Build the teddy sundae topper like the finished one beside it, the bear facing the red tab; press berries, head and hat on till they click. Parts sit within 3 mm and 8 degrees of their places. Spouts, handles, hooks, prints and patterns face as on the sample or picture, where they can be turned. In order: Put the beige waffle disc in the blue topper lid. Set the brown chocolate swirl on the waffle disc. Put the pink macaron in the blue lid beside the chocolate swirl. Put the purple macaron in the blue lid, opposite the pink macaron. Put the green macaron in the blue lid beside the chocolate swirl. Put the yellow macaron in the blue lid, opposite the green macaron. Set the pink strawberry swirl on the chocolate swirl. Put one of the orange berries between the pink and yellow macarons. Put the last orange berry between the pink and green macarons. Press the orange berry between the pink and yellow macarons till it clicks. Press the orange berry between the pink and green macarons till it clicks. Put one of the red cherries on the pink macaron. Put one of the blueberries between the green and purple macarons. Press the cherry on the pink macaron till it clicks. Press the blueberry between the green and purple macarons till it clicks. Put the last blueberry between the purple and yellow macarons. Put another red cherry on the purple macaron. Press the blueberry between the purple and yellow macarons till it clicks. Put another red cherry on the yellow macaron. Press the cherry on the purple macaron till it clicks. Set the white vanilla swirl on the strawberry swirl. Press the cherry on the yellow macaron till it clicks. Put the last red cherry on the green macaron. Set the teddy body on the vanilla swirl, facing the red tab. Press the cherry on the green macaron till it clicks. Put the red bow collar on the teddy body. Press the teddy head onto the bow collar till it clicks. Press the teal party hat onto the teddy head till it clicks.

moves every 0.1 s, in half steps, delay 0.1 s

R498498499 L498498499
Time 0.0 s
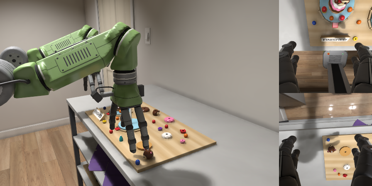C517 R491574394500600500454500589126t518426647i518574647m482574647r482426647e418529372 L444574504500600500546500411126t518574647i518426647m482426647r482574647e377529470

R498494499 L498494499
R496482499e504484501 L496482499e504484501
R496466499e502468501 L496466499e502468501
R496454499e504456501 L496454499e504456501
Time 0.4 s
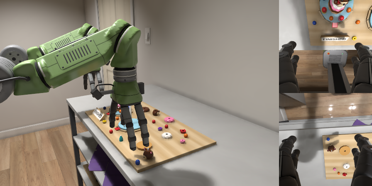C517 R491571394500600500454500589126t518426647i518574647m482574647r482426647e418527372 L445571504500600500546500411126t518574647i518426647m482426647r482574647e377527470

R496448499e504452501 L496448499e504452501
R498448499e506452502 L497448501e504452501
R498452499e504456501 L497454501e504456501
R498458499e504458501 L498458499e504458501
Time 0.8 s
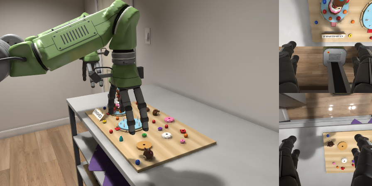C517 R490560394500600500454500589126t518426647i518574647m482574647r482426647e419517372 L444560504500600500546500411126t518574647i518426647m482426647r482574647e377517471

R497458501e504458501 L498456499e504458501
R497458501e504458501 L498458499e504458501
R496464499e502464501 L496466499e502464501
R496480499e502478501 L496482499e502478501
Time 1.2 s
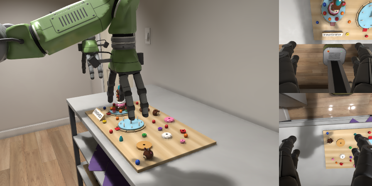C517 R491552394500600500454500589126t518426647i518574647m482574647r482426647e419507372 L445552504500600500546500411126t518574647i518426647m482426647r482574647e377508471

hold
hold
hold
hold
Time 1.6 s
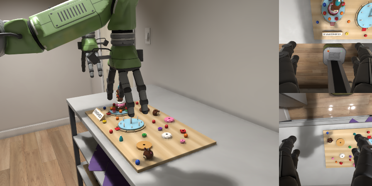C517 R490550394500600500454500589126t518426647i518574647m482574647r482426647e418505372 L444550504500600500546500411126t518574647i518426647m482426647r482574647e377505470

hold
B502499500
B509497501
B518494501
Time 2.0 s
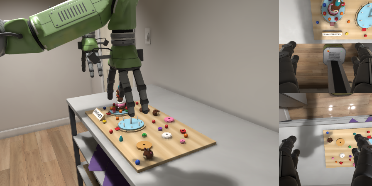C517 R491549394500600500454500589126t518426647i518574647m482574647r482426647e419505372 L445550504500600500546500411126t518574647i518426647m482426647r482574647e377505470

B526490501
B533488502
B540486503
B545484503
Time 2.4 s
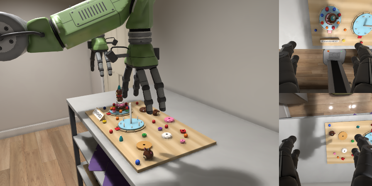C517 R501549396500600500454500589126t518426647i518574647m482574647r482426647e430505374 L455550506500600500546500411126t518574647i518426647m482426647r482574647e388505472

B547483503
B548482503
B548482503
B546483503
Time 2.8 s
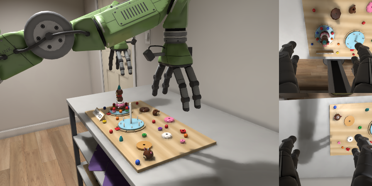C517 R526550401500600500453500588126t518426647i518574647m482574647r482426647e452505377 L479550511500600500547500412126t518574647i518426647m482426647r482574647e409505475

B543485503
B538487502
B532489502
B524491501
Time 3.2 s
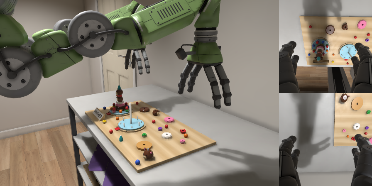C517 R544550404500600500452500588126t518426647i518574647m482574647r482426647e472505381 L496550514500600500548500412126t518574647i518426647m482426647r482574647e428505479

B516494501
B508497501
hold
hold
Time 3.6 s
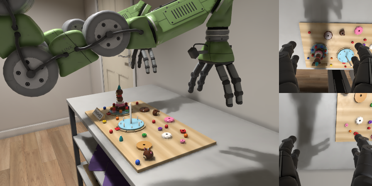C517 R552550406500600500452500588126t518426647i518574647m482574647r482426647e480505382 L503550515500600500548500412126t518574647i518426647m482426647r482574647e436505480

hold
hold
hold
hold
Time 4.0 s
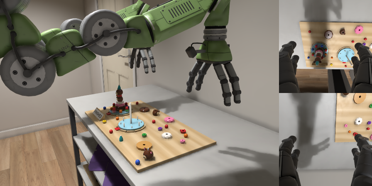C517 R551549406500600500452500588126t518426647i518574647m482574647r482426647e480505382 L502550516500600500548500412126t518574647i518426647m482426647r482574647e436505480

hold
L494496498
hold
Rt500501500i500499500m500499500r500501500 Lt500499500i500501500m500501500r500499500
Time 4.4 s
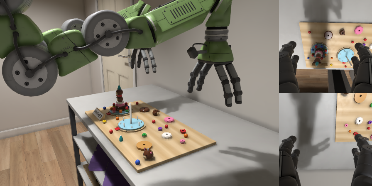C517 R552550406500600500452500588126t518426647i518574647m482574647r482426647e480505382 L503550516500600500548500412126t518574647i518426647m482426647r482574647e436505480

R493502501t500507500i500494500m500494500r500506500 L498504499t500493500i500507500m500507500r500493500
R485508505t500512500i500488500m500488500r500512500 L499510497t500488500i500512500m500512500r500488500
R475514507t500511500i500489500m500489500r500511500e484524502 L499514497t500489500i500511500m500511500r500489500e502504501
R466518510500498500500t500508499i500490499m500490499r500510499 L497518497t500491500i500511500m500511500r500489500
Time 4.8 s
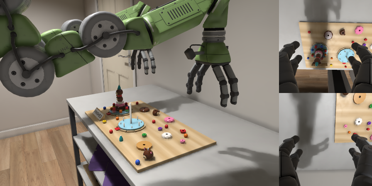C517 R550550407500600500452500588117t518434647i518567647m482567647r482433647e479505382 L503551515500600500548500412117t518567647i518433647m482433647r482567647e436506480

R458522513500494500500t500506500i500489500m500489500r500511500 L496524494t500494500i500511500m500511500r500489500
R450526517500492500500t500505500i500489500m500489500r500511500 L496530494t500496500i500511500m500511500r500489500
R446532517500490500500t500506500i500488500m500488500r500512500 L497538492t500495500i500511500m500511500r500489500
R444534516500488500500t500507500i500489500m500489500r500511500 L497542492t500493500i500511500m500511500r500489500
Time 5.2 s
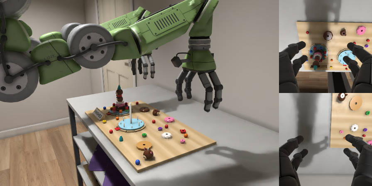C517 R540557410500600500448500586091t518444647i518551647m482551647r482449647e472511382 L503557514500600500548500412091t518556647i518449647m482449647r482551647e435509479

R446534517500486500500t500508500i500489500m500489500r500511500 L497544492t500492500i500511500m500511500r500489500
R446534517499484502500t500508500i500488500m500488500r500512500 L497544490t500491500i500511500m500511500r500489500
R446532517499484502500t500509500i500488500m500488500r500512500 L499544491t500491500i500512500m500512500r500488500
R446532517500484500500t500509500i500495500m500495500r500505500 L499544493t500491500i500505500m500505500r500495500
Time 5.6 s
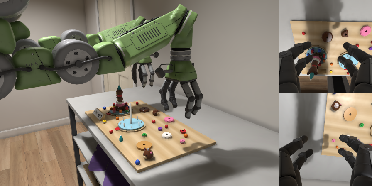C517 R529564414501600500439501579067t518454647i518537647m482537647r482463647e462520381 L503567513500600500548500412068t518546647i518462647m482462647r482538647e434515478

R446534517502484501500t500509500i500495500m500495500r500505500 L497544492t500492500i500505500m500505500r500495500
R444534516501486503500t500511500 L497544492t500489500i500503500m500503500r500497500
R444532516499486502500t500506499i500488498m500488498r500512498 L497544492t500495499i500511498m500511498r500489498
R446532517500486500500t500501500i500499500m500499500r500501500 L497544492t500499500i500501500m500501500r500499500
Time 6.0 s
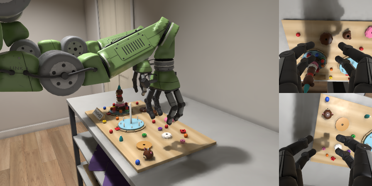C517 R517572418500600500430500572048t518467647i518531647m482531647r482469647e454526379 L503577511500600500548500412049t518534647i518468647m482468647r482532647e434521477

R448534518500486500500t500502500 L497542492t500498500i500499500m500499500r500501500
R448534518500488500500 L499536493t500497500
R454532514502492501500i500502500m500502500 L500530496
R463528511501494503500 L499524497
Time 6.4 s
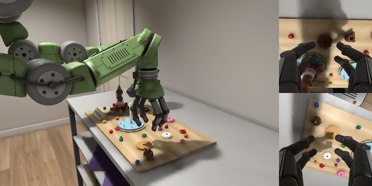C517 R506579422501600500424501565045t518469647i518530647m482530647r482470647e446530376 L502587510500600500548500412045t518531647i518470647m482470647r482530647e433526476

R475524507499496502500 L499518497
R486522503500498500500 L499514497
R494514500 L499508497
hold
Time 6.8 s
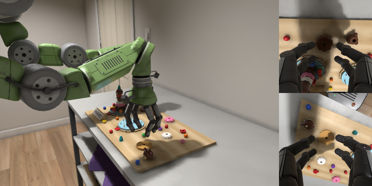C517 R501584424500600500422501563045t518469647i518530647m482530647r482470647e443533374 L503590510500600500548500412045t518531647i518470647m482470647r482530647e433528476

hold
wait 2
R496498499
L496498499
hold
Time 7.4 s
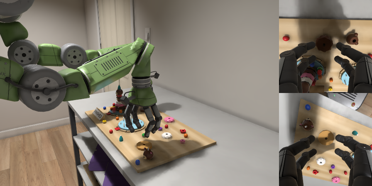C517 R501585424500600500422500563045t518469647i518530647m482530647r482470647e443533374 L503591510500600500548500412045t518531647i518470647m482470647r482530647e433528476

hold
R499504502500498500500t500501500i500499500m500499500r500502500
R500510504t500503499i500496499m500496499r500505499
R500520504500496500500t500509498i500487497m500487497r500514497 L498498499
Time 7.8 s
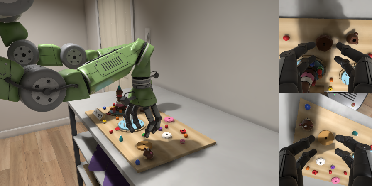C517 R501585424500600500422500562045t518470647i518530647m482530647r482470647e443533374 L502591510500600500548500412045t518531647i518470647m482470647r482530647e433528476

R500530504t500502499i500496499m500496499r500504499
R500540504500498500500t500498501i500503501m500503501r500496501
R499544502
R498536499
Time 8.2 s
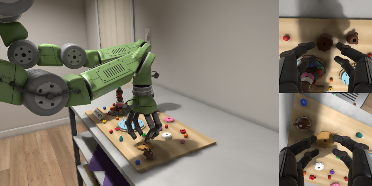C517 R502592425500600500420500561035t518473646i518524645m482524645r482476646e443536375 L502591510500600500548500412045t518531647i518470647m482470647r482530647e433528476

R496522499
R498508499
Re500516500
Re500516500
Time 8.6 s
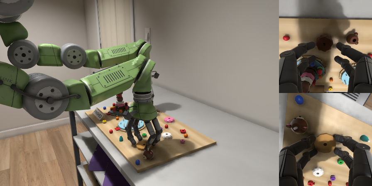C517 R502597425500600500420500560041t518471647i518528647m482528647r482472647e443538375 L502591510500600500548500412045t518531647i518470647m482470647r482530647e433528476

hold
hold
R499500497t500503500i500497500m500497500r500503500
Rt500505500i500495500m500495500r500505500
Rt500505500r500505500
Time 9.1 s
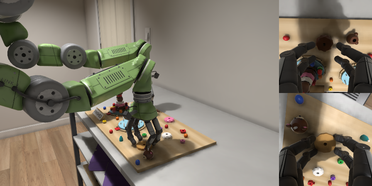C517 R502597425500600500420500561040t518472647i518528647m482528647r482472647e443540375 L502591510500600500548500412045t518531647i518470647m482470647r482530647e433528476

Rt500505500i500495500m500495500r500505500
Rt500505500i500495500m500495500r500505500
Rt500502499i500497499m500496499r500504499
Rt500504498i500492497m500491497r500510497
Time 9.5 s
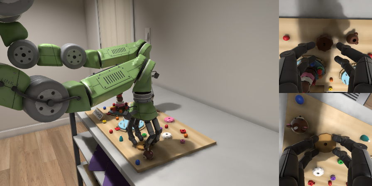C517 R502597425500600500420500561029t518478647i518523647m482524647r482476647e443540375 L502591510500600500548500412045t518531647i518470647m482470647r482530647e433528476

Rt500504498i500491497m500490496r500511496
hold
Rt500503499i500492498m500491498r500510497
Rt500502499i500494498m500493498r500508497
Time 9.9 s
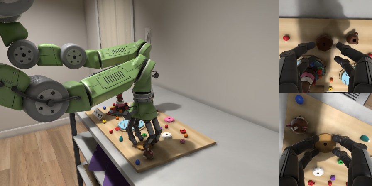C517 R502597425500600500420500561027t519479646i518523646m482524647r482476647e443540375 L502591510500600500548500412045t518531647i518470647m482470647r482530647e433528476

hold
Rr500508498
R498494499 L497498501
R498474499500498500500 L493494506500492500500
R496452505500494500500 L490490513500484500500
R490426524500482500500 L486488520501468498500
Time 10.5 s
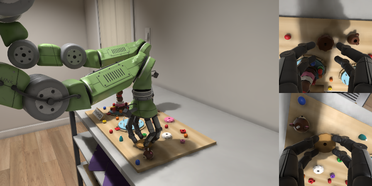C517 R502594425500600500420500560028t519479646i518522646m482523646r482475647e443539375 L502590511500600500552500414045t518531647i518470647m482470647r482530647e433528476

R484412545500468500500e519478527 L484486524501454498500e496502505
R476422572500456500500t500503499i500493498m500492498r500510497e526480543 L486486525500448500500
R470440591500448500500t500504499i500492498m500491498r500511497e530476555 L486486525499450502500
R468450601500446500500t500503499i500493498m500492498r500510497 L487488521500462500500
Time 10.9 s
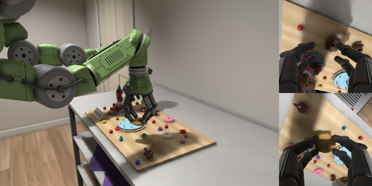C517 R498577438501600500407501536027t519479646i518522646m482523646r482475647e447534380 L499587516500600500577500437045t518531647i518470647m482470647r482530647e431528478

R467454603500446500500i500494498m500493498r500509497 L490492515500476500500
R466454601502452501500 L493494508500488500500
R467462594502458501500i500493498m500492497r500510497
R477492568502472501500t499504499i500492498m500491497r500511497
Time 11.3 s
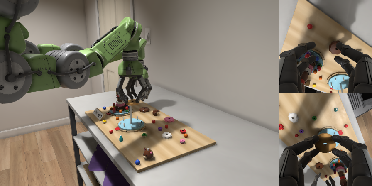C517 R491567460500600499400500498027t519479646i518522646m482523647r482475647e452527395 L497586519500600500587500450045t518531647i518470647m482470647r482530647e431528480

R487518538502488501500i500491497m500490497r500512497
R495518513502496501500
R498506499i500493498m500492498r500510497
Rt500502499i500495498m500494498r500509497
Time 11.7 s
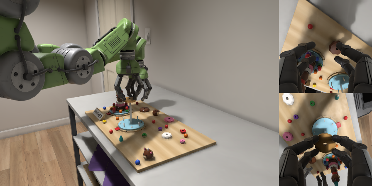C517 R488569469500600499401500488027t519479646i518522646m482523646r482475647e453526403 L497586519500600500586500450045t518531647i518470647m482470647r482530647e431528479

hold
Rr500509498
hold
R501502498
R501506496
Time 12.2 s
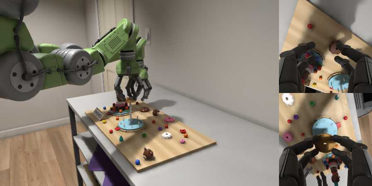C517 R488569468500600500401500488027t519479645i518522646m482523646r482475647e453527402 L497586519500600500586500450045t518531647i518470647m482470647r482530647e431528479

R500508496
R498506495
R499506497
R499510497
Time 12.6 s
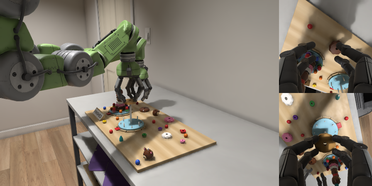C517 R489571468500600500401500488027t519479645i518522646m482523646r482475647e453528402 L497586519500600500586500450045t518531647i518470647m482470647r482530647e431528480

R499510497
hold
Ri500495499
hold
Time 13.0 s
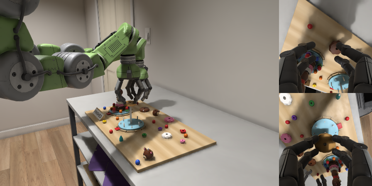C517 R489573468500600500401500488027t519479645i518522646m482523646r482475647e453529402 L497586519500600500586500450045t518531647i518470647m482470647r482530647e431528479

hold
R499524497
R499550497
R499564497
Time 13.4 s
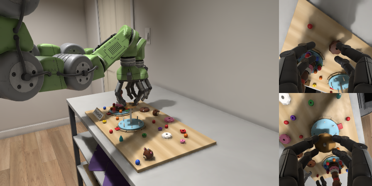C517 R489575468500600500401500488027t519479645i518522646m482523646r482475647e453530402 L497586519500600500586500450045t518531647i518470647m482470647r482530647e431528479

R498570499t499503499i500494498m500492498r500510497
R499566497i500493498
R499556497t500504499i500492498m500491498r500512497
R499532497t500505499m500490497
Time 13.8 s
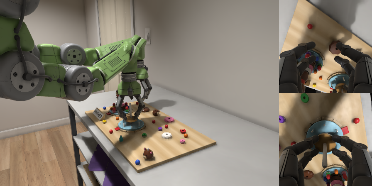C517 R489592468500600500401500488028t519479645i518522646m482523646r482475647e452537401 L497586519500600500586500450045t518531647i518470647m482470647r482530647e431528479

Rt500504499m500491497r500511497
Rt500505499m500490497r500512497
Rt500502499i500495498m500493498r500509497
Rt499502500i500495499r500509498
Rt499500500i500497499m500496499r500506498
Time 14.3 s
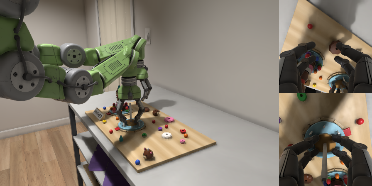C517 R489594468500600500401500488027t519479646i518522646m482523646r482475647e452539400 L497586519500600500586500450045t518531647i518470647m482470647r482530647e431528479

Rt499496501i500502500m500501500r500501499
Rt500494500i500505500m500504500r500498499
Rt500495501i500505501r500497500
hold
Rt500499500
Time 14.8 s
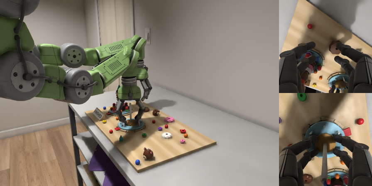C517 R489594468500600500401500488036t518474646i518526646m482526647r482474646e452539400 L497586519500600500586500450045t518531647i518470647m482470647r482530647e431528479

hold
hold
R499472497t500505500i500494500m500495500r500505500 L506502490
R498446488 L514510480
R501440453t500505500i500494500m500495500r500505500 L521518470
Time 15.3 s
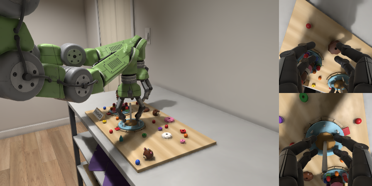C517 R489592468500600500401500488036t518474646i518526647m482526647r482473647e452538400 L498586518500600500586500450045t518531647i518470647m482470647r482530647e431528479

R505448418500508500500t500505500i500496500m500495500r500505500 L524522462
R509474407500546500500t500503499i500495498m500496499r500504499 L519522469
R517500414499584502500t500506498i500490497m500491497r500510497 L509520482
R527512431499604502500t500501500i500498500m500499500r500502500 L505514493
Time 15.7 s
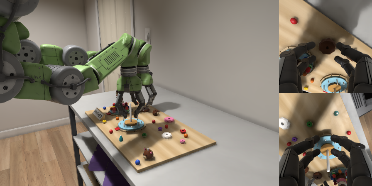C517 R490582452501600501401500512021t518481646i518518646m482519646r482480646e449536390 L503592512500600500586500450045t518531647i518470647m482470647r482530647e433530477

R535514449497610501500t500503500i500496499m500496499r500504499
R543512463497612501500t500498502i500505502m500503502r500497502
R548510472498612499500t500498501i500504501
R550510477501610498500r500497501 L496498499
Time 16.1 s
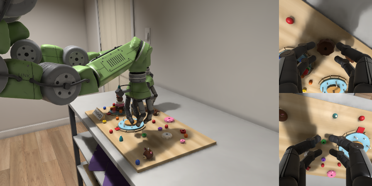C517 R499585441500600500442500582018t518482647i518516646m482517646r482483646e448533384 L504593511500600500586500450045t518531647i518470647m482470647r482530647e434530477

R549510479501610498500e523492507
R551510480500610500500e527494509
R554510478500610500500e529494509
R559512476501610498500e533492509
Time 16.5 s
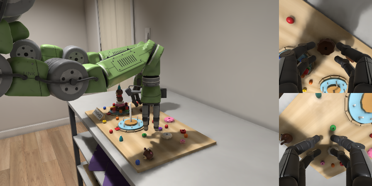C517 R511588437499600500522500597022t518481647i518519647m482519647r482481647e453531385 L503593511500600500586500450045t518531647i518470647m482470647r482530647e434530477

R566512475501604498500
R584516469501576498500
R596518465501542498500
R584516469501518498500
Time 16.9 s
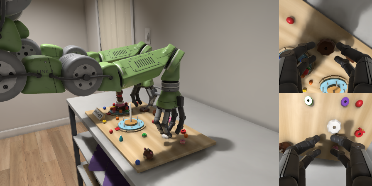C517 R528591431500600500578500563022t518481647i518519647m482519647r482481647e462529387 L503593511500600500586500450045t518531647i518470647m482470647r482530647e434530477

R564512476
R531506487
R506500496
hold
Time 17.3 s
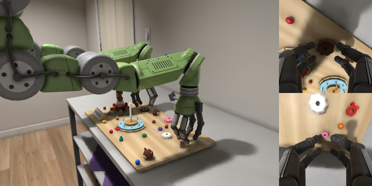C517 R539594427499600500580500559022t518481647i518519647m482519647r482481647e472528388 L504593511500600500586500450045t518531647i518470647m482470647r482530647e434530477

hold
hold
hold
R500498500 L500500500
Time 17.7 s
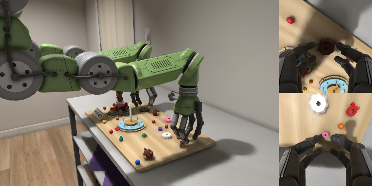C517 R539594427500600500580500560022t518481647i518519647m482519647r482481647e471528388 L503593511500600500586500450045t518531647i518470647m482470647r482530647e434530477

hold
hold
hold
L498506499
L499514497
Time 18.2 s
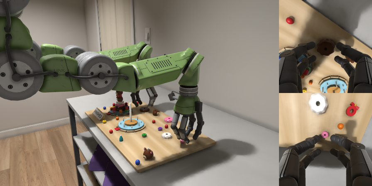C517 R539594427500600500580500560022t518481647i518519647m482519647r482481647e472528388 L503593511500600500586500450045t518531647i518470647m482470647r482530647e434530477

L499520497
L500522500
L498516499500498500500
L498508499
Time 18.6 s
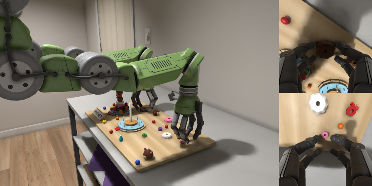C517 R539594427500600500580500560022t518481647i518519647m482519647r482481647e472528388 L504598511500600500586500450045t518531647i518470647m482470647r482530647e434532477

hold
hold
hold
Lt500497500i500503500m500503500r500497500
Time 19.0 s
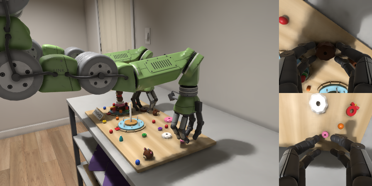C517 R539593427500600500580500560022t518481647i518519647m482519647r482481647e472528388 L504599511500600500587500450045t518531647i518469647m482469647r482530647e434532477

Lt500495500i500505500m500505500r500495500
Lt500495500
Lt500495500i500505500m500505500r500495500
Lt500496500i500505500m500505500r500496500
Li500501500m500505500
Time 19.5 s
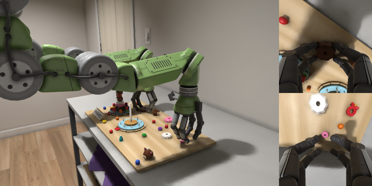C517 R539593427500600500580500560022t518481647i518519647m482519647r482481647e472528388 L504599511500600500587500450036t518526647i518473647m482471647r482526647e434532477

Lt500499500m500502500r500499500
Lt500496498i500507498m500506498r500494498
L498496499i500508498
L496474499t500496499
L496448494
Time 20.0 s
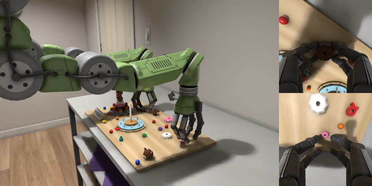C517 R539594427500600500580500560022t518481647i518519647m482519647r482481647e472528388 L504599511500600500587500450033t518523646i518474646m482474646r482524646e434532477

L489424474500504500500
L481412449500508500500
L473420422500510500500
L465438404499510502500
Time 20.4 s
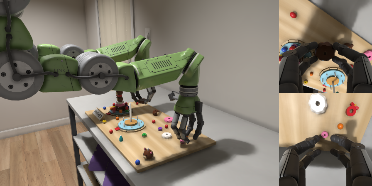C517 R539594427500600500580500560022t518481647i518519647m482519647r482481647e472528388 L502584506501600500585500448032t518523646i518475646m482474646r482524646e431528474

L462450395499510502500
L463454393499512502500
L462458395499512502500
L465466400499508502500e467498465
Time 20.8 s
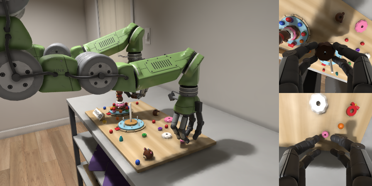C517 R539593427500600500580500560022t518481647i518519647m482519647r482481647e472528388 L495573487501600501582500442032t518523646i518475646m482474646r482524646e421526463

L473492427499506502500e479512477
L485518457
L493520480
L496508494497500501500
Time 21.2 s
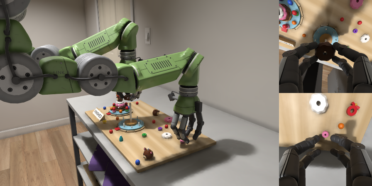C517 R539593427500600500580500560022t518481647i518519647m482519647r482481647e472529388 L489570468501600501578500437032t518523646i518475646m482474646r482524646e415528458

hold
hold
hold
hold
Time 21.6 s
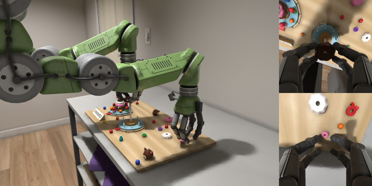C517 R539594427500600500580500560022t518481647i518519647m482519647r482481647e472529388 L489571468500600500578500437032t518523646i518475646m482474646r482524646e415529457

hold
hold
hold
R498506499 L499498502500498500500
R496514500498502499500 L501500503
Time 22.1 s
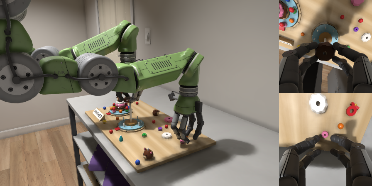C517 R539594427500600500580500560022t518481647i518519647m482519647r482481647e472529388 L489571468500600500578500437032t518523646i518475646m482474646r482524646e415529457

R496520500 L501504503500498500500
R498522499500500500500 L499508502
R498516499 L499506502
R498508499 L499506502
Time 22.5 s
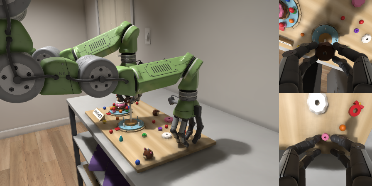C517 R539598427500600500581500559022t518481647i518519647m482519647r482481647e472530389 L489572468500600500579500439032t518523646i518475646m482474646r482524646e415529458

L498508499
L496512499
L498508499
hold
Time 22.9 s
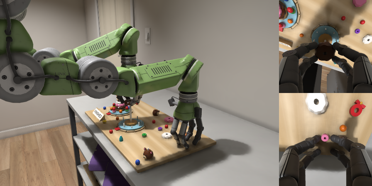C517 R539599427500600500581500559022t518481647i518519647m482519647r482481647e472531389 L489574468500600500579500438032t518523646i518475646m482474646r482524646e415531458

hold
hold
Rt500505500i500495500m500495500r500505500 L498520499i500506499m500503500r500495499
L498544499t500497499i500505499r500496499
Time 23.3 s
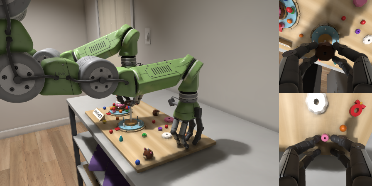C517 R539599427500600500581500559022t518481647i518519647m482519647r482481647e472531389 L489575468500600500579500438032t518523646i518475646m482474646r482524646e415531458

Rt500505500i500495500r500505500 L498560499
Rt500503499i500496499m500495498r500504499 L498564499
L497560501
Rt500504499i500495498m500496499r500503499 L498550499i500505499r500497500
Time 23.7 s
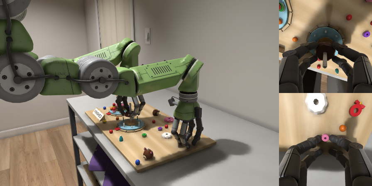C517 R539599427500600500581500559015t518485647i518516647m482514646r482487646e472531389 L489588468499600500579500438033t519523646i518475647m482473647r482524646e414538458

L498528499m500503500
hold
hold
Lt500498499i500503499m500502499r500497499
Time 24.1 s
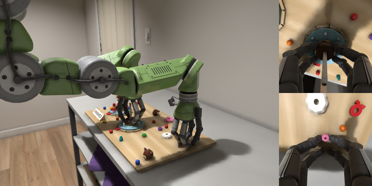C517 R539599427500600500581500559014t518485647i518516647m482511645r482489646e472531389 L489594468500600500579500438033t519523646i518475647m482473647r482524647e413541457

Lt500499500i500501500m500501500r500499500
Lt500501500i500499500m500499500r500501500
Li500499500m500499500r500502500
Lt500502500i500498500m500498500r500502500
Lt500503500i500497500m500497500r500503500
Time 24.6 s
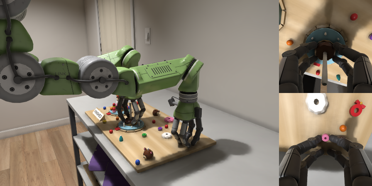C517 R539599427500600500581500559014t518485647i518516647m482511645r482489646e472531389 L489594468500600500579500438035t519525646i518473647m482472647r482526647e413541457

Lt500504500i500496500m500496500r500504500
Lt500504500i500498500m500498500
hold
Lm500501500
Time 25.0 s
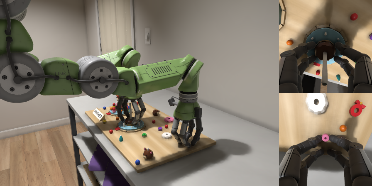C517 R539599427500600500581500559014t518485647i518516647m482511645r482489646e472531389 L489594468500600500579500438043t519529647i518470647m482469647r482530647e413541457

hold
L498498499
R496498500 L498494499500498500500
R493476501 L497482501500496500500
R484452507500504500500 L498470506500490500500
R452446524500524500500 L498462521500466500500
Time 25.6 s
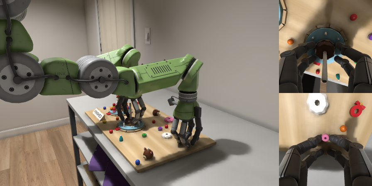C517 R539597427500600500581500559014t518485647i518516647m482511645r482489646e471530389 L489592469500600500580500440044t519530647i518470647m482470647r482530647e413540458

R416458538500544500500 L498462538500442500500
R400472546500560500500 L497476551500428500500
R396484551499570502500 L497490555500420500500
R395490553499574502500 L499498556500418500500
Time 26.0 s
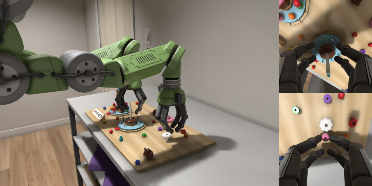C517 R524588434501600500594499533014t518485647i518516647m482511645r482489646e461526388 L489585476500600500597500474044t519530647i518470647m482470647r482530647e415538460

R396490551499576502500 L500502554502418501500
R396490549501576503500 L498502553502418501500
R396492549501574503500 L498502553501418498500
R394496550499568502500 L499502558501422498500
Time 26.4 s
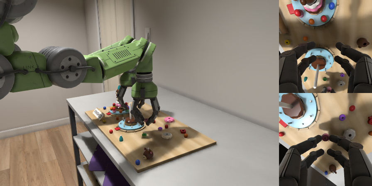C517 R501585446501600500597499478014t518485647i518516647m482511645r482489646e451524387 L489585488500600500593500536044t519530647i518470647m482470647r482530647e418540464

R399500548500558500500 L499502558500432500500
R426518533502538501500 L500502549502454501500
R458534518501518503500 L499500536502476501500
R483526506 L499498519500490500500
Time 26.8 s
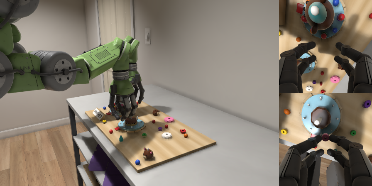C517 R481586456501600500580499440014t518485647i518516647m482511645r482489646e445526387 L489586500500600500565500576044t519530647i518470647m482470647r482530647e421542469

hold
hold
hold
hold
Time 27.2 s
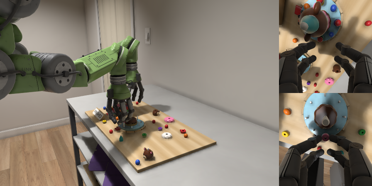C517 R479590457500600500578500438014t518485647i518516647m482511645r482489646e444527388 L489586503500600499561501579044t519530647i518470647m482470647r482530647e422541471

hold
R499502497
R500502496
R500504496e500514500 Le502498501
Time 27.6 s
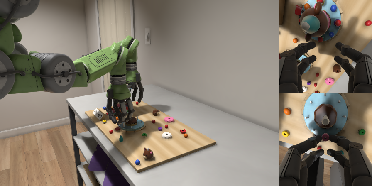C517 R479590457500600500579500438014t518485647i518516647m482511645r482489646e444528388 L489586503500600500561500579044t519530647i518470647m482470647r482530647e422541471

R499504497e501518503
R498508499
R498508499
R498506499
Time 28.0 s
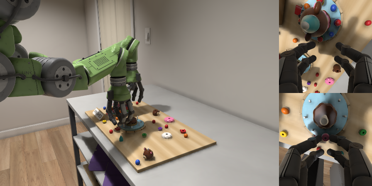C517 R479591456500600500579500438014t518485647i518516647m482511645r482489646e444530387 L489586503500600500561500579044t519530647i518470647m482470647r482530647e422541471

hold
R499500497
hold
hold
hold
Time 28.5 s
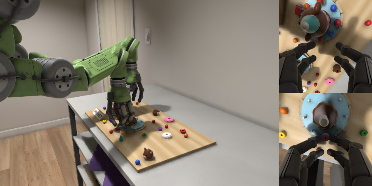C517 R479592456500600500579500438014t518485647i518516647m482511645r482489646e444531387 L489586503500600500561500579044t519530647i518470647m482470647r482530647e422541471

R498512499
R498524499
R499518497
hold
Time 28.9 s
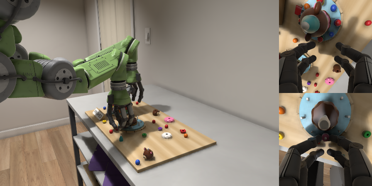C517 R479596456500600500579500438014t518485647i518516647m482511645r482489646e444532387 L489586503500600500561500579044t519530647i518470647m482470647r482530647e422541471

R499500497
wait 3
Rt500502499i500498499 Lt500495500i500506500m500507500r500494500
Rt500501500i500499500 Lt500489500i500511500m500511500r500489500
Rt500499500i500501500m500501500r500499500 Lt500497500i500505499m500505499r500495499
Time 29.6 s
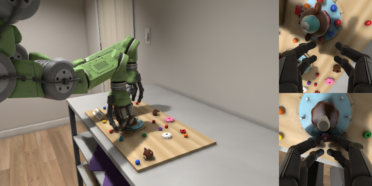C517 R479596456500600500579500438015t518485647i518516647m482511645r482489646e444532387 L489586503500600500561500579038t519527647i518473647m482473647r482527647e422541471

R499498497t500498500i500502500m500502500r500498500 Lt500499500i500502500m500502500r500498500
Rt500497500i500502500m500503500r500497500 Lt500497500i500503500m500503500r500497500
Rt500497500i500503500m500504500r500496500 Lt500496499i500504499m500505499r500495499
Rt500497500i500502500m500505501r500495501 Lt500498500i500502500m500502500r500498500
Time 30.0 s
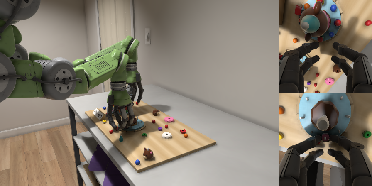C517 R479596456500600500579500438019t518483647i518518647m482513645r482487646e444532387 L489586503500600500561500579027t519522647i518478647m482479647r482522647e422541471

Ri500501500 Lt500499499i500502499m500503499r500498499
Rm500503501 Lt500498499i500503499m500503499r500497499
Rm500503500r500498500 Lt500500501i500501500m500501500r500499500
Rm500502500 Lt500499501i500502500m500502500r500498500
Rt500501500 Lt500499500m500502500r500498500
Re501510503 Lt500499500i500499501m500499501r500501501
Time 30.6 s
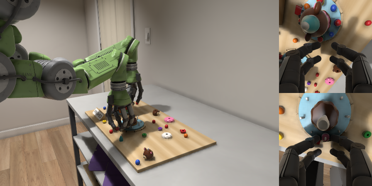C517 R479596456500600500579500438023t518480647i518519647m482518646r482482646e444532387 L489586503500600500561500579022t519520646i518482646m482482646r482518646e422541471

hold
R498486499 L505502487500496500500
R499464497500496500500 L519504469501488498500
R506448481500482500500 L533506451502462501500m500499500
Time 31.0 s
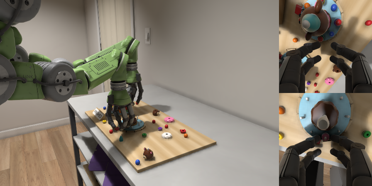C517 R479594456500600500579500438022t518481647i518519647m482518646r482482646e444533387 L490586502500600500560500580022t519519647i518481647m482482647r482519647e422542470

R521440452500462500500 L540508438500426500500
R532454425500444500500 L541510435501404498500
R540484406498434499500 L538508438500394500500
R545506397498432499500 L536508443500390500500
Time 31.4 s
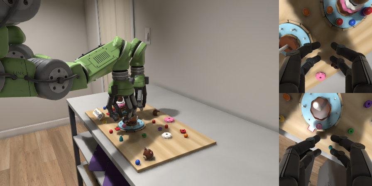C517 R483583447500600501592500461022t518481647i518519647m482518646r482481646e443531382 L498589490500600500516500599022t519519647i518481647m482481647r482519647e427545467

R545514397497436501500 L534508447499390497500
R538512410497450501500e492508482 L534508447499390497500e524502484
R528510429498470499500 L534508447498392499500
R518506455499486497500 L535508445500392500500
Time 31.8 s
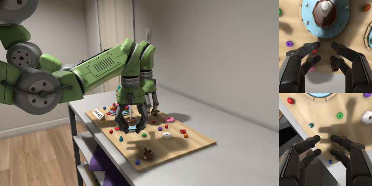C517 R493585426499600500600501505022t518481647i518519647m482518646r482481646e439534372 L506591478500600500438500578022t519519647i518481647m482481647r482519647e433547463

R506504481 L538508442501394498500
L538508442501412498500
R498500499 L532508448499440497500
R498498499500500500500 L520504465499468497500
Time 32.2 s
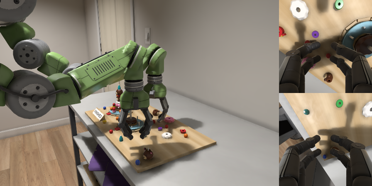C517 R495586420500600500599500511022t518481647i518519647m482518646r482481646e438535370 L515593466499600501401499515022t519519647i518481647m482481647r482519647e440546458

L507500483
hold
hold
hold
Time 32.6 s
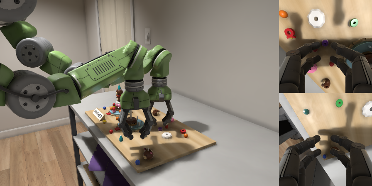C517 R496586420500600500599500511022t518481647i518519647m482518646r482481646e438535370 L518594460500600500400500501022t519519647i518481647m482481647r482519647e442545456

hold
hold
L499500502
L499498504
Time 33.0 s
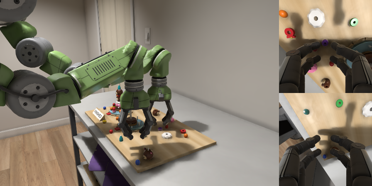C517 R496586420500600500599500511022t518481647i518519647m482518646r482481646e438535370 L518594461500600500400500501022t519519647i518481647m482481647r482519647e442545456

hold
hold
hold
L498506499
L498514499500498500500
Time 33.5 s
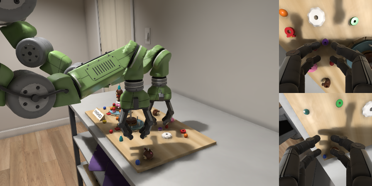C517 R496586420500600500599500511022t518481647i518519647m482518646r482481646e438535370 L518594461500600500400500501022t519519647i518481647m482481647r482519647e442545457

L497518501
L499518502
L497514501
L497508501
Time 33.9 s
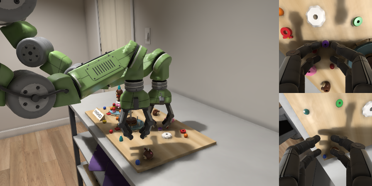C517 R496586420500600500599500511022t518481647i518519647m482518646r482481646e438535370 L518597461500600500400500500022t519519647i518481647m482481647r482519647e442546457

hold
L498500499
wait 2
Lt500495500i500505500m500505500r500494500
hold
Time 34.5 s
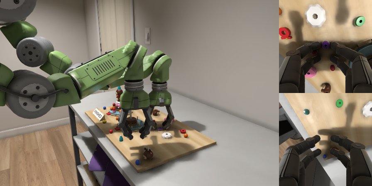C517 R496586420500600500599500511022t518481647i518519647m482518646r482481646e438535370 L518599461500600500400500500022t519519647i518481647m482481647r482519647e442546457

Lt500498500i500503500m500502500r500497500
Lt500498499i500504498m500504498r500496498
L494490504500504500500r500497498
L487470510500510500500t500496499i500505499m500504499r500496499
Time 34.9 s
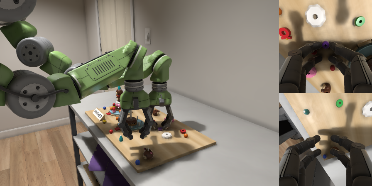C517 R496586420500600500599500511022t518481647i518519647m482518646r482481646e438535370 L518599461500600500400500500015t519515647i518484647m482486646r482515647e442546457

L471454525500526500500i500504499
L447450546500548500500
R500502511500502500500 L432456563500566500500t500497499
R508510529500504500500e522514522 L427466570499572502500e475500514
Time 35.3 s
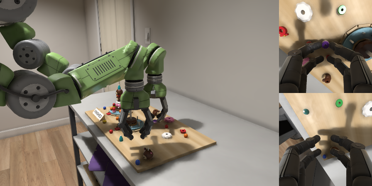C517 R496586420500600500599500511022t518481647i518519647m482518646r482481646e438535370 L512591467501600500402501521014t519515647i518484647m482489645r482511646e437547459

R517520550500508500500e535526536 L437486561501560503500
R526528571500516500500e545522548 L460514540500538500500e468506511
R527526573500516500500 L481524520499520502500e481504505
R520520558501512498500 L491514507501508503500e493500501
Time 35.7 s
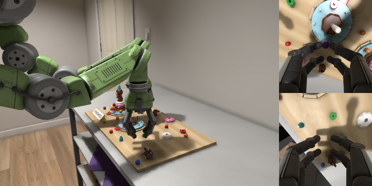C517 R499591431499600499600501504022t518481647i518519647m482518646r482481646e445539378 L500588479501600500420501559014t519515647i518484647m482489645r482511646e428549463

R512512535 L496502499
R501504513503502499500
hold
R496498499
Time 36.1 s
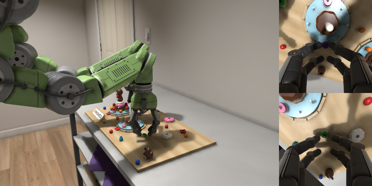C517 R503594439500600499600500499022t518481647i518519647m482518646r482481646e450539384 L499590480500600500422500562014t519515647i518484647m482489645r482511646e427549463

hold
R500504500 L497500501
R500510500 L496502505
R500514500 L494502504
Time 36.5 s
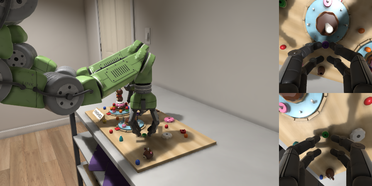C517 R502594439500600500600500499022t518481647i518519647m482518646r482481646e450540384 L499590480500600500422500562014t519515647i518484647m482489645r482511646e427549463

R498518499 L496502500
R496518499 L498504499
R498512499 L498510499
L498508499
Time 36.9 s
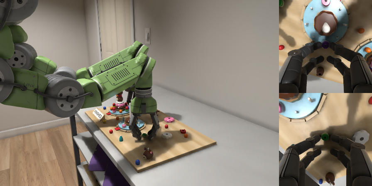C517 R502598439500600500600500499022t518481647i518519647m482518646r482481646e450541383 L498591481500600500422500562014t519515647i518484647m482489645r482511646e426550463

L498504499
hold
Rt500500499
hold
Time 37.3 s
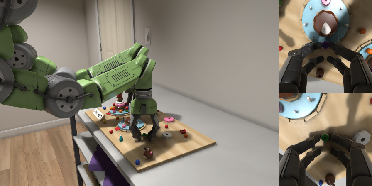C517 R502599439500600500600500499022t518481647i518519647m482518646r482481646e450541383 L498592481500600500422500562014t519515647i518484647m482489645r482511646e426550463

R498500499t500505500i500495500m500496500r500504500 L498506499
Rt500504500 L498518499
Rt500504500i500495500m500496500r500504500 L498520499
Rt500502499i500495498m500497499r500503499
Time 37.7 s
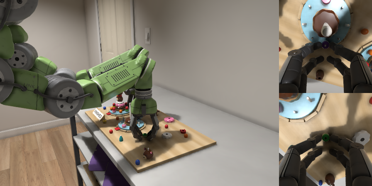C517 R503599439500600500600500499017t518485647i518517647m482515646r482485646e450541383 L498595481500600500422500562014t519515647i518484647m482489645r482511646e426551463

R496502499t500502499m500497499
Rt500503499i500495498r500502499
Ri500496499
R498500499
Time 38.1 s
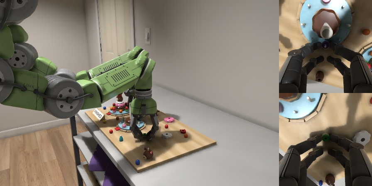C517 R502599439500600500600500499015t518486646i518516646m482513646r482487645e450541383 L498596481500600500422500562014t519515647i518484647m482489645r482511646e425552463

Lt500498499i500503499
Lt500499500i500501500
L498498499t500501500i500499500m500499500r500501500
Lt500501500i500499500m500498500r500502500
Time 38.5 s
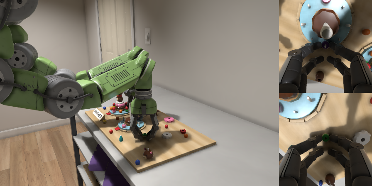C517 R502599439500600500600500499015t518486646i518516646m482512645r482487645e450541383 L498596481500600500422500562015t519515647i518484647m482489645r482511646e425552463

Lt500502500i500498500m500497500r500503500
Lt500503500i500497500m500497500r500503500
Lm500496500r500504500
Li500499500m500495501r500505501
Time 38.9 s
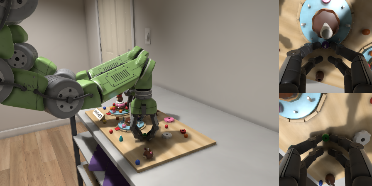C517 R502599439500600500600500499015t518486646i518516646m482512645r482487645e450541383 L498595481500600500422500562020t519518647i518481647m482486645r482514646e425552463

hold
L498498499m500497501r500503501
L498494499
L498474499
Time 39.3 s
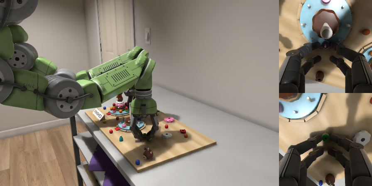C517 R502599439500600500600500499015t518486646i518516646m482512645r482487645e450541383 L498595481500600500422500562022t519519647i518481647m482482646r482518647e425552463

L497450501500502500500m500499500
L492422503500512500500
R497496501 L481410510500526500500
R497486507500496500500 L461442523500556500500
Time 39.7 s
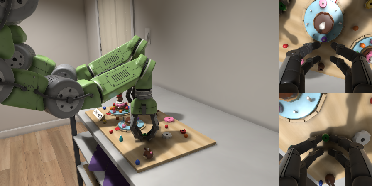C517 R503599439500600500600500499015t518486646i518516646m482512645r482487645e450541383 L497583481500600500426500567022t519519647i518481647m482481647r482518647e426547463

R496474516501486498500 L441484528499586502500
R494468530500466500500 L431510516499600502500
R494464543500444500500 L432518497500602500500
R494464547500430500500 L434522482502602501500
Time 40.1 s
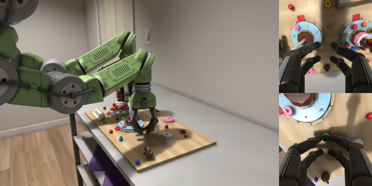C517 R502593445500600500598500517015t518486646i518516646m482512645r482487645e451540386 L485579485501600500481501598022t519519647i518481647m482481647r482518647e417542463

R494468547500426500500 L434526471502598501500
R493474549500428500500 L426532464499578502500
R493482549500436500500 L422540463499554502500
R496504533500454500500 L443546471500530500500
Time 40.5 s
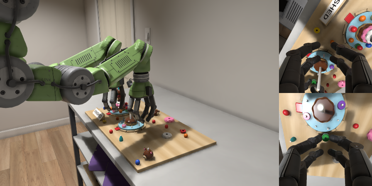C517 R501587456500600500575500566015t518486646i518516646m482512645r482487645e455537394 L469586479500600500544500590022t519519647i518481647m482481647r482518647e401544458

R496520516500474500500 L468546483
R499516504501488498500 L488528493
hold
R501500498502500501500 L499500497
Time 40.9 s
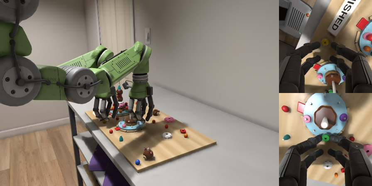C517 R500590459501600499562500579015t518486646i518516646m482512645r482487645e456538397 L463594476501600500552500586022t519519647i518481647m482481647r482518647e391548455

R499498497
hold
Le496452499
Le496452499
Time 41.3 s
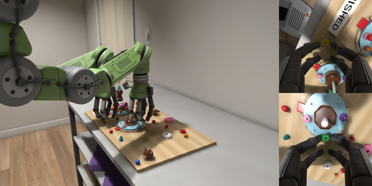C517 R500590459500600500562500579015t518486646i518516646m482512645r482487645e456538397 L463594476500600500552500586022t519519647i518481647m482481647r482518647e391548455

Le496452499
L501500496
hold
hold
L498498499
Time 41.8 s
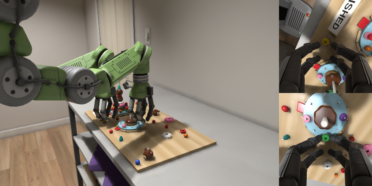C517 R500590459500600500562500579015t518486646i518516646m482512645r482487645e456538397 L463594476500600500551500586022t519519647i518481647m482481647r482518647e391548455

hold
R499500497 L498502499
R501502496 L496508499
L496516499
R501502498 L498520499
R500506500 L499516497
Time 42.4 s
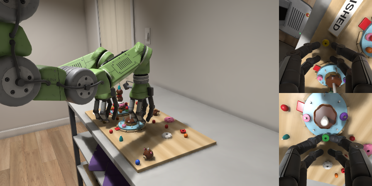C517 R501590459500600500562500579015t518486646i518516646m482512645r482487645e456538397 L463596476500600500552500586022t519519647i518481647m482481647r482518647e391549455

R498510499 L498510499
R499510497 L498506499
hold
hold
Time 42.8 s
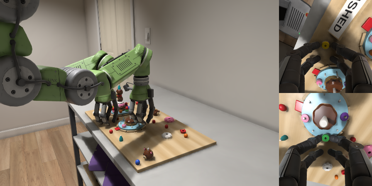C517 R501592459500600500562500579015t518486646i518516646m482512645r482487645e456539397 L463599476500600500551500586022t519519647i518481647m482481647r482518647e390551455

R498498499
hold
R498506499 Lt500495500i500505500m500505500r500495500
R498518499
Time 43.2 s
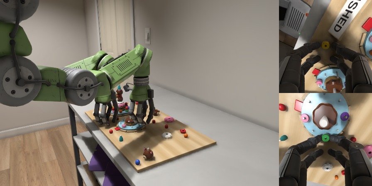C517 R501592459500600500562500579015t518486646i518516646m482512645r482487645e456539397 L463599476500600500551500586022t519519647i518481647m482481647r482518647e390551455

R498520499 Li500505500m500505500
Lt500497499i500505499m500504499r500496499
Li500505498
Lt500496499i500506498m500503499r500497499
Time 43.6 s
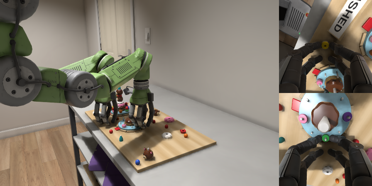C517 R501596459500600500562500579015t518486646i518516646m482512645r482487645e456540397 L463599476500600500551500586015t519515647i518483647m482486646r482513647e390551455

R499500497
Rt500501500i500498500
Rt500499500i500499500
Ri500501500m500501500r500499500
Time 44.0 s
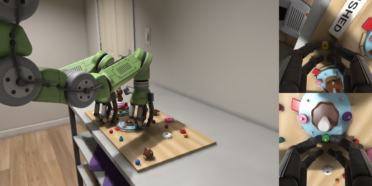C517 R501596459500600500562500579015t518485646i518516647m482512645r482487645e456540397 L463599476500600500551500586014t519514647i518484647m482489646r482511646e390551455

Rt500499500i500502500m500502500r500498500
Rt500498500i500503500m500503500r500497500
Rm500503500
Ri500503500
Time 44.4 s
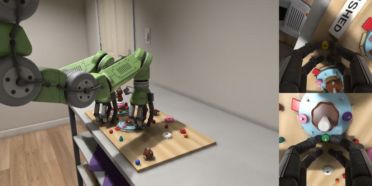C517 R501596459500600500562500579017t518484647i518517647m482513645r482486645e456540397 L463599476500600500551500586014t519514647i518484647m482489646r482511646e390551455

hold
hold
hold
R503486499t500494500i500505500m500506501r500494501 L501476498500498500500
R510472497i500506500m500507501r500493501 L504456500500490500500
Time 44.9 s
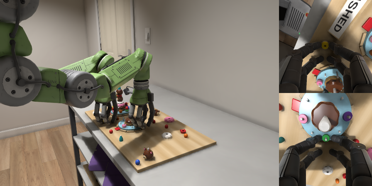C517 R501596459500600500562500579022t518482647i518520647m482516646r482484645e456540397 L463598476500600500551500586014t519514647i518484647m482489646r482511646e390551455

R533470494i500503500r500493501 L506460500500454500500
R554480494m500504500 L508474501500418500500
R568490512 L511484500500400500500m500499500
R570496535 L513488501500396500500t500497499i500505499e517502505
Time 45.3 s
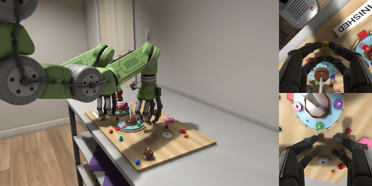C517 R510591458500600500562500579032t518476647i518524647m482523646r482477646e460537399 L465591476501600500511500599014t519514647i518484647m482489645r482511646e393549455

R565498554 L511490500499396502500e514492503
R556498563 L510492502499396502500
R550500563 L510492502500394500500e514494503
R542502558 L510492502501394498500
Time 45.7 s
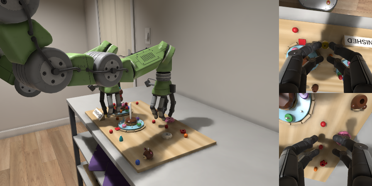C517 R524591470499600499562501579032t518476647i518524647m482524646r482477646e472530411 L468589477500600500436500577014t519514647i518484647m482488646r482511646e397549456

R527508539 L509494499500396500500e514496503
R516514524 L513496501500396500500i500504499e512490503
R507510509 L513496501500396500500r500501500e514492503
L513496499501394498500t500498499e516498504
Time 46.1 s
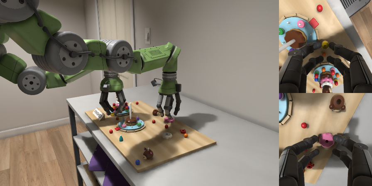C517 R530593478499600499562501579032t518476647i518524647m482524646r482477646e480522420 L471588477500600500400500508014t519514647i518484647m482488646r482511646e399547457

L515496500501396498500m500499500e516498504
L516498502500404500500
R496500499 L524504505500436500500t500497499i500505498m500501500r500499500
L528512505501470498500t500496499
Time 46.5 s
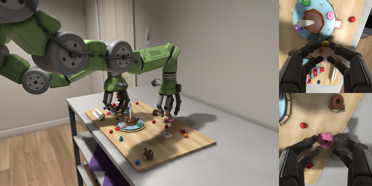C517 R530593478500600500562500579032t518476647i518524647m482524646r482477646e480523420 L474588478500600500420500440014t519514647i518484647m482488646r482512646e403547458

L519510501501490498500
R499498497
L497498497500500500500
Lt500497499i500504499m500499500
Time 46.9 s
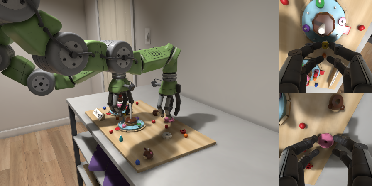C517 R530593479500600500562500579032t518476647i518524647m482524646r482477646e479523420 L478590479500600500425500433014t519514647i518484647m482489646r482511646e406549459

Lr500501500
Lt500498499i500503499m500498500
R500504500500502500500 L499500497
R502510501 L495502496i500504499
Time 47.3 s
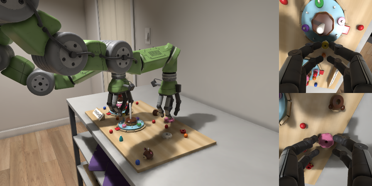C517 R530593478500600500562500579032t518476647i518524647m482524646r482477646e479523420 L478590478500600500425500433014t519514647i518484647m482488646r482511646e406549459

R500514500 L495504496t500497499i500505499m500501500r500499500
R499516497 L496506499m500502500
R499510497 L498508499i500505498
R499506497 L499508497
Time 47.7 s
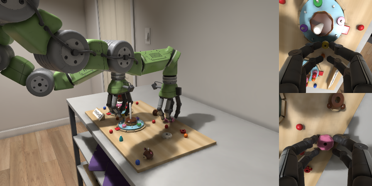C517 R530597479500600500563500578032t518476647i518524647m482524646r482477646e480523421 L477591478500600500425500433014t519514647i518484647m482488646r482511646e406550459

L499506497
R497500497
hold
hold
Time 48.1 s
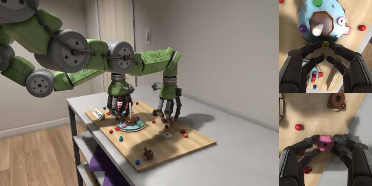C517 R530598479500600500563500578032t518476647i518524647m482524646r482477646e480523421 L477592478500600500425500433014t519514647i518484647m482489646r482511646e406551459

hold
hold
Rt500505500i500495500m500495500r500504500 L498512499
Ri500490500m500490500 L499522497
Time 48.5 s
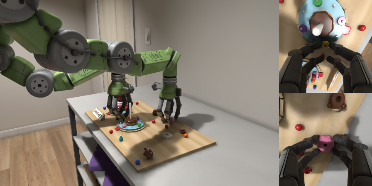C517 R530598479500600500563500578032t518477647i518524647m482524646r482477646e480523421 L477592478500600500425500433014t519514647i518484647m482489646r482510646e405551459

Rt500505500i500495500m500496500r500504500 L499516497
Rt500505500i500495500m500496500r500504500
Rt500500499i500501500m500501500r500504500 L498500499
Rt500499500r500505500
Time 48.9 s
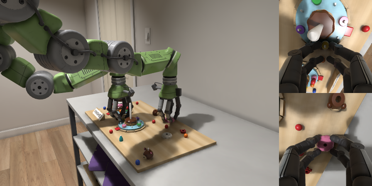C517 R530597479500600500562500578020t518482647i518518647m482518647r482481647e480523421 L477595478500600500425500433014t519514647i518484647m482489646r482510646e405552459

Rt500503499i500496499m500497499r500502499 Li500504499
Rt500507498i500490497m500492497r500507497 Lt500499500i500501500
Rt500505499i500493498m500494498r500505498 L498498499t500501500i500499500m500499500r500501500
Rr500505498 Lt500501500i500499500m500498500r500502500
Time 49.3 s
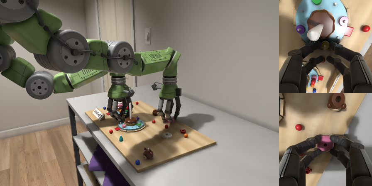C517 R530597479500600500563500578017t518484646i518518647m482518646r482481647e480523421 L477596478500600500425500433015t519515647i518484647m482489646r482511646e405552459

Rt500503499i500493498m500494498r500506498 Lt500502500i500498500m500497500r500503500
Rt500504499i500492498m500493498r500507498 L499498497t500503500i500497500m500497500r500503500
Ri500492497 Lt500504500i500496500m500496500r500505500
Li500499500m500496501r500505501
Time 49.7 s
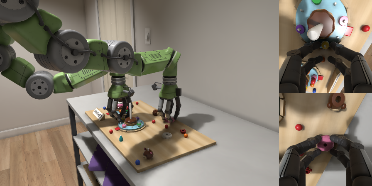C517 R530597479500600500563500578017t519484646i518517647m482517646r482481647e480523421 L477595478500600500425500433021t519518647i518481647m482486646r482513646e405552459

Lm500496501r500504501
Lr500503501
Rt500505498i500491497m500492497r500509497 Lt500499499
Ri500490497m500491497r500510497 Lm500499500
R499496497t500506498i500489496m500490497r500510496 L498494499
R499482497 L496472499
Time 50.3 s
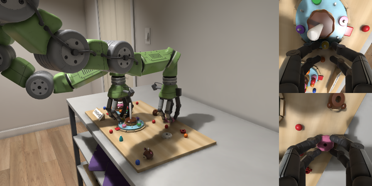C517 R530597479500600500563500578017t519485646i518517647m482517646r482481647e480523421 L477595478500600500425500433022t519519647i518480647m482482646r482519647e405552459

R496462499 L494452500500504500500
R484438496t499505498i500491497m500492497r500509497 L480444503500534500500
R471422491t499503499i500492498m500493498r500507498 L465450507500568500500
R448426486t499504498i500491497m500492497r500508497 L458468507500592500500
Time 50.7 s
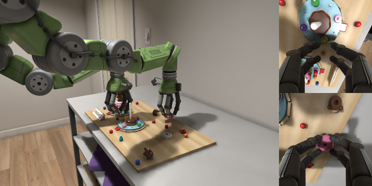C517 R529590479500600500563500578017t519485646i518517647m482517646r482481646e479522420 L475587479500600500419500442022t519519646i518480647m482481646r482519647e404548459

R428436482500498500500t499505498i500490496m500491497r500509497 L458486507500606500500
R416448477t500506498i500489496m500490497r500511497 L462498509502612501500
R412456478 L465504507502612501500
R412460478r500511496e451506472 L465506507499610502500e484490496
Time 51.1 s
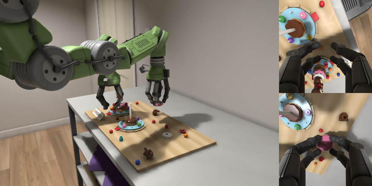C517 R515576475501600501562499579017t519484646i518517647m482517646r482481647e469523413 L467583481501600500401501514022t519519646i518480647m482481646r482519647e396542457

R412460478497498503500t499506498e475506488 L462506509499610502500e470486490
R412468478e481506494 L457506511502608501500e462490487
R418478478e480508492 L448508512503596499500e459502484
R442502483 L442510511500558500500e458508481
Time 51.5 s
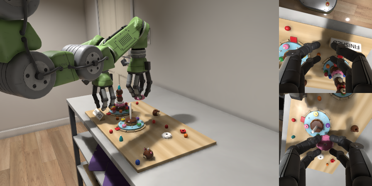C517 R499568471500600500561500579017t519484646i518517647m482517647r482481647e458525407 L460584483500600500436500577022t519519646i518480647m482481646r482519647e389539455

R470520490 L444508510
R489518496t499505498i500491497m500492497r500509497 L467504506
R498506499t499504498i500493497m500494497r500507497 L490502503
Re496466490 L500500500502500501500
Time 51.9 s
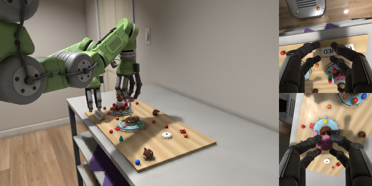C517 R488569469500600500561500579017t519484646i518517647m482517647r482481647e454529404 L448586485501600499467501594022t519519646i518480647m482481646r482519647e381540451

Rt499504499e494464489
Re494466489
Re494466489
Re494466489
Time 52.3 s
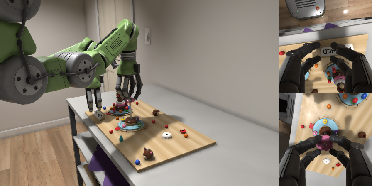C517 R489570469500600499561501579017t519484646i518517646m482517646r482481647e454529404 L448586486500600500467500594022t519519646i518480647m482481646r482519647e381540451

Re494466489 L499500497
Re493466491 L499500497
Re494466489
Re494466489 L499498497
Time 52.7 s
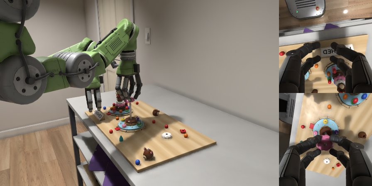C517 R488570469500600499561501579017t519484646i518517646m482517646r482481647e454529404 L448586486500600500467500594022t519519646i518480647m482481646r482519647e381540451

Re494466489
Re494466489
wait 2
R501504496503498499500
R503508497
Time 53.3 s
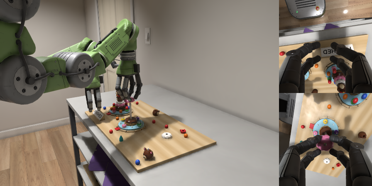C517 R488570469500600499561501579017t519484646i518517646m482517646r482481647e454529404 L448586486500600500467500594022t519519646i518480647m482481646r482519647e381540451

R501508496e503500499
R501504498e500492500
R499508497
R498512499
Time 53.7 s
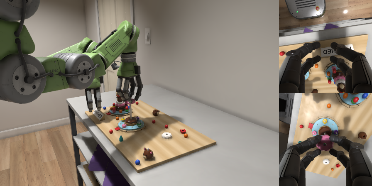C517 R489571469500600500560500580017t519484646i518517646m482517646r482481647e454529403 L448586486500600500467500594022t519519646i518480647m482481646r482519647e381540451

R498508499
hold
hold
R499516497
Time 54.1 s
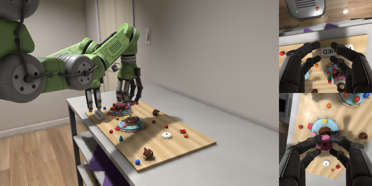C517 R489573469500600500561500580017t519484646i518517646m482517646r482481647e453530403 L448586486500600500467500594022t519519646i518480647m482481646r482519647e381540451

R499536497
R499550497
R499554497
R499550497
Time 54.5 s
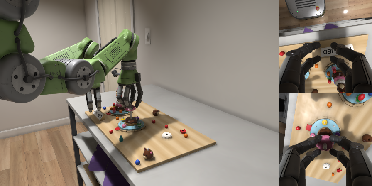C517 R489580469500600500560500580017t519484646i518517646m482517646r482481647e453534402 L448586486500600500467500594022t519519646i518480647m482481646r482519647e381540451

R499540497
R499522497t500505498i500492497m500493498r500509497
hold
hold
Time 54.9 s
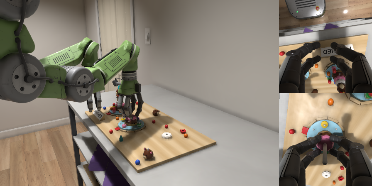C517 R489589469500600500560500580017t519484646i518517646m482517646r482481646e453538401 L448586486500600500467500594022t519519646i518480647m482481646r482519647e381540451

Ri500491497
hold
Rm500492497r500509497 Lt500499500i500502499m500501500r500499500
Rt499503499i500493498m500494498r500507498 Lt500497499i500506498m500504499r500495498
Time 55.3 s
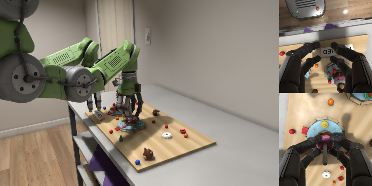C517 R489589469500600500560500580017t519484646i518517646m482517646r482481646e453538401 L448586486500600500467500594022t519519646i518480647m482481646r482519647e381540451

Rt499498499i500499499m500500499r500502499 Lt500499500i500502500m500501500r500499500
Rt499494500i500504500m500504500r500498500 Lt500498500i500504499m500503499r500496499
Rt500494501i500505500m500505501r500497500 Lt500501501i500498501m500499501r500501501
Rt500494501i500505500m500505501r500496500
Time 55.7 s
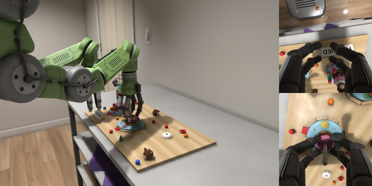C517 R489589469500600500560500580019t518482646i518518646m482518646r482481646e453538401 L448586486500600500467500594017t519517646i518484646m482484646r482516646e381540451

Rt500498500r500498500
Ri500501500m500501500 Li500499500
R501496498t500501500 Lr500501500
R507482492 L508494497
R518466481 L517488496
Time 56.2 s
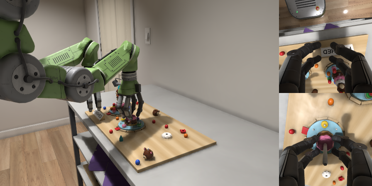C517 R489589469500600500560500580029t518478646i518522646m482522647r482478646e453538401 L448586486500600500467500594019t519518647i518482647m482482647r482517647e381540451

R547464458 L530482495e528504516
R576470433 L541478495e541506521
R592478420 L554474494
R597482418 L563474493
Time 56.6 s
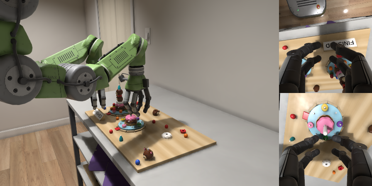C517 R499582460500600501561499580028t518478646i518522646m482522647r482478646e456536398 L454583485500600500467500594019t519518647i518482647m482482647r482517647e387540454

R598484421 L559498493
R599484425e548496489 L548526493e525508508
R604484440498500499500 L527546496
R611486460 L511550500
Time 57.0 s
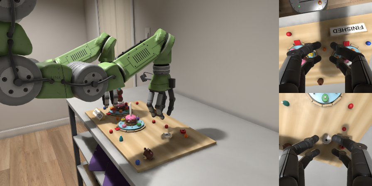C517 R521579443500600501560500580028t518478646i518522646m482522647r482478646e465535394 L467583484500600500467500594019t519518647i518482647m482482647r482517647e397540457

R598518481 L500544500
R576560494 L498532499
R543574500 L498518499
R513566501
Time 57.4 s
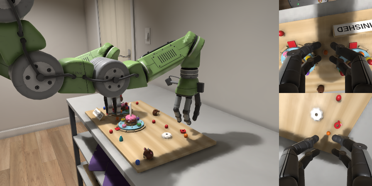C517 R543584438499600500560501580028t518478646i518522646m482522647r482478646e479533396 L469592484500600500467500594019t519518647i518482647m482482647r482517647e397544458

R497540501
R495514502
L496498499
hold
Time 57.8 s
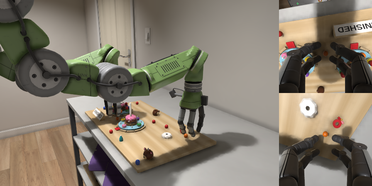C517 R545593438499600500560500580028t518478646i518522646m482522647r482478646e480536396 L468593484500600500467500594019t519518647i518482647m482482647r482517647e397545457

hold
hold
hold
L498498499
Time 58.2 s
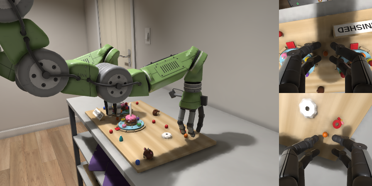C517 R545593438500600500560500580028t518478646i518522646m482522647r482478646e480537396 L468593484500600500467500594019t519518647i518482647m482482647r482517647e397545457

hold
hold
L500508500
L499516502
L497520501
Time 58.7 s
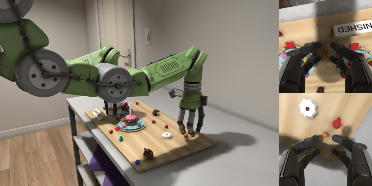C517 R545593438500600500560500580028t518478646i518522646m482522647r482478646e480537396 L468594484500600500467500594019t519518647i518482647m482482647r482517647e397545457

L498520499
L498516499
L498510499
hold
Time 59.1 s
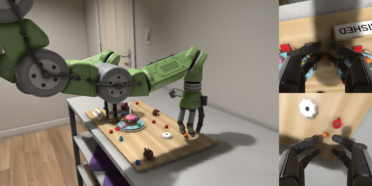C517 R545593438500600500560500580028t518478646i518522646m482522647r482478646e480537396 L468598484500600500467500594019t519518647i518482647m482482647r482517647e397547457

hold
Rt500502500i500498500m500497500r500502500 Lt500497500i500503500m500503500r500497500
Rt500504500i500496500m500495500r500504500 Lt500495500i500505500m500506500r500495500
Ri500496500r500504500 Lt500495500i500505500r500495500
Rt500503499i500495499m500495498r500505499 L498502499t500497499i500503499m500504499r500497499
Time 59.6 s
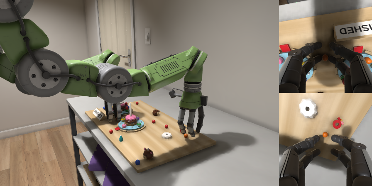C517 R545593438500600500560500580023t518481646i518520646m482519647r482480646e480537396 L469599484500600500467500594012t519514647i518485647m482485647r482514647e397547457

Rt500501500i500499500m500499500r500501500 Lt500497498i500505498m500507497r500494498
Rt500502499i500497499m500496499r500503499
Rt500503499i500496499m500495499r500504499 L498498499t500497500i500505499m500508498r500493498
Rt500500501i500500501m500501501r500500501 L500480496500502500500t500498500m500507498
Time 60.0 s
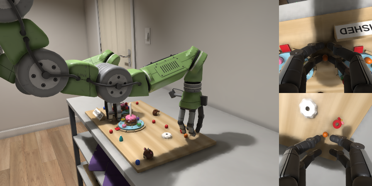C517 R545593438500600500560500580017t518483646i518517646m482515646r482484646e480537396 L469599484500600500467500594004t519510645i518490645m482486646r482513646e397547457

Rm500503501r500498501 L501462486500504500500
Rt500498501 L509446462500512500500t500503501i500496502m500502500r500498500
Ri500501500 L517442440500518500500
L523464427499522502500t500502501
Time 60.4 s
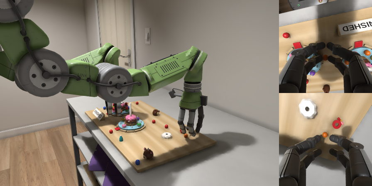C517 R545593438500600500560500580018t518483647i518517647m482517647r482483646e480537396 L470590479501600500473500596003t519510646i518491646m482486647r482514647e397544457

L522492429499522502500m500504499r500496499
L514518454500516500500
L504534484498508499500
L499524497m500505498r500495498
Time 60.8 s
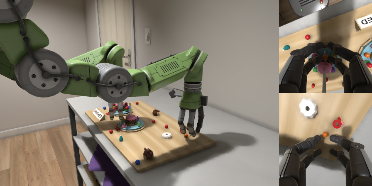C517 R545593438500600500560500580019t518483647i518517647m482517647r482483647e480537396 L474590466499600501486499599007t519511646i518489647m482486647r482514647e400543455

hold
L498498499501500498500m500506498
Lr500494498
L498500499m500506498
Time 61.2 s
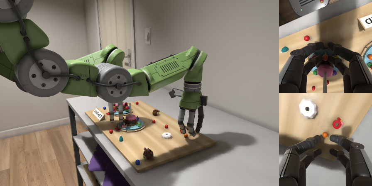C517 R545593438500600500560500580019t518483647i518517647m482517647r482483647e480537396 L474592466500600500487500599007t519511646i518489647m482487647r482513647e399545455

hold
R498506499 L496500500m500507498r500493498
R496514499 L496502500m500507497
R496518499 L496504500r500493497
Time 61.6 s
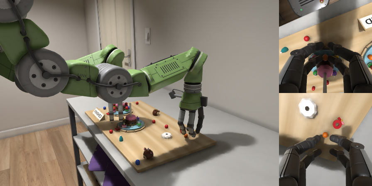C517 R545594438500600500560500580019t518483647i518517647m482517647r482483647e480537396 L474592466500600500487500599007t519511646i518489647m482487647r482513647e399545455

R496520499 L498506499m500508497
R498516499 L498508499r500492497
R498510499 L498508499
L498504499m500508497
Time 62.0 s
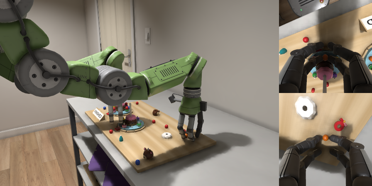C517 R544598438500600500560500580019t518483647i518517647m482517647r482483647e479538396 L474594467500600500487500599007t519511646i518489647m482487647r482513647e399546455

R498500499 Lr500491497
L498500499m500509497
hold
Rm500501500
Lt500503500i500497500m500506497r500493497
L498502499t500508500i500492500m500501497r500499497
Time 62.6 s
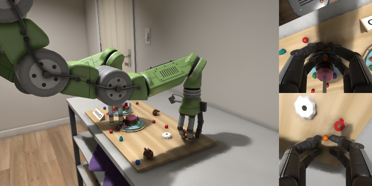C517 R544599438500600500560500580019t518482647i518517646m482517646r482482646e479539396 L474595467500600500487500599007t519511646i518489647m482487647r482513647e399546455

L498506499i500493500m500500497r500500497
Lm500499498r500501497
L498498499m500498499r500501499
Lm500498500r500502500
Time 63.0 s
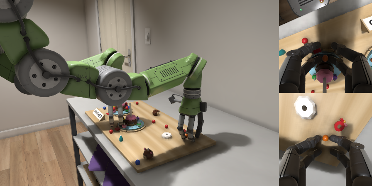C517 R544599438500600500560500580019t518483647i518517646m482517646r482483646e479539396 L474595467500600500487500599022t519519646i518481647m482485645r482514644e398546455

Lm500497501r500503501
Lm500497502r500504502
hold
hold
Rt500505500i500495500m500495500r500505500 L498486499
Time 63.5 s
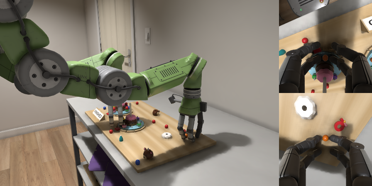C517 R544599438500600500560500580019t518483647i518517646m482518646r482483646e479539396 L474595467500600500487500599022t519519646i518481647m482482646r482518646e398546455

L496476499
Rt500505500i500495500 L496482499
Rt500504499i500497499m500497499r500503499
Rt500506498i500494498m500495498r500505498 L500500500
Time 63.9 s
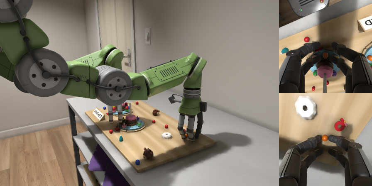C517 R544599438500600500560500580013t518485647i518514647m482513646r482487646e479538396 L473592466500600500487500599022t519519646i518481647m482481646r482519646e398545455

hold
Rm500496499r500504499
hold
Rt500506498 Lt500495500i500506499m500505500r500496500
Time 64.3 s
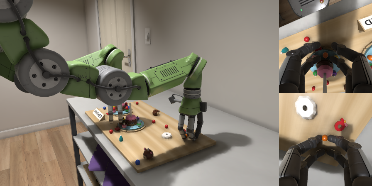C517 R544599438500600500560500580011t518486647i518512646m482508645r482492645e480538396 L474592466500600500487500599022t519519646i518481647m482481646r482519646e399545455

L498500499i500506499
Lt500495500i500505500m500505500r500496500
Lt500495500i500504500m500505500r500496500
Lt500495500i500504500m500505500r500496500
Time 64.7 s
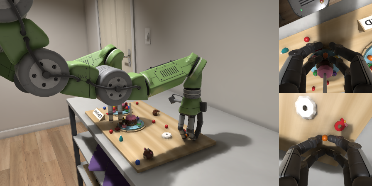C517 R544599438500600500560500580011t518486647i518512646m482508645r482492645e479538396 L473592466500600500487500599011t519514646i518486646m482486646r482515646e399545455

Lt500495500i500505500m500505500r500496500
Lt500495500i500504500m500505500r500496500
Lt500495500i500504500m500505500r500496500
Lt500496500i500505500m500505500r500496500
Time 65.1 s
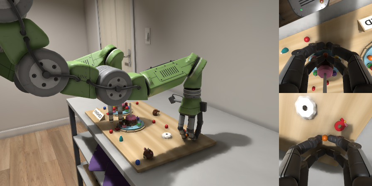C517 R544599438500600500560500580011t518486647i518512646m482508645r482492645e479538396 L473592466500600500487500599001t519508646i518491646m482491647r482511646e399545455

Lm500503500r500496500
Lt500499500i500502500m500501500r500498500
Lt500496498i500506497m500506497r500495498
L498502499t500495498i500507497m500507497r500494498
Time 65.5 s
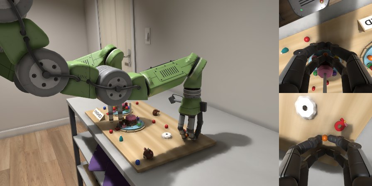C517 R544599438500600500560500580011t518486647i518512646m482508645r482492645e479538396 L474592466500600500487500599000t519506647i518493647m482494647r482508647e399545455

L498504499t500495498
L497512501r500495498
L497526501
L497530501
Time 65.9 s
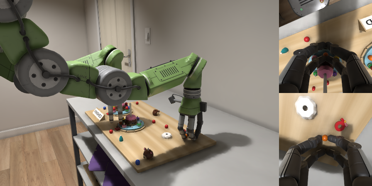C517 R544599438500600500560500580010t518486647i518513646m482508645r482492645e479538396 L474593466501600500487500599000t519505647i518493647m482495646r482508646e398545455

Li500505497
Lt500496498
L497528503
Li500505498
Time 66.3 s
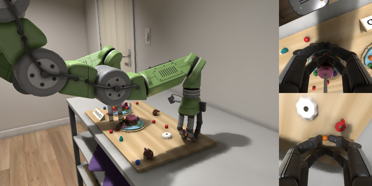C517 R544599437500600500560500580010t518487647i518513647m482508645r482492645e480538396 L474593466503600501487500599000t519505647i518493647m482495646r482508646e398546455

L497518503t500497498
L497502501
L497496501
Ri500493498 L497496501
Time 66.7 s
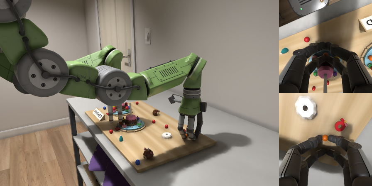C517 R544599438500600500560500580010t519487647i518513647m482508645r482492645e480539396 L474593466501600500487500599000t519505646i518493647m482495646r482508646e398546455

hold
hold
Lt500497499
hold
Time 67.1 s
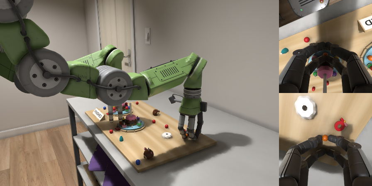C517 R545599438500600500560500580010t519487647i518513647m482508645r482492645e480538396 L473592467500600500487500599000t519505646i518493647m482495647r482508647e398545455

R496496499 L497498501500502500500t500498499i500504498m500505498
R492476499 L489494506500510500500t500501499i500500499m500501499r500499499
R482454501500504500500 L475490514500522500500t500509500i500493500m500493500r500506500
R442452505500520500500e464506492 L465486518500546500500t500513500i500488501m500488500r500510500e487496499
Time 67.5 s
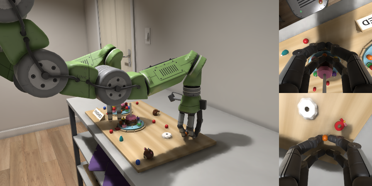C517 R544595438500600500561500579010t519487647i518513647m482508645r482492645e479538396 L472592468500600500492500600000t519507646i518492646m482494647r482508647e398545455

R403464506500536500500 L460482520500566500500m500488500
R383482507500546500500 L459482522500576500500t500505500i500494500m500492500
R376494509499552502500 L460484520500574500500
R374500512499556502500 L467486519502556501500m500499500
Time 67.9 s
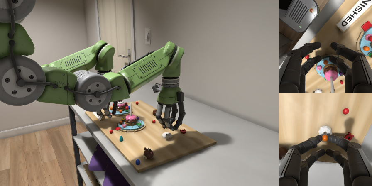C517 R523589439501600501580499559010t519487647i518513647m482508645r482492645e466541392 L464588472500600499541500591021t519519646i518482647m482483646r482517647e391543455

R380502521499556502500 L474488516502536501500
R391502541501552503500 L486494507500518500500t500499500
R404504556501544503500 Li500501500
R429514554499530502500 L500500500
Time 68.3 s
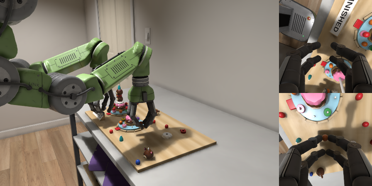C517 R501589444501600500596499528010t519487647i518513647m482508645r482492645e451540387 L459586475500600500561500580021t519519646i518481647m482482646r482518647e387540454

R456520540499516502500
R479514520
hold
hold
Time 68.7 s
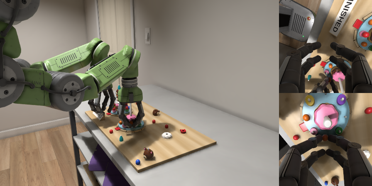C517 R490592453501600499599500513010t519487647i518513647m482508645r482492645e449540389 L459586475500600500561500580019t519518646i518482646m482482646r482518647e387540454

hold
hold
hold
R502500501
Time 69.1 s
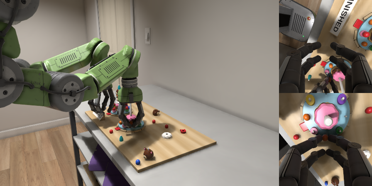C517 R490592453500600500599500513010t519487647i518513647m482508645r482492645e448540389 L459586475500600500561500580019t519518646i518482646m482482646r482518647e387540454

R504500501
R503500499
R501502498
R501504498
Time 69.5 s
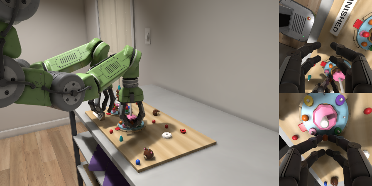C517 R491592453500600500599500513010t519487647i518513647m482508645r482492645e449540390 L459586475500600500561500580019t519518646i518482646m482482646r482518647e387540454

R501506498
R498508499
R498510499
hold
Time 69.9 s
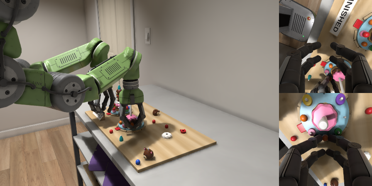C517 R491594454500600500599500513010t519487647i518513647m482508645r482492645e449540390 L459586475500600500561500580019t519518646i518482646m482482646r482518647e387540454

hold
hold
hold
R499502497t500502500i500496499
R499506497t500499500i500499500
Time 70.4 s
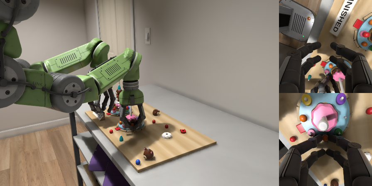C517 R491595454500600500599500513010t519487647i518513647m482508645r482492645e449541390 L459586475500600500561500580019t519518646i518482646m482482646r482518647e387540454

R498504499i500501500m500501500r500499500
R498498499t500499500i500502500m500502500r500498500e502506501
R498486499t500498500i500503500m500503500r500497500e502500501
R498476499m500503500r500497500e501494503
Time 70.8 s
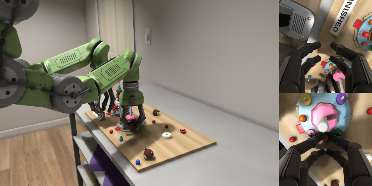C517 R491595454500600500599500513013t519485647i518514647m482508645r482492645e449541390 L459586475500600500561500580019t519518646i518482646m482482646r482518647e387540454

R499482497m500503501r500497501
Rt500500499m500504501r500496501
Rm500504501r500496501
Rm500503501
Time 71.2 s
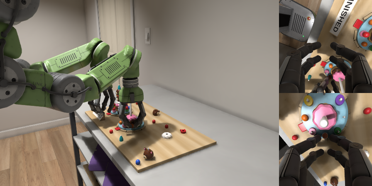C517 R491592453500600500599500513017t519483647i518516647m482511645r482488645e449541390 L459586475500600500561500580019t519518646i518482646m482482646r482518647e387540454

Rt500503500i500496499m500499501r500501501
Rt500504500i500494499m500497501r500503501
R498500499t500504500m500496500
Rt500504500i500495500m500495500r500505500
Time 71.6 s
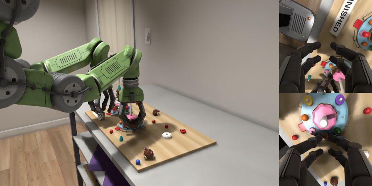C517 R491592453500600500599500513009t519487646i518512646m482513647r482487647e449541390 L459586475500600500561500580019t519518646i518482646m482482646r482518647e387540454

Rt500504500i500496500m500495500r500505500
Rt500504500i500496500m500495500r500505500
Rt500504500i500495500m500495500r500505500
Rt500504500r500504500
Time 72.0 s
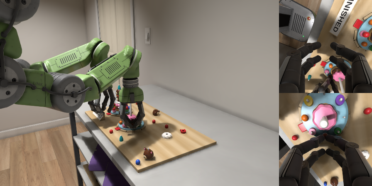C517 R491592454500600500599500513001t519491646i518508646m482508647r482492647e449541390 L459586475500600500561500580019t519518646i518482646m482482646r482518647e387540454

Rt500501500i500498499m500497499r500504499
R498502499t500506497i500491495m500489495r500511495
R498506499t500504498i500494497m500493497r500507497
R499512497t500506498i500491497m500490496r500510496
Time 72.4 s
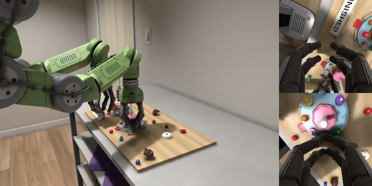C517 R491593454500600500599500513000t519494646i518506646m482506647r482494647e449541390 L459586475500600500561500580019t519518646i518482646m482482646r482518647e387540454

R499518497
R499520497t500506498
R497516497i500490496r500510495
R497506497
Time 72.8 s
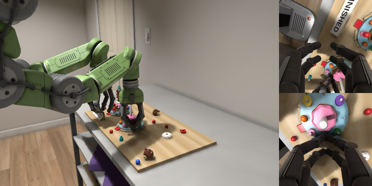C517 R491593454501600501599499513000t518494646i518507647m482506647r482494647e449541390 L459586475500600500561500580019t519518646i518482646m482482646r482518647e387540454

R499494497
R499494497
hold
R497496497500500500500t500506497i500489495m500488495r500511495
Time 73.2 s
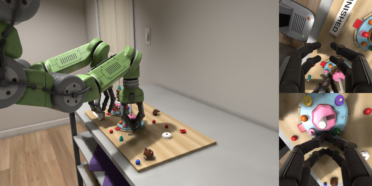C517 R491593454500600500599500513000t518494646i518506647m482506647r482494647e449541390 L459586475500600500561500580019t519518646i518482646m482482646r482518647e387540454

Rt500507496i500488494m500487494r500513494
R500496496t500507497i500489495r500512494 L500500496500502500500
R501482486t500503498i500494497m500493496r500507496 L504502484500506500500
R502468468t500495500i500504499m500504499r500496499 L507504471500516500500
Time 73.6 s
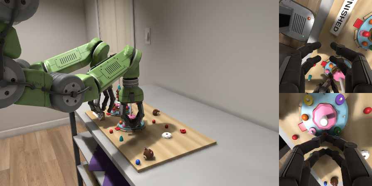C517 R491592453500600500599500513000t518494646i518505646m482506647r482494647e449540390 L459586475500600500562500579019t519518646i518482646m482482646r482518647e387540454

R504472431500504500500t500489500i500511500m500511500r500489500 L512504460500538500500
R507486397500506500500i500511500m500511500r500489500 L515504452500560500500
R510496379500508500500e481500460 L514506449501574498500e508508501
R510498377499508502500e459510436 L513506451501580498500e506508500
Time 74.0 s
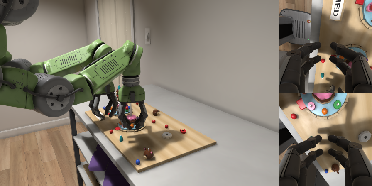C517 R493587436500600501599500510015t518484646i518515646m482515646r482485646e445539380 L462588466500600500585500553019t519518646i518482646m482482646r482518647e388539454

R510500377500510500500e452510442 L513506456500582500500
R510502377498510499500 L513506456500582500500
R510506379498508499500 L513510456500578500500
R509514387498508499500 L513512456498570499500
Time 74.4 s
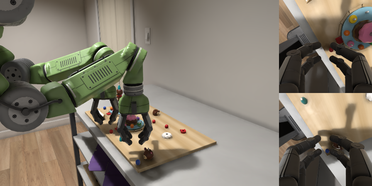C517 R495587410500600501600500503018t518483646i518517646m482517646r482482646e435541367 L466589456500600501600500494019t519518646i518482646m482482646r482518647e390539454

R506528421 L510516465498550499500
R503536456 L506518479501528498500
R500526483 L504512491499512497500
L499504497498502499500
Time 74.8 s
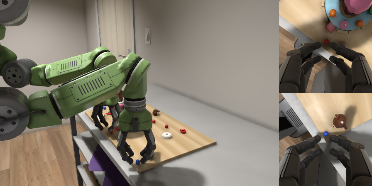C517 R496592395500600501600500501018t518483646i518517646m482517646r482482646e427544364 L468593449500600501593500463019t519518646i518482646m482482646r482518647e392540453

R498500499
hold
hold
hold
L500508500
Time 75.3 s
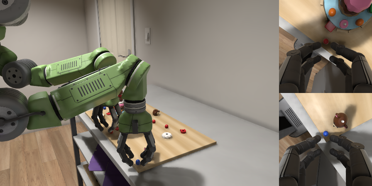C517 R496593395500600501600500501018t518483646i518517646m482517646r482482646e427544364 L468593449500600500593500462019t519518646i518482646m482482646r482518647e392540453

L500516500
L499520502
L500520500
L500516500
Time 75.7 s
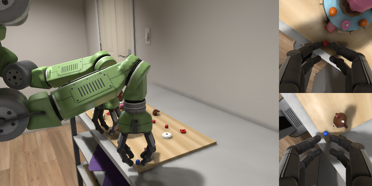C517 R497593395500600501600500501018t518483646i518517646m482517646r482482646e427544364 L468597449500600500593500462019t519518646i518482646m482482646r482518647e392541453

L498510499
hold
hold
Lt500498500i500502500m500503500r500497500
Lt500496500i500505500m500505500r500495500
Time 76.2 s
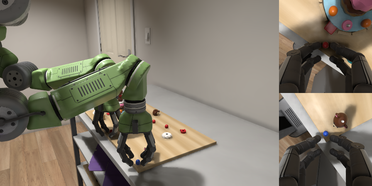C517 R497593395500600501600500501018t518483646i518517646m482517646r482482646e427544364 L468599449500600500593500462019t519518646i518482646m482482646r482518646e392542453

Lt500496500
Lt500496500i500504500m500504500r500495500
L497502501t500497499i500505498m500505498r500495498
Li500506498m500505498r500495498
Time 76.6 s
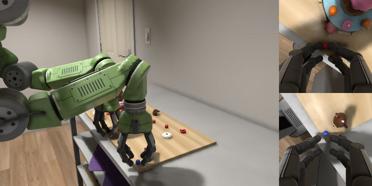C517 R497593395500600501600500501018t518483646i518517646m482517646r482482646e427544364 L468599449500600500593500462012t519514647i518486647m482487646r482514647e391542453

L499498502500502500500t500496499i500507498m500505499r500494498
L509480506500506500500m500503499
L521460513500512500500
L540446525500524500500t500495498e545482501
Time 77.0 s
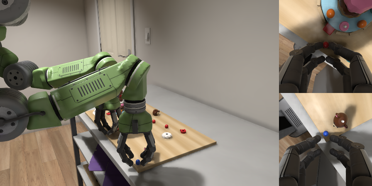C517 R496593395500600501600500501018t518483646i518517646m482517646r482482646e427544364 L469596450500600500591500459010t519514647i518487647m482492645r482508645e392542453

L554444532500536500500e561482503
L545472527500532500500e551490503
L528506516500518500500
L512514507501508498500
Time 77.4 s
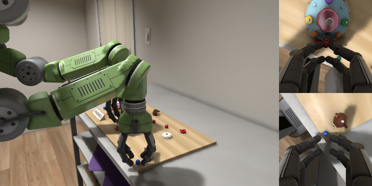C517 R497593395500600501600500501018t518483646i518517646m482517646r482482646e427544364 L479588455500600500581500442010t519513646i518487647m482493644r482507645e403538454

hold
hold
hold
R499506502 L496500500
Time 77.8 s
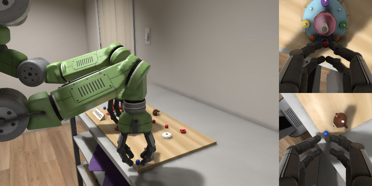C517 R496593395500600501600500501018t518483646i518517646m482517646r482482646e427544364 L480590456500600500579500439010t519513646i518487647m482492644r482507645e404539454

R502514505497502501500 L493502501
R500520504 L495504502
R499522504500500500500 L497506501
R497516501 L498508499
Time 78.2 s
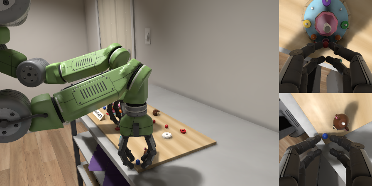C517 R497597395499600499600501500018t518483646i518517646m482517646r482482646e428545364 L480591457500600500579500439010t519513646i518487647m482492644r482507645e403539454

R496510499 L496508499
L496506499
hold
Ri500501501
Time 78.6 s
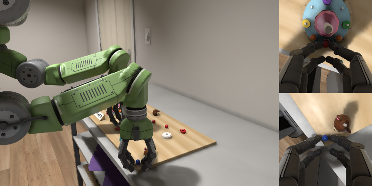C517 R497599395500600500600500500018t518483646i518517646m482517646r482482646e428546364 L479592457500600500579500439010t519513646i518487647m482492644r482507645e403540454

hold
Rt500502500i500499501m500498500r500502500 Lt500497499i500505498
Rt500504500i500496500m500495500r500505500 L498502499t500499500i500502500
R498502499t500504500i500495500 L498504499t500501500i500499500m500499500r500501500
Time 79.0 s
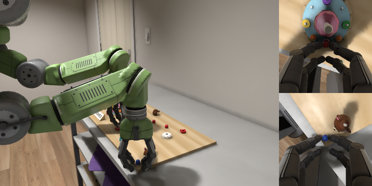C517 R497599395500600500600500500017t518484646i518517647m482516646r482483646e427546364 L479592457500600500579500439010t519513647i518487647m482492644r482507645e403540454

Rt500502500i500497500m500498500r500502500 Lt500501500i500499500m500498500r500502500
Rt500503499i500493498m500495498r500505498 L498498499t500502500i500498500m500497500r500503500
Rt500504499i500493498m500495498r500505498 L497486501
L499476502
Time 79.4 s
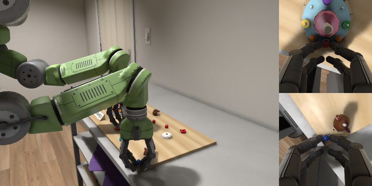C517 R497599395500600500600500500012t518487646i518515647m482511646r482489646e428546364 L479592457500600500579500439014t519515647i518485647m482490644r482510645e403540454

Ri500493498 L500482500m500497501r500504501
Rm500498500r500502500 L498494499m500496502r500504502
Lm500496502r500504502
Rt500503499i500492498 Lm500497501r500503501
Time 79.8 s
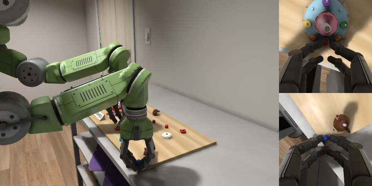C517 R497599395500600500600500500011t518488646i518515647m482508645r482491645e427546364 L480589457501600500579500439015t519516647i518484647m482488645r482513646e403539454

Lt500497499i500504499m500502500r500498500
Lt500494500i500506499m500504500r500495500
L498500499
Lt500495500i500505500m500504500r500495500
Lt500495500i500504500m500504500r500495500
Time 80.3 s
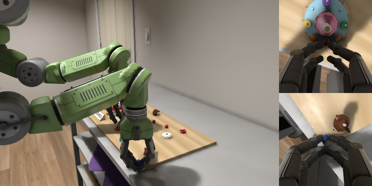C517 R497599395500600500600500500011t518488646i518515647m482508645r482492645e427546364 L480590457500600500579500439006t519511647i518489646m482489646r482511647e403539454

Lt500495500i500505500m500505500r500495500
Lt500496500i500505500m500505500r500496500
L498502499t500498499i500503499m500502499r500497499
L498506499t500495498i500507497m500506497r500493497
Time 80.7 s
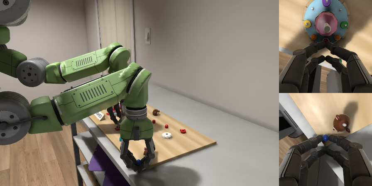C517 R497599395500600500600500500011t518488646i518515647m482508645r482492645e427546364 L480590457500600500579500439000t519506647i518493647m482493647r482507647e403539454

L498512499t500493497i500510496m500509496r500490496
L498518499t500493497i500510496r500490496
L496518499
hold
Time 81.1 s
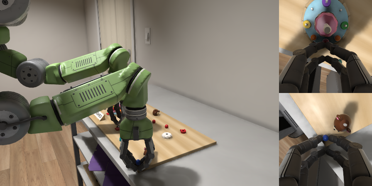C517 R497599395500600500600500500011t518488646i518514647m482508645r482492645e427546364 L480591457501600500579499439000t519505647i518492647m482493646r482505647e403540454

L498504499
L498494499499500504500
L497492501
hold
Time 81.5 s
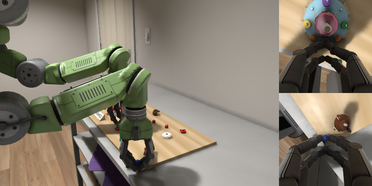C517 R497599395500600500600500500010t518487646i518513646m482508645r482492645e427546364 L480591457501600501579500439000t519505646i518492647m482493646r482505647e403539454

L498498499t500493497i500511495m500510496r500490495
Lt500492497i500512495m500512495r500489495
R497496501 L497498501t500492496i500513494r500488494
R499474502 L491490507t500497497i500507496m500506496r500494496
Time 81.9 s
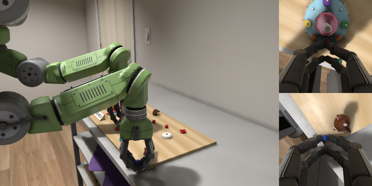C517 R497599395500600500600500500010t518487647i518513646m482508645r482492645e427546364 L480590457500600500579500439000t519505647i518493647m482493646r482505647e404539454

R501446509500496500500t500505498i500495498 L481484516t500506499i500497499m500496499r500504499
R508430540500476500500e533480513 L461486532t500512500i500490500m500490500r500512500e471502503
R516432573500454500500 L450488545500496500500i500489501m500490501e460508503
R525456600500438500500 L454494540500468500500
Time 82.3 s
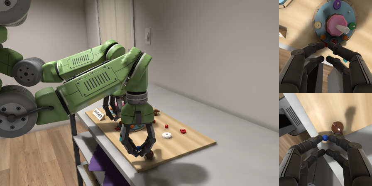C517 R498587401500600500599500513010t518487646i518514647m482507645r482492645e431543365 L474587462500600500580500439009t519513646i518488646m482488646r482512646e400539455

R529482615500430500500 L467498530500438500500
R530494620500422500500 L477500521499424502500r500502500
R530494620502418501500e538498539 L481500516499420502500e489504500
R529494617502418501500 L483500517502422501500
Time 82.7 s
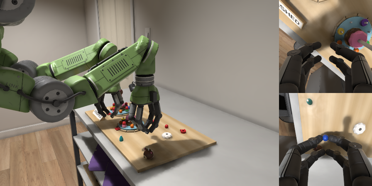C517 R505583426500600499578501563010t518487646i518514647m482508645r482492645e446541377 L467586468500600500598499481018t519517646i518483647m482483647r482517646e394541455

R525492615502418501500 L481498514502422501500
R511492618503418499500 L481498514500422500500
R496498619503422499500 L481498516500422500500
R480512615503430499500 L481498516500426500500
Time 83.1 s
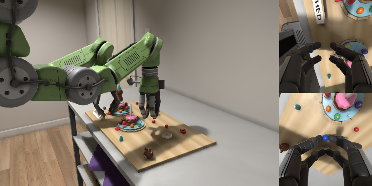C517 R508582452500600499527501596010t518487646i518514647m482508645r482492645e459537394 L464586472501600500592499540018t519517646i518483647m482483647r482518646e391543455

R470528602503440499500 L481498514500434500500
R477544564503460499500 L483498510499448502500
R490554524503482499500 L486500507499464502500
R499538502504494500500 L492500503500482500500
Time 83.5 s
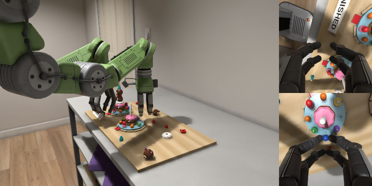C517 R504587470500600498491502600010t518487646i518514647m482508645r482492645e462537408 L460586475500600500567500574018t519517646i518483647m482483647r482518646e389546454

hold
hold
hold
R499500497
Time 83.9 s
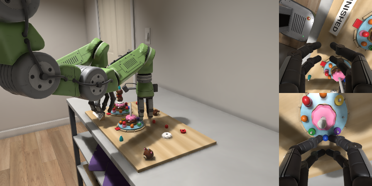C517 R504592471500600500488500599010t518487646i518514647m482508645r482492645e461539407 L460586475500600500561500579018t519517646i518483647m482483647r482518646e389546454

R501502496
R501504496
R500504496
R499506497
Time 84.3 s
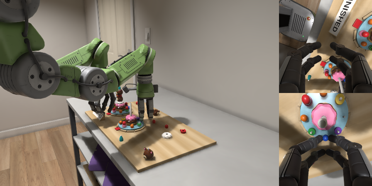C517 R504593471500600500488500599010t518487646i518514647m482508645r482492645e461540407 L460586476500600500561500579018t519517646i518483647m482483647r482518646e389546454

R499510497 L499498497
hold
hold
hold
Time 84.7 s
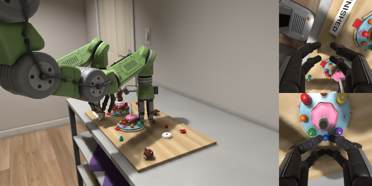C517 R504595470500600500488500599010t518487646i518514647m482508645r482492645e461540407 L460586475500600500561500579018t519517646i518483647m482483647r482518646e389546454

R498502499t500502499i500497499
R498506499t500499500i500499500
Ri500501500m500501500r500499500
R499498497t500499500i500502500m500502500r500498500
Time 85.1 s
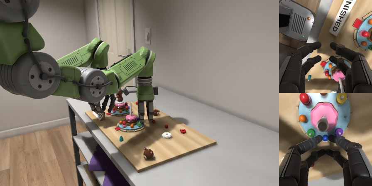C517 R504596471500600500488500599012t518486646i518514647m482508645r482492645e461540407 L460586475500600500561500579018t519517646i518483647m482483647r482518646e389546454

R499486497t500498500i500503500m500503500r500497500
R498476499i500502500
R498482499t500499500i500501500m500504501r500496501
Rm500505501r500496501
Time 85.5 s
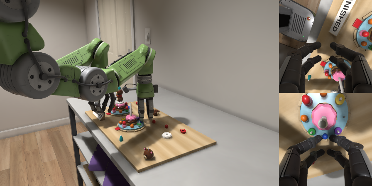C517 R504593471500600500488500599016t518484646i518516647m482510645r482490645e461540407 L460586475500600500561500579018t519517646i518483647m482483647r482518646e389546454

Ri500499500r500496501
Rm500503501r500497501
Rt500503500i500497500m500499501r500501501
Rt500505500i500495500m500497501r500503501
Ri500494500m500496500r500504500
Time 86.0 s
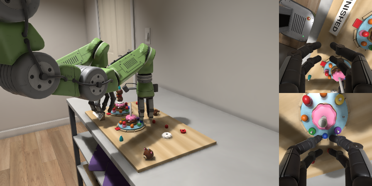C517 R504592471500600500488500599015t518485646i518515647m482515646r482485646e461539407 L460586475500600500561500579018t519517646i518483647m482483647r482518646e389546454

Rt500505500i500494500m500495500r500505500
Rt500505500i500494500m500495500r500505500
R498500499t500505500i500494500m500495500r500505500
Rt500505500m500495500r500505500
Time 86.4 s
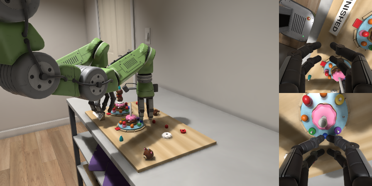C517 R504592471500600500488500599001t518491647i518509647m482509647r482491647e461539407 L460586475500600500561500579018t519517646i518483647m482483647r482518646e389546454

R499502497t500503499i500494498m500494498r500506498
R499506497t500507497i500489495m500490496r500510496
R499512497
R499520497i500489495
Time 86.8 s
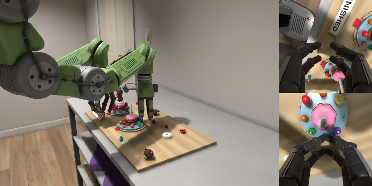C517 R504593471500600500488500599000t518494647i518507647m482506647r482494647e461539407 L460586475500600500561500579018t519517646i518483647m482483647r482518646e389546454

R497520497m500491496r500509496
R497518497498500499500
R499508497
R497496497
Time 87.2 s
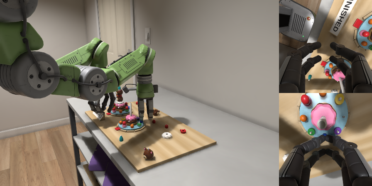C517 R504593471500600501488499599000t518494647i518506647m482506647r482494647e462539407 L459586475500600500561500579018t519517646i518483647m482483647r482518646e389546454

R497494497
hold
hold
Rt500507497i500489495m500490495r500510495
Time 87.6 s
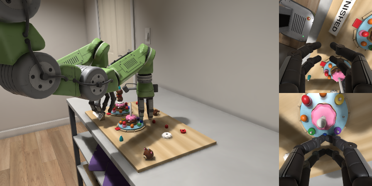C517 R504593471500600500488500599000t518494647i518506647m482506647r482494647e461539407 L460586476500600500561500579018t519517646i518483647m482483647r482518646e389546454

Ri500490496m500491496r500509496
Ri500489496
R506496496t500503498i500493497m500494497r500506497 L506488502t500506500i500494500m500494500r500505500
R516492493t500489501i500509500m500509500r500491500e511514504 L515466510t500512500i500489500m500488500r500511500e519466506
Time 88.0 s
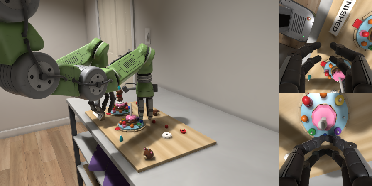C517 R504592471500600500488500599000t518494647i518506647m482506647r482494647e461539407 L460586475500600500561500579018t519517646i518483647m482483647r482518646e389546454

R529486488t500476501i500526500m500526501r500474501 L539452526t500516500i500484500m500484500r500516500
R543480485t500471500i500532500m500531500r500469500 L569450549t500515500i500484500m500484500r500516500
R555476481t500479499 L591452564
R562474480m500512499r500488499 L599456570
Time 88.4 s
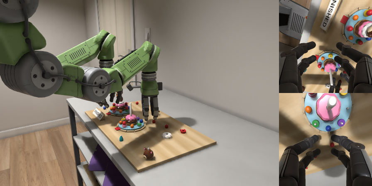C517 R510590469500600500488500599038t518472648i518526647m482526647r482474647e465540408 L468578482500600500561500579050t519533646i518468647m482468647r482532647e399538458

R566470479 L577456576
R567468477 L536454588
R561468477 L480460587
R551472480 L425470575
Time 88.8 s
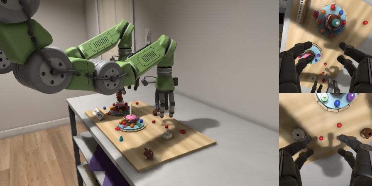C517 R525584464500600500488500599060t518462647i518538647m482538646r482462646e473534409 L485568499499600499561501579060t519538646i518462647m482462647r482538646e418529468

R542476482 L409486556
R531482487 L427504538
R521490491e514490503 L457512522e482516501
Le497512503
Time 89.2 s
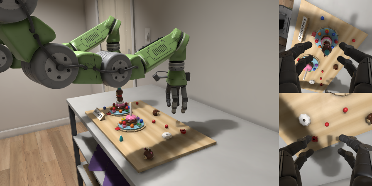C517 R535579461500600500488500599060t518462647i518538647m482538646r482462646e479530409 L469565512501600500561500579060t519538646i518462647m482462647r482538646e409527470

L500502500
hold
R497498497
hold
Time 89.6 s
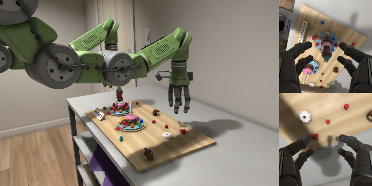C517 R537579461500600500488500599060t518462647i518538647m482538646r482462646e480529409 L467566514500600500561500579060t519538646i518462647m482462647r482538646e408529470

hold
R497498497 L497498497
L497498497
hold
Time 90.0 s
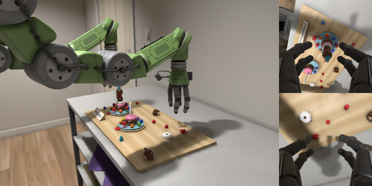C517 R536579460500600500488500599060t518462647i518538647m482538646r482462646e480530409 L467566514500600500561500579060t519538646i518462647m482462647r482538646e408529470

hold
R499498497 L501498498
R504498495 L504498495 B498502500
R511498494 L511498494 B495504500
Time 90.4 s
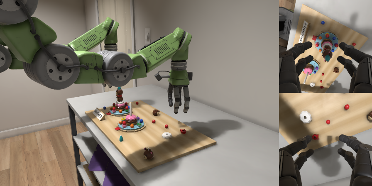C517 R536579460500600500488500599060t518462647i518538647m482538646r482462646e480530409 L467566514500600500561500579060t519538646i518462647m482462647r482538646e408528470

R516498493 L516498493 B493506501
R518496492 L517498494 B492508501
R521496491 L522498494 B491509501
R523498492 L525500493 B490509500
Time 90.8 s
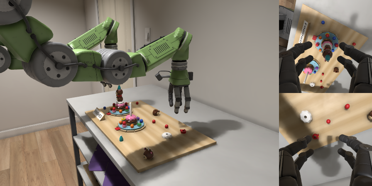C517 R537579460500600500488500599060t518462647i518538647m482538646r482462646e479528410 L467566513500600500561500579060t519538646i518462647m482462647r482538646e407528471

R527498492 L528500490 B489509501
R526498489500502500500 L528498490 B490509501
R522498489 L523496490 B491508501
R519498490 L518498492 B492507500
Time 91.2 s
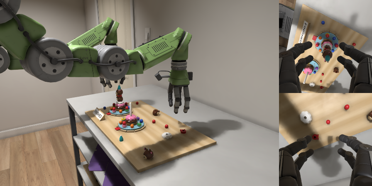C517 R536579460500600499488500599060t518462647i518538647m482538646r482462646e477526412 L467566514500600500561500579060t519538646i518462647m482462647r482538646e405528474

R516500493 L515500495500502500500 B494506500
R509500495 L509498495 B496504500
R503498497 L504498495
hold
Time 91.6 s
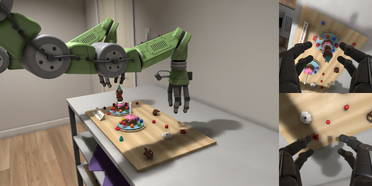C517 R536579461500600499488501599060t518462647i518538647m482538646r482462646e476524413 L467566514500600500561500579060t519538646i518462647m482462647r482538646e404528475

hold
L499498497
hold
hold
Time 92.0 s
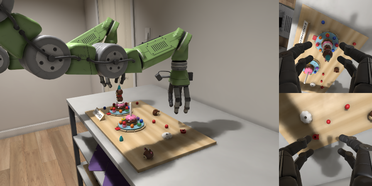C517 R537579460500600500488500599060t518462647i518538647m482538646r482462646e476524413 L467566513500600500562500579060t519538646i518462647m482462647r482538646e404528475

R494502500t500502500i500498500m500498500r500502500 L483508510500486500500t500498500i500502500m500502500r500498500
R492506499t500508500i500492500m500492500r500508500 L468516521500468500500t500492500i500508500m500508500r500492500
R491510501500496500500t500512500i500488500m500488500r500512500 L462522525500438500500t500488500i500512500m500512500r500488500e481518503
R488512502500494500500t500512500i500488500m500488500r500512500 L462524525500408500500t500488500i500512500m500512500r500488500e480512501
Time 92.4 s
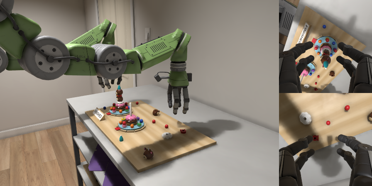C517 R536580460500600500488500599055t518465647i518536647m482536647r482465647e475525413 L464568516500600500552500585055t519535646i518464647m482464647r482535646e402530476

R486518503500490500500t500512500i500488500m500488500r500512500 L464524524500394500500t500488500i500513500m500512500r500488500
R484520502501486498500t500502500i500497500m500498500r500502500 L469526522500390500500t500499500i500503499m500502500r500498500e486518503
R482524501500482500500t500506499i500491498m500491498r500509498 L473530519500388500500t500494499i500510497m500509498r500491498e485512500
R481526503502480501500t500504500i500496500m500496500r500504500 L477532514502388501500t500496500i500505500m500504500r500496500
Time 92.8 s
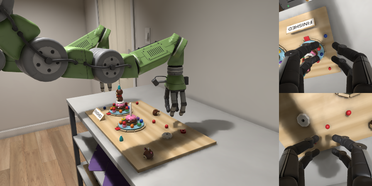C517 R533584461500600500479500598029t518478647i518523647m482523647r482477647e473528413 L456575522500600500469501595029t519523646i518478647m482477647r482523646e398534476

R483526504502482501500i500496500m500496500r500504500 L481536510500390500500m500505500
R486522503500484500500t500503499i500496499m500497499r500503499 L486540507500390500500t500498499i500503499m500504499r500497499
R488520502500488500500t500508497i500487496m500488496r500512496 L491546505500390500500t500492497i500512496m500513496r500488496
R492518499500492500500t500501500i500498500m500499500r500502500 L495548502500396500500t500500501i500499500m500500501r500499500
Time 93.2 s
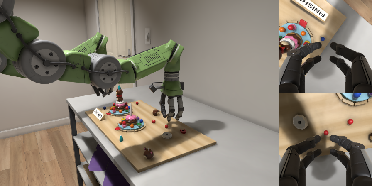C517 R530590463500600500466500594017t518484646i518516646m482517645r482483645e471532412 L452583525500600500408500540017t519517646i518484646m482484646r482517646e396542476

R496514498500494500500t500504499i500495499m500495499r500505499 L496546500500420500500i500496502
R498508499t500496502i500506503m500505503r500494503 L498538499500450500500m500494502
R497504497i500505502m500504502r500495502 L499522497500474500500r500503501
R497500497
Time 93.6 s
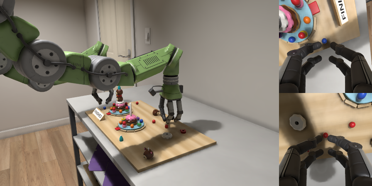C517 R529593463500600500463500593010t518487645i518512645m482513645r482487645e470533412 L452592525500600500400500491018t519517647i518483646m482484647r482516646e396550476

hold
Rt500499500i500501500
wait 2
L500498500
R501500498
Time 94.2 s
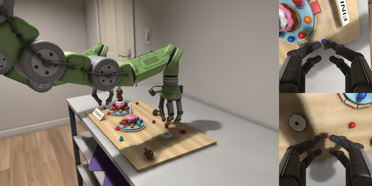C517 R529593463500600500463500593019t518483647i518517647m482517647r482483647e470533412 L452593525500600500401500487019t519517647i518483647m482483647r482517646e396551476

L501498498
hold
hold
hold
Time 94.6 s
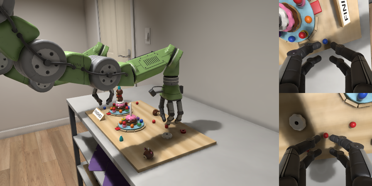C517 R529593463500600500463500593019t518483647i518517647m482517647r482483647e471533413 L452593525500600500401500488019t519517647i518483647m482483647r482517646e396551476

L499506497
L501514498
L501520498
L499522497
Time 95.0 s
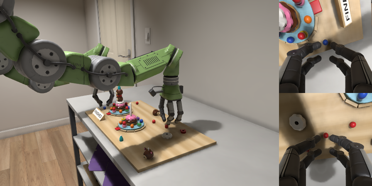C517 R529593463500600500463500593019t518483647i518517647m482517647r482483647e470533413 L453595525500600500401500488019t519517647i518483647m482483647r482517646e396552476

L499516497
L499508497
hold
hold
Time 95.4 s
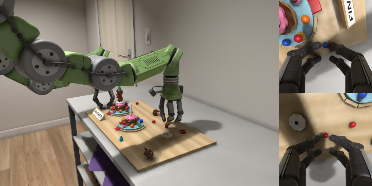C517 R529593463500600500463500593019t518483647i518517647m482517647r482483647e470533413 L453599525500600500401500488019t519517647i518483647m482483647r482518646e396554476

Lt500496500i500503500m500503500r500498501
Lt500494500i500505500m500505500r500496501
L500500500i500505500r500495500
Lt500497499i500503499m500503499r500496499
Lt500494497i500506497m500505497r500494497
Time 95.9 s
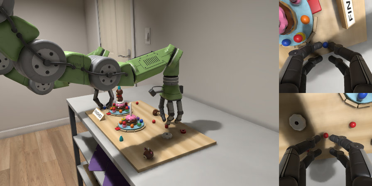C517 R529593463500600500463500593019t518483647i518517647m482517647r482483647e471533413 L452599525500600499401500488012t519514648i518486647m482487647r482514647e396554476

Lm500505498
L499496497t500494498i500507498m500504499r500496499
L497474497
L497450490
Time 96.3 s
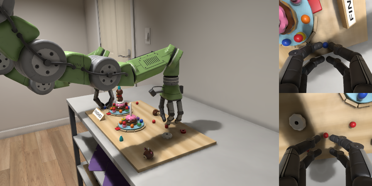C517 R529593463500600500463500593019t518483647i518517647m482517647r482483647e471533413 L453599525500600499401500488010t519513646i518486646m482492644r482509645e396554476

L495434464t500496499e494466487
Re501498503 L492430434e482456469
L491452406
L488482385
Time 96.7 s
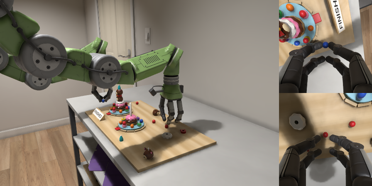C517 R529593463500600500463500593019t518483647i518517647m482517647r482483647e471532413 L452586518500600500401501488010t519513647i518487647m482492644r482508645e394547472

L495492379
L508494385
L547494411
L586496442
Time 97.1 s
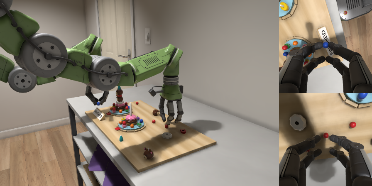C517 R529593463500600500463500593019t518483647i518517647m482517647r482483647e471533413 L451583496500600501401500488010t519513647i518487647m482492644r482508645e386547462

L610496467
L617498483
L610512489
L594530491
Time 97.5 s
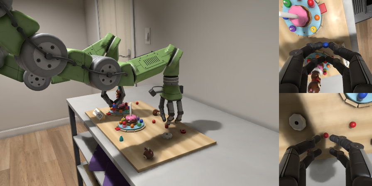C517 R529593463500600500463500593019t518483647i518517647m482517647r482483647e471533413 L473582485499600500401499488010t519513647i518487647m482492644r482508645e404546465

L557544493
L521546496502500496500
L503530497
hold
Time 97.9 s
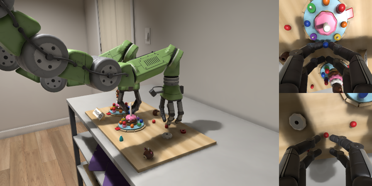C517 R530594463500600500463500593019t518483647i518517647m482517647r482483647e470533412 L487591484499600500401499488010t519513647i518487647m482492644r482508645e415549466

hold
R498498499
hold
R500506500 L498500499
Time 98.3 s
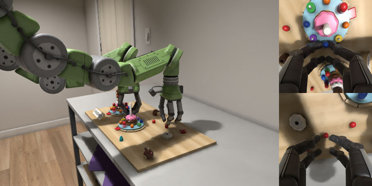C517 R529593463500600500463500593019t518483647i518517647m482517647r482483647e470533412 L487592484500600500401500488010t519513647i518487647m482492644r482508645e415550466

R499514502501500498500 L497502501
R497518501 L497504501
R497520501 L498504499
R498516499 L497508497
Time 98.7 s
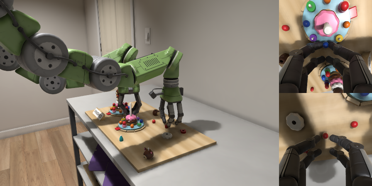C517 R530596463500600500463500593019t518483647i518517647m482517647r482483647e470534413 L487593484500600500401500488010t519513647i518487647m482492644r482508645e414550466

R498508499 L497510497
hold
hold
hold
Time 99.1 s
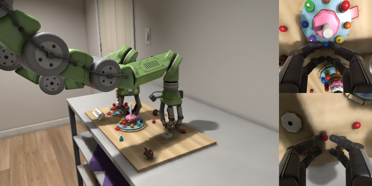C517 R530599463500600500463500593019t518483647i518517647m482517647r482483647e470534413 L487594484500600500401500488010t519513647i518487647m482492644r482508645e414551466

Rt500505500i500495500m500495500r500505500 L498502499t500498499i500503499
L498506499t500499500i500501500
R499500497t500505500i500495500m500495500r500505500 Lt500501500i500499500m500499500r500501500
Rt500503499i500494498m500495498r500505498 L498496499t500502500i500498500m500498500r500502500
Rt500504498i500493497m500495498r500505498 L498486499t500502500i500497500m500497500r500503500
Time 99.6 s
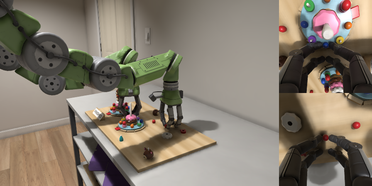C517 R530599464500600500463500593012t518487647i518515647m482513647r482487647e471534413 L487595484500600500401500488012t519514647i518486647m482492644r482508645e414551466

Rt500505498i500491497m500495498r500506498 L498478499t500502500m500497500r500503500
Ri500492498r500504499 L498482499i500499500m500496501r500504501
Lt500501499m500496501r500504501
R496500498 Lm500496501r500504501
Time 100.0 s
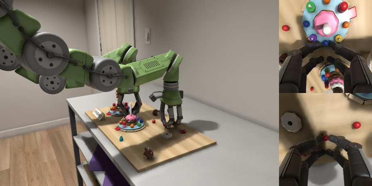C517 R530599463500600500463500593010t518488646i518514646m482508645r482492645e471534413 L487592484500600500401500488016t519516647i518483647m482489645r482511645e414550466

Li500501500m500497502r500503501
Lt500497500i500504500m500500501r500499501
Lt500495500i500506500m500503501r500496501
Li500506499m500505500
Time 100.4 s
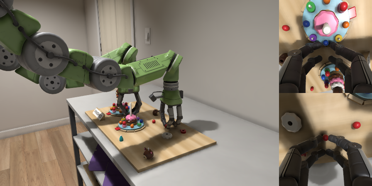C517 R530599464500600500463500593010t518487647i518513647m482507645r482493645e471534413 L487592484500600500401500488015t519516646i518484647m482485647r482515646e414550466

Lt500495500i500506500m500505500r500495500
Lt500495500i500506500m500505500r500494500
L498500499t500495500i500505500m500505500r500494500
Lt500495500i500504500m500505500r500495500
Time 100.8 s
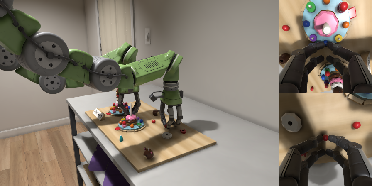C517 R530599464500600500463500593010t518487647i518513647m482507645r482493645e471534413 L487592484500600500401500488002t519509647i518492647m482491647r482509647e414550466

L498502499t500498499i500505498m500504498r500496498
L499504497t500493497i500512495m500511495r500489495
L499512497i500511495m500510496
L498518499
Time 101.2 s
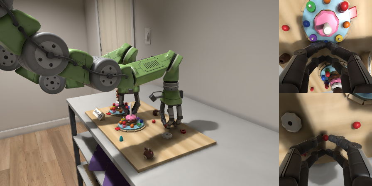C517 R530599464500600500463500593010t518487647i518513647m482507645r482493645e471534413 L487593484500600500401500488000t519507646i518494647m482494646r482506647e414550466

L496518500
hold
L496506498
L496494498
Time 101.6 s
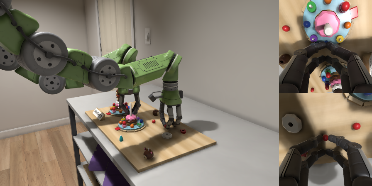C517 R529599463500600500463500593010t518487647i518513647m482507645r482493645e471534413 L488593484501600500401501488000t519507646i518494647m482494647r482506647e415550467

L496494498
L496496498
Li500510496m500509496
Lt500494497i500511495m500510495
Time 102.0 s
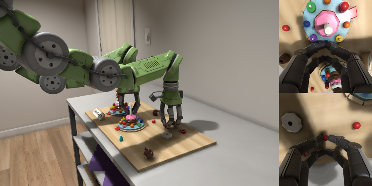C517 R529599463500600500463500593010t519487647i518513647m482507645r482493645e471534413 L487592484500600500401500488000t519506646i518494647m482494647r482506647e415550466

R499498497 L501496503i500510496m500509496
R498484499 L510488517t500498498i500505497m500504497r500496497
R493470501500498500500 L526482537t500506500i500495499m500495499r500505499
R478456511500488500500 L548486563t500511500i500489500m500489500r500511500
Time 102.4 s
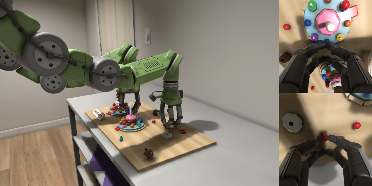C517 R529598463500600500463500593010t519487647i518513647m482507645r482493645e470534413 L488592485500600500401500488000t519506646i518494647m482494647r482506647e416549467

R459454520500478500500 L563494584i500489501r500511501
R440464530500468500500 L563496599i500492501
R427480537498462499500 L551496609
R421488541498460499500 L516498614r500501500
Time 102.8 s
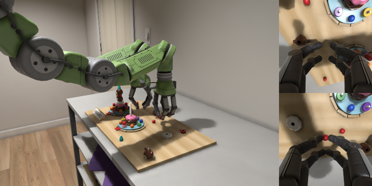C517 R522589468500600501449500586010t519487647i518513647m482507645r482493645e466535414 L501590502499600500401499488017t519517646i518484647m482484646r482516647e429539477

R421492541499460502500 L481498617m500499500
R424494538499464502500 L458498615
R433498533500472500500 L451500605
R454508522500482500500 L459510580
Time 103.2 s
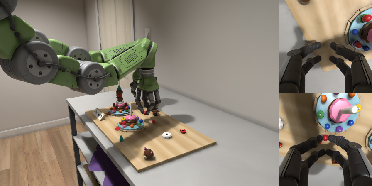C517 R507588476501600500429500570010t519487647i518513647m482507645r482493645e457537417 L501590525499600500401499488018t519517646i518483647m482483647r482517647e432531490

R473514513501492503500 L473518550
R490510504 L489512521
L497502503
hold
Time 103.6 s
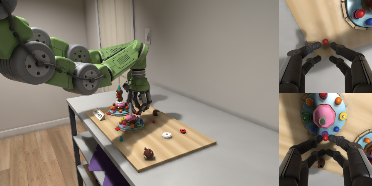C517 R498589481500600500421500561010t519487647i518513647m482507645r482493645e454538418 L494593541500600500401500488018t519517646i518483647m482482647r482517647e430530496

hold
R497498497 L497498497
hold
L499502497
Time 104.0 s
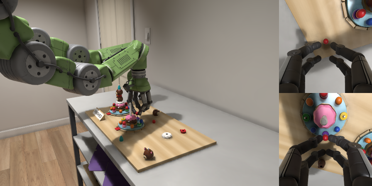C517 R498590481500600500421500561010t519487647i518513647m482507645r482493645e454538418 L494593541500600500401500488018t519517646i518483647m482482647r482517647e430530496

R499500497 L500508496
R499502497 L498516495
R499504497 L498520495
R499504497 L497518497
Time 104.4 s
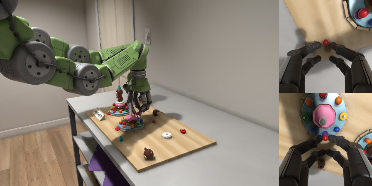C517 R498590481500600500421500562010t519487647i518513647m482507645r482493645e454538418 L494596541500600500401500488019t519517646i518483647m482482647r482517647e430530496

R499508497 L497510497
R499508497 L497504497
hold
hold
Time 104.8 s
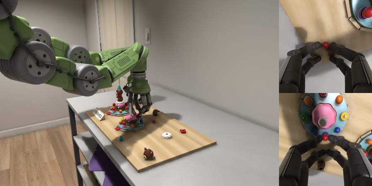C517 R498592481500600500421500562010t519487647i518513647m482507645r482493645e454539418 L494599541500600500401500488018t519517646i518483647m482482647r482517647e430531496

hold
hold
R499502497t500503499i500495498 Lt500498500i500503500m500503500r500497500
R499504497t500501500i500498500r500501500 Lt500496500i500506500m500505500r500494500
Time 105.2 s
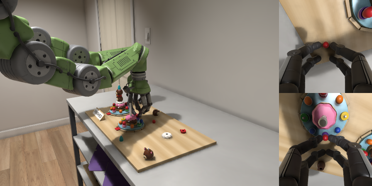C517 R498592481500600500421500562010t519487647i518513647m482507645r482493645e454539418 L494599541500600500401500488018t519517646i518483647m482482647r482517647e430531496

Rt500499500i500501500m500501500r500499500 Lt500496500
R497496497t500499500m500502500r500498500 Lt499500500i500503499m500501500r500498499
R497486497t500498500i500502500m500503500r500497500 Lt500496499i500508497m500506498r500494498
R497478497t500498500i500503500m500503500r500497500 Lr500494498
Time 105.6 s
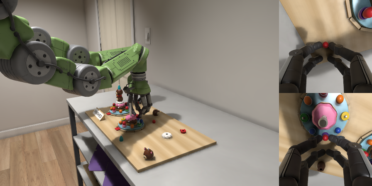C517 R498593481500600500421500562012t519486647i518514647m482508645r482492645e454539418 L494598541500600500401500488013t519514646i518485647m482487647r482512647e430531496

R497482497i500502500 L496500498
R497492497m500504501r500496501
Rm500504501r500496501 L497500497500500500500
Rm500504501r500496501
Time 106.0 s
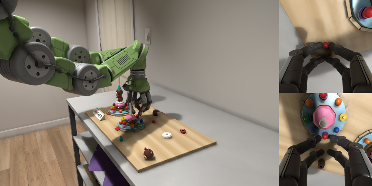C517 R498590481500600500421500562017t519484647i518517647m482511645r482489645e454538417 L494599541500600500401500488011t519513646i518487646m482492645r482507645e430531496

Rt500504499i500496499m500500501r500500501
Rt500506499i500493499m500497501r500503501
Rt500506500
Rt500504500i500495500m500496500r500505500
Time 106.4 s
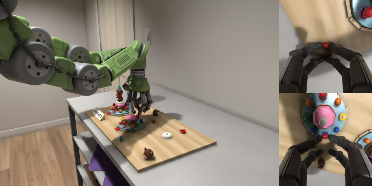C517 R498590481500600500421500562010t519487646i518514647m482513646r482487646e454538418 L494599541500600500401500488010t519513646i518487646m482492645r482507645e430531496

Rt500504500i500495500m500495500r500505500
Rt500505500i500495500m500495500r500505500
Ri500495500m500495500r500505500
R499502497t500501499i500498499m500498499r500502499
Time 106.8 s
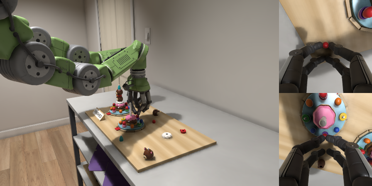C517 R498590481500600500421500562000t519492646i518508647m482509647r482492647e454538418 L494599541500600500401500488010t519513646i518487646m482492645r482507645e430531496

R499506497t500506497i500490496m500491496r500509496
R499512497t500505498i500493497m500494497r500506497
R499518497t500506498i500491496m500491497r500509497
R497518497498498499500t500506498i500490496
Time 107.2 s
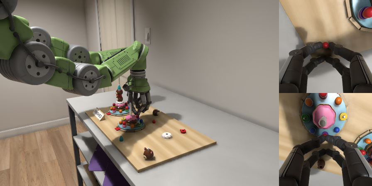C517 R498590481500600501421500561000t519494646i518507647m482506646r482494646e454539418 L494599541500600500401500488010t519513646i518487646m482492645r482507645e430531496

Rr500509496
R498506495500500500500m500491496
R498494495
R499492497
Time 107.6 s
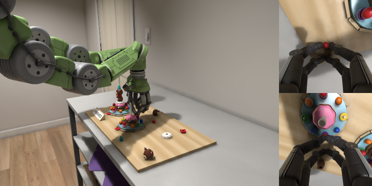C517 R498591481501600500421501561000t519494646i518507647m482506647r482495647e454538418 L493599540500600500401500488010t519514646i518487646m482492645r482507645e430530496

hold
Rt500507497i500489495m500490495r500510495 Li501505498
Rt500508497i500488495m500489495r500511495 Li501505498
R499496497t500508496i500488494r500512494 L499496497i501505498
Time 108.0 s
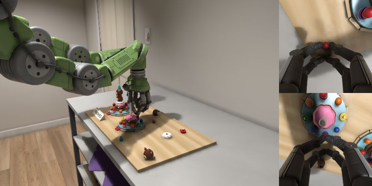C517 R498590481500600500421500561000t519494647i518506647m482506647r482495647e454538418 L494599541500600500401500488010t519514647i518487646m482492645r482507645e430531496

R500486494t500502498i500494497m500495497r500505497 L500474494i501505499
R506474485t500492499i500506499m500506499r500494499 L502452484t499495498i501505498
R521474465t500486500i500514500m500514500r500485500 L510450448500494500500i501505499
R533482444t500487501i500515501m500514501 L520460409500484500500i501505498
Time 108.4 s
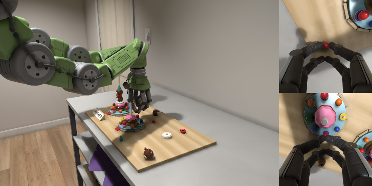C517 R499587480501600500421500561000t519492646i518506646m482507646r482493646e454538417 L494594540500600500401500488010t519514647i518487647m482492645r482507645e430531495

R541492430e516514470 L527474386500478500500i502506498
R548502424t500497500e517516468 L525486379500476500500t500496499i501506498
R550506425r500498500e520514467 L509494381499476502500i501506498
R547504426e519512469 L488496385499474502500i501506498
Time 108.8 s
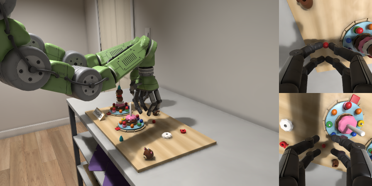C517 R508585466501600500421500561025t519479647i518521647m482520647r482480646e457541410 L499588517501600500404501473010t518513646i518487647m482492645r482507645e430537484

R544506427 L457496394498474499500i501506498
R545506427 L429494402498474499500i501506498
R540512434500502500500 L418496409499478502500
R533522444 L420500416499482502500
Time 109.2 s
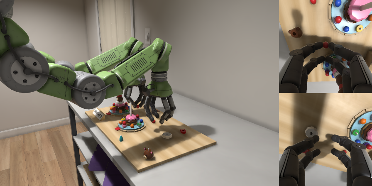C517 R517587452500600500421500561026t519479646i518521647m482521647r482479646e460543402 L494587496501600500410501457010t518513647i518487647m482492645r482507645e420546471

R522528466 L439510438499488502500
R510528485 L461518463498494504500
R503518497 L481514484
Le490484498
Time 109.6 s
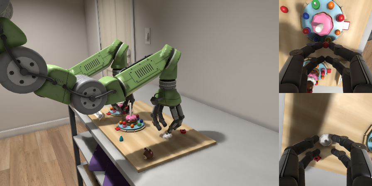C517 R524593442500600501421499562026t519479646i518521647m482521647r482479646e462545399 L478589479501600501416501446010t518513647i518487647m482492645r482507645e407553464

Le494482500
R496498498e502502501 L496500498e496484500
hold
hold
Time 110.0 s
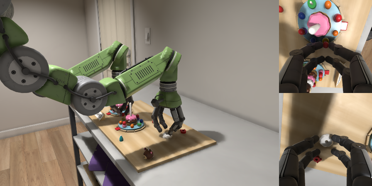C517 R524594442500600500421500562026t519479646i518521647m482521647r482479646e462546399 L478590479500600500416500446010t518513647i518487647m482492645r482507645e406551464

hold
hold
hold
hold
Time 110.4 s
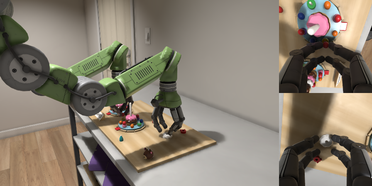C517 R524594442500600500421500562026t519479646i518521647m482521647r482479646e462546399 L478590479500600500416500446010t518513647i518487647m482492645r482507645e406550464

R496498500
hold
hold
hold
R497504501498498499500 L500500500
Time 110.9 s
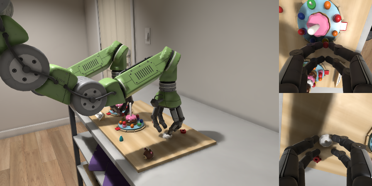C517 R524593442500600500421500562026t519479646i518521647m482521647r482479646e462546399 L478590479500600500416500446010t518513647i518487647m482492645r482507645e406550464

R497510503
R497514501500498500500 L500502500
R497516501 L498504499499498497500
R498512499 L498508499
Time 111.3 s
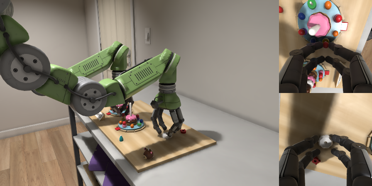C517 R524595443500600499421500561026t519479646i518521647m482521647r482479646e461546399 L478590479500600500416500446010t518513647i518487647m482492645r482507645e406551464

R496506498 L498510499500500500500
L498504499
hold
hold
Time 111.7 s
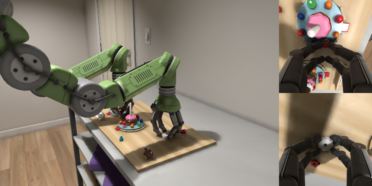C517 R524598443500600500420500561026t519479646i518521647m482521647r482479646e461547399 L478592479500600500416500446010t518513647i518487647m482492645r482507645e406552464

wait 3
L496500500
hold
hold
L498498499
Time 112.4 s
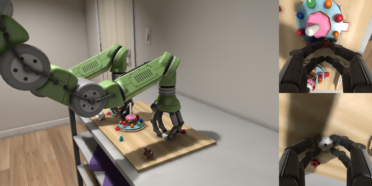C517 R524598443500600500420500561026t519479646i518521647m482521647r482479646e461547399 L478592479500600500416500446010t518513647i518487647m482492645r482507645e405552464

hold
Rt500505500i500494500m500495500r500505500 L498500499t500498499i500503499
Rt500510500r500510500 L498504499t500499500i500501500
Rt500505500i500494500m500494500 L498504499t500501500i500499500m500499500r500501500
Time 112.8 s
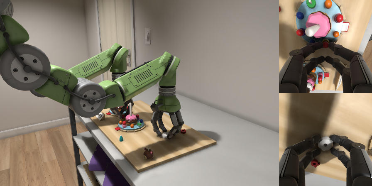C517 R524598443500600500420500561021t519482647i518519647m482519647r482481646e461547399 L478592479500600500416500446011t518513647i518486647m482492645r482507645e405552464

Rt500505500i500494500m500494500r500505500 L498500499t500502500i500498500m500498500r500502500
Rt500503500i500494500m500494500r500503500 L498492499t500503500i500498500m500497500r500503500
Rt500503499i500495498m500496498r500505498 L498480499i500498500m500497500r500503500
Rt500505497i500490495m500491495r500510495 L497478501t500501500m500497501r500505501
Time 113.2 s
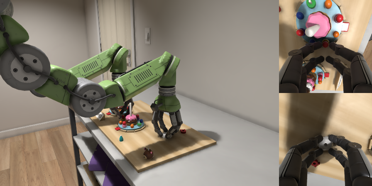C517 R524598443500600500420500561010t519488647i518514648m482514648r482486647e461547399 L478592479500600500416500446016t518516647i518484647m482490645r482509645e405552464

Rt500505497i500490495m500491495r500511495 L498488499m500496501r500505501
Li500500499r500505501
Lm500497501
Lr500502501
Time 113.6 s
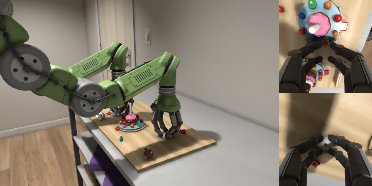C517 R524598443500600500420500561009t519489646i518514647m482514646r482486647e461547399 L478590479500600500416500446016t518516647i518484646m482485646r482515646e406551464

Lt501495500i500505500m500503501r500497501
Li500504501
Lt500495500i500504500m500505500r500495500
Lt500495500i500505500m500506500r500494500
Lt500495500i500506500m500505500r500494500
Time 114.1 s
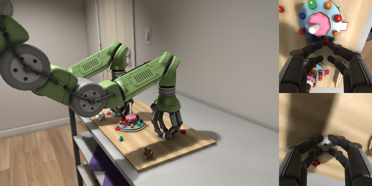C517 R524598443500600500420500561009t519489646i518514647m482514646r482486647e461547399 L478590479500600500416500446009t519512647i518487647m482487647r482513647e406551464

Lt500495500i500505500m500505500r500494500
L498500499t500496500i500505500m500505500
L498504499t500496498i500506497m500507497r500493497
L498508499t500490495i500514493m500514493r500486493
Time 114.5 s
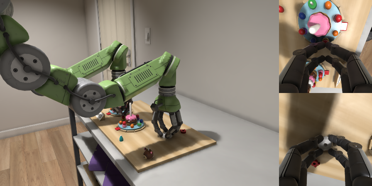C517 R524598443500600500420500561009t519489646i518514647m482514646r482486647e461547399 L478590479500600500416500446000t518506647i518492647m482493647r482507647e406551464

L498516499t500493497i500510495m500511495r500489495
L496518498i500510496m500510496
L496518500
L496510500
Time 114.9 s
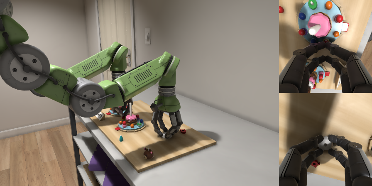C517 R523598443500600500420500560009t519489646i518514647m482514646r482486647e461547399 L478591479501600500416501446000t518505646i518493647m482494647r482506647e406551464

L496498500
L496492498
hold
L496496498
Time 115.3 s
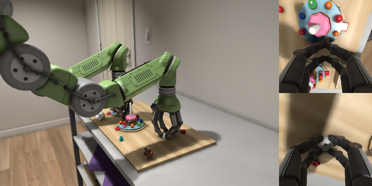C517 R524598443500600500420500561009t519489645i518514647m482514646r482486647e461547399 L478590479500600499416500446000t518504646i518493647m482494647r482506647e406551464

Lt500493497i500511495m500511495r500488495
Lt500492496i500513494m500513494r500487494
R498486499 L504494506500502500500t500495497i500510495m500510495r500490495
R497466501 L515484517500504500500t500506499i500498498m500497498r500503498
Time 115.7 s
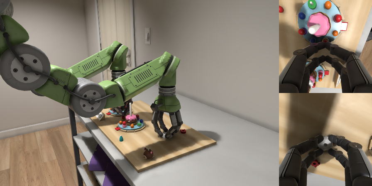C517 R524598443500600500420500561009t519489645i518514647m482514646r482486647e461547399 L478590479500600500416500446000t518505647i518493647m482494647r482506647e406551464

R488440508 L531482530500520500500t500518500i500484500m500484500r500516500
R471418518500502500500 L548488546500548500500t500521500i500480500m500479500r500521500
R451416536500504500500 L556492553501568498500i500483501
R431432552500504500500 L557494556501578498500
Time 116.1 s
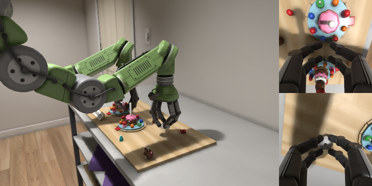C517 R521586445501600500421500561009t519489645i518514647m482513646r482486647e461544400 L485587485500600499407499462022t518520646i518482646m482482646r482518646e413546467

R418444559499504502500 L554496559501584498500
R412450562499504502500 L547496560501584498500
R410452563499504502500 L538494567501582498500
R411458561499504502500 L524494574502578496500
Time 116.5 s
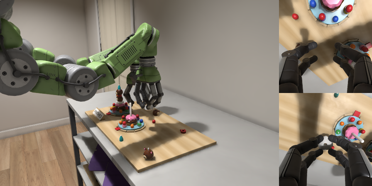C517 R505573457501600500423501563009t519489645i518514647m482513646r482486647e454537405 L497587498499600499402499522038t518527646i518474646m482473646r482527646e425538474

R427478552499504502500 L510496571502562496500
R452508532 L498498558501536498500
R476520516 L496498537501516498500
L497498514
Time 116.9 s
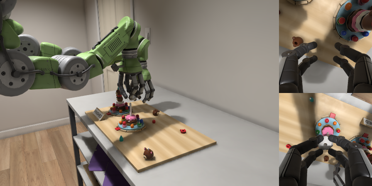C517 R491568468501600499424501565009t519489645i518514647m482513646r482486647e448532409 L501586512500600499421500561038t518527646i518473646m482473646r482527646e430532482

R497502497502500501500
hold
L497498497502500501500
hold
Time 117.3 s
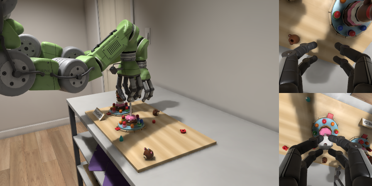C517 R489570469500600500424500565009t519489645i518514647m482513646r482486647e447534409 L500586515501600499423501564038t518527646i518473646m482473646r482527646e430532483

hold
R500502500500504500500
R500506500500508500500
R499506497500506500500 L499498497
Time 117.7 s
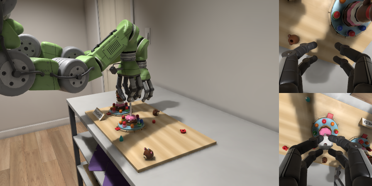C517 R489570469500600500425500566009t519489645i518514647m482513646r482486647e447534409 L500586515500600500423500564038t518527646i518473646m482473646r482527646e430531483

R499506497e503498499
R499510497e499496497 Le504496502
R497512497
R497508497
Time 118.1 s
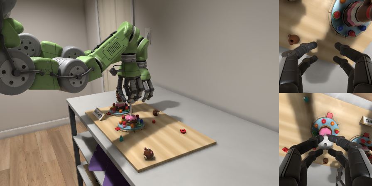C517 R489572469500600500427500568009t519489645i518514647m482513646r482486647e447533408 L500586515500600500423500564038t518527646i518473646m482473646r482527646e430531483

hold
hold
hold
hold
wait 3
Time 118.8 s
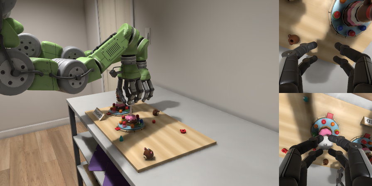C517 R489574469500600500427500568009t519489645i518514647m482513646r482486647e447534408 L500586515500600500423500564038t518527646i518473646m482473646r482527646e430531483

hold
R497524497e502508496
R497548497e497518492
R499558497
R499552497
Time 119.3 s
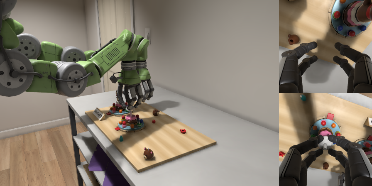C517 R489581469500600499427500568009t519489645i518514647m482513646r482486647e446536407 L500586515500600500423500564038t518527646i518473646m482473646r482527646e430531483

R499530497
R499510497
hold
hold
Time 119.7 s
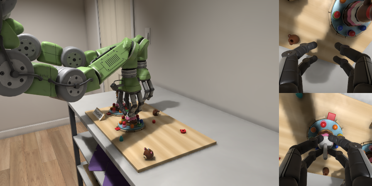C517 R489586469500600500427500568009t519489645i518514647m482513646r482486647e446539406 L500586515500600500423500564038t518527646i518473646m482473646r482527646e430532483

Rt499503498i500491496m500493497r500510496
Rt499499500i500497498m500498499r500504498
R499498497t499494501i500503499m500504500r500497499
Rt499493501i500505500m500506501r500495500
Rt500493501i500505501m500506501r500494500
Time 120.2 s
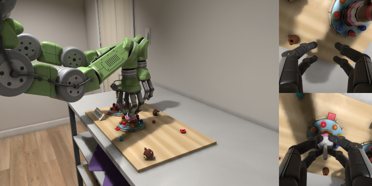C517 R489586469500600500427500568011t518487646i518514646m482514646r482486646e446539406 L500586515500600500423500564038t518527646i518473646m482473646r482527646e430532483

Rt500497501m500503501r500497501
Rt500499500
hold
R498484499500502500500
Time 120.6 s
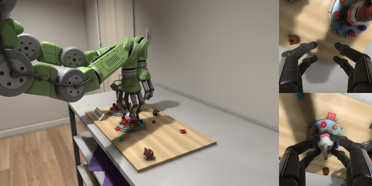C517 R489586469500600500427500568022t518481647i518519647m482519647r482481647e446539406 L500586515500600500423500564038t518527646i518473646m482473646r482527646e430532483

R498460499500504500500
R498432499502520501500
R499404497500548500500
R518416499500570500500
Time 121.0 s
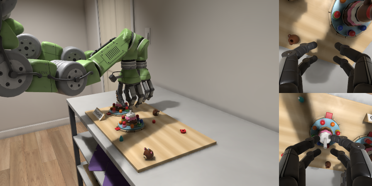C517 R489575469500600500436500577022t518481646i518519647m482519647r482481647e446535407 L500586515500600500423500564038t518527646i518473646m482473646r482527646e430532483

R548466504500582500500
R570520509500586500500
R576558509500588500500
R577578507500586500500
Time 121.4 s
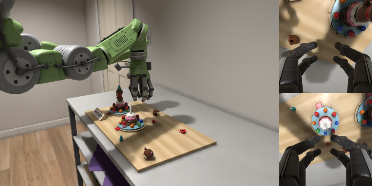C517 R500572470500600499492501600022t518481646i518519647m482519647r482481647e452525411 L500586515500600500423500564038t518527646i518473646m482473646r482527646e430532483

R575584507503580499500
R562578506503562497500
R542564502502536496500
R522542498502516496500
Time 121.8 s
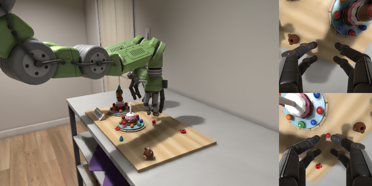C517 R515589472499600499543501590022t518481646i518519647m482519647r482481647e462525415 L501586515500600500423500564038t518527646i518473646m482473646r482527646e430532483

R507520499
hold
hold
hold
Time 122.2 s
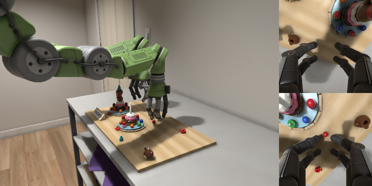C517 R517593472500600500547500588022t518481646i518519647m482519647r482481647e464526416 L500586515500600500423500564038t518527646i518473646m482473646r482527646e430532483

R499508497t500501500i500497499m500497499r500503499
R498516499t500505498i500492497m500492497r500508497
R498520499t500501500i500498499m500498499r500502499
R498520499t500503499i500495498m500495498r500505498
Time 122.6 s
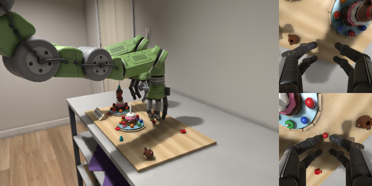C517 R517595472500600500547500588018t518482646i518516646m482516646r482484646e464527416 L500586515500600500423500564038t518527646i518473646m482473646r482527646e430532483

R499516497t500499501i500501501m500501501r500499501
R499508497i500503502m500503502r500497502
R497502497i500504502m500504502r500496502
hold
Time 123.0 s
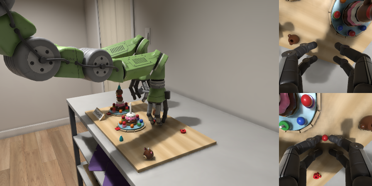C517 R517599472500600500547500588017t518483646i518516646m482516646r482485646e464528416 L500586515500600500423500564038t518527646i518473646m482473646r482527646e430532483

Rr500498500
R498500499m500502500r500498500
Ri500502500
Rt500502500i500498500m500498500r500502500
Rt500504500i500496500m500496500r500504500
Rt500505500
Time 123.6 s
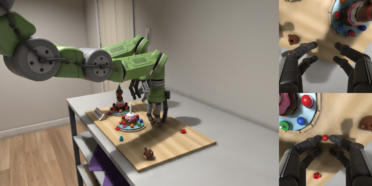C517 R517599472500600500547500588018t518483646i518517646m482517646r482483646e464528416 L500586515500600500423500564038t518527646i518473646m482473646r482527646e430532483

Rt500505500i500496500m500496500r500504500
Rt500503499i500496499m500496499r500504499
Rt500505498i500494498m500495498r500505498
R497498497500502500500t500506498i500494498m500495498r500505498 L502498496
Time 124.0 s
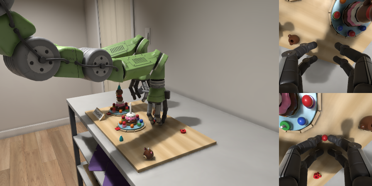C517 R517599472500600500547500588012t518485647i518513646m482511646r482489646e464528416 L500586515500600500423500564038t518527646i518473646m482473646r482527646e430532483

R489476491500504500500 L518500483
R474450479501508498500 L538502466
R445442454501514498500i500494498 L560504447
R423448434500520500500 L574506435
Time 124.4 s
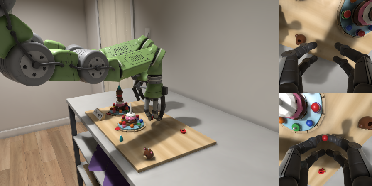C517 R513592470501600500551499586010t518486647i518513646m482508644r482492644e461528414 L507587511500600500423500564038t518527646i518473646m482473646r482527646e433530482

R433478441499518502500 L565512442
R457510461499512502500 L542520461
R479518483 L520516482
R493508497499502502500
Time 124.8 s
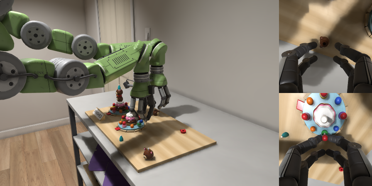C517 R501589459501600501560499580010t518486647i518513646m482508644r482492644e449533402 L519590500499600500423499564038t518527646i518473646m482473646r482527646e445520478

hold
hold
hold
hold
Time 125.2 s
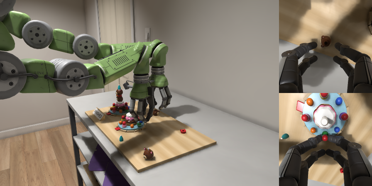C517 R501590459500600500560499580010t518486647i518513646m482508644r482492644e449533401 L519591500500600500423500564038t518527646i518473646m482473646r482527646e445519478

L495496496
L495496496
hold
hold
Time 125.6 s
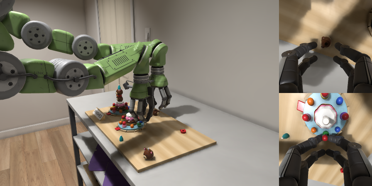C517 R501590459500600501560499580010t518486647i518513646m482508644r482492644e449533401 L519591500500600500423500564038t518527646i518473646m482473646r482527646e445520478

hold
R498500499 L496508498500506500500
R499500502 L497520501500512500500
R501502503 L497528501500510500500
R500506500 L497530501
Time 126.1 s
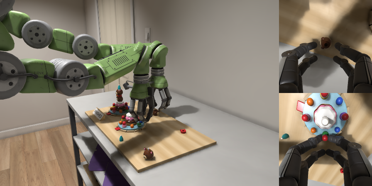C517 R501590459500600500560499580010t518486647i518513646m482508644r482492644e449533402 L519592500500600500425500567038t518527646i518473646m482473646r482527646e446519478

R499508497 L496522498501502498500
R497508497 L496512498
R496504498 L494504498
L494496498500500500500
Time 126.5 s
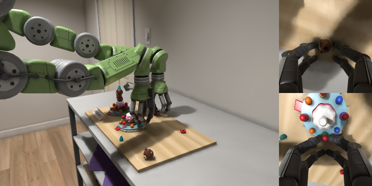C517 R501592459500600500560500580010t518486647i518512646m482508644r482492644e449534402 L520598500500600500428500569038t518527646i518473646m482473646r482527646e447518479

L494498498
hold
hold
R498502499t500503499i500495498 L494498498t500498500i500502500m500502500r500498500
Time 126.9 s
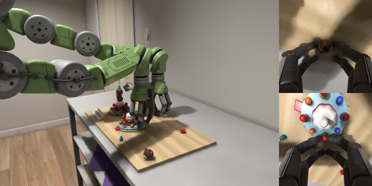C517 R501592459500600500560499580010t518486647i518513646m482508644r482492644e449534402 L520599500500600500428500569038t518527646i518473646m482473646r482527646e447516479

R498504499t500501500i500498500 Lt500496500i500505500m500504500r500495500
Rt500499500i500501500m500501500r500499500 L494498498m500504500
R499498497t500499500i500501500m500502500r500498500 Lt500496500i500505500m500504500r500495500
R499486497t500498500i500502500m500503500r500497500 Lt500496500i500504500m500504500r500495500
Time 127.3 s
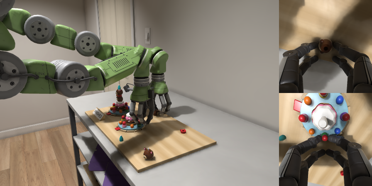C517 R501593459500600500560499580012t518485647i518513647m482508644r482492644e449534402 L520599500500600500428500569031t518524646i518477646m482476646r482524646e447516479

R496476498 Lt500496500m500504500
R496482498 Lt500499500i500504499m500503499r500497499
Rm500503501r500497501 Lt500496498i500509497m500507497r500494497
Ri500501500m500504502r500496502 Lt500495498i500511496m500507497r500493497
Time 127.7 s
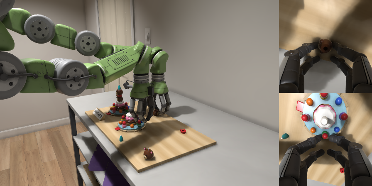C517 R501590459500600501560499580015t518484647i518515647m482510644r482490644e449533401 L520599500500600500428500569027t518521646i518478647m482480646r482520646e448516479

Rm500504502r500496502 Lt500493498i500511497m500507498r500493498
Rm500503501r500497501 Lt500495499i500507499m500501501r500499501
Lt500497500i500504500m500497502r500503502
Rt500506499i500494499m500496500r500504500 Li500504499
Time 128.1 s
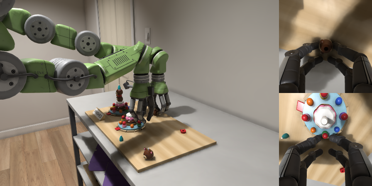C517 R501590459500600500560499580016t518483647i518516647m482514646r482486646e449533402 L520599500500600500428500569026t518521646i518480646m482487644r482513644e448516479

R498500499 Lt500496499
Rt500506500i500495500
Rt500505500i500496500m500495500r500505500
Rt500505500i500496500
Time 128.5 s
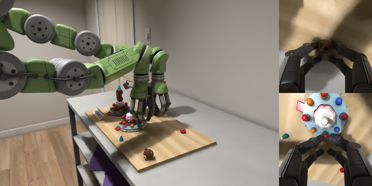C517 R501590459500600500560499580006t518489646i518511646m482512646r482488646e449533402 L520599500500600500428500569026t518522647i518479646m482484645r482516645e448516479

Rt500505500i500495500m500495500r500504500
R498500499t500502500i500498500m500498500
R498502499t500504498i500494497m500494497r500506497
R498508499t500505498i500493497m500494497r500507497
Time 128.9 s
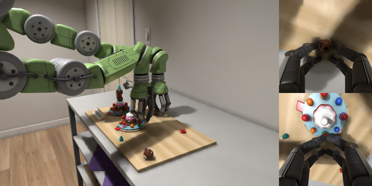C517 R501590459500600500560499580000t518494647i518508647m482507647r482492647e449533402 L520599500500600500428500569026t518522647i518479646m482484645r482516645e448516479

R498516499t500504498i500494498m500495498r500505498
R497520497t500506498i500491497m500492497r500508497
R497518497497502501500
R497510497
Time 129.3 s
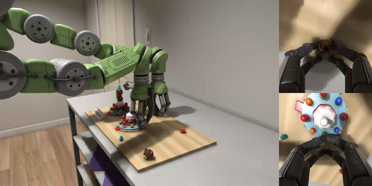C517 R501591460500600501560499580000t518494646i518507646m482506646r482494646e449533402 L519599500500600500428500569026t518522647i518479646m482484645r482516645e448516479

R497498497
R497494497498500499500
R498494499
Ri500491496 Li500506499m500501500r500499500
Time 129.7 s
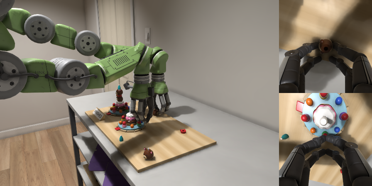C517 R501590459500600500561500579000t518495647i518507647m482506646r482494646e449533402 L520599500500600500428500569026t519521646i518479646m482484645r482516645e448516479

Rt500506497i500490495m500491496r500509496 Lt500495498i500507498m500502499r500498499
Rt500507497i500489495m500490496r500510496 Lt500497499i500505499m500499500r500500499
R506494496500502500500t500505497i500491495m500492496r500508496 L494484498500502500500m500499500r500501500
R523488490500504500500t500496499i500501498m500502499r500499499 L493460497500504500500
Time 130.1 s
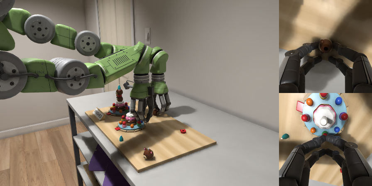C517 R501590459500600500561500579000t518495647i518507647m482506646r482494646e449533402 L520599500500600500428500569026t519521646i518479646m482485645r482515645e448516479

R547488480500518500500t500487500i500511500m500512500r500488500 L487436488500524500500
R571496473500542500500t500484501i500515501m500515501r500485501 L476422473500556500500
R586502468500562500500t500488501 L465424458500580500500t500495498i500507498m500501499r500498499
R592504464501570498500 L455440445502590501500i500508498m500502499r500497499
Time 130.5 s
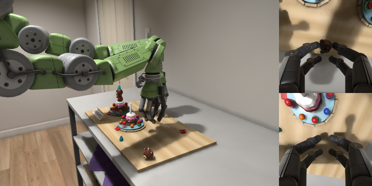C517 R514589455499600500577501564020t518481647i518517647m482517646r482483646e455530403 L517585497501600500451501587026t519522646i518479647m482484645r482516645e442523476

R592506464501572498500 L449456439501596503500t500494498i500509497m500503499r500497499
R592508466501570498500e566480507 L448464436501600503500t500494498i500510497m500503499r500497499
R578512471499554497500 L448466436499600502500t500493498m500503499r500497499
R553520481499532497500 L446466435499600502500
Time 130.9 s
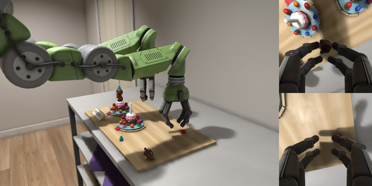C517 R534591448499600500599501517027t518478647i518522647m482521647r482479647e469525404 L506575484502600501521499598025t519521646i518480646m482487644r482513644e432528469

R529518488502516496500 L443468432501596503500
R509508495 L441468428501592503500
L448484438500574504500
L463512457499544502500
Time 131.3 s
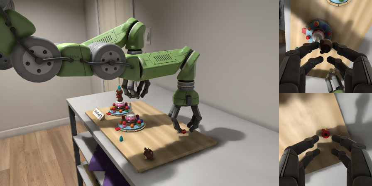C517 R540594446500600500600500506028t518478647i518522647m482521647r482479647e475523404 L495568469501600500578499562025t519521646i518480646m482488643r482511643e421527462

L480522479499520502500
L494514493t500496499i500507498m500497501r500503501
L498504499499502502500t500497500i500505499m500495502r500505502
R498498499
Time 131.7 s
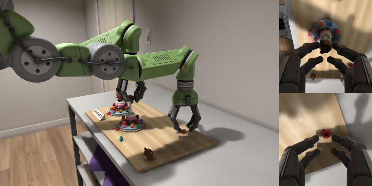C517 R540594446500600500600500507028t518478647i518522647m482521647r482479647e475523404 L491571465500600500586499550026t519521646i518480646m482488643r482511644e416528459

Lt500496499
hold
hold
R496498500 L499500502
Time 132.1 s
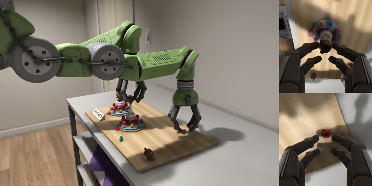C517 R540594446500600500600500507028t518478647i518522647m482521647r482479647e475523404 L491571465500600500587500550026t519521647i518479647m482483645r482516645e416528460

hold
hold
hold
hold
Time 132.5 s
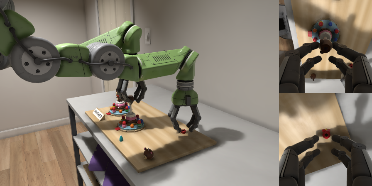C517 R540594446500600500600500507028t518478647i518522647m482521647r482479647e474523404 L491572465500600500587500550026t519521647i518479647m482483645r482516645e416528460

R498504499 L496500500
R500512500500502500500 L494502500500502500500
R502518501 L496504500
R500520500 L497504501
R498514499 L497508501
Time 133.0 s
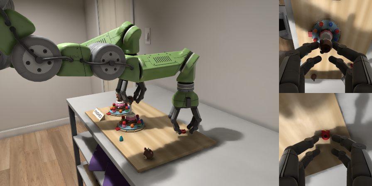C517 R540596446500600500600500506028t518478647i518522647m482521647r482479647e475524405 L491572465500600500587500549026t519521647i518479647m482483645r482516645e416529460

R498506499 L496512498
hold
hold
hold
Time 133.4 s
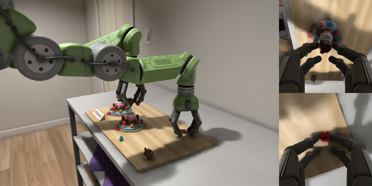C517 R541599446500600500600500506027t518478647i518522647m482521647r482479647e476524405 L491574465500600500587500549026t519521647i518479647m482483645r482516645e416530460

hold
hold
L499500502
R498500499
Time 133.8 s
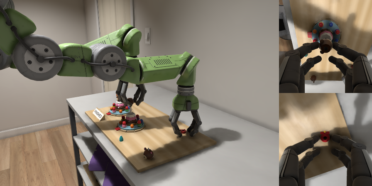C517 R541599446500600500600500506027t518478647i518522647m482521647r482479647e476524405 L491574465500600500587500549026t519521647i518479647m482483645r482516645e416530460

hold
L498498499
hold
hold
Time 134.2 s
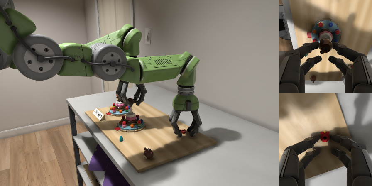C517 R541599446500600500600500506027t518478647i518522647m482521647r482478647e476524405 L491574465500600500587500549026t519521647i518479647m482483645r482516645e416530460

Rt500506500i500494500m500494500r500505500 L498518499
L498538499
R496502500t500506500i500494500m500494500r500506500 L498546499
Rt500502499i500498499m500498499r500503499 L497542501
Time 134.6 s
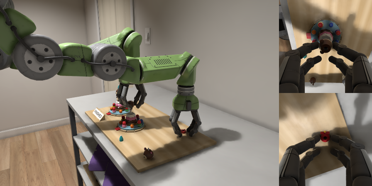C517 R541599446500600500600500506022t518481647i518519647m482519647r482479647e476524405 L491577465500600500587500549026t519521647i518479647m482483645r482516645e416532460

R498502499t500503498i500496498m500498498r500504498 L497524501t500497499i501505499
Rt500504499i500494498m500497499r500504499 L500506500i501504499r500501500
Rr500504499 Li501504499m500499500
Li501504499
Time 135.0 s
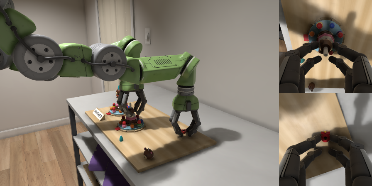C517 R541599446500600500600500506018t518484647i518517646m482514646r482483646e476524405 L491585465500600500587500549026t519521646i518479647m482483645r482516645e415535460

Lt500498499i501503499
Lt500499500i500501500
Lt500501500i500499500
Lt500501500i500499500m500499500r500501500
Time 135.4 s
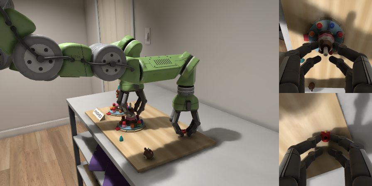C517 R541599446500600500600500506017t518484647i518517647m482512646r482486645e476524405 L491585465500600500587500549027t519522647i518478647m482482645r482517645e415535460

R497496501 L497494501t500502500i500498500m500498500r500502500
R493474501498496499500 L497478501t500503500i500497500m500497500r500503500
R484446507498486499500 L493462506t500503500i500496500m500495500r500506500
R459432520500456500500 L476456531m500495501r500507501
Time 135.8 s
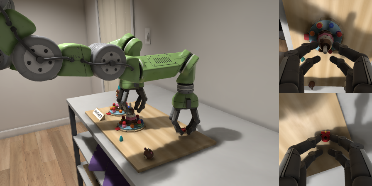C517 R540597446500600500600500507017t518484647i518517647m482512646r482486645e475524405 L491583465500600500587500549032t519524647i518476647m482481645r482518645e415534460

R431434532500424500500 L463458559m500495501
R420444539500406500500 L466472583
R419454540499396502500 L479486599500496500500i500500499r500502500
R421462541497392501500 L501494604500480500500
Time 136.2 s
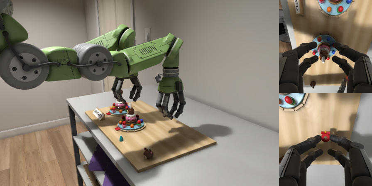C517 R526582453501600501579499562017t518484647i518517647m482512646r482486645e466524405 L485574479500600500587500550036t519526647i518473647m482475646r482525646e412531464

R423464540497392501500e466510514 L520496601502458501500r500501500
R425464541498394504500e485508511 L526494595502442501500e538474544
R421462539498394504500e468500515 L525494592502434501500
R414458541500396500500e465494516 L522496589501432498500e524484527
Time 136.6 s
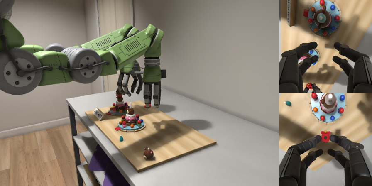C517 R510574463500600500510500600017t518484647i518517647m482512646r482486645e458526407 L489573502500600499565501576036t519526647i518474646m482475646r482526646e418528473

R412466542499406502500 L518508578501438498500
R430490534499434502500 L512520555501454498500
R455518521499464502500 L508530527503470499500
R479518509 L504522506503486499500
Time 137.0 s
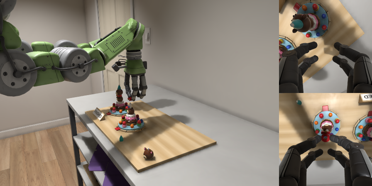C517 R495569470501600500455500589017t518484647i518517647m482512646r482486645e450526410 L493576516500600499533501594036t519526647i518474646m482475646r482526646e424525482

L503506499
R499498497502500501500
hold
L497498497
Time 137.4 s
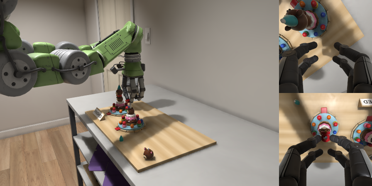C517 R492572471500600500450500587017t518484647i518517647m482512646r482486645e449528410 L494579517500600500527500596036t519526647i518474646m482475646r482526646e425526483

hold
R499500497
hold
L500498496
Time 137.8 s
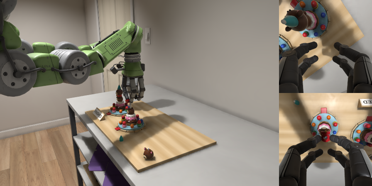C517 R492572471500600500450500587017t518484647i518517647m482512646r482486645e449528410 L494579517501600500527500596036t519526647i518474646m482475646r482526646e425526483

R499498497
hold
hold
R501500498500494500500
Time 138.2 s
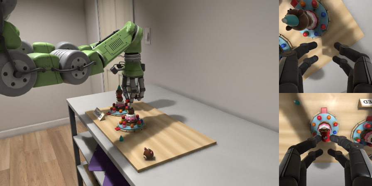C517 R492572471500600500450500587017t518484647i518517647m482512646r482486645e449528410 L494579517500600500527500596036t519526647i518474646m482475646r482526646e425526482

R502500496500490500500
R502502496
R500504496
R499508497
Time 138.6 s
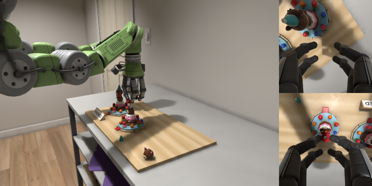C517 R493573471500600500446500584017t518484647i518517647m482512646r482486645e449528410 L494579517500600500527500596036t519526647i518474646m482475646r482526646e425526482

R499512497
R499508497
hold
hold
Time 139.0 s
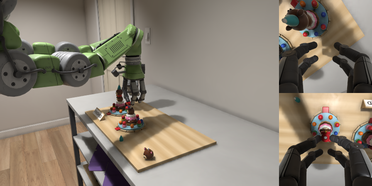C517 R493575471500600500446500584017t518484647i518517647m482512646r482486645e449529410 L494579517500600500527500596036t519526647i518474646m482475646r482526646e425526482

hold
hold
hold
R499498497
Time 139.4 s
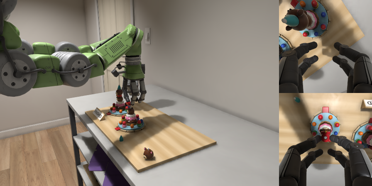C517 R493575471500600500446500584017t518484647i518517647m482512646r482486645e449529410 L494579517500600500527500596036t519526647i518474646m482475646r482526646e425526482

hold
hold
R499514497
R499528497
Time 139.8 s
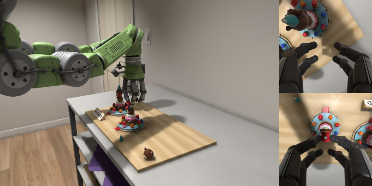C517 R493574471500600500446500584017t518484647i518517647m482512646r482486645e449529410 L494579517500600500527500596036t519526647i518474646m482475646r482526646e425526482

R499520497
R499506497
hold
hold
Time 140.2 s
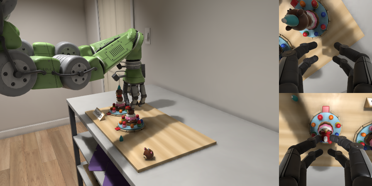C517 R493579471500600500446500584017t518484647i518517647m482512646r482486645e449531409 L494579517500600500527500596036t519526647i518474646m482475646r482526646e425526482

hold
Rt500503499i500497499 Lt500503500i500497500m500496500r500503500
R498498499t500501500i500499500 Lt500509500i500492500m500491500r500509500
R498496499t500499500i500501500m500501500r500499500 Lt500511500i500489500m500488500r500512500
R499492497t500498500i500501500m500502500r500498500
R499472497t500498500i500502500m500503500r500497500 Lt500504500
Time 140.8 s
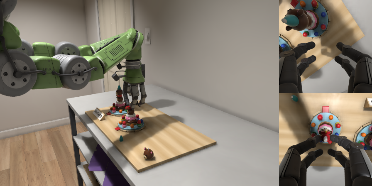C517 R493578471500600500446500584019t518483648i518518647m482512646r482486645e449531409 L494579517500600500527500596051t519534647i518467646m482467646r482533646e425526482

R499446493500498500500t500497500i500503500m500503500r500497500
R502424473t500496500i500504500m500506501r500495501
R508422447498496499500i500501500
R513466415500492500500t500499499m500504501e489476448 Le504500502
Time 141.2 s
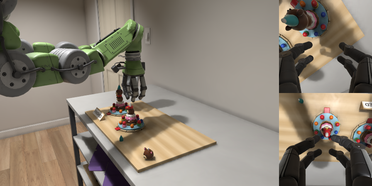C517 R493568469500600500445500584025t518480648i518521647m482516646r482482646e449526408 L494579517500600500527500596059t519538647i518463646m482462646r482538646e425526482

R519520389500492500500m500503500
R522546377498492499500
R522550377497492501500
R523550380497492501500
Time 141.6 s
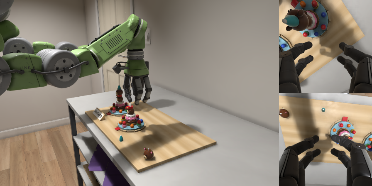C517 R497568447501600500441500580026t518479647i518521647m482520646r482480646e445527394 L494579517500600500527500596059t519538647i518462646m482462646r482538646e425527482

R523552380498492499500
R520552381498492499500r500499500e476550452 Le502498501
R517552388498492499500
R513548415
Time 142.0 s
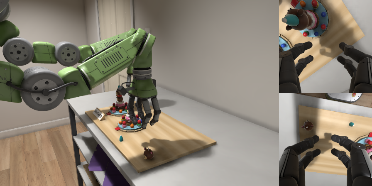C517 R503579421500600500436500577026t518479647i518521647m482521646r482480646e439537381 L494579517500600500527500596059t519538647i518462646m482462646r482538646e425526482

R509540445
R502524473
hold
R498500499
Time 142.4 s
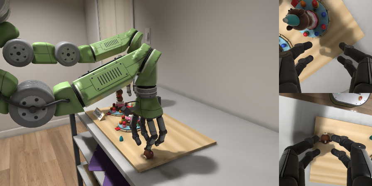C517 R505588408500600500434500575026t518479647i518521647m482521646r482479646e436543377 L494579517500600500527500596059t519538647i518462646m482462646r482538646e425526482

R498500499500500500500
R498498499
hold
hold
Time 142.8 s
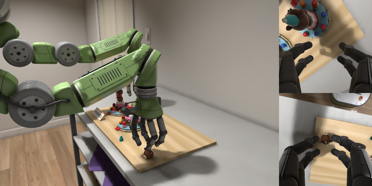C517 R505588408500600500434500575026t518479647i518521647m482521646r482479646e436543377 L494579517500600500527500596059t519538647i518462646m482462646r482538646e425526482

hold
R497500501
hold
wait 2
R500502500
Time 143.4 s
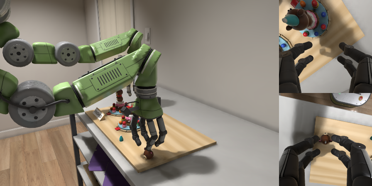C517 R505588408500600500434500575026t518479647i518521647m482521646r482479646e436543377 L494579517500600500527500596059t519538647i518462646m482462646r482538646e425526482

R500508500
R500516500
R500522500
R498528499
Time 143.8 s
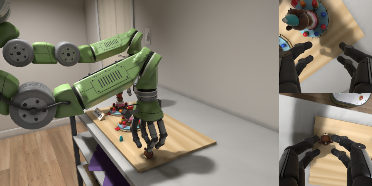C517 R505591408500600500434500575026t518479647i518521647m482521646r482479646e436544377 L494579517500600500527500596059t519538647i518462646m482462646r482538646e425526482

R498532499
R498526499
R498516499
R498506499
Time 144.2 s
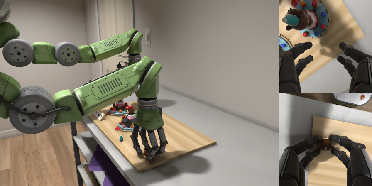C517 R505597408500600500434500575026t518479647i518521647m482521646r482479646e436547377 L494579517500600500527500596059t519538647i518462646m482462646r482538646e425526482

hold
hold
Rt500505500i500494499m500496500r500504500
hold
Rt500505500i500494500m500496500r500504500
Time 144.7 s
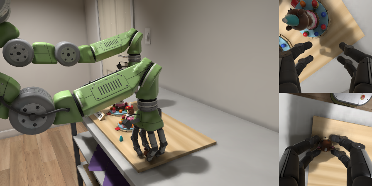C517 R505598408500600500434500575021t518481647i518518647m482519646r482481646e436547377 L494579517500600500527500596059t519538647i518462646m482462646r482538646e425526482

Rt500505500i500495500m500495500r500505500
Rt500505500i500495500
Rt500505500i500495500m500495500r500505500
Rt500503499i500496499m500496499r500504499
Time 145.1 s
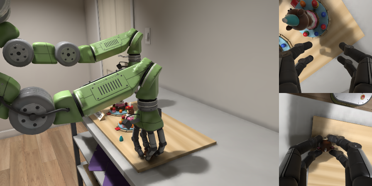C517 R505598408500600500434500575010t518487647i518513647m482515647r482485647e436547377 L494579517500600500527500596059t519538647i518462646m482462646r482538646e425526482

Rt500508496i500487494m500488495r500512495
Rt500513493i500479489m500480490r500520490
Rt500514493i500478489m500478490r500521490
R497488503i500482491m500480490r500521490
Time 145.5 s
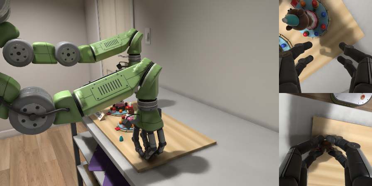C517 R505598408500600500434500575002t519490645i518509645m482512645r482487646e436547377 L494579517500600500527500596059t519538647i518462646m482462646r482538646e425526482

R495468513
R488454534m500481491
R480448565500504500500
R475448589500508500500
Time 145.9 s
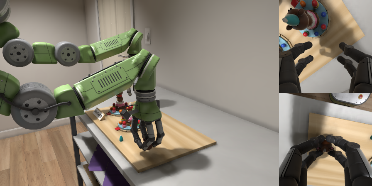C517 R504591414500600500435500576001t519491645i518508645m482511645r482487646e436545378 L494579517500600500527500596059t519538647i518462646m482462646r482538646e425526482

R472450601500510500500
R469452602501510503500
R471452603502512501500
R472452601502512501500
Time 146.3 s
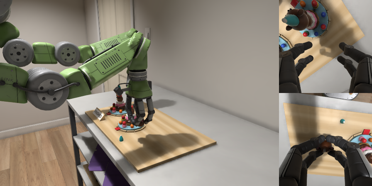C517 R499581433500600499440501580000t519492644i518508645m482511645r482487646e440537386 L494579517500600500527500596059t519538647i518462646m482462646r482538646e425526482

R470452600502510501500e522462558
R470454600502510501500e520466562
R470458600502510501500
R476478581
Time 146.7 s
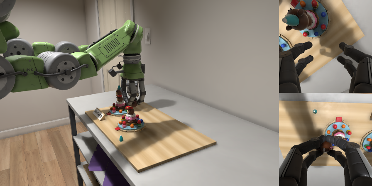C517 R492570458500600499447501585000t519494643i518507645m482511645r482487646e445528399 L494579517500600500527500596059t519538647i518462646m482462646r482538646e425526482

R483508552503504499500
R493520523
R498512504
R499502497
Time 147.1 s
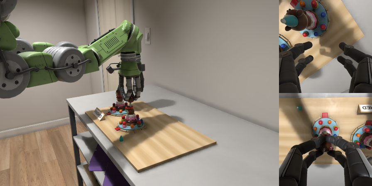C517 R489571469500600500450500587000t519494643i518507645m482511645r482487646e446525407 L494579517501600500527500596059t519538647i518462646m482462646r482538646e425526482

hold
hold
hold
R496500500500490500500
R496500500500482500500
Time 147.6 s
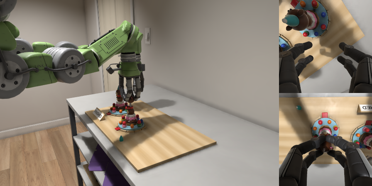C517 R489571469500600500450500586000t519494643i518507645m482511645r482487646e446526407 L494579517500600500527500596059t519538647i518462646m482462646r482538646e425526482

R496502500500488500500
R496504498500496500500
R499508497
R499514497
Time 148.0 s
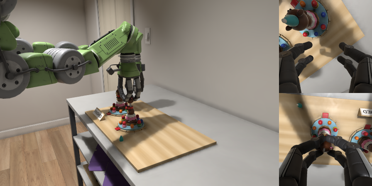C517 R488572469500600500443500582000t519494643i518507645m482511645r482487646e446527407 L494579517500600500527500596059t519538647i518462646m482462646r482538646e425526482

hold
hold
hold
R500502496
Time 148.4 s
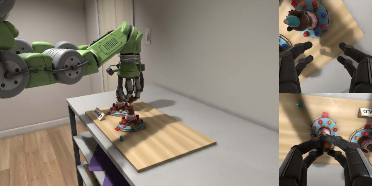C517 R488572469501600500443500582000t519494643i518507645m482511645r482488645e446527407 L493578517501600500527500596059t519538647i518462646m482462646r482538646e425526482

R500494496
R499492497
hold
hold
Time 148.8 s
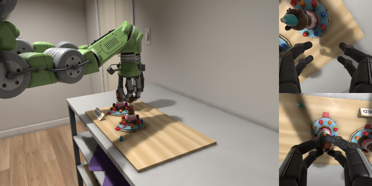C517 R489571469500600500443500582000t519494643i518507645m482511645r482487645e446526407 L494579517500600500527500596059t519538647i518462646m482462646r482538646e425526482

hold
hold
hold
R501500498
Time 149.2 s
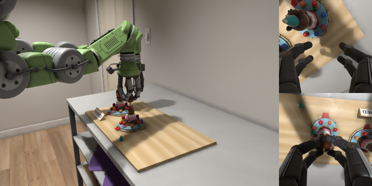C517 R488571469500600500443500582000t519494643i518507645m482511645r482487645e446526407 L494579517501600500527500596059t519538647i518462646m482462646r482538646e425526482

R499502497
R499502497
R497504497
R499508497
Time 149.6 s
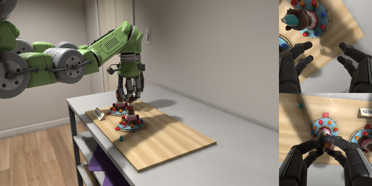C517 R489572469500600500443500582000t519494643i518507645m482511645r482487645e446526407 L494579517500600500527500596059t519538647i518462646m482462646r482538646e425526482

R499512497
R499514497
hold
hold
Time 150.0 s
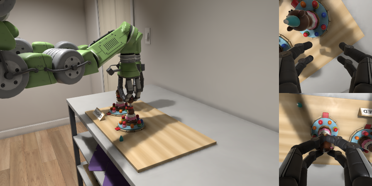C517 R489572469501600501443500582000t519494643i518507645m482510645r482488645e446527407 L493578517501600500527500596059t519538647i518462646m482462646r482538646e425526482

R499502497
R499494497 L500500500
R499492497
hold
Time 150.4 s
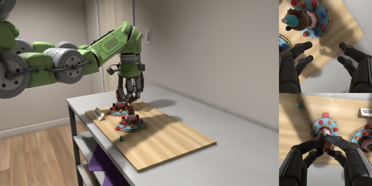C517 R489572469500600500443500582000t519494643i518507645m482510645r482488645e446526407 L494579517500600500527500596059t519538647i518462646m482462646r482538646e425526483

hold
hold
hold
hold
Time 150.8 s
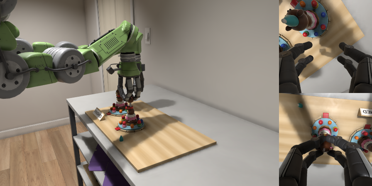C517 R489571469500600500443500582000t519494643i518507645m482510645r482488645e446526407 L494579517501600500527500596059t519538647i518462646m482462646r482538646e425526482

R499500497
R497502497
R497502497
R497504497
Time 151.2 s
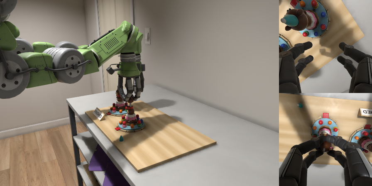C517 R489572469500600500443500582000t519494643i518507645m482510645r482488645e446526407 L494579517500600500527500596059t519538647i518462646m482462646r482538646e425526482

R499508497
R499512497
R499512497
Ri501483491r501519491
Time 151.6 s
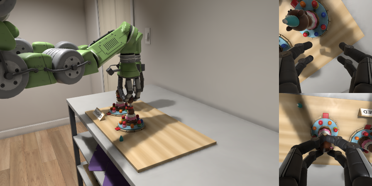C517 R488572469500600500443500582000t520494643i518507645m482510645r482488645e446527407 L493579517501600500527500596059t519538647i518462646m482462646r482538646e425526482

hold
hold
R499502497
R499492497
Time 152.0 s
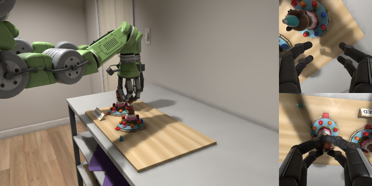C517 R488572469500600500443500582000t520494643i518507644m482510645r482488645e446527407 L493579517501600500527500596059t519538647i518462646m482462646r482538646e425526483

R499492497
hold
R497496497
hold
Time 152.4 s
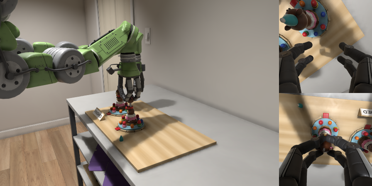C517 R489571469500600500443500582000t520494643i518507645m482510645r482487645e446526407 L494579517500600500527500596059t519538647i518462646m482462646r482538646e425526482

hold
hold
R502500501
R502502501
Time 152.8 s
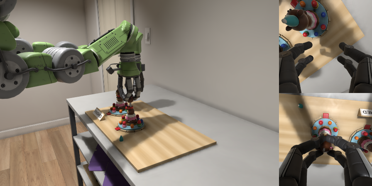C517 R489571469500600500443500582000t520494643i518507645m482510645r482487645e446526407 L494579517500600500527500596059t519538647i518462646m482462646r482538646e425526482

R500504500
R499504497
R499508497
R497512497
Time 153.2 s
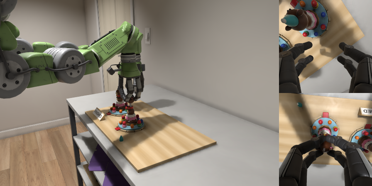C517 R489572469500600500443500582000t520494643i518507645m482510645r482487645e446526407 L494579517500600500527500596059t519538647i518462646m482462646r482538646e425526482

R497512497i501483491m501483492r501519491
hold
hold
R499502497
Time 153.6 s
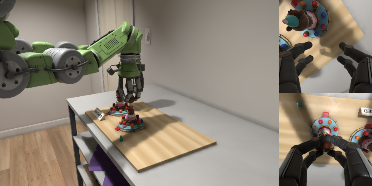C517 R489572470501600500443500582000t520494643i518507644m482510645r482488645e446526407 L493579517501600500527500596059t519538647i518462646m482462646r482538646e425526483

R499494497
R499492497
hold
hold
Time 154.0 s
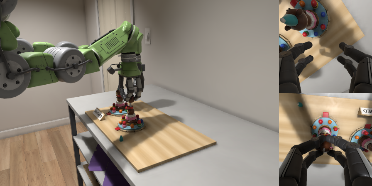C517 R489571470500600500443500582000t520494643i518507645m482510645r482487645e446526407 L494579517500600500527500596059t519538647i518462646m482462646r482538646e425526483

hold
hold
hold
R499500497500502500500
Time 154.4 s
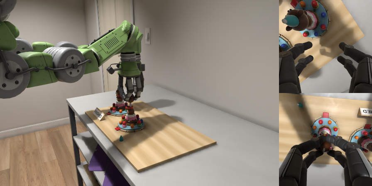C517 R489571469500600500443500582000t520494643i518507645m482510645r482487645e446526407 L494579517501600500527500596059t519538647i518462646m482462646r482538646e425526482

R498500495
R498502495
R497504497
R499510497
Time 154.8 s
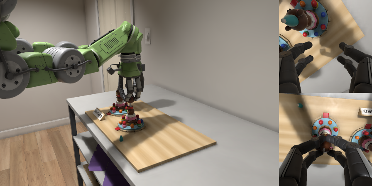C517 R489572469500600500443500582000t520494643i518507645m482510645r482487645e446526407 L494579517500600500527500596059t519538647i518462646m482462646r482538646e425526482

R499512497i501483491m501483492r501519492
R499512497
R499512497
hold
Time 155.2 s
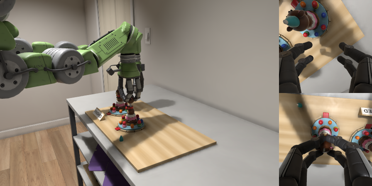C517 R489572469501600500443500582000t520494643i518507644m482510645r482488645e446526407 L493579517501600500527500596059t519538647i518462646m482462646r482538646e425526482

hold
R499502497i501482491m501484493r501519492
R499492497i501482491m501484493r501519492
R499492497i501483491m501483493r501519492
Ri501483490m501483492r501519491
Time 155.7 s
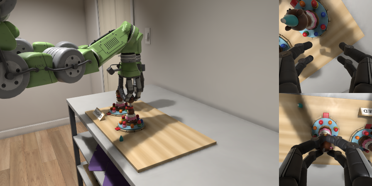C517 R489571469500600500443500582000t520494643i518507645m482510645r482487645e446526407 L494579517500600500527500596059t519538647i518462646m482462646r482538646e425526483

Rt498509495i501483490m501484492r501519491
Ri501483490m501484492r501519491
Ri501483490m501484492r501519491
Ri501483490m501484492r501519491
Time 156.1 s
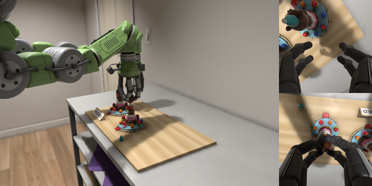C517 R489571469500600500443500582000t519494643i518507644m482510645r482487645e446526407 L494579517501600500527500596059t519538647i518462646m482462646r482538646e425526482

R498498499500498500500i501483490m501484492r501519491
R497500503500496500500i501483490m501484492r501519491
Ri501483490m501484492r501519491
R496502498i501483490m501484492r501519491
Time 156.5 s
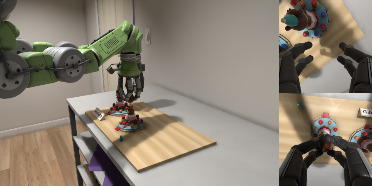C517 R489571470500600500442500581000t519494643i518507644m482510645r482487645e446526407 L494579517500600500527500596059t519538647i518462646m482462646r482538646e425526482

R497506497i501483490m501484492r501519491e503512503 Le504496502
R499512497i501483490m501484492r501519491
R499512497i501483491m501484492r501519492
Ri501482491m501484492r501519492
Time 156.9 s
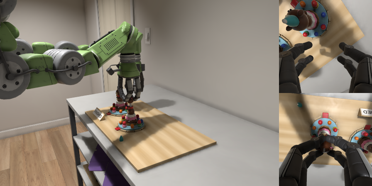C517 R488572470500600500442500581000t519494643i518507644m482510645r482488645e446527407 L493578517501600500527500596059t519538647i518462646m482462646r482538646e425526482

Ri501482491m501484492r501519492
Ri501482491m501484492r501519492
Ri501482491m501484493r501519492
R499506497i501482491m501484493r501519492
R499496497i501482491m501484493r501519492
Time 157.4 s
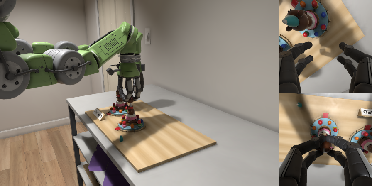C517 R488572470501600500442500581000t519494643i518507644m482510645r482488645e446527407 L493579517501600500527500596059t519538647i518462646m482462646r482538646e425526483

R499490497i501482491m501483492r501519492
Ri501483491m501483492r501519492
Ri501483490m501483492r501519491
Ri501483490m501483492r501519491
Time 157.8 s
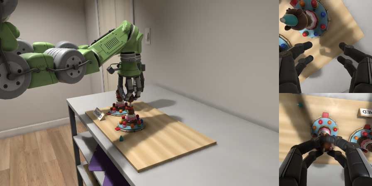C517 R489571470500600500442500581000t519494643i518507644m482510645r482487645e446526407 L494579517500600500527500596059t519538647i518462646m482462646r482538646e425526482

Ri501483491m501483493r501519492
Ri501483491m501483493r501519492 Le507506505
Ri501483491m501483492r501519492
Ri501483491m501483492r501519492
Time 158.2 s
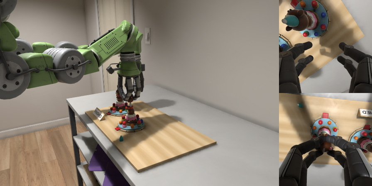C517 R488571469500600500442500581000t519494643i518507644m482510645r482487645e446526407 L494579517500600500527500596059t519538647i518462646m482462646r482538646e425526482

Ri501483491m501483492r501519492
Ri501483491m501483492r501519492
Ri501483491m501483492r502519492
Ri501483491m501483492r502519492
Ri501483491m502483492r502519492
R499500497494504500500i501483491m502483492r502519492
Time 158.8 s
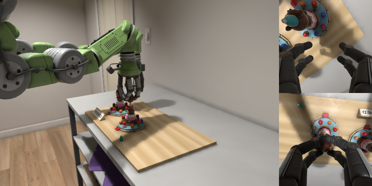C517 R488571469500600500442500581000t519494643i518507644m482510645r482487646e446526407 L494579517500600500527500596059t519538647i518462646m482462646r482538646e425526482

R500500496488510497500i501483491m502483492r502519492
R499498497486514497500i501483491m502483492r502519492
R499500497486512497500i501483491m502483492r502519491
R499500497493508497500i502483491m502483492r502519491
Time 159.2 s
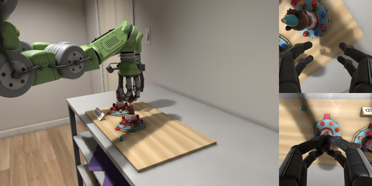C517 R489571469501600491448508585000t519494643i518507644m482510645r482487646e447524410 L494579517500600500527500596059t519538647i518462646m482462646r482538646e425526482

Ri502483491m502483492r502519491
R497498497500500500500i502483491m502483492r502519492
Ri502483491m502483492r502519492
R499498497i502483491m502483492r502519492
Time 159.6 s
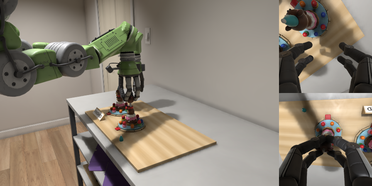C517 R489571469502599489450511586000t519494643i518507644m482510645r482487646e447523411 L494579517501600500527500596059t519538647i518462646m482462646r482538646e425526482

Ri502483491m502483492r502519491
Ri502483491m502483492r502519491
R499502497i502483491m502483491r502519491
R499504497i502483491m502483491r502519491
R499504497i502483491m502483492r502519492
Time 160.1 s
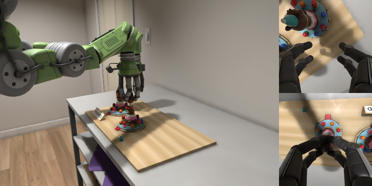C517 R489572469502599489450511586000t519494643i518507644m482510645r482487646e447523411 L494579517500600500527500596059t519538647i518462646m482462646r482538646e425526482

R499508497i502483491m502484492r502519491
R499510497i502483491m502484492r502519491
R499508497i502483491m502484492r502519491
Ri502483491m502483492r502519491
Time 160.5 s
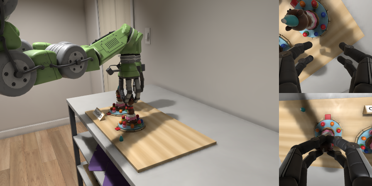C517 R489574469502599489450511586000t519494643i518507644m482510645r482487646e447524411 L494579517500600500527500596059t519538647i518462646m482462646r482538646e425526482

Ri502483491m502483492r502519492
Ri502483491m502483492r502519492
Rt498512493i502479488m502479489r502524488
R499504497t498518489i501471481m501471482r501532481
R499508497i501470480m501470481r501533480
R499508497t498519489i501470480m501470482r501533481
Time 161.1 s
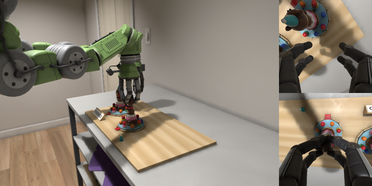C517 R489574469502599489450511586000t519494643i518507644m482510645r482487645e447524411 L494579517500600500527500596059t519538647i518462646m482462646r482538646e425526482

R499508497i501470479m501471482r501532481
R497510497i501470480m501471483r501532482
R497514497i501470480m501472483r501532482
R499514497i501470480m502472483r502532481
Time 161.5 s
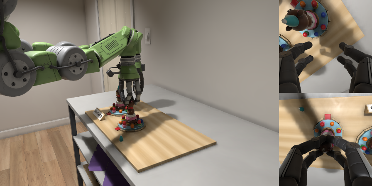C517 R489576469502599489450510586000t520494643i518507644m482509644r482488645e447525411 L494579517501600500527500596059t519538647i518462646m482462646r482538646e425526482

Ri501470479m502472483r502532481
Ri501470479m502472483r502532481
Ri502470480m502472484r502532482
Rt498514492i501476486m501478488r501525487
R499506497t499505498i500491496m500492497r500509497
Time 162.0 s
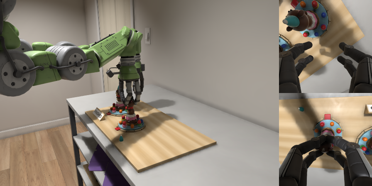C517 R489576469502599489450511586000t520494643i518507644m482508644r482488645e447525411 L493579517501600500527500596059t519538647i518462646m482462646r482538646e425526483

R499500497t500499500i500501500m500501500r500500501
Rm500501500r500499500
Rt500498500i500502500m500501499r500499499
Rt500497500i500503500m500501499r500498499
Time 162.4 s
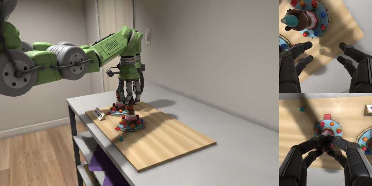C517 R489576469502599489450511586000t520494643i518508644m482511645r482486646e447525411 L494579517500600500527500596059t519538647i518462646m482462646r482538646e425526483

Rt499495501i500505501m500503500r500497500
R499500497t499494501i500506501m500503500r500497500
Rt499495501i500505501m500503500r500497500
Rt499491502i500508501m500506501r500495501
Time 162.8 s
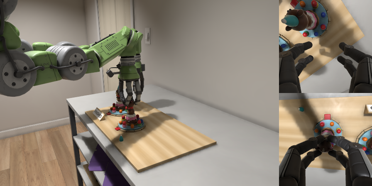C517 R489576469502599489450511586008t520489643i518513645m482514644r482483645e447525411 L494579517501600500527500596059t519538647i518462646m482462646r482538646e425526482

Rt499489503i500506501m500508502r500494501
Rt499489503i500504501m500505502r500497501
R497498497t500497501r500501501
Rt500502501i500501501m500500501
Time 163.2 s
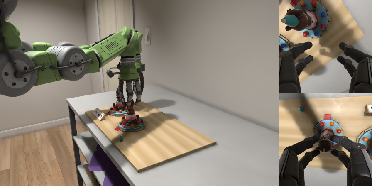C517 R489576469502599489450511586026t518477647i518519646m482520646r482478646e447525411 L494579517500600500527500596059t519538647i518462646m482462646r482538646e425526482

Rt500503500
R499496497500502500500t500502500i500499500m500498500r500502500
R499482497502516501500t500503499i500496499m500496499r500504499
R502466496504534500500t500509497i500488496m500488496r500512496
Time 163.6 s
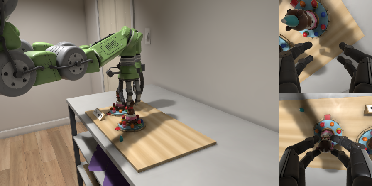C517 R489576469502599489451511586024t519480647i518520647m482520647r482480647e447525411 L494579517500600500527500596059t519538647i518462646m482462646r482538646e425526482

R505456493504562500500t500503499i500496499m500496499r500504499
R508452490504588500500t500498501i500503501m500502501r500498501
R515456484505600498500r500494502e513462490
R523466479505604498500t500498501e514474486 Le506504502
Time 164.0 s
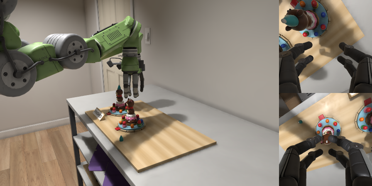C517 R490566468497600493503507600016t519483646i518515646m482515646r482485646e448517410 L494579517500600500527500596059t519538647i518462646m482462646r482538646e425526482

R533480472503604497500e515486484
R538492464503600497500e515500480
R531502439503574497500e502520462 Le504498502
R513510415502544496500
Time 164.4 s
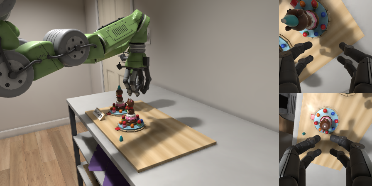C517 R498562461496600499570504571020t519482647i518518646m482517646r482482646e450514405 L494579517500600500527500596059t519538647i518462646m482462646r482538646e425527483

R474512405502520496500
R439516406500504496500
R427536414500498496500
R434560428
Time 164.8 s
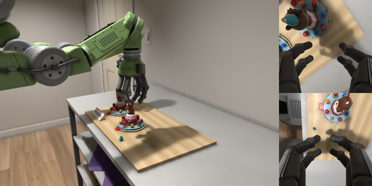C517 R491566442500600501579500561020t519482647i518518646m482517646r482482646e441523390 L494579517500600500527500596059t519538647i518462646m482462646r482538646e425527482

R460588456
R483606482
R495592496
R498564499
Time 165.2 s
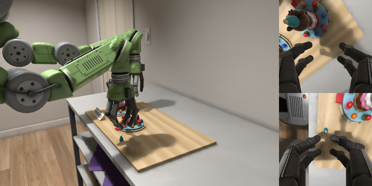C517 R484586433499600500579500561020t519482647i518518646m482517646r482482646e431536380 L494579517500600500527500596059t519538647i518462646m482462646r482538646e425527483

R496532498
hold
R496500498
hold
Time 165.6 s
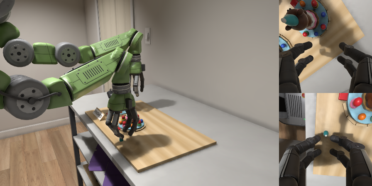C517 R484592433500600500579500561020t519482647i518518646m482517646r482482646e430540379 L494579517500600500527500596059t519538647i518462646m482462646r482538646e425527483

hold
R500508500
R500518500
R500526500
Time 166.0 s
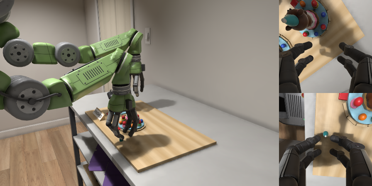C517 R484593434500600500579500561020t519482647i518518646m482517646r482482646e430540379 L494579517500600500527500596059t519538647i518462646m482462646r482538646e425527483

R500528500
R498520499
R499512497
hold
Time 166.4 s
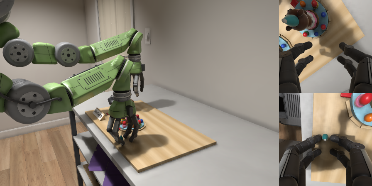C517 R484598434499600500579501561020t519482647i518518646m482517646r482482646e430542379 L494579517500600500527500596059t519538647i518462646m482462646r482538646e425527483

R498500499
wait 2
Rt500503500i500498500m500498500r500502500
Rt500505500i500496500m500496500r500504500
Rt500505500
Rt500506499i500496500m500496500r500504500
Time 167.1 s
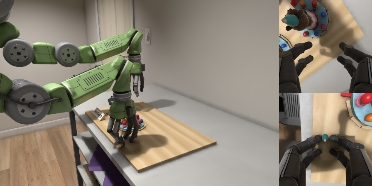C517 R484599434500600500579500561017t518483647i518516646m482516646r482483646e430543379 L494579517500600500527500596059t519538647i518462646m482462646r482538646e425527483

Ri500496500m500497500r500504500
Ri500496499m500497499r500503499
R499498497
R499478497t500504499i500496499m500497499r500502499
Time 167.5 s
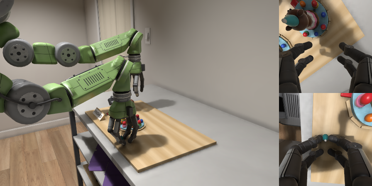C517 R484599434500600500579500561011t518487647i518514647m482512646r482488646e430543379 L494579517500600500527500596059t519538647i518462646m482462646r482538646e425527483

R498452499501502498500
R498422499500504500500
R498400504500506500500e514462514
R504394521500508500500e525462529 Le502500501
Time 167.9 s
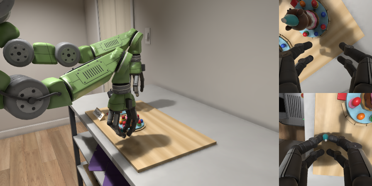C517 R484589434500600500580500560010t518488647i518514647m482509645r482489645e430538379 L494579517500600500527500596059t519538647i518462646m482462646r482538646e425527483

R509402542500508500500e538460545 Le502504501
R516424571497510501500
R521446593499510502500t500502499i500495498e556460579
R521460601500508500500e551462581 Le502504501
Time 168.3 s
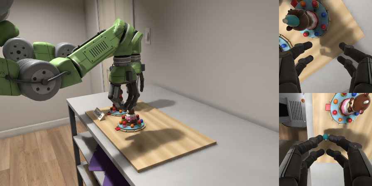C517 R486569443500600500584500555010t518488647i518514647m482509645r482490645e437529388 L494579517500600500527500596059t519538647i518462646m482462646r482538646e425527483

R521474597501506498500e545466576
R513498568503504499500e528482552
R505520535503502499500e514500525
R502518512e505506509
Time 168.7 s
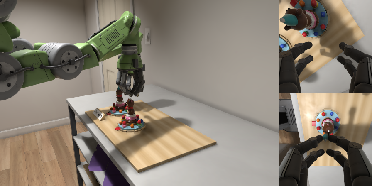C517 R491563462500600499586501551010t518487647i518514646m482509645r482490645e446522404 L494579517501600500527500596059t519538647i518462646m482462646r482538646e425528483

hold
hold
hold
R501504498
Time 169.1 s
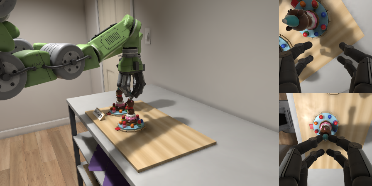C517 R491566465500600500586500550010t518487647i518514646m482509645r482490645e446523405 L494579517501600500527500596059t519538647i518462646m482462646r482538646e425528483

R501506498
R499504497
R499504497
R499506497
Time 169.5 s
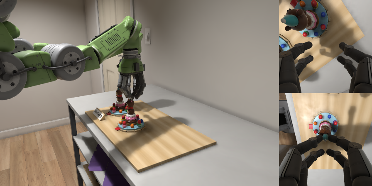C517 R491568465500600500586500551010t518487647i518514646m482509645r482490645e446524404 L494579517500600500527500596059t519538647i518462646m482462646r482538646e425528483

R499508497
R499506497
R499502497
hold
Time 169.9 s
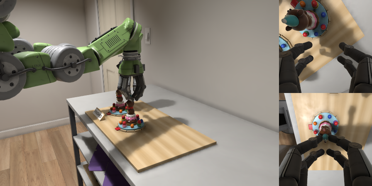C517 R491569465500600500586500550010t518487647i518514646m482509645r482490645e446525404 L494579517500600500527500596059t519538647i518462646m482462646r482538646e425528483

hold
Rt500506498i500492497m500497499r500504499
Rt500514494i500481491m500486493r500515493
R499500497t500522489i500469483m500474485r500526485
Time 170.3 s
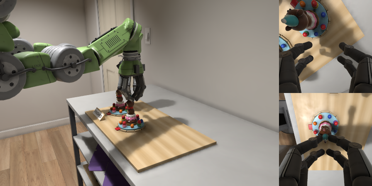C517 R492569465500600500586500551009t518488647i518513646m482507644r482492645e446525404 L494579517500600500527500596059t519538647i518462646m482462646r482538646e425528483

Rt500526485i500464478m500472481r500529481
Ri500465478m500473482
R499504497t500526485i500465478m500472482
R499508497
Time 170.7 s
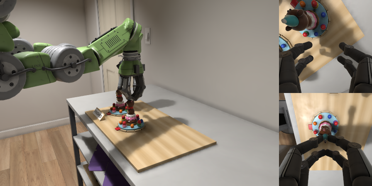C517 R492569465500600500586500551006t518489646i518511645m482504643r482495643e446525404 L494579517501600500527500596059t519538647i518462646m482462646r482538646e425528483

R499512497
R499516497
hold
R499514497
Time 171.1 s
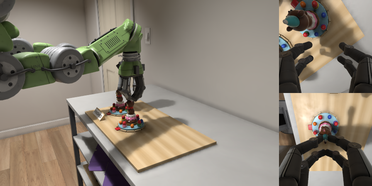C517 R491570465500600501586499551007t519489646i518512645m482504643r482495643e446525404 L493578517501600500527500596059t519538647i518462646m482462646r482538646e425528483

hold
hold
R499506497t500513494i500481491m500485492r500515492e499508502 Le502490501
R499500497t500501500i500499500m500499500r500501500
Rt500499500i500501500m500501500r500499500
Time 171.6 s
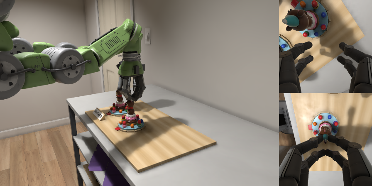C517 R491570465500600501586500551007t519489646i518512646m482505643r482494643e446526404 L494579517500600500527500596059t519538647i518462646m482462646r482538646e425527483

Rt500499500i500501500m500501500r500499500
Rt500499499i500502500m500501499r500499499
Rt500498500i500502500m500502500r500498500
Rt500495500i500505500m500508501r500493501
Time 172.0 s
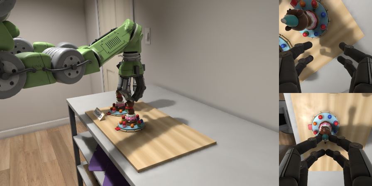C517 R491570465500600500586500551013t519486646i518515646m482507644r482492644e446526404 L494579517500600500527500596059t519538647i518462646m482462646r482538646e425527483

R499498497t500495500i500505500m500509502r500492502
Rt500497500i500503500m500509502r500492502
Ri500501501
Rr500497501
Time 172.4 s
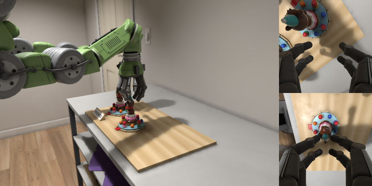C517 R492570464500600500586500551022t519481646i518519646m482516645r482484646e446526404 L494579517500600500527500596059t519538647i518462646m482462646r482538646e425527483

Rm500502501
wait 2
R514496486t500495500i500505500m500506500r500494500
R534492470t500489500i500511500m500511500r500488500
R556488453t500485500i500516500m500516500r500484500
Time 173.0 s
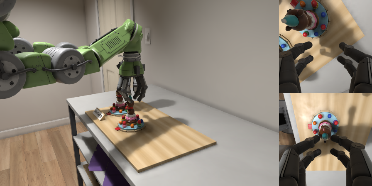C517 R493570464500600500586500551024t519480646i518520647m482520647r482481646e447526404 L494579517500600500527500596059t519538647i518462646m482462646r482538646e425527483

R572484441t500486500i500515500m500515500r500485500
R581484433
R583484432
R581484433
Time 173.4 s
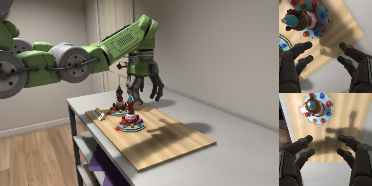C517 R508567452500600500586500551057t519463646i518536647m482536647r482464646e453524400 L494579517501600500527500596059t519538647i518462646m482462646r482538646e425527483

R575488438
R556498453
R534510470
R514508486
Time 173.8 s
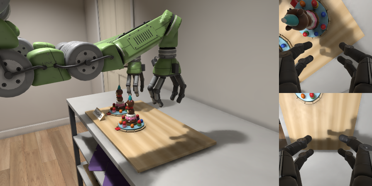C517 R524565439499600500586500551060t519462646i518538647m482538646r482462646e462522397 L494579517500600500527500596059t519538647i518462646m482462646r482538646e425527482

hold
hold
hold
R498500499
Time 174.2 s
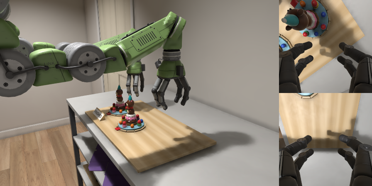C517 R526566438500600500586500551060t519462646i518538647m482538646r482462646e463522397 L494579517500600500527500596059t519538647i518462646m482462646r482538646e425527482

hold
hold
hold
hold
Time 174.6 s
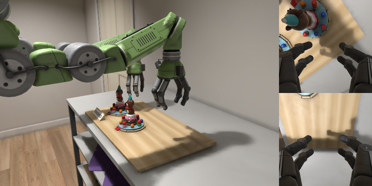C517 R526567438500600500586500551060t519462646i518538647m482538646r482462646e463523397 L494579517500600500527500596059t519538647i518462646m482462646r482538646e425527482

hold
hold
hold
hold
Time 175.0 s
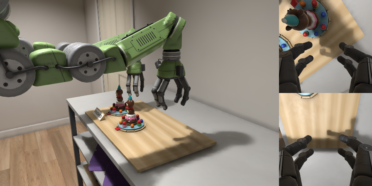C517 R526567438500600500586500551060t519462646i518538647m482538646r482462646e463523397 L494579517500600500527500596059t519538647i518462646m482462646r482538646e425527482

hold
hold
hold
hold
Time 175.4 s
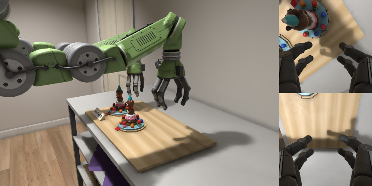C517 R526567438500600500586500551060t519462646i518538647m482538646r482462646e463523397 L494579517500600500527500596059t519538647i518462646m482462646r482538646e425527482

done
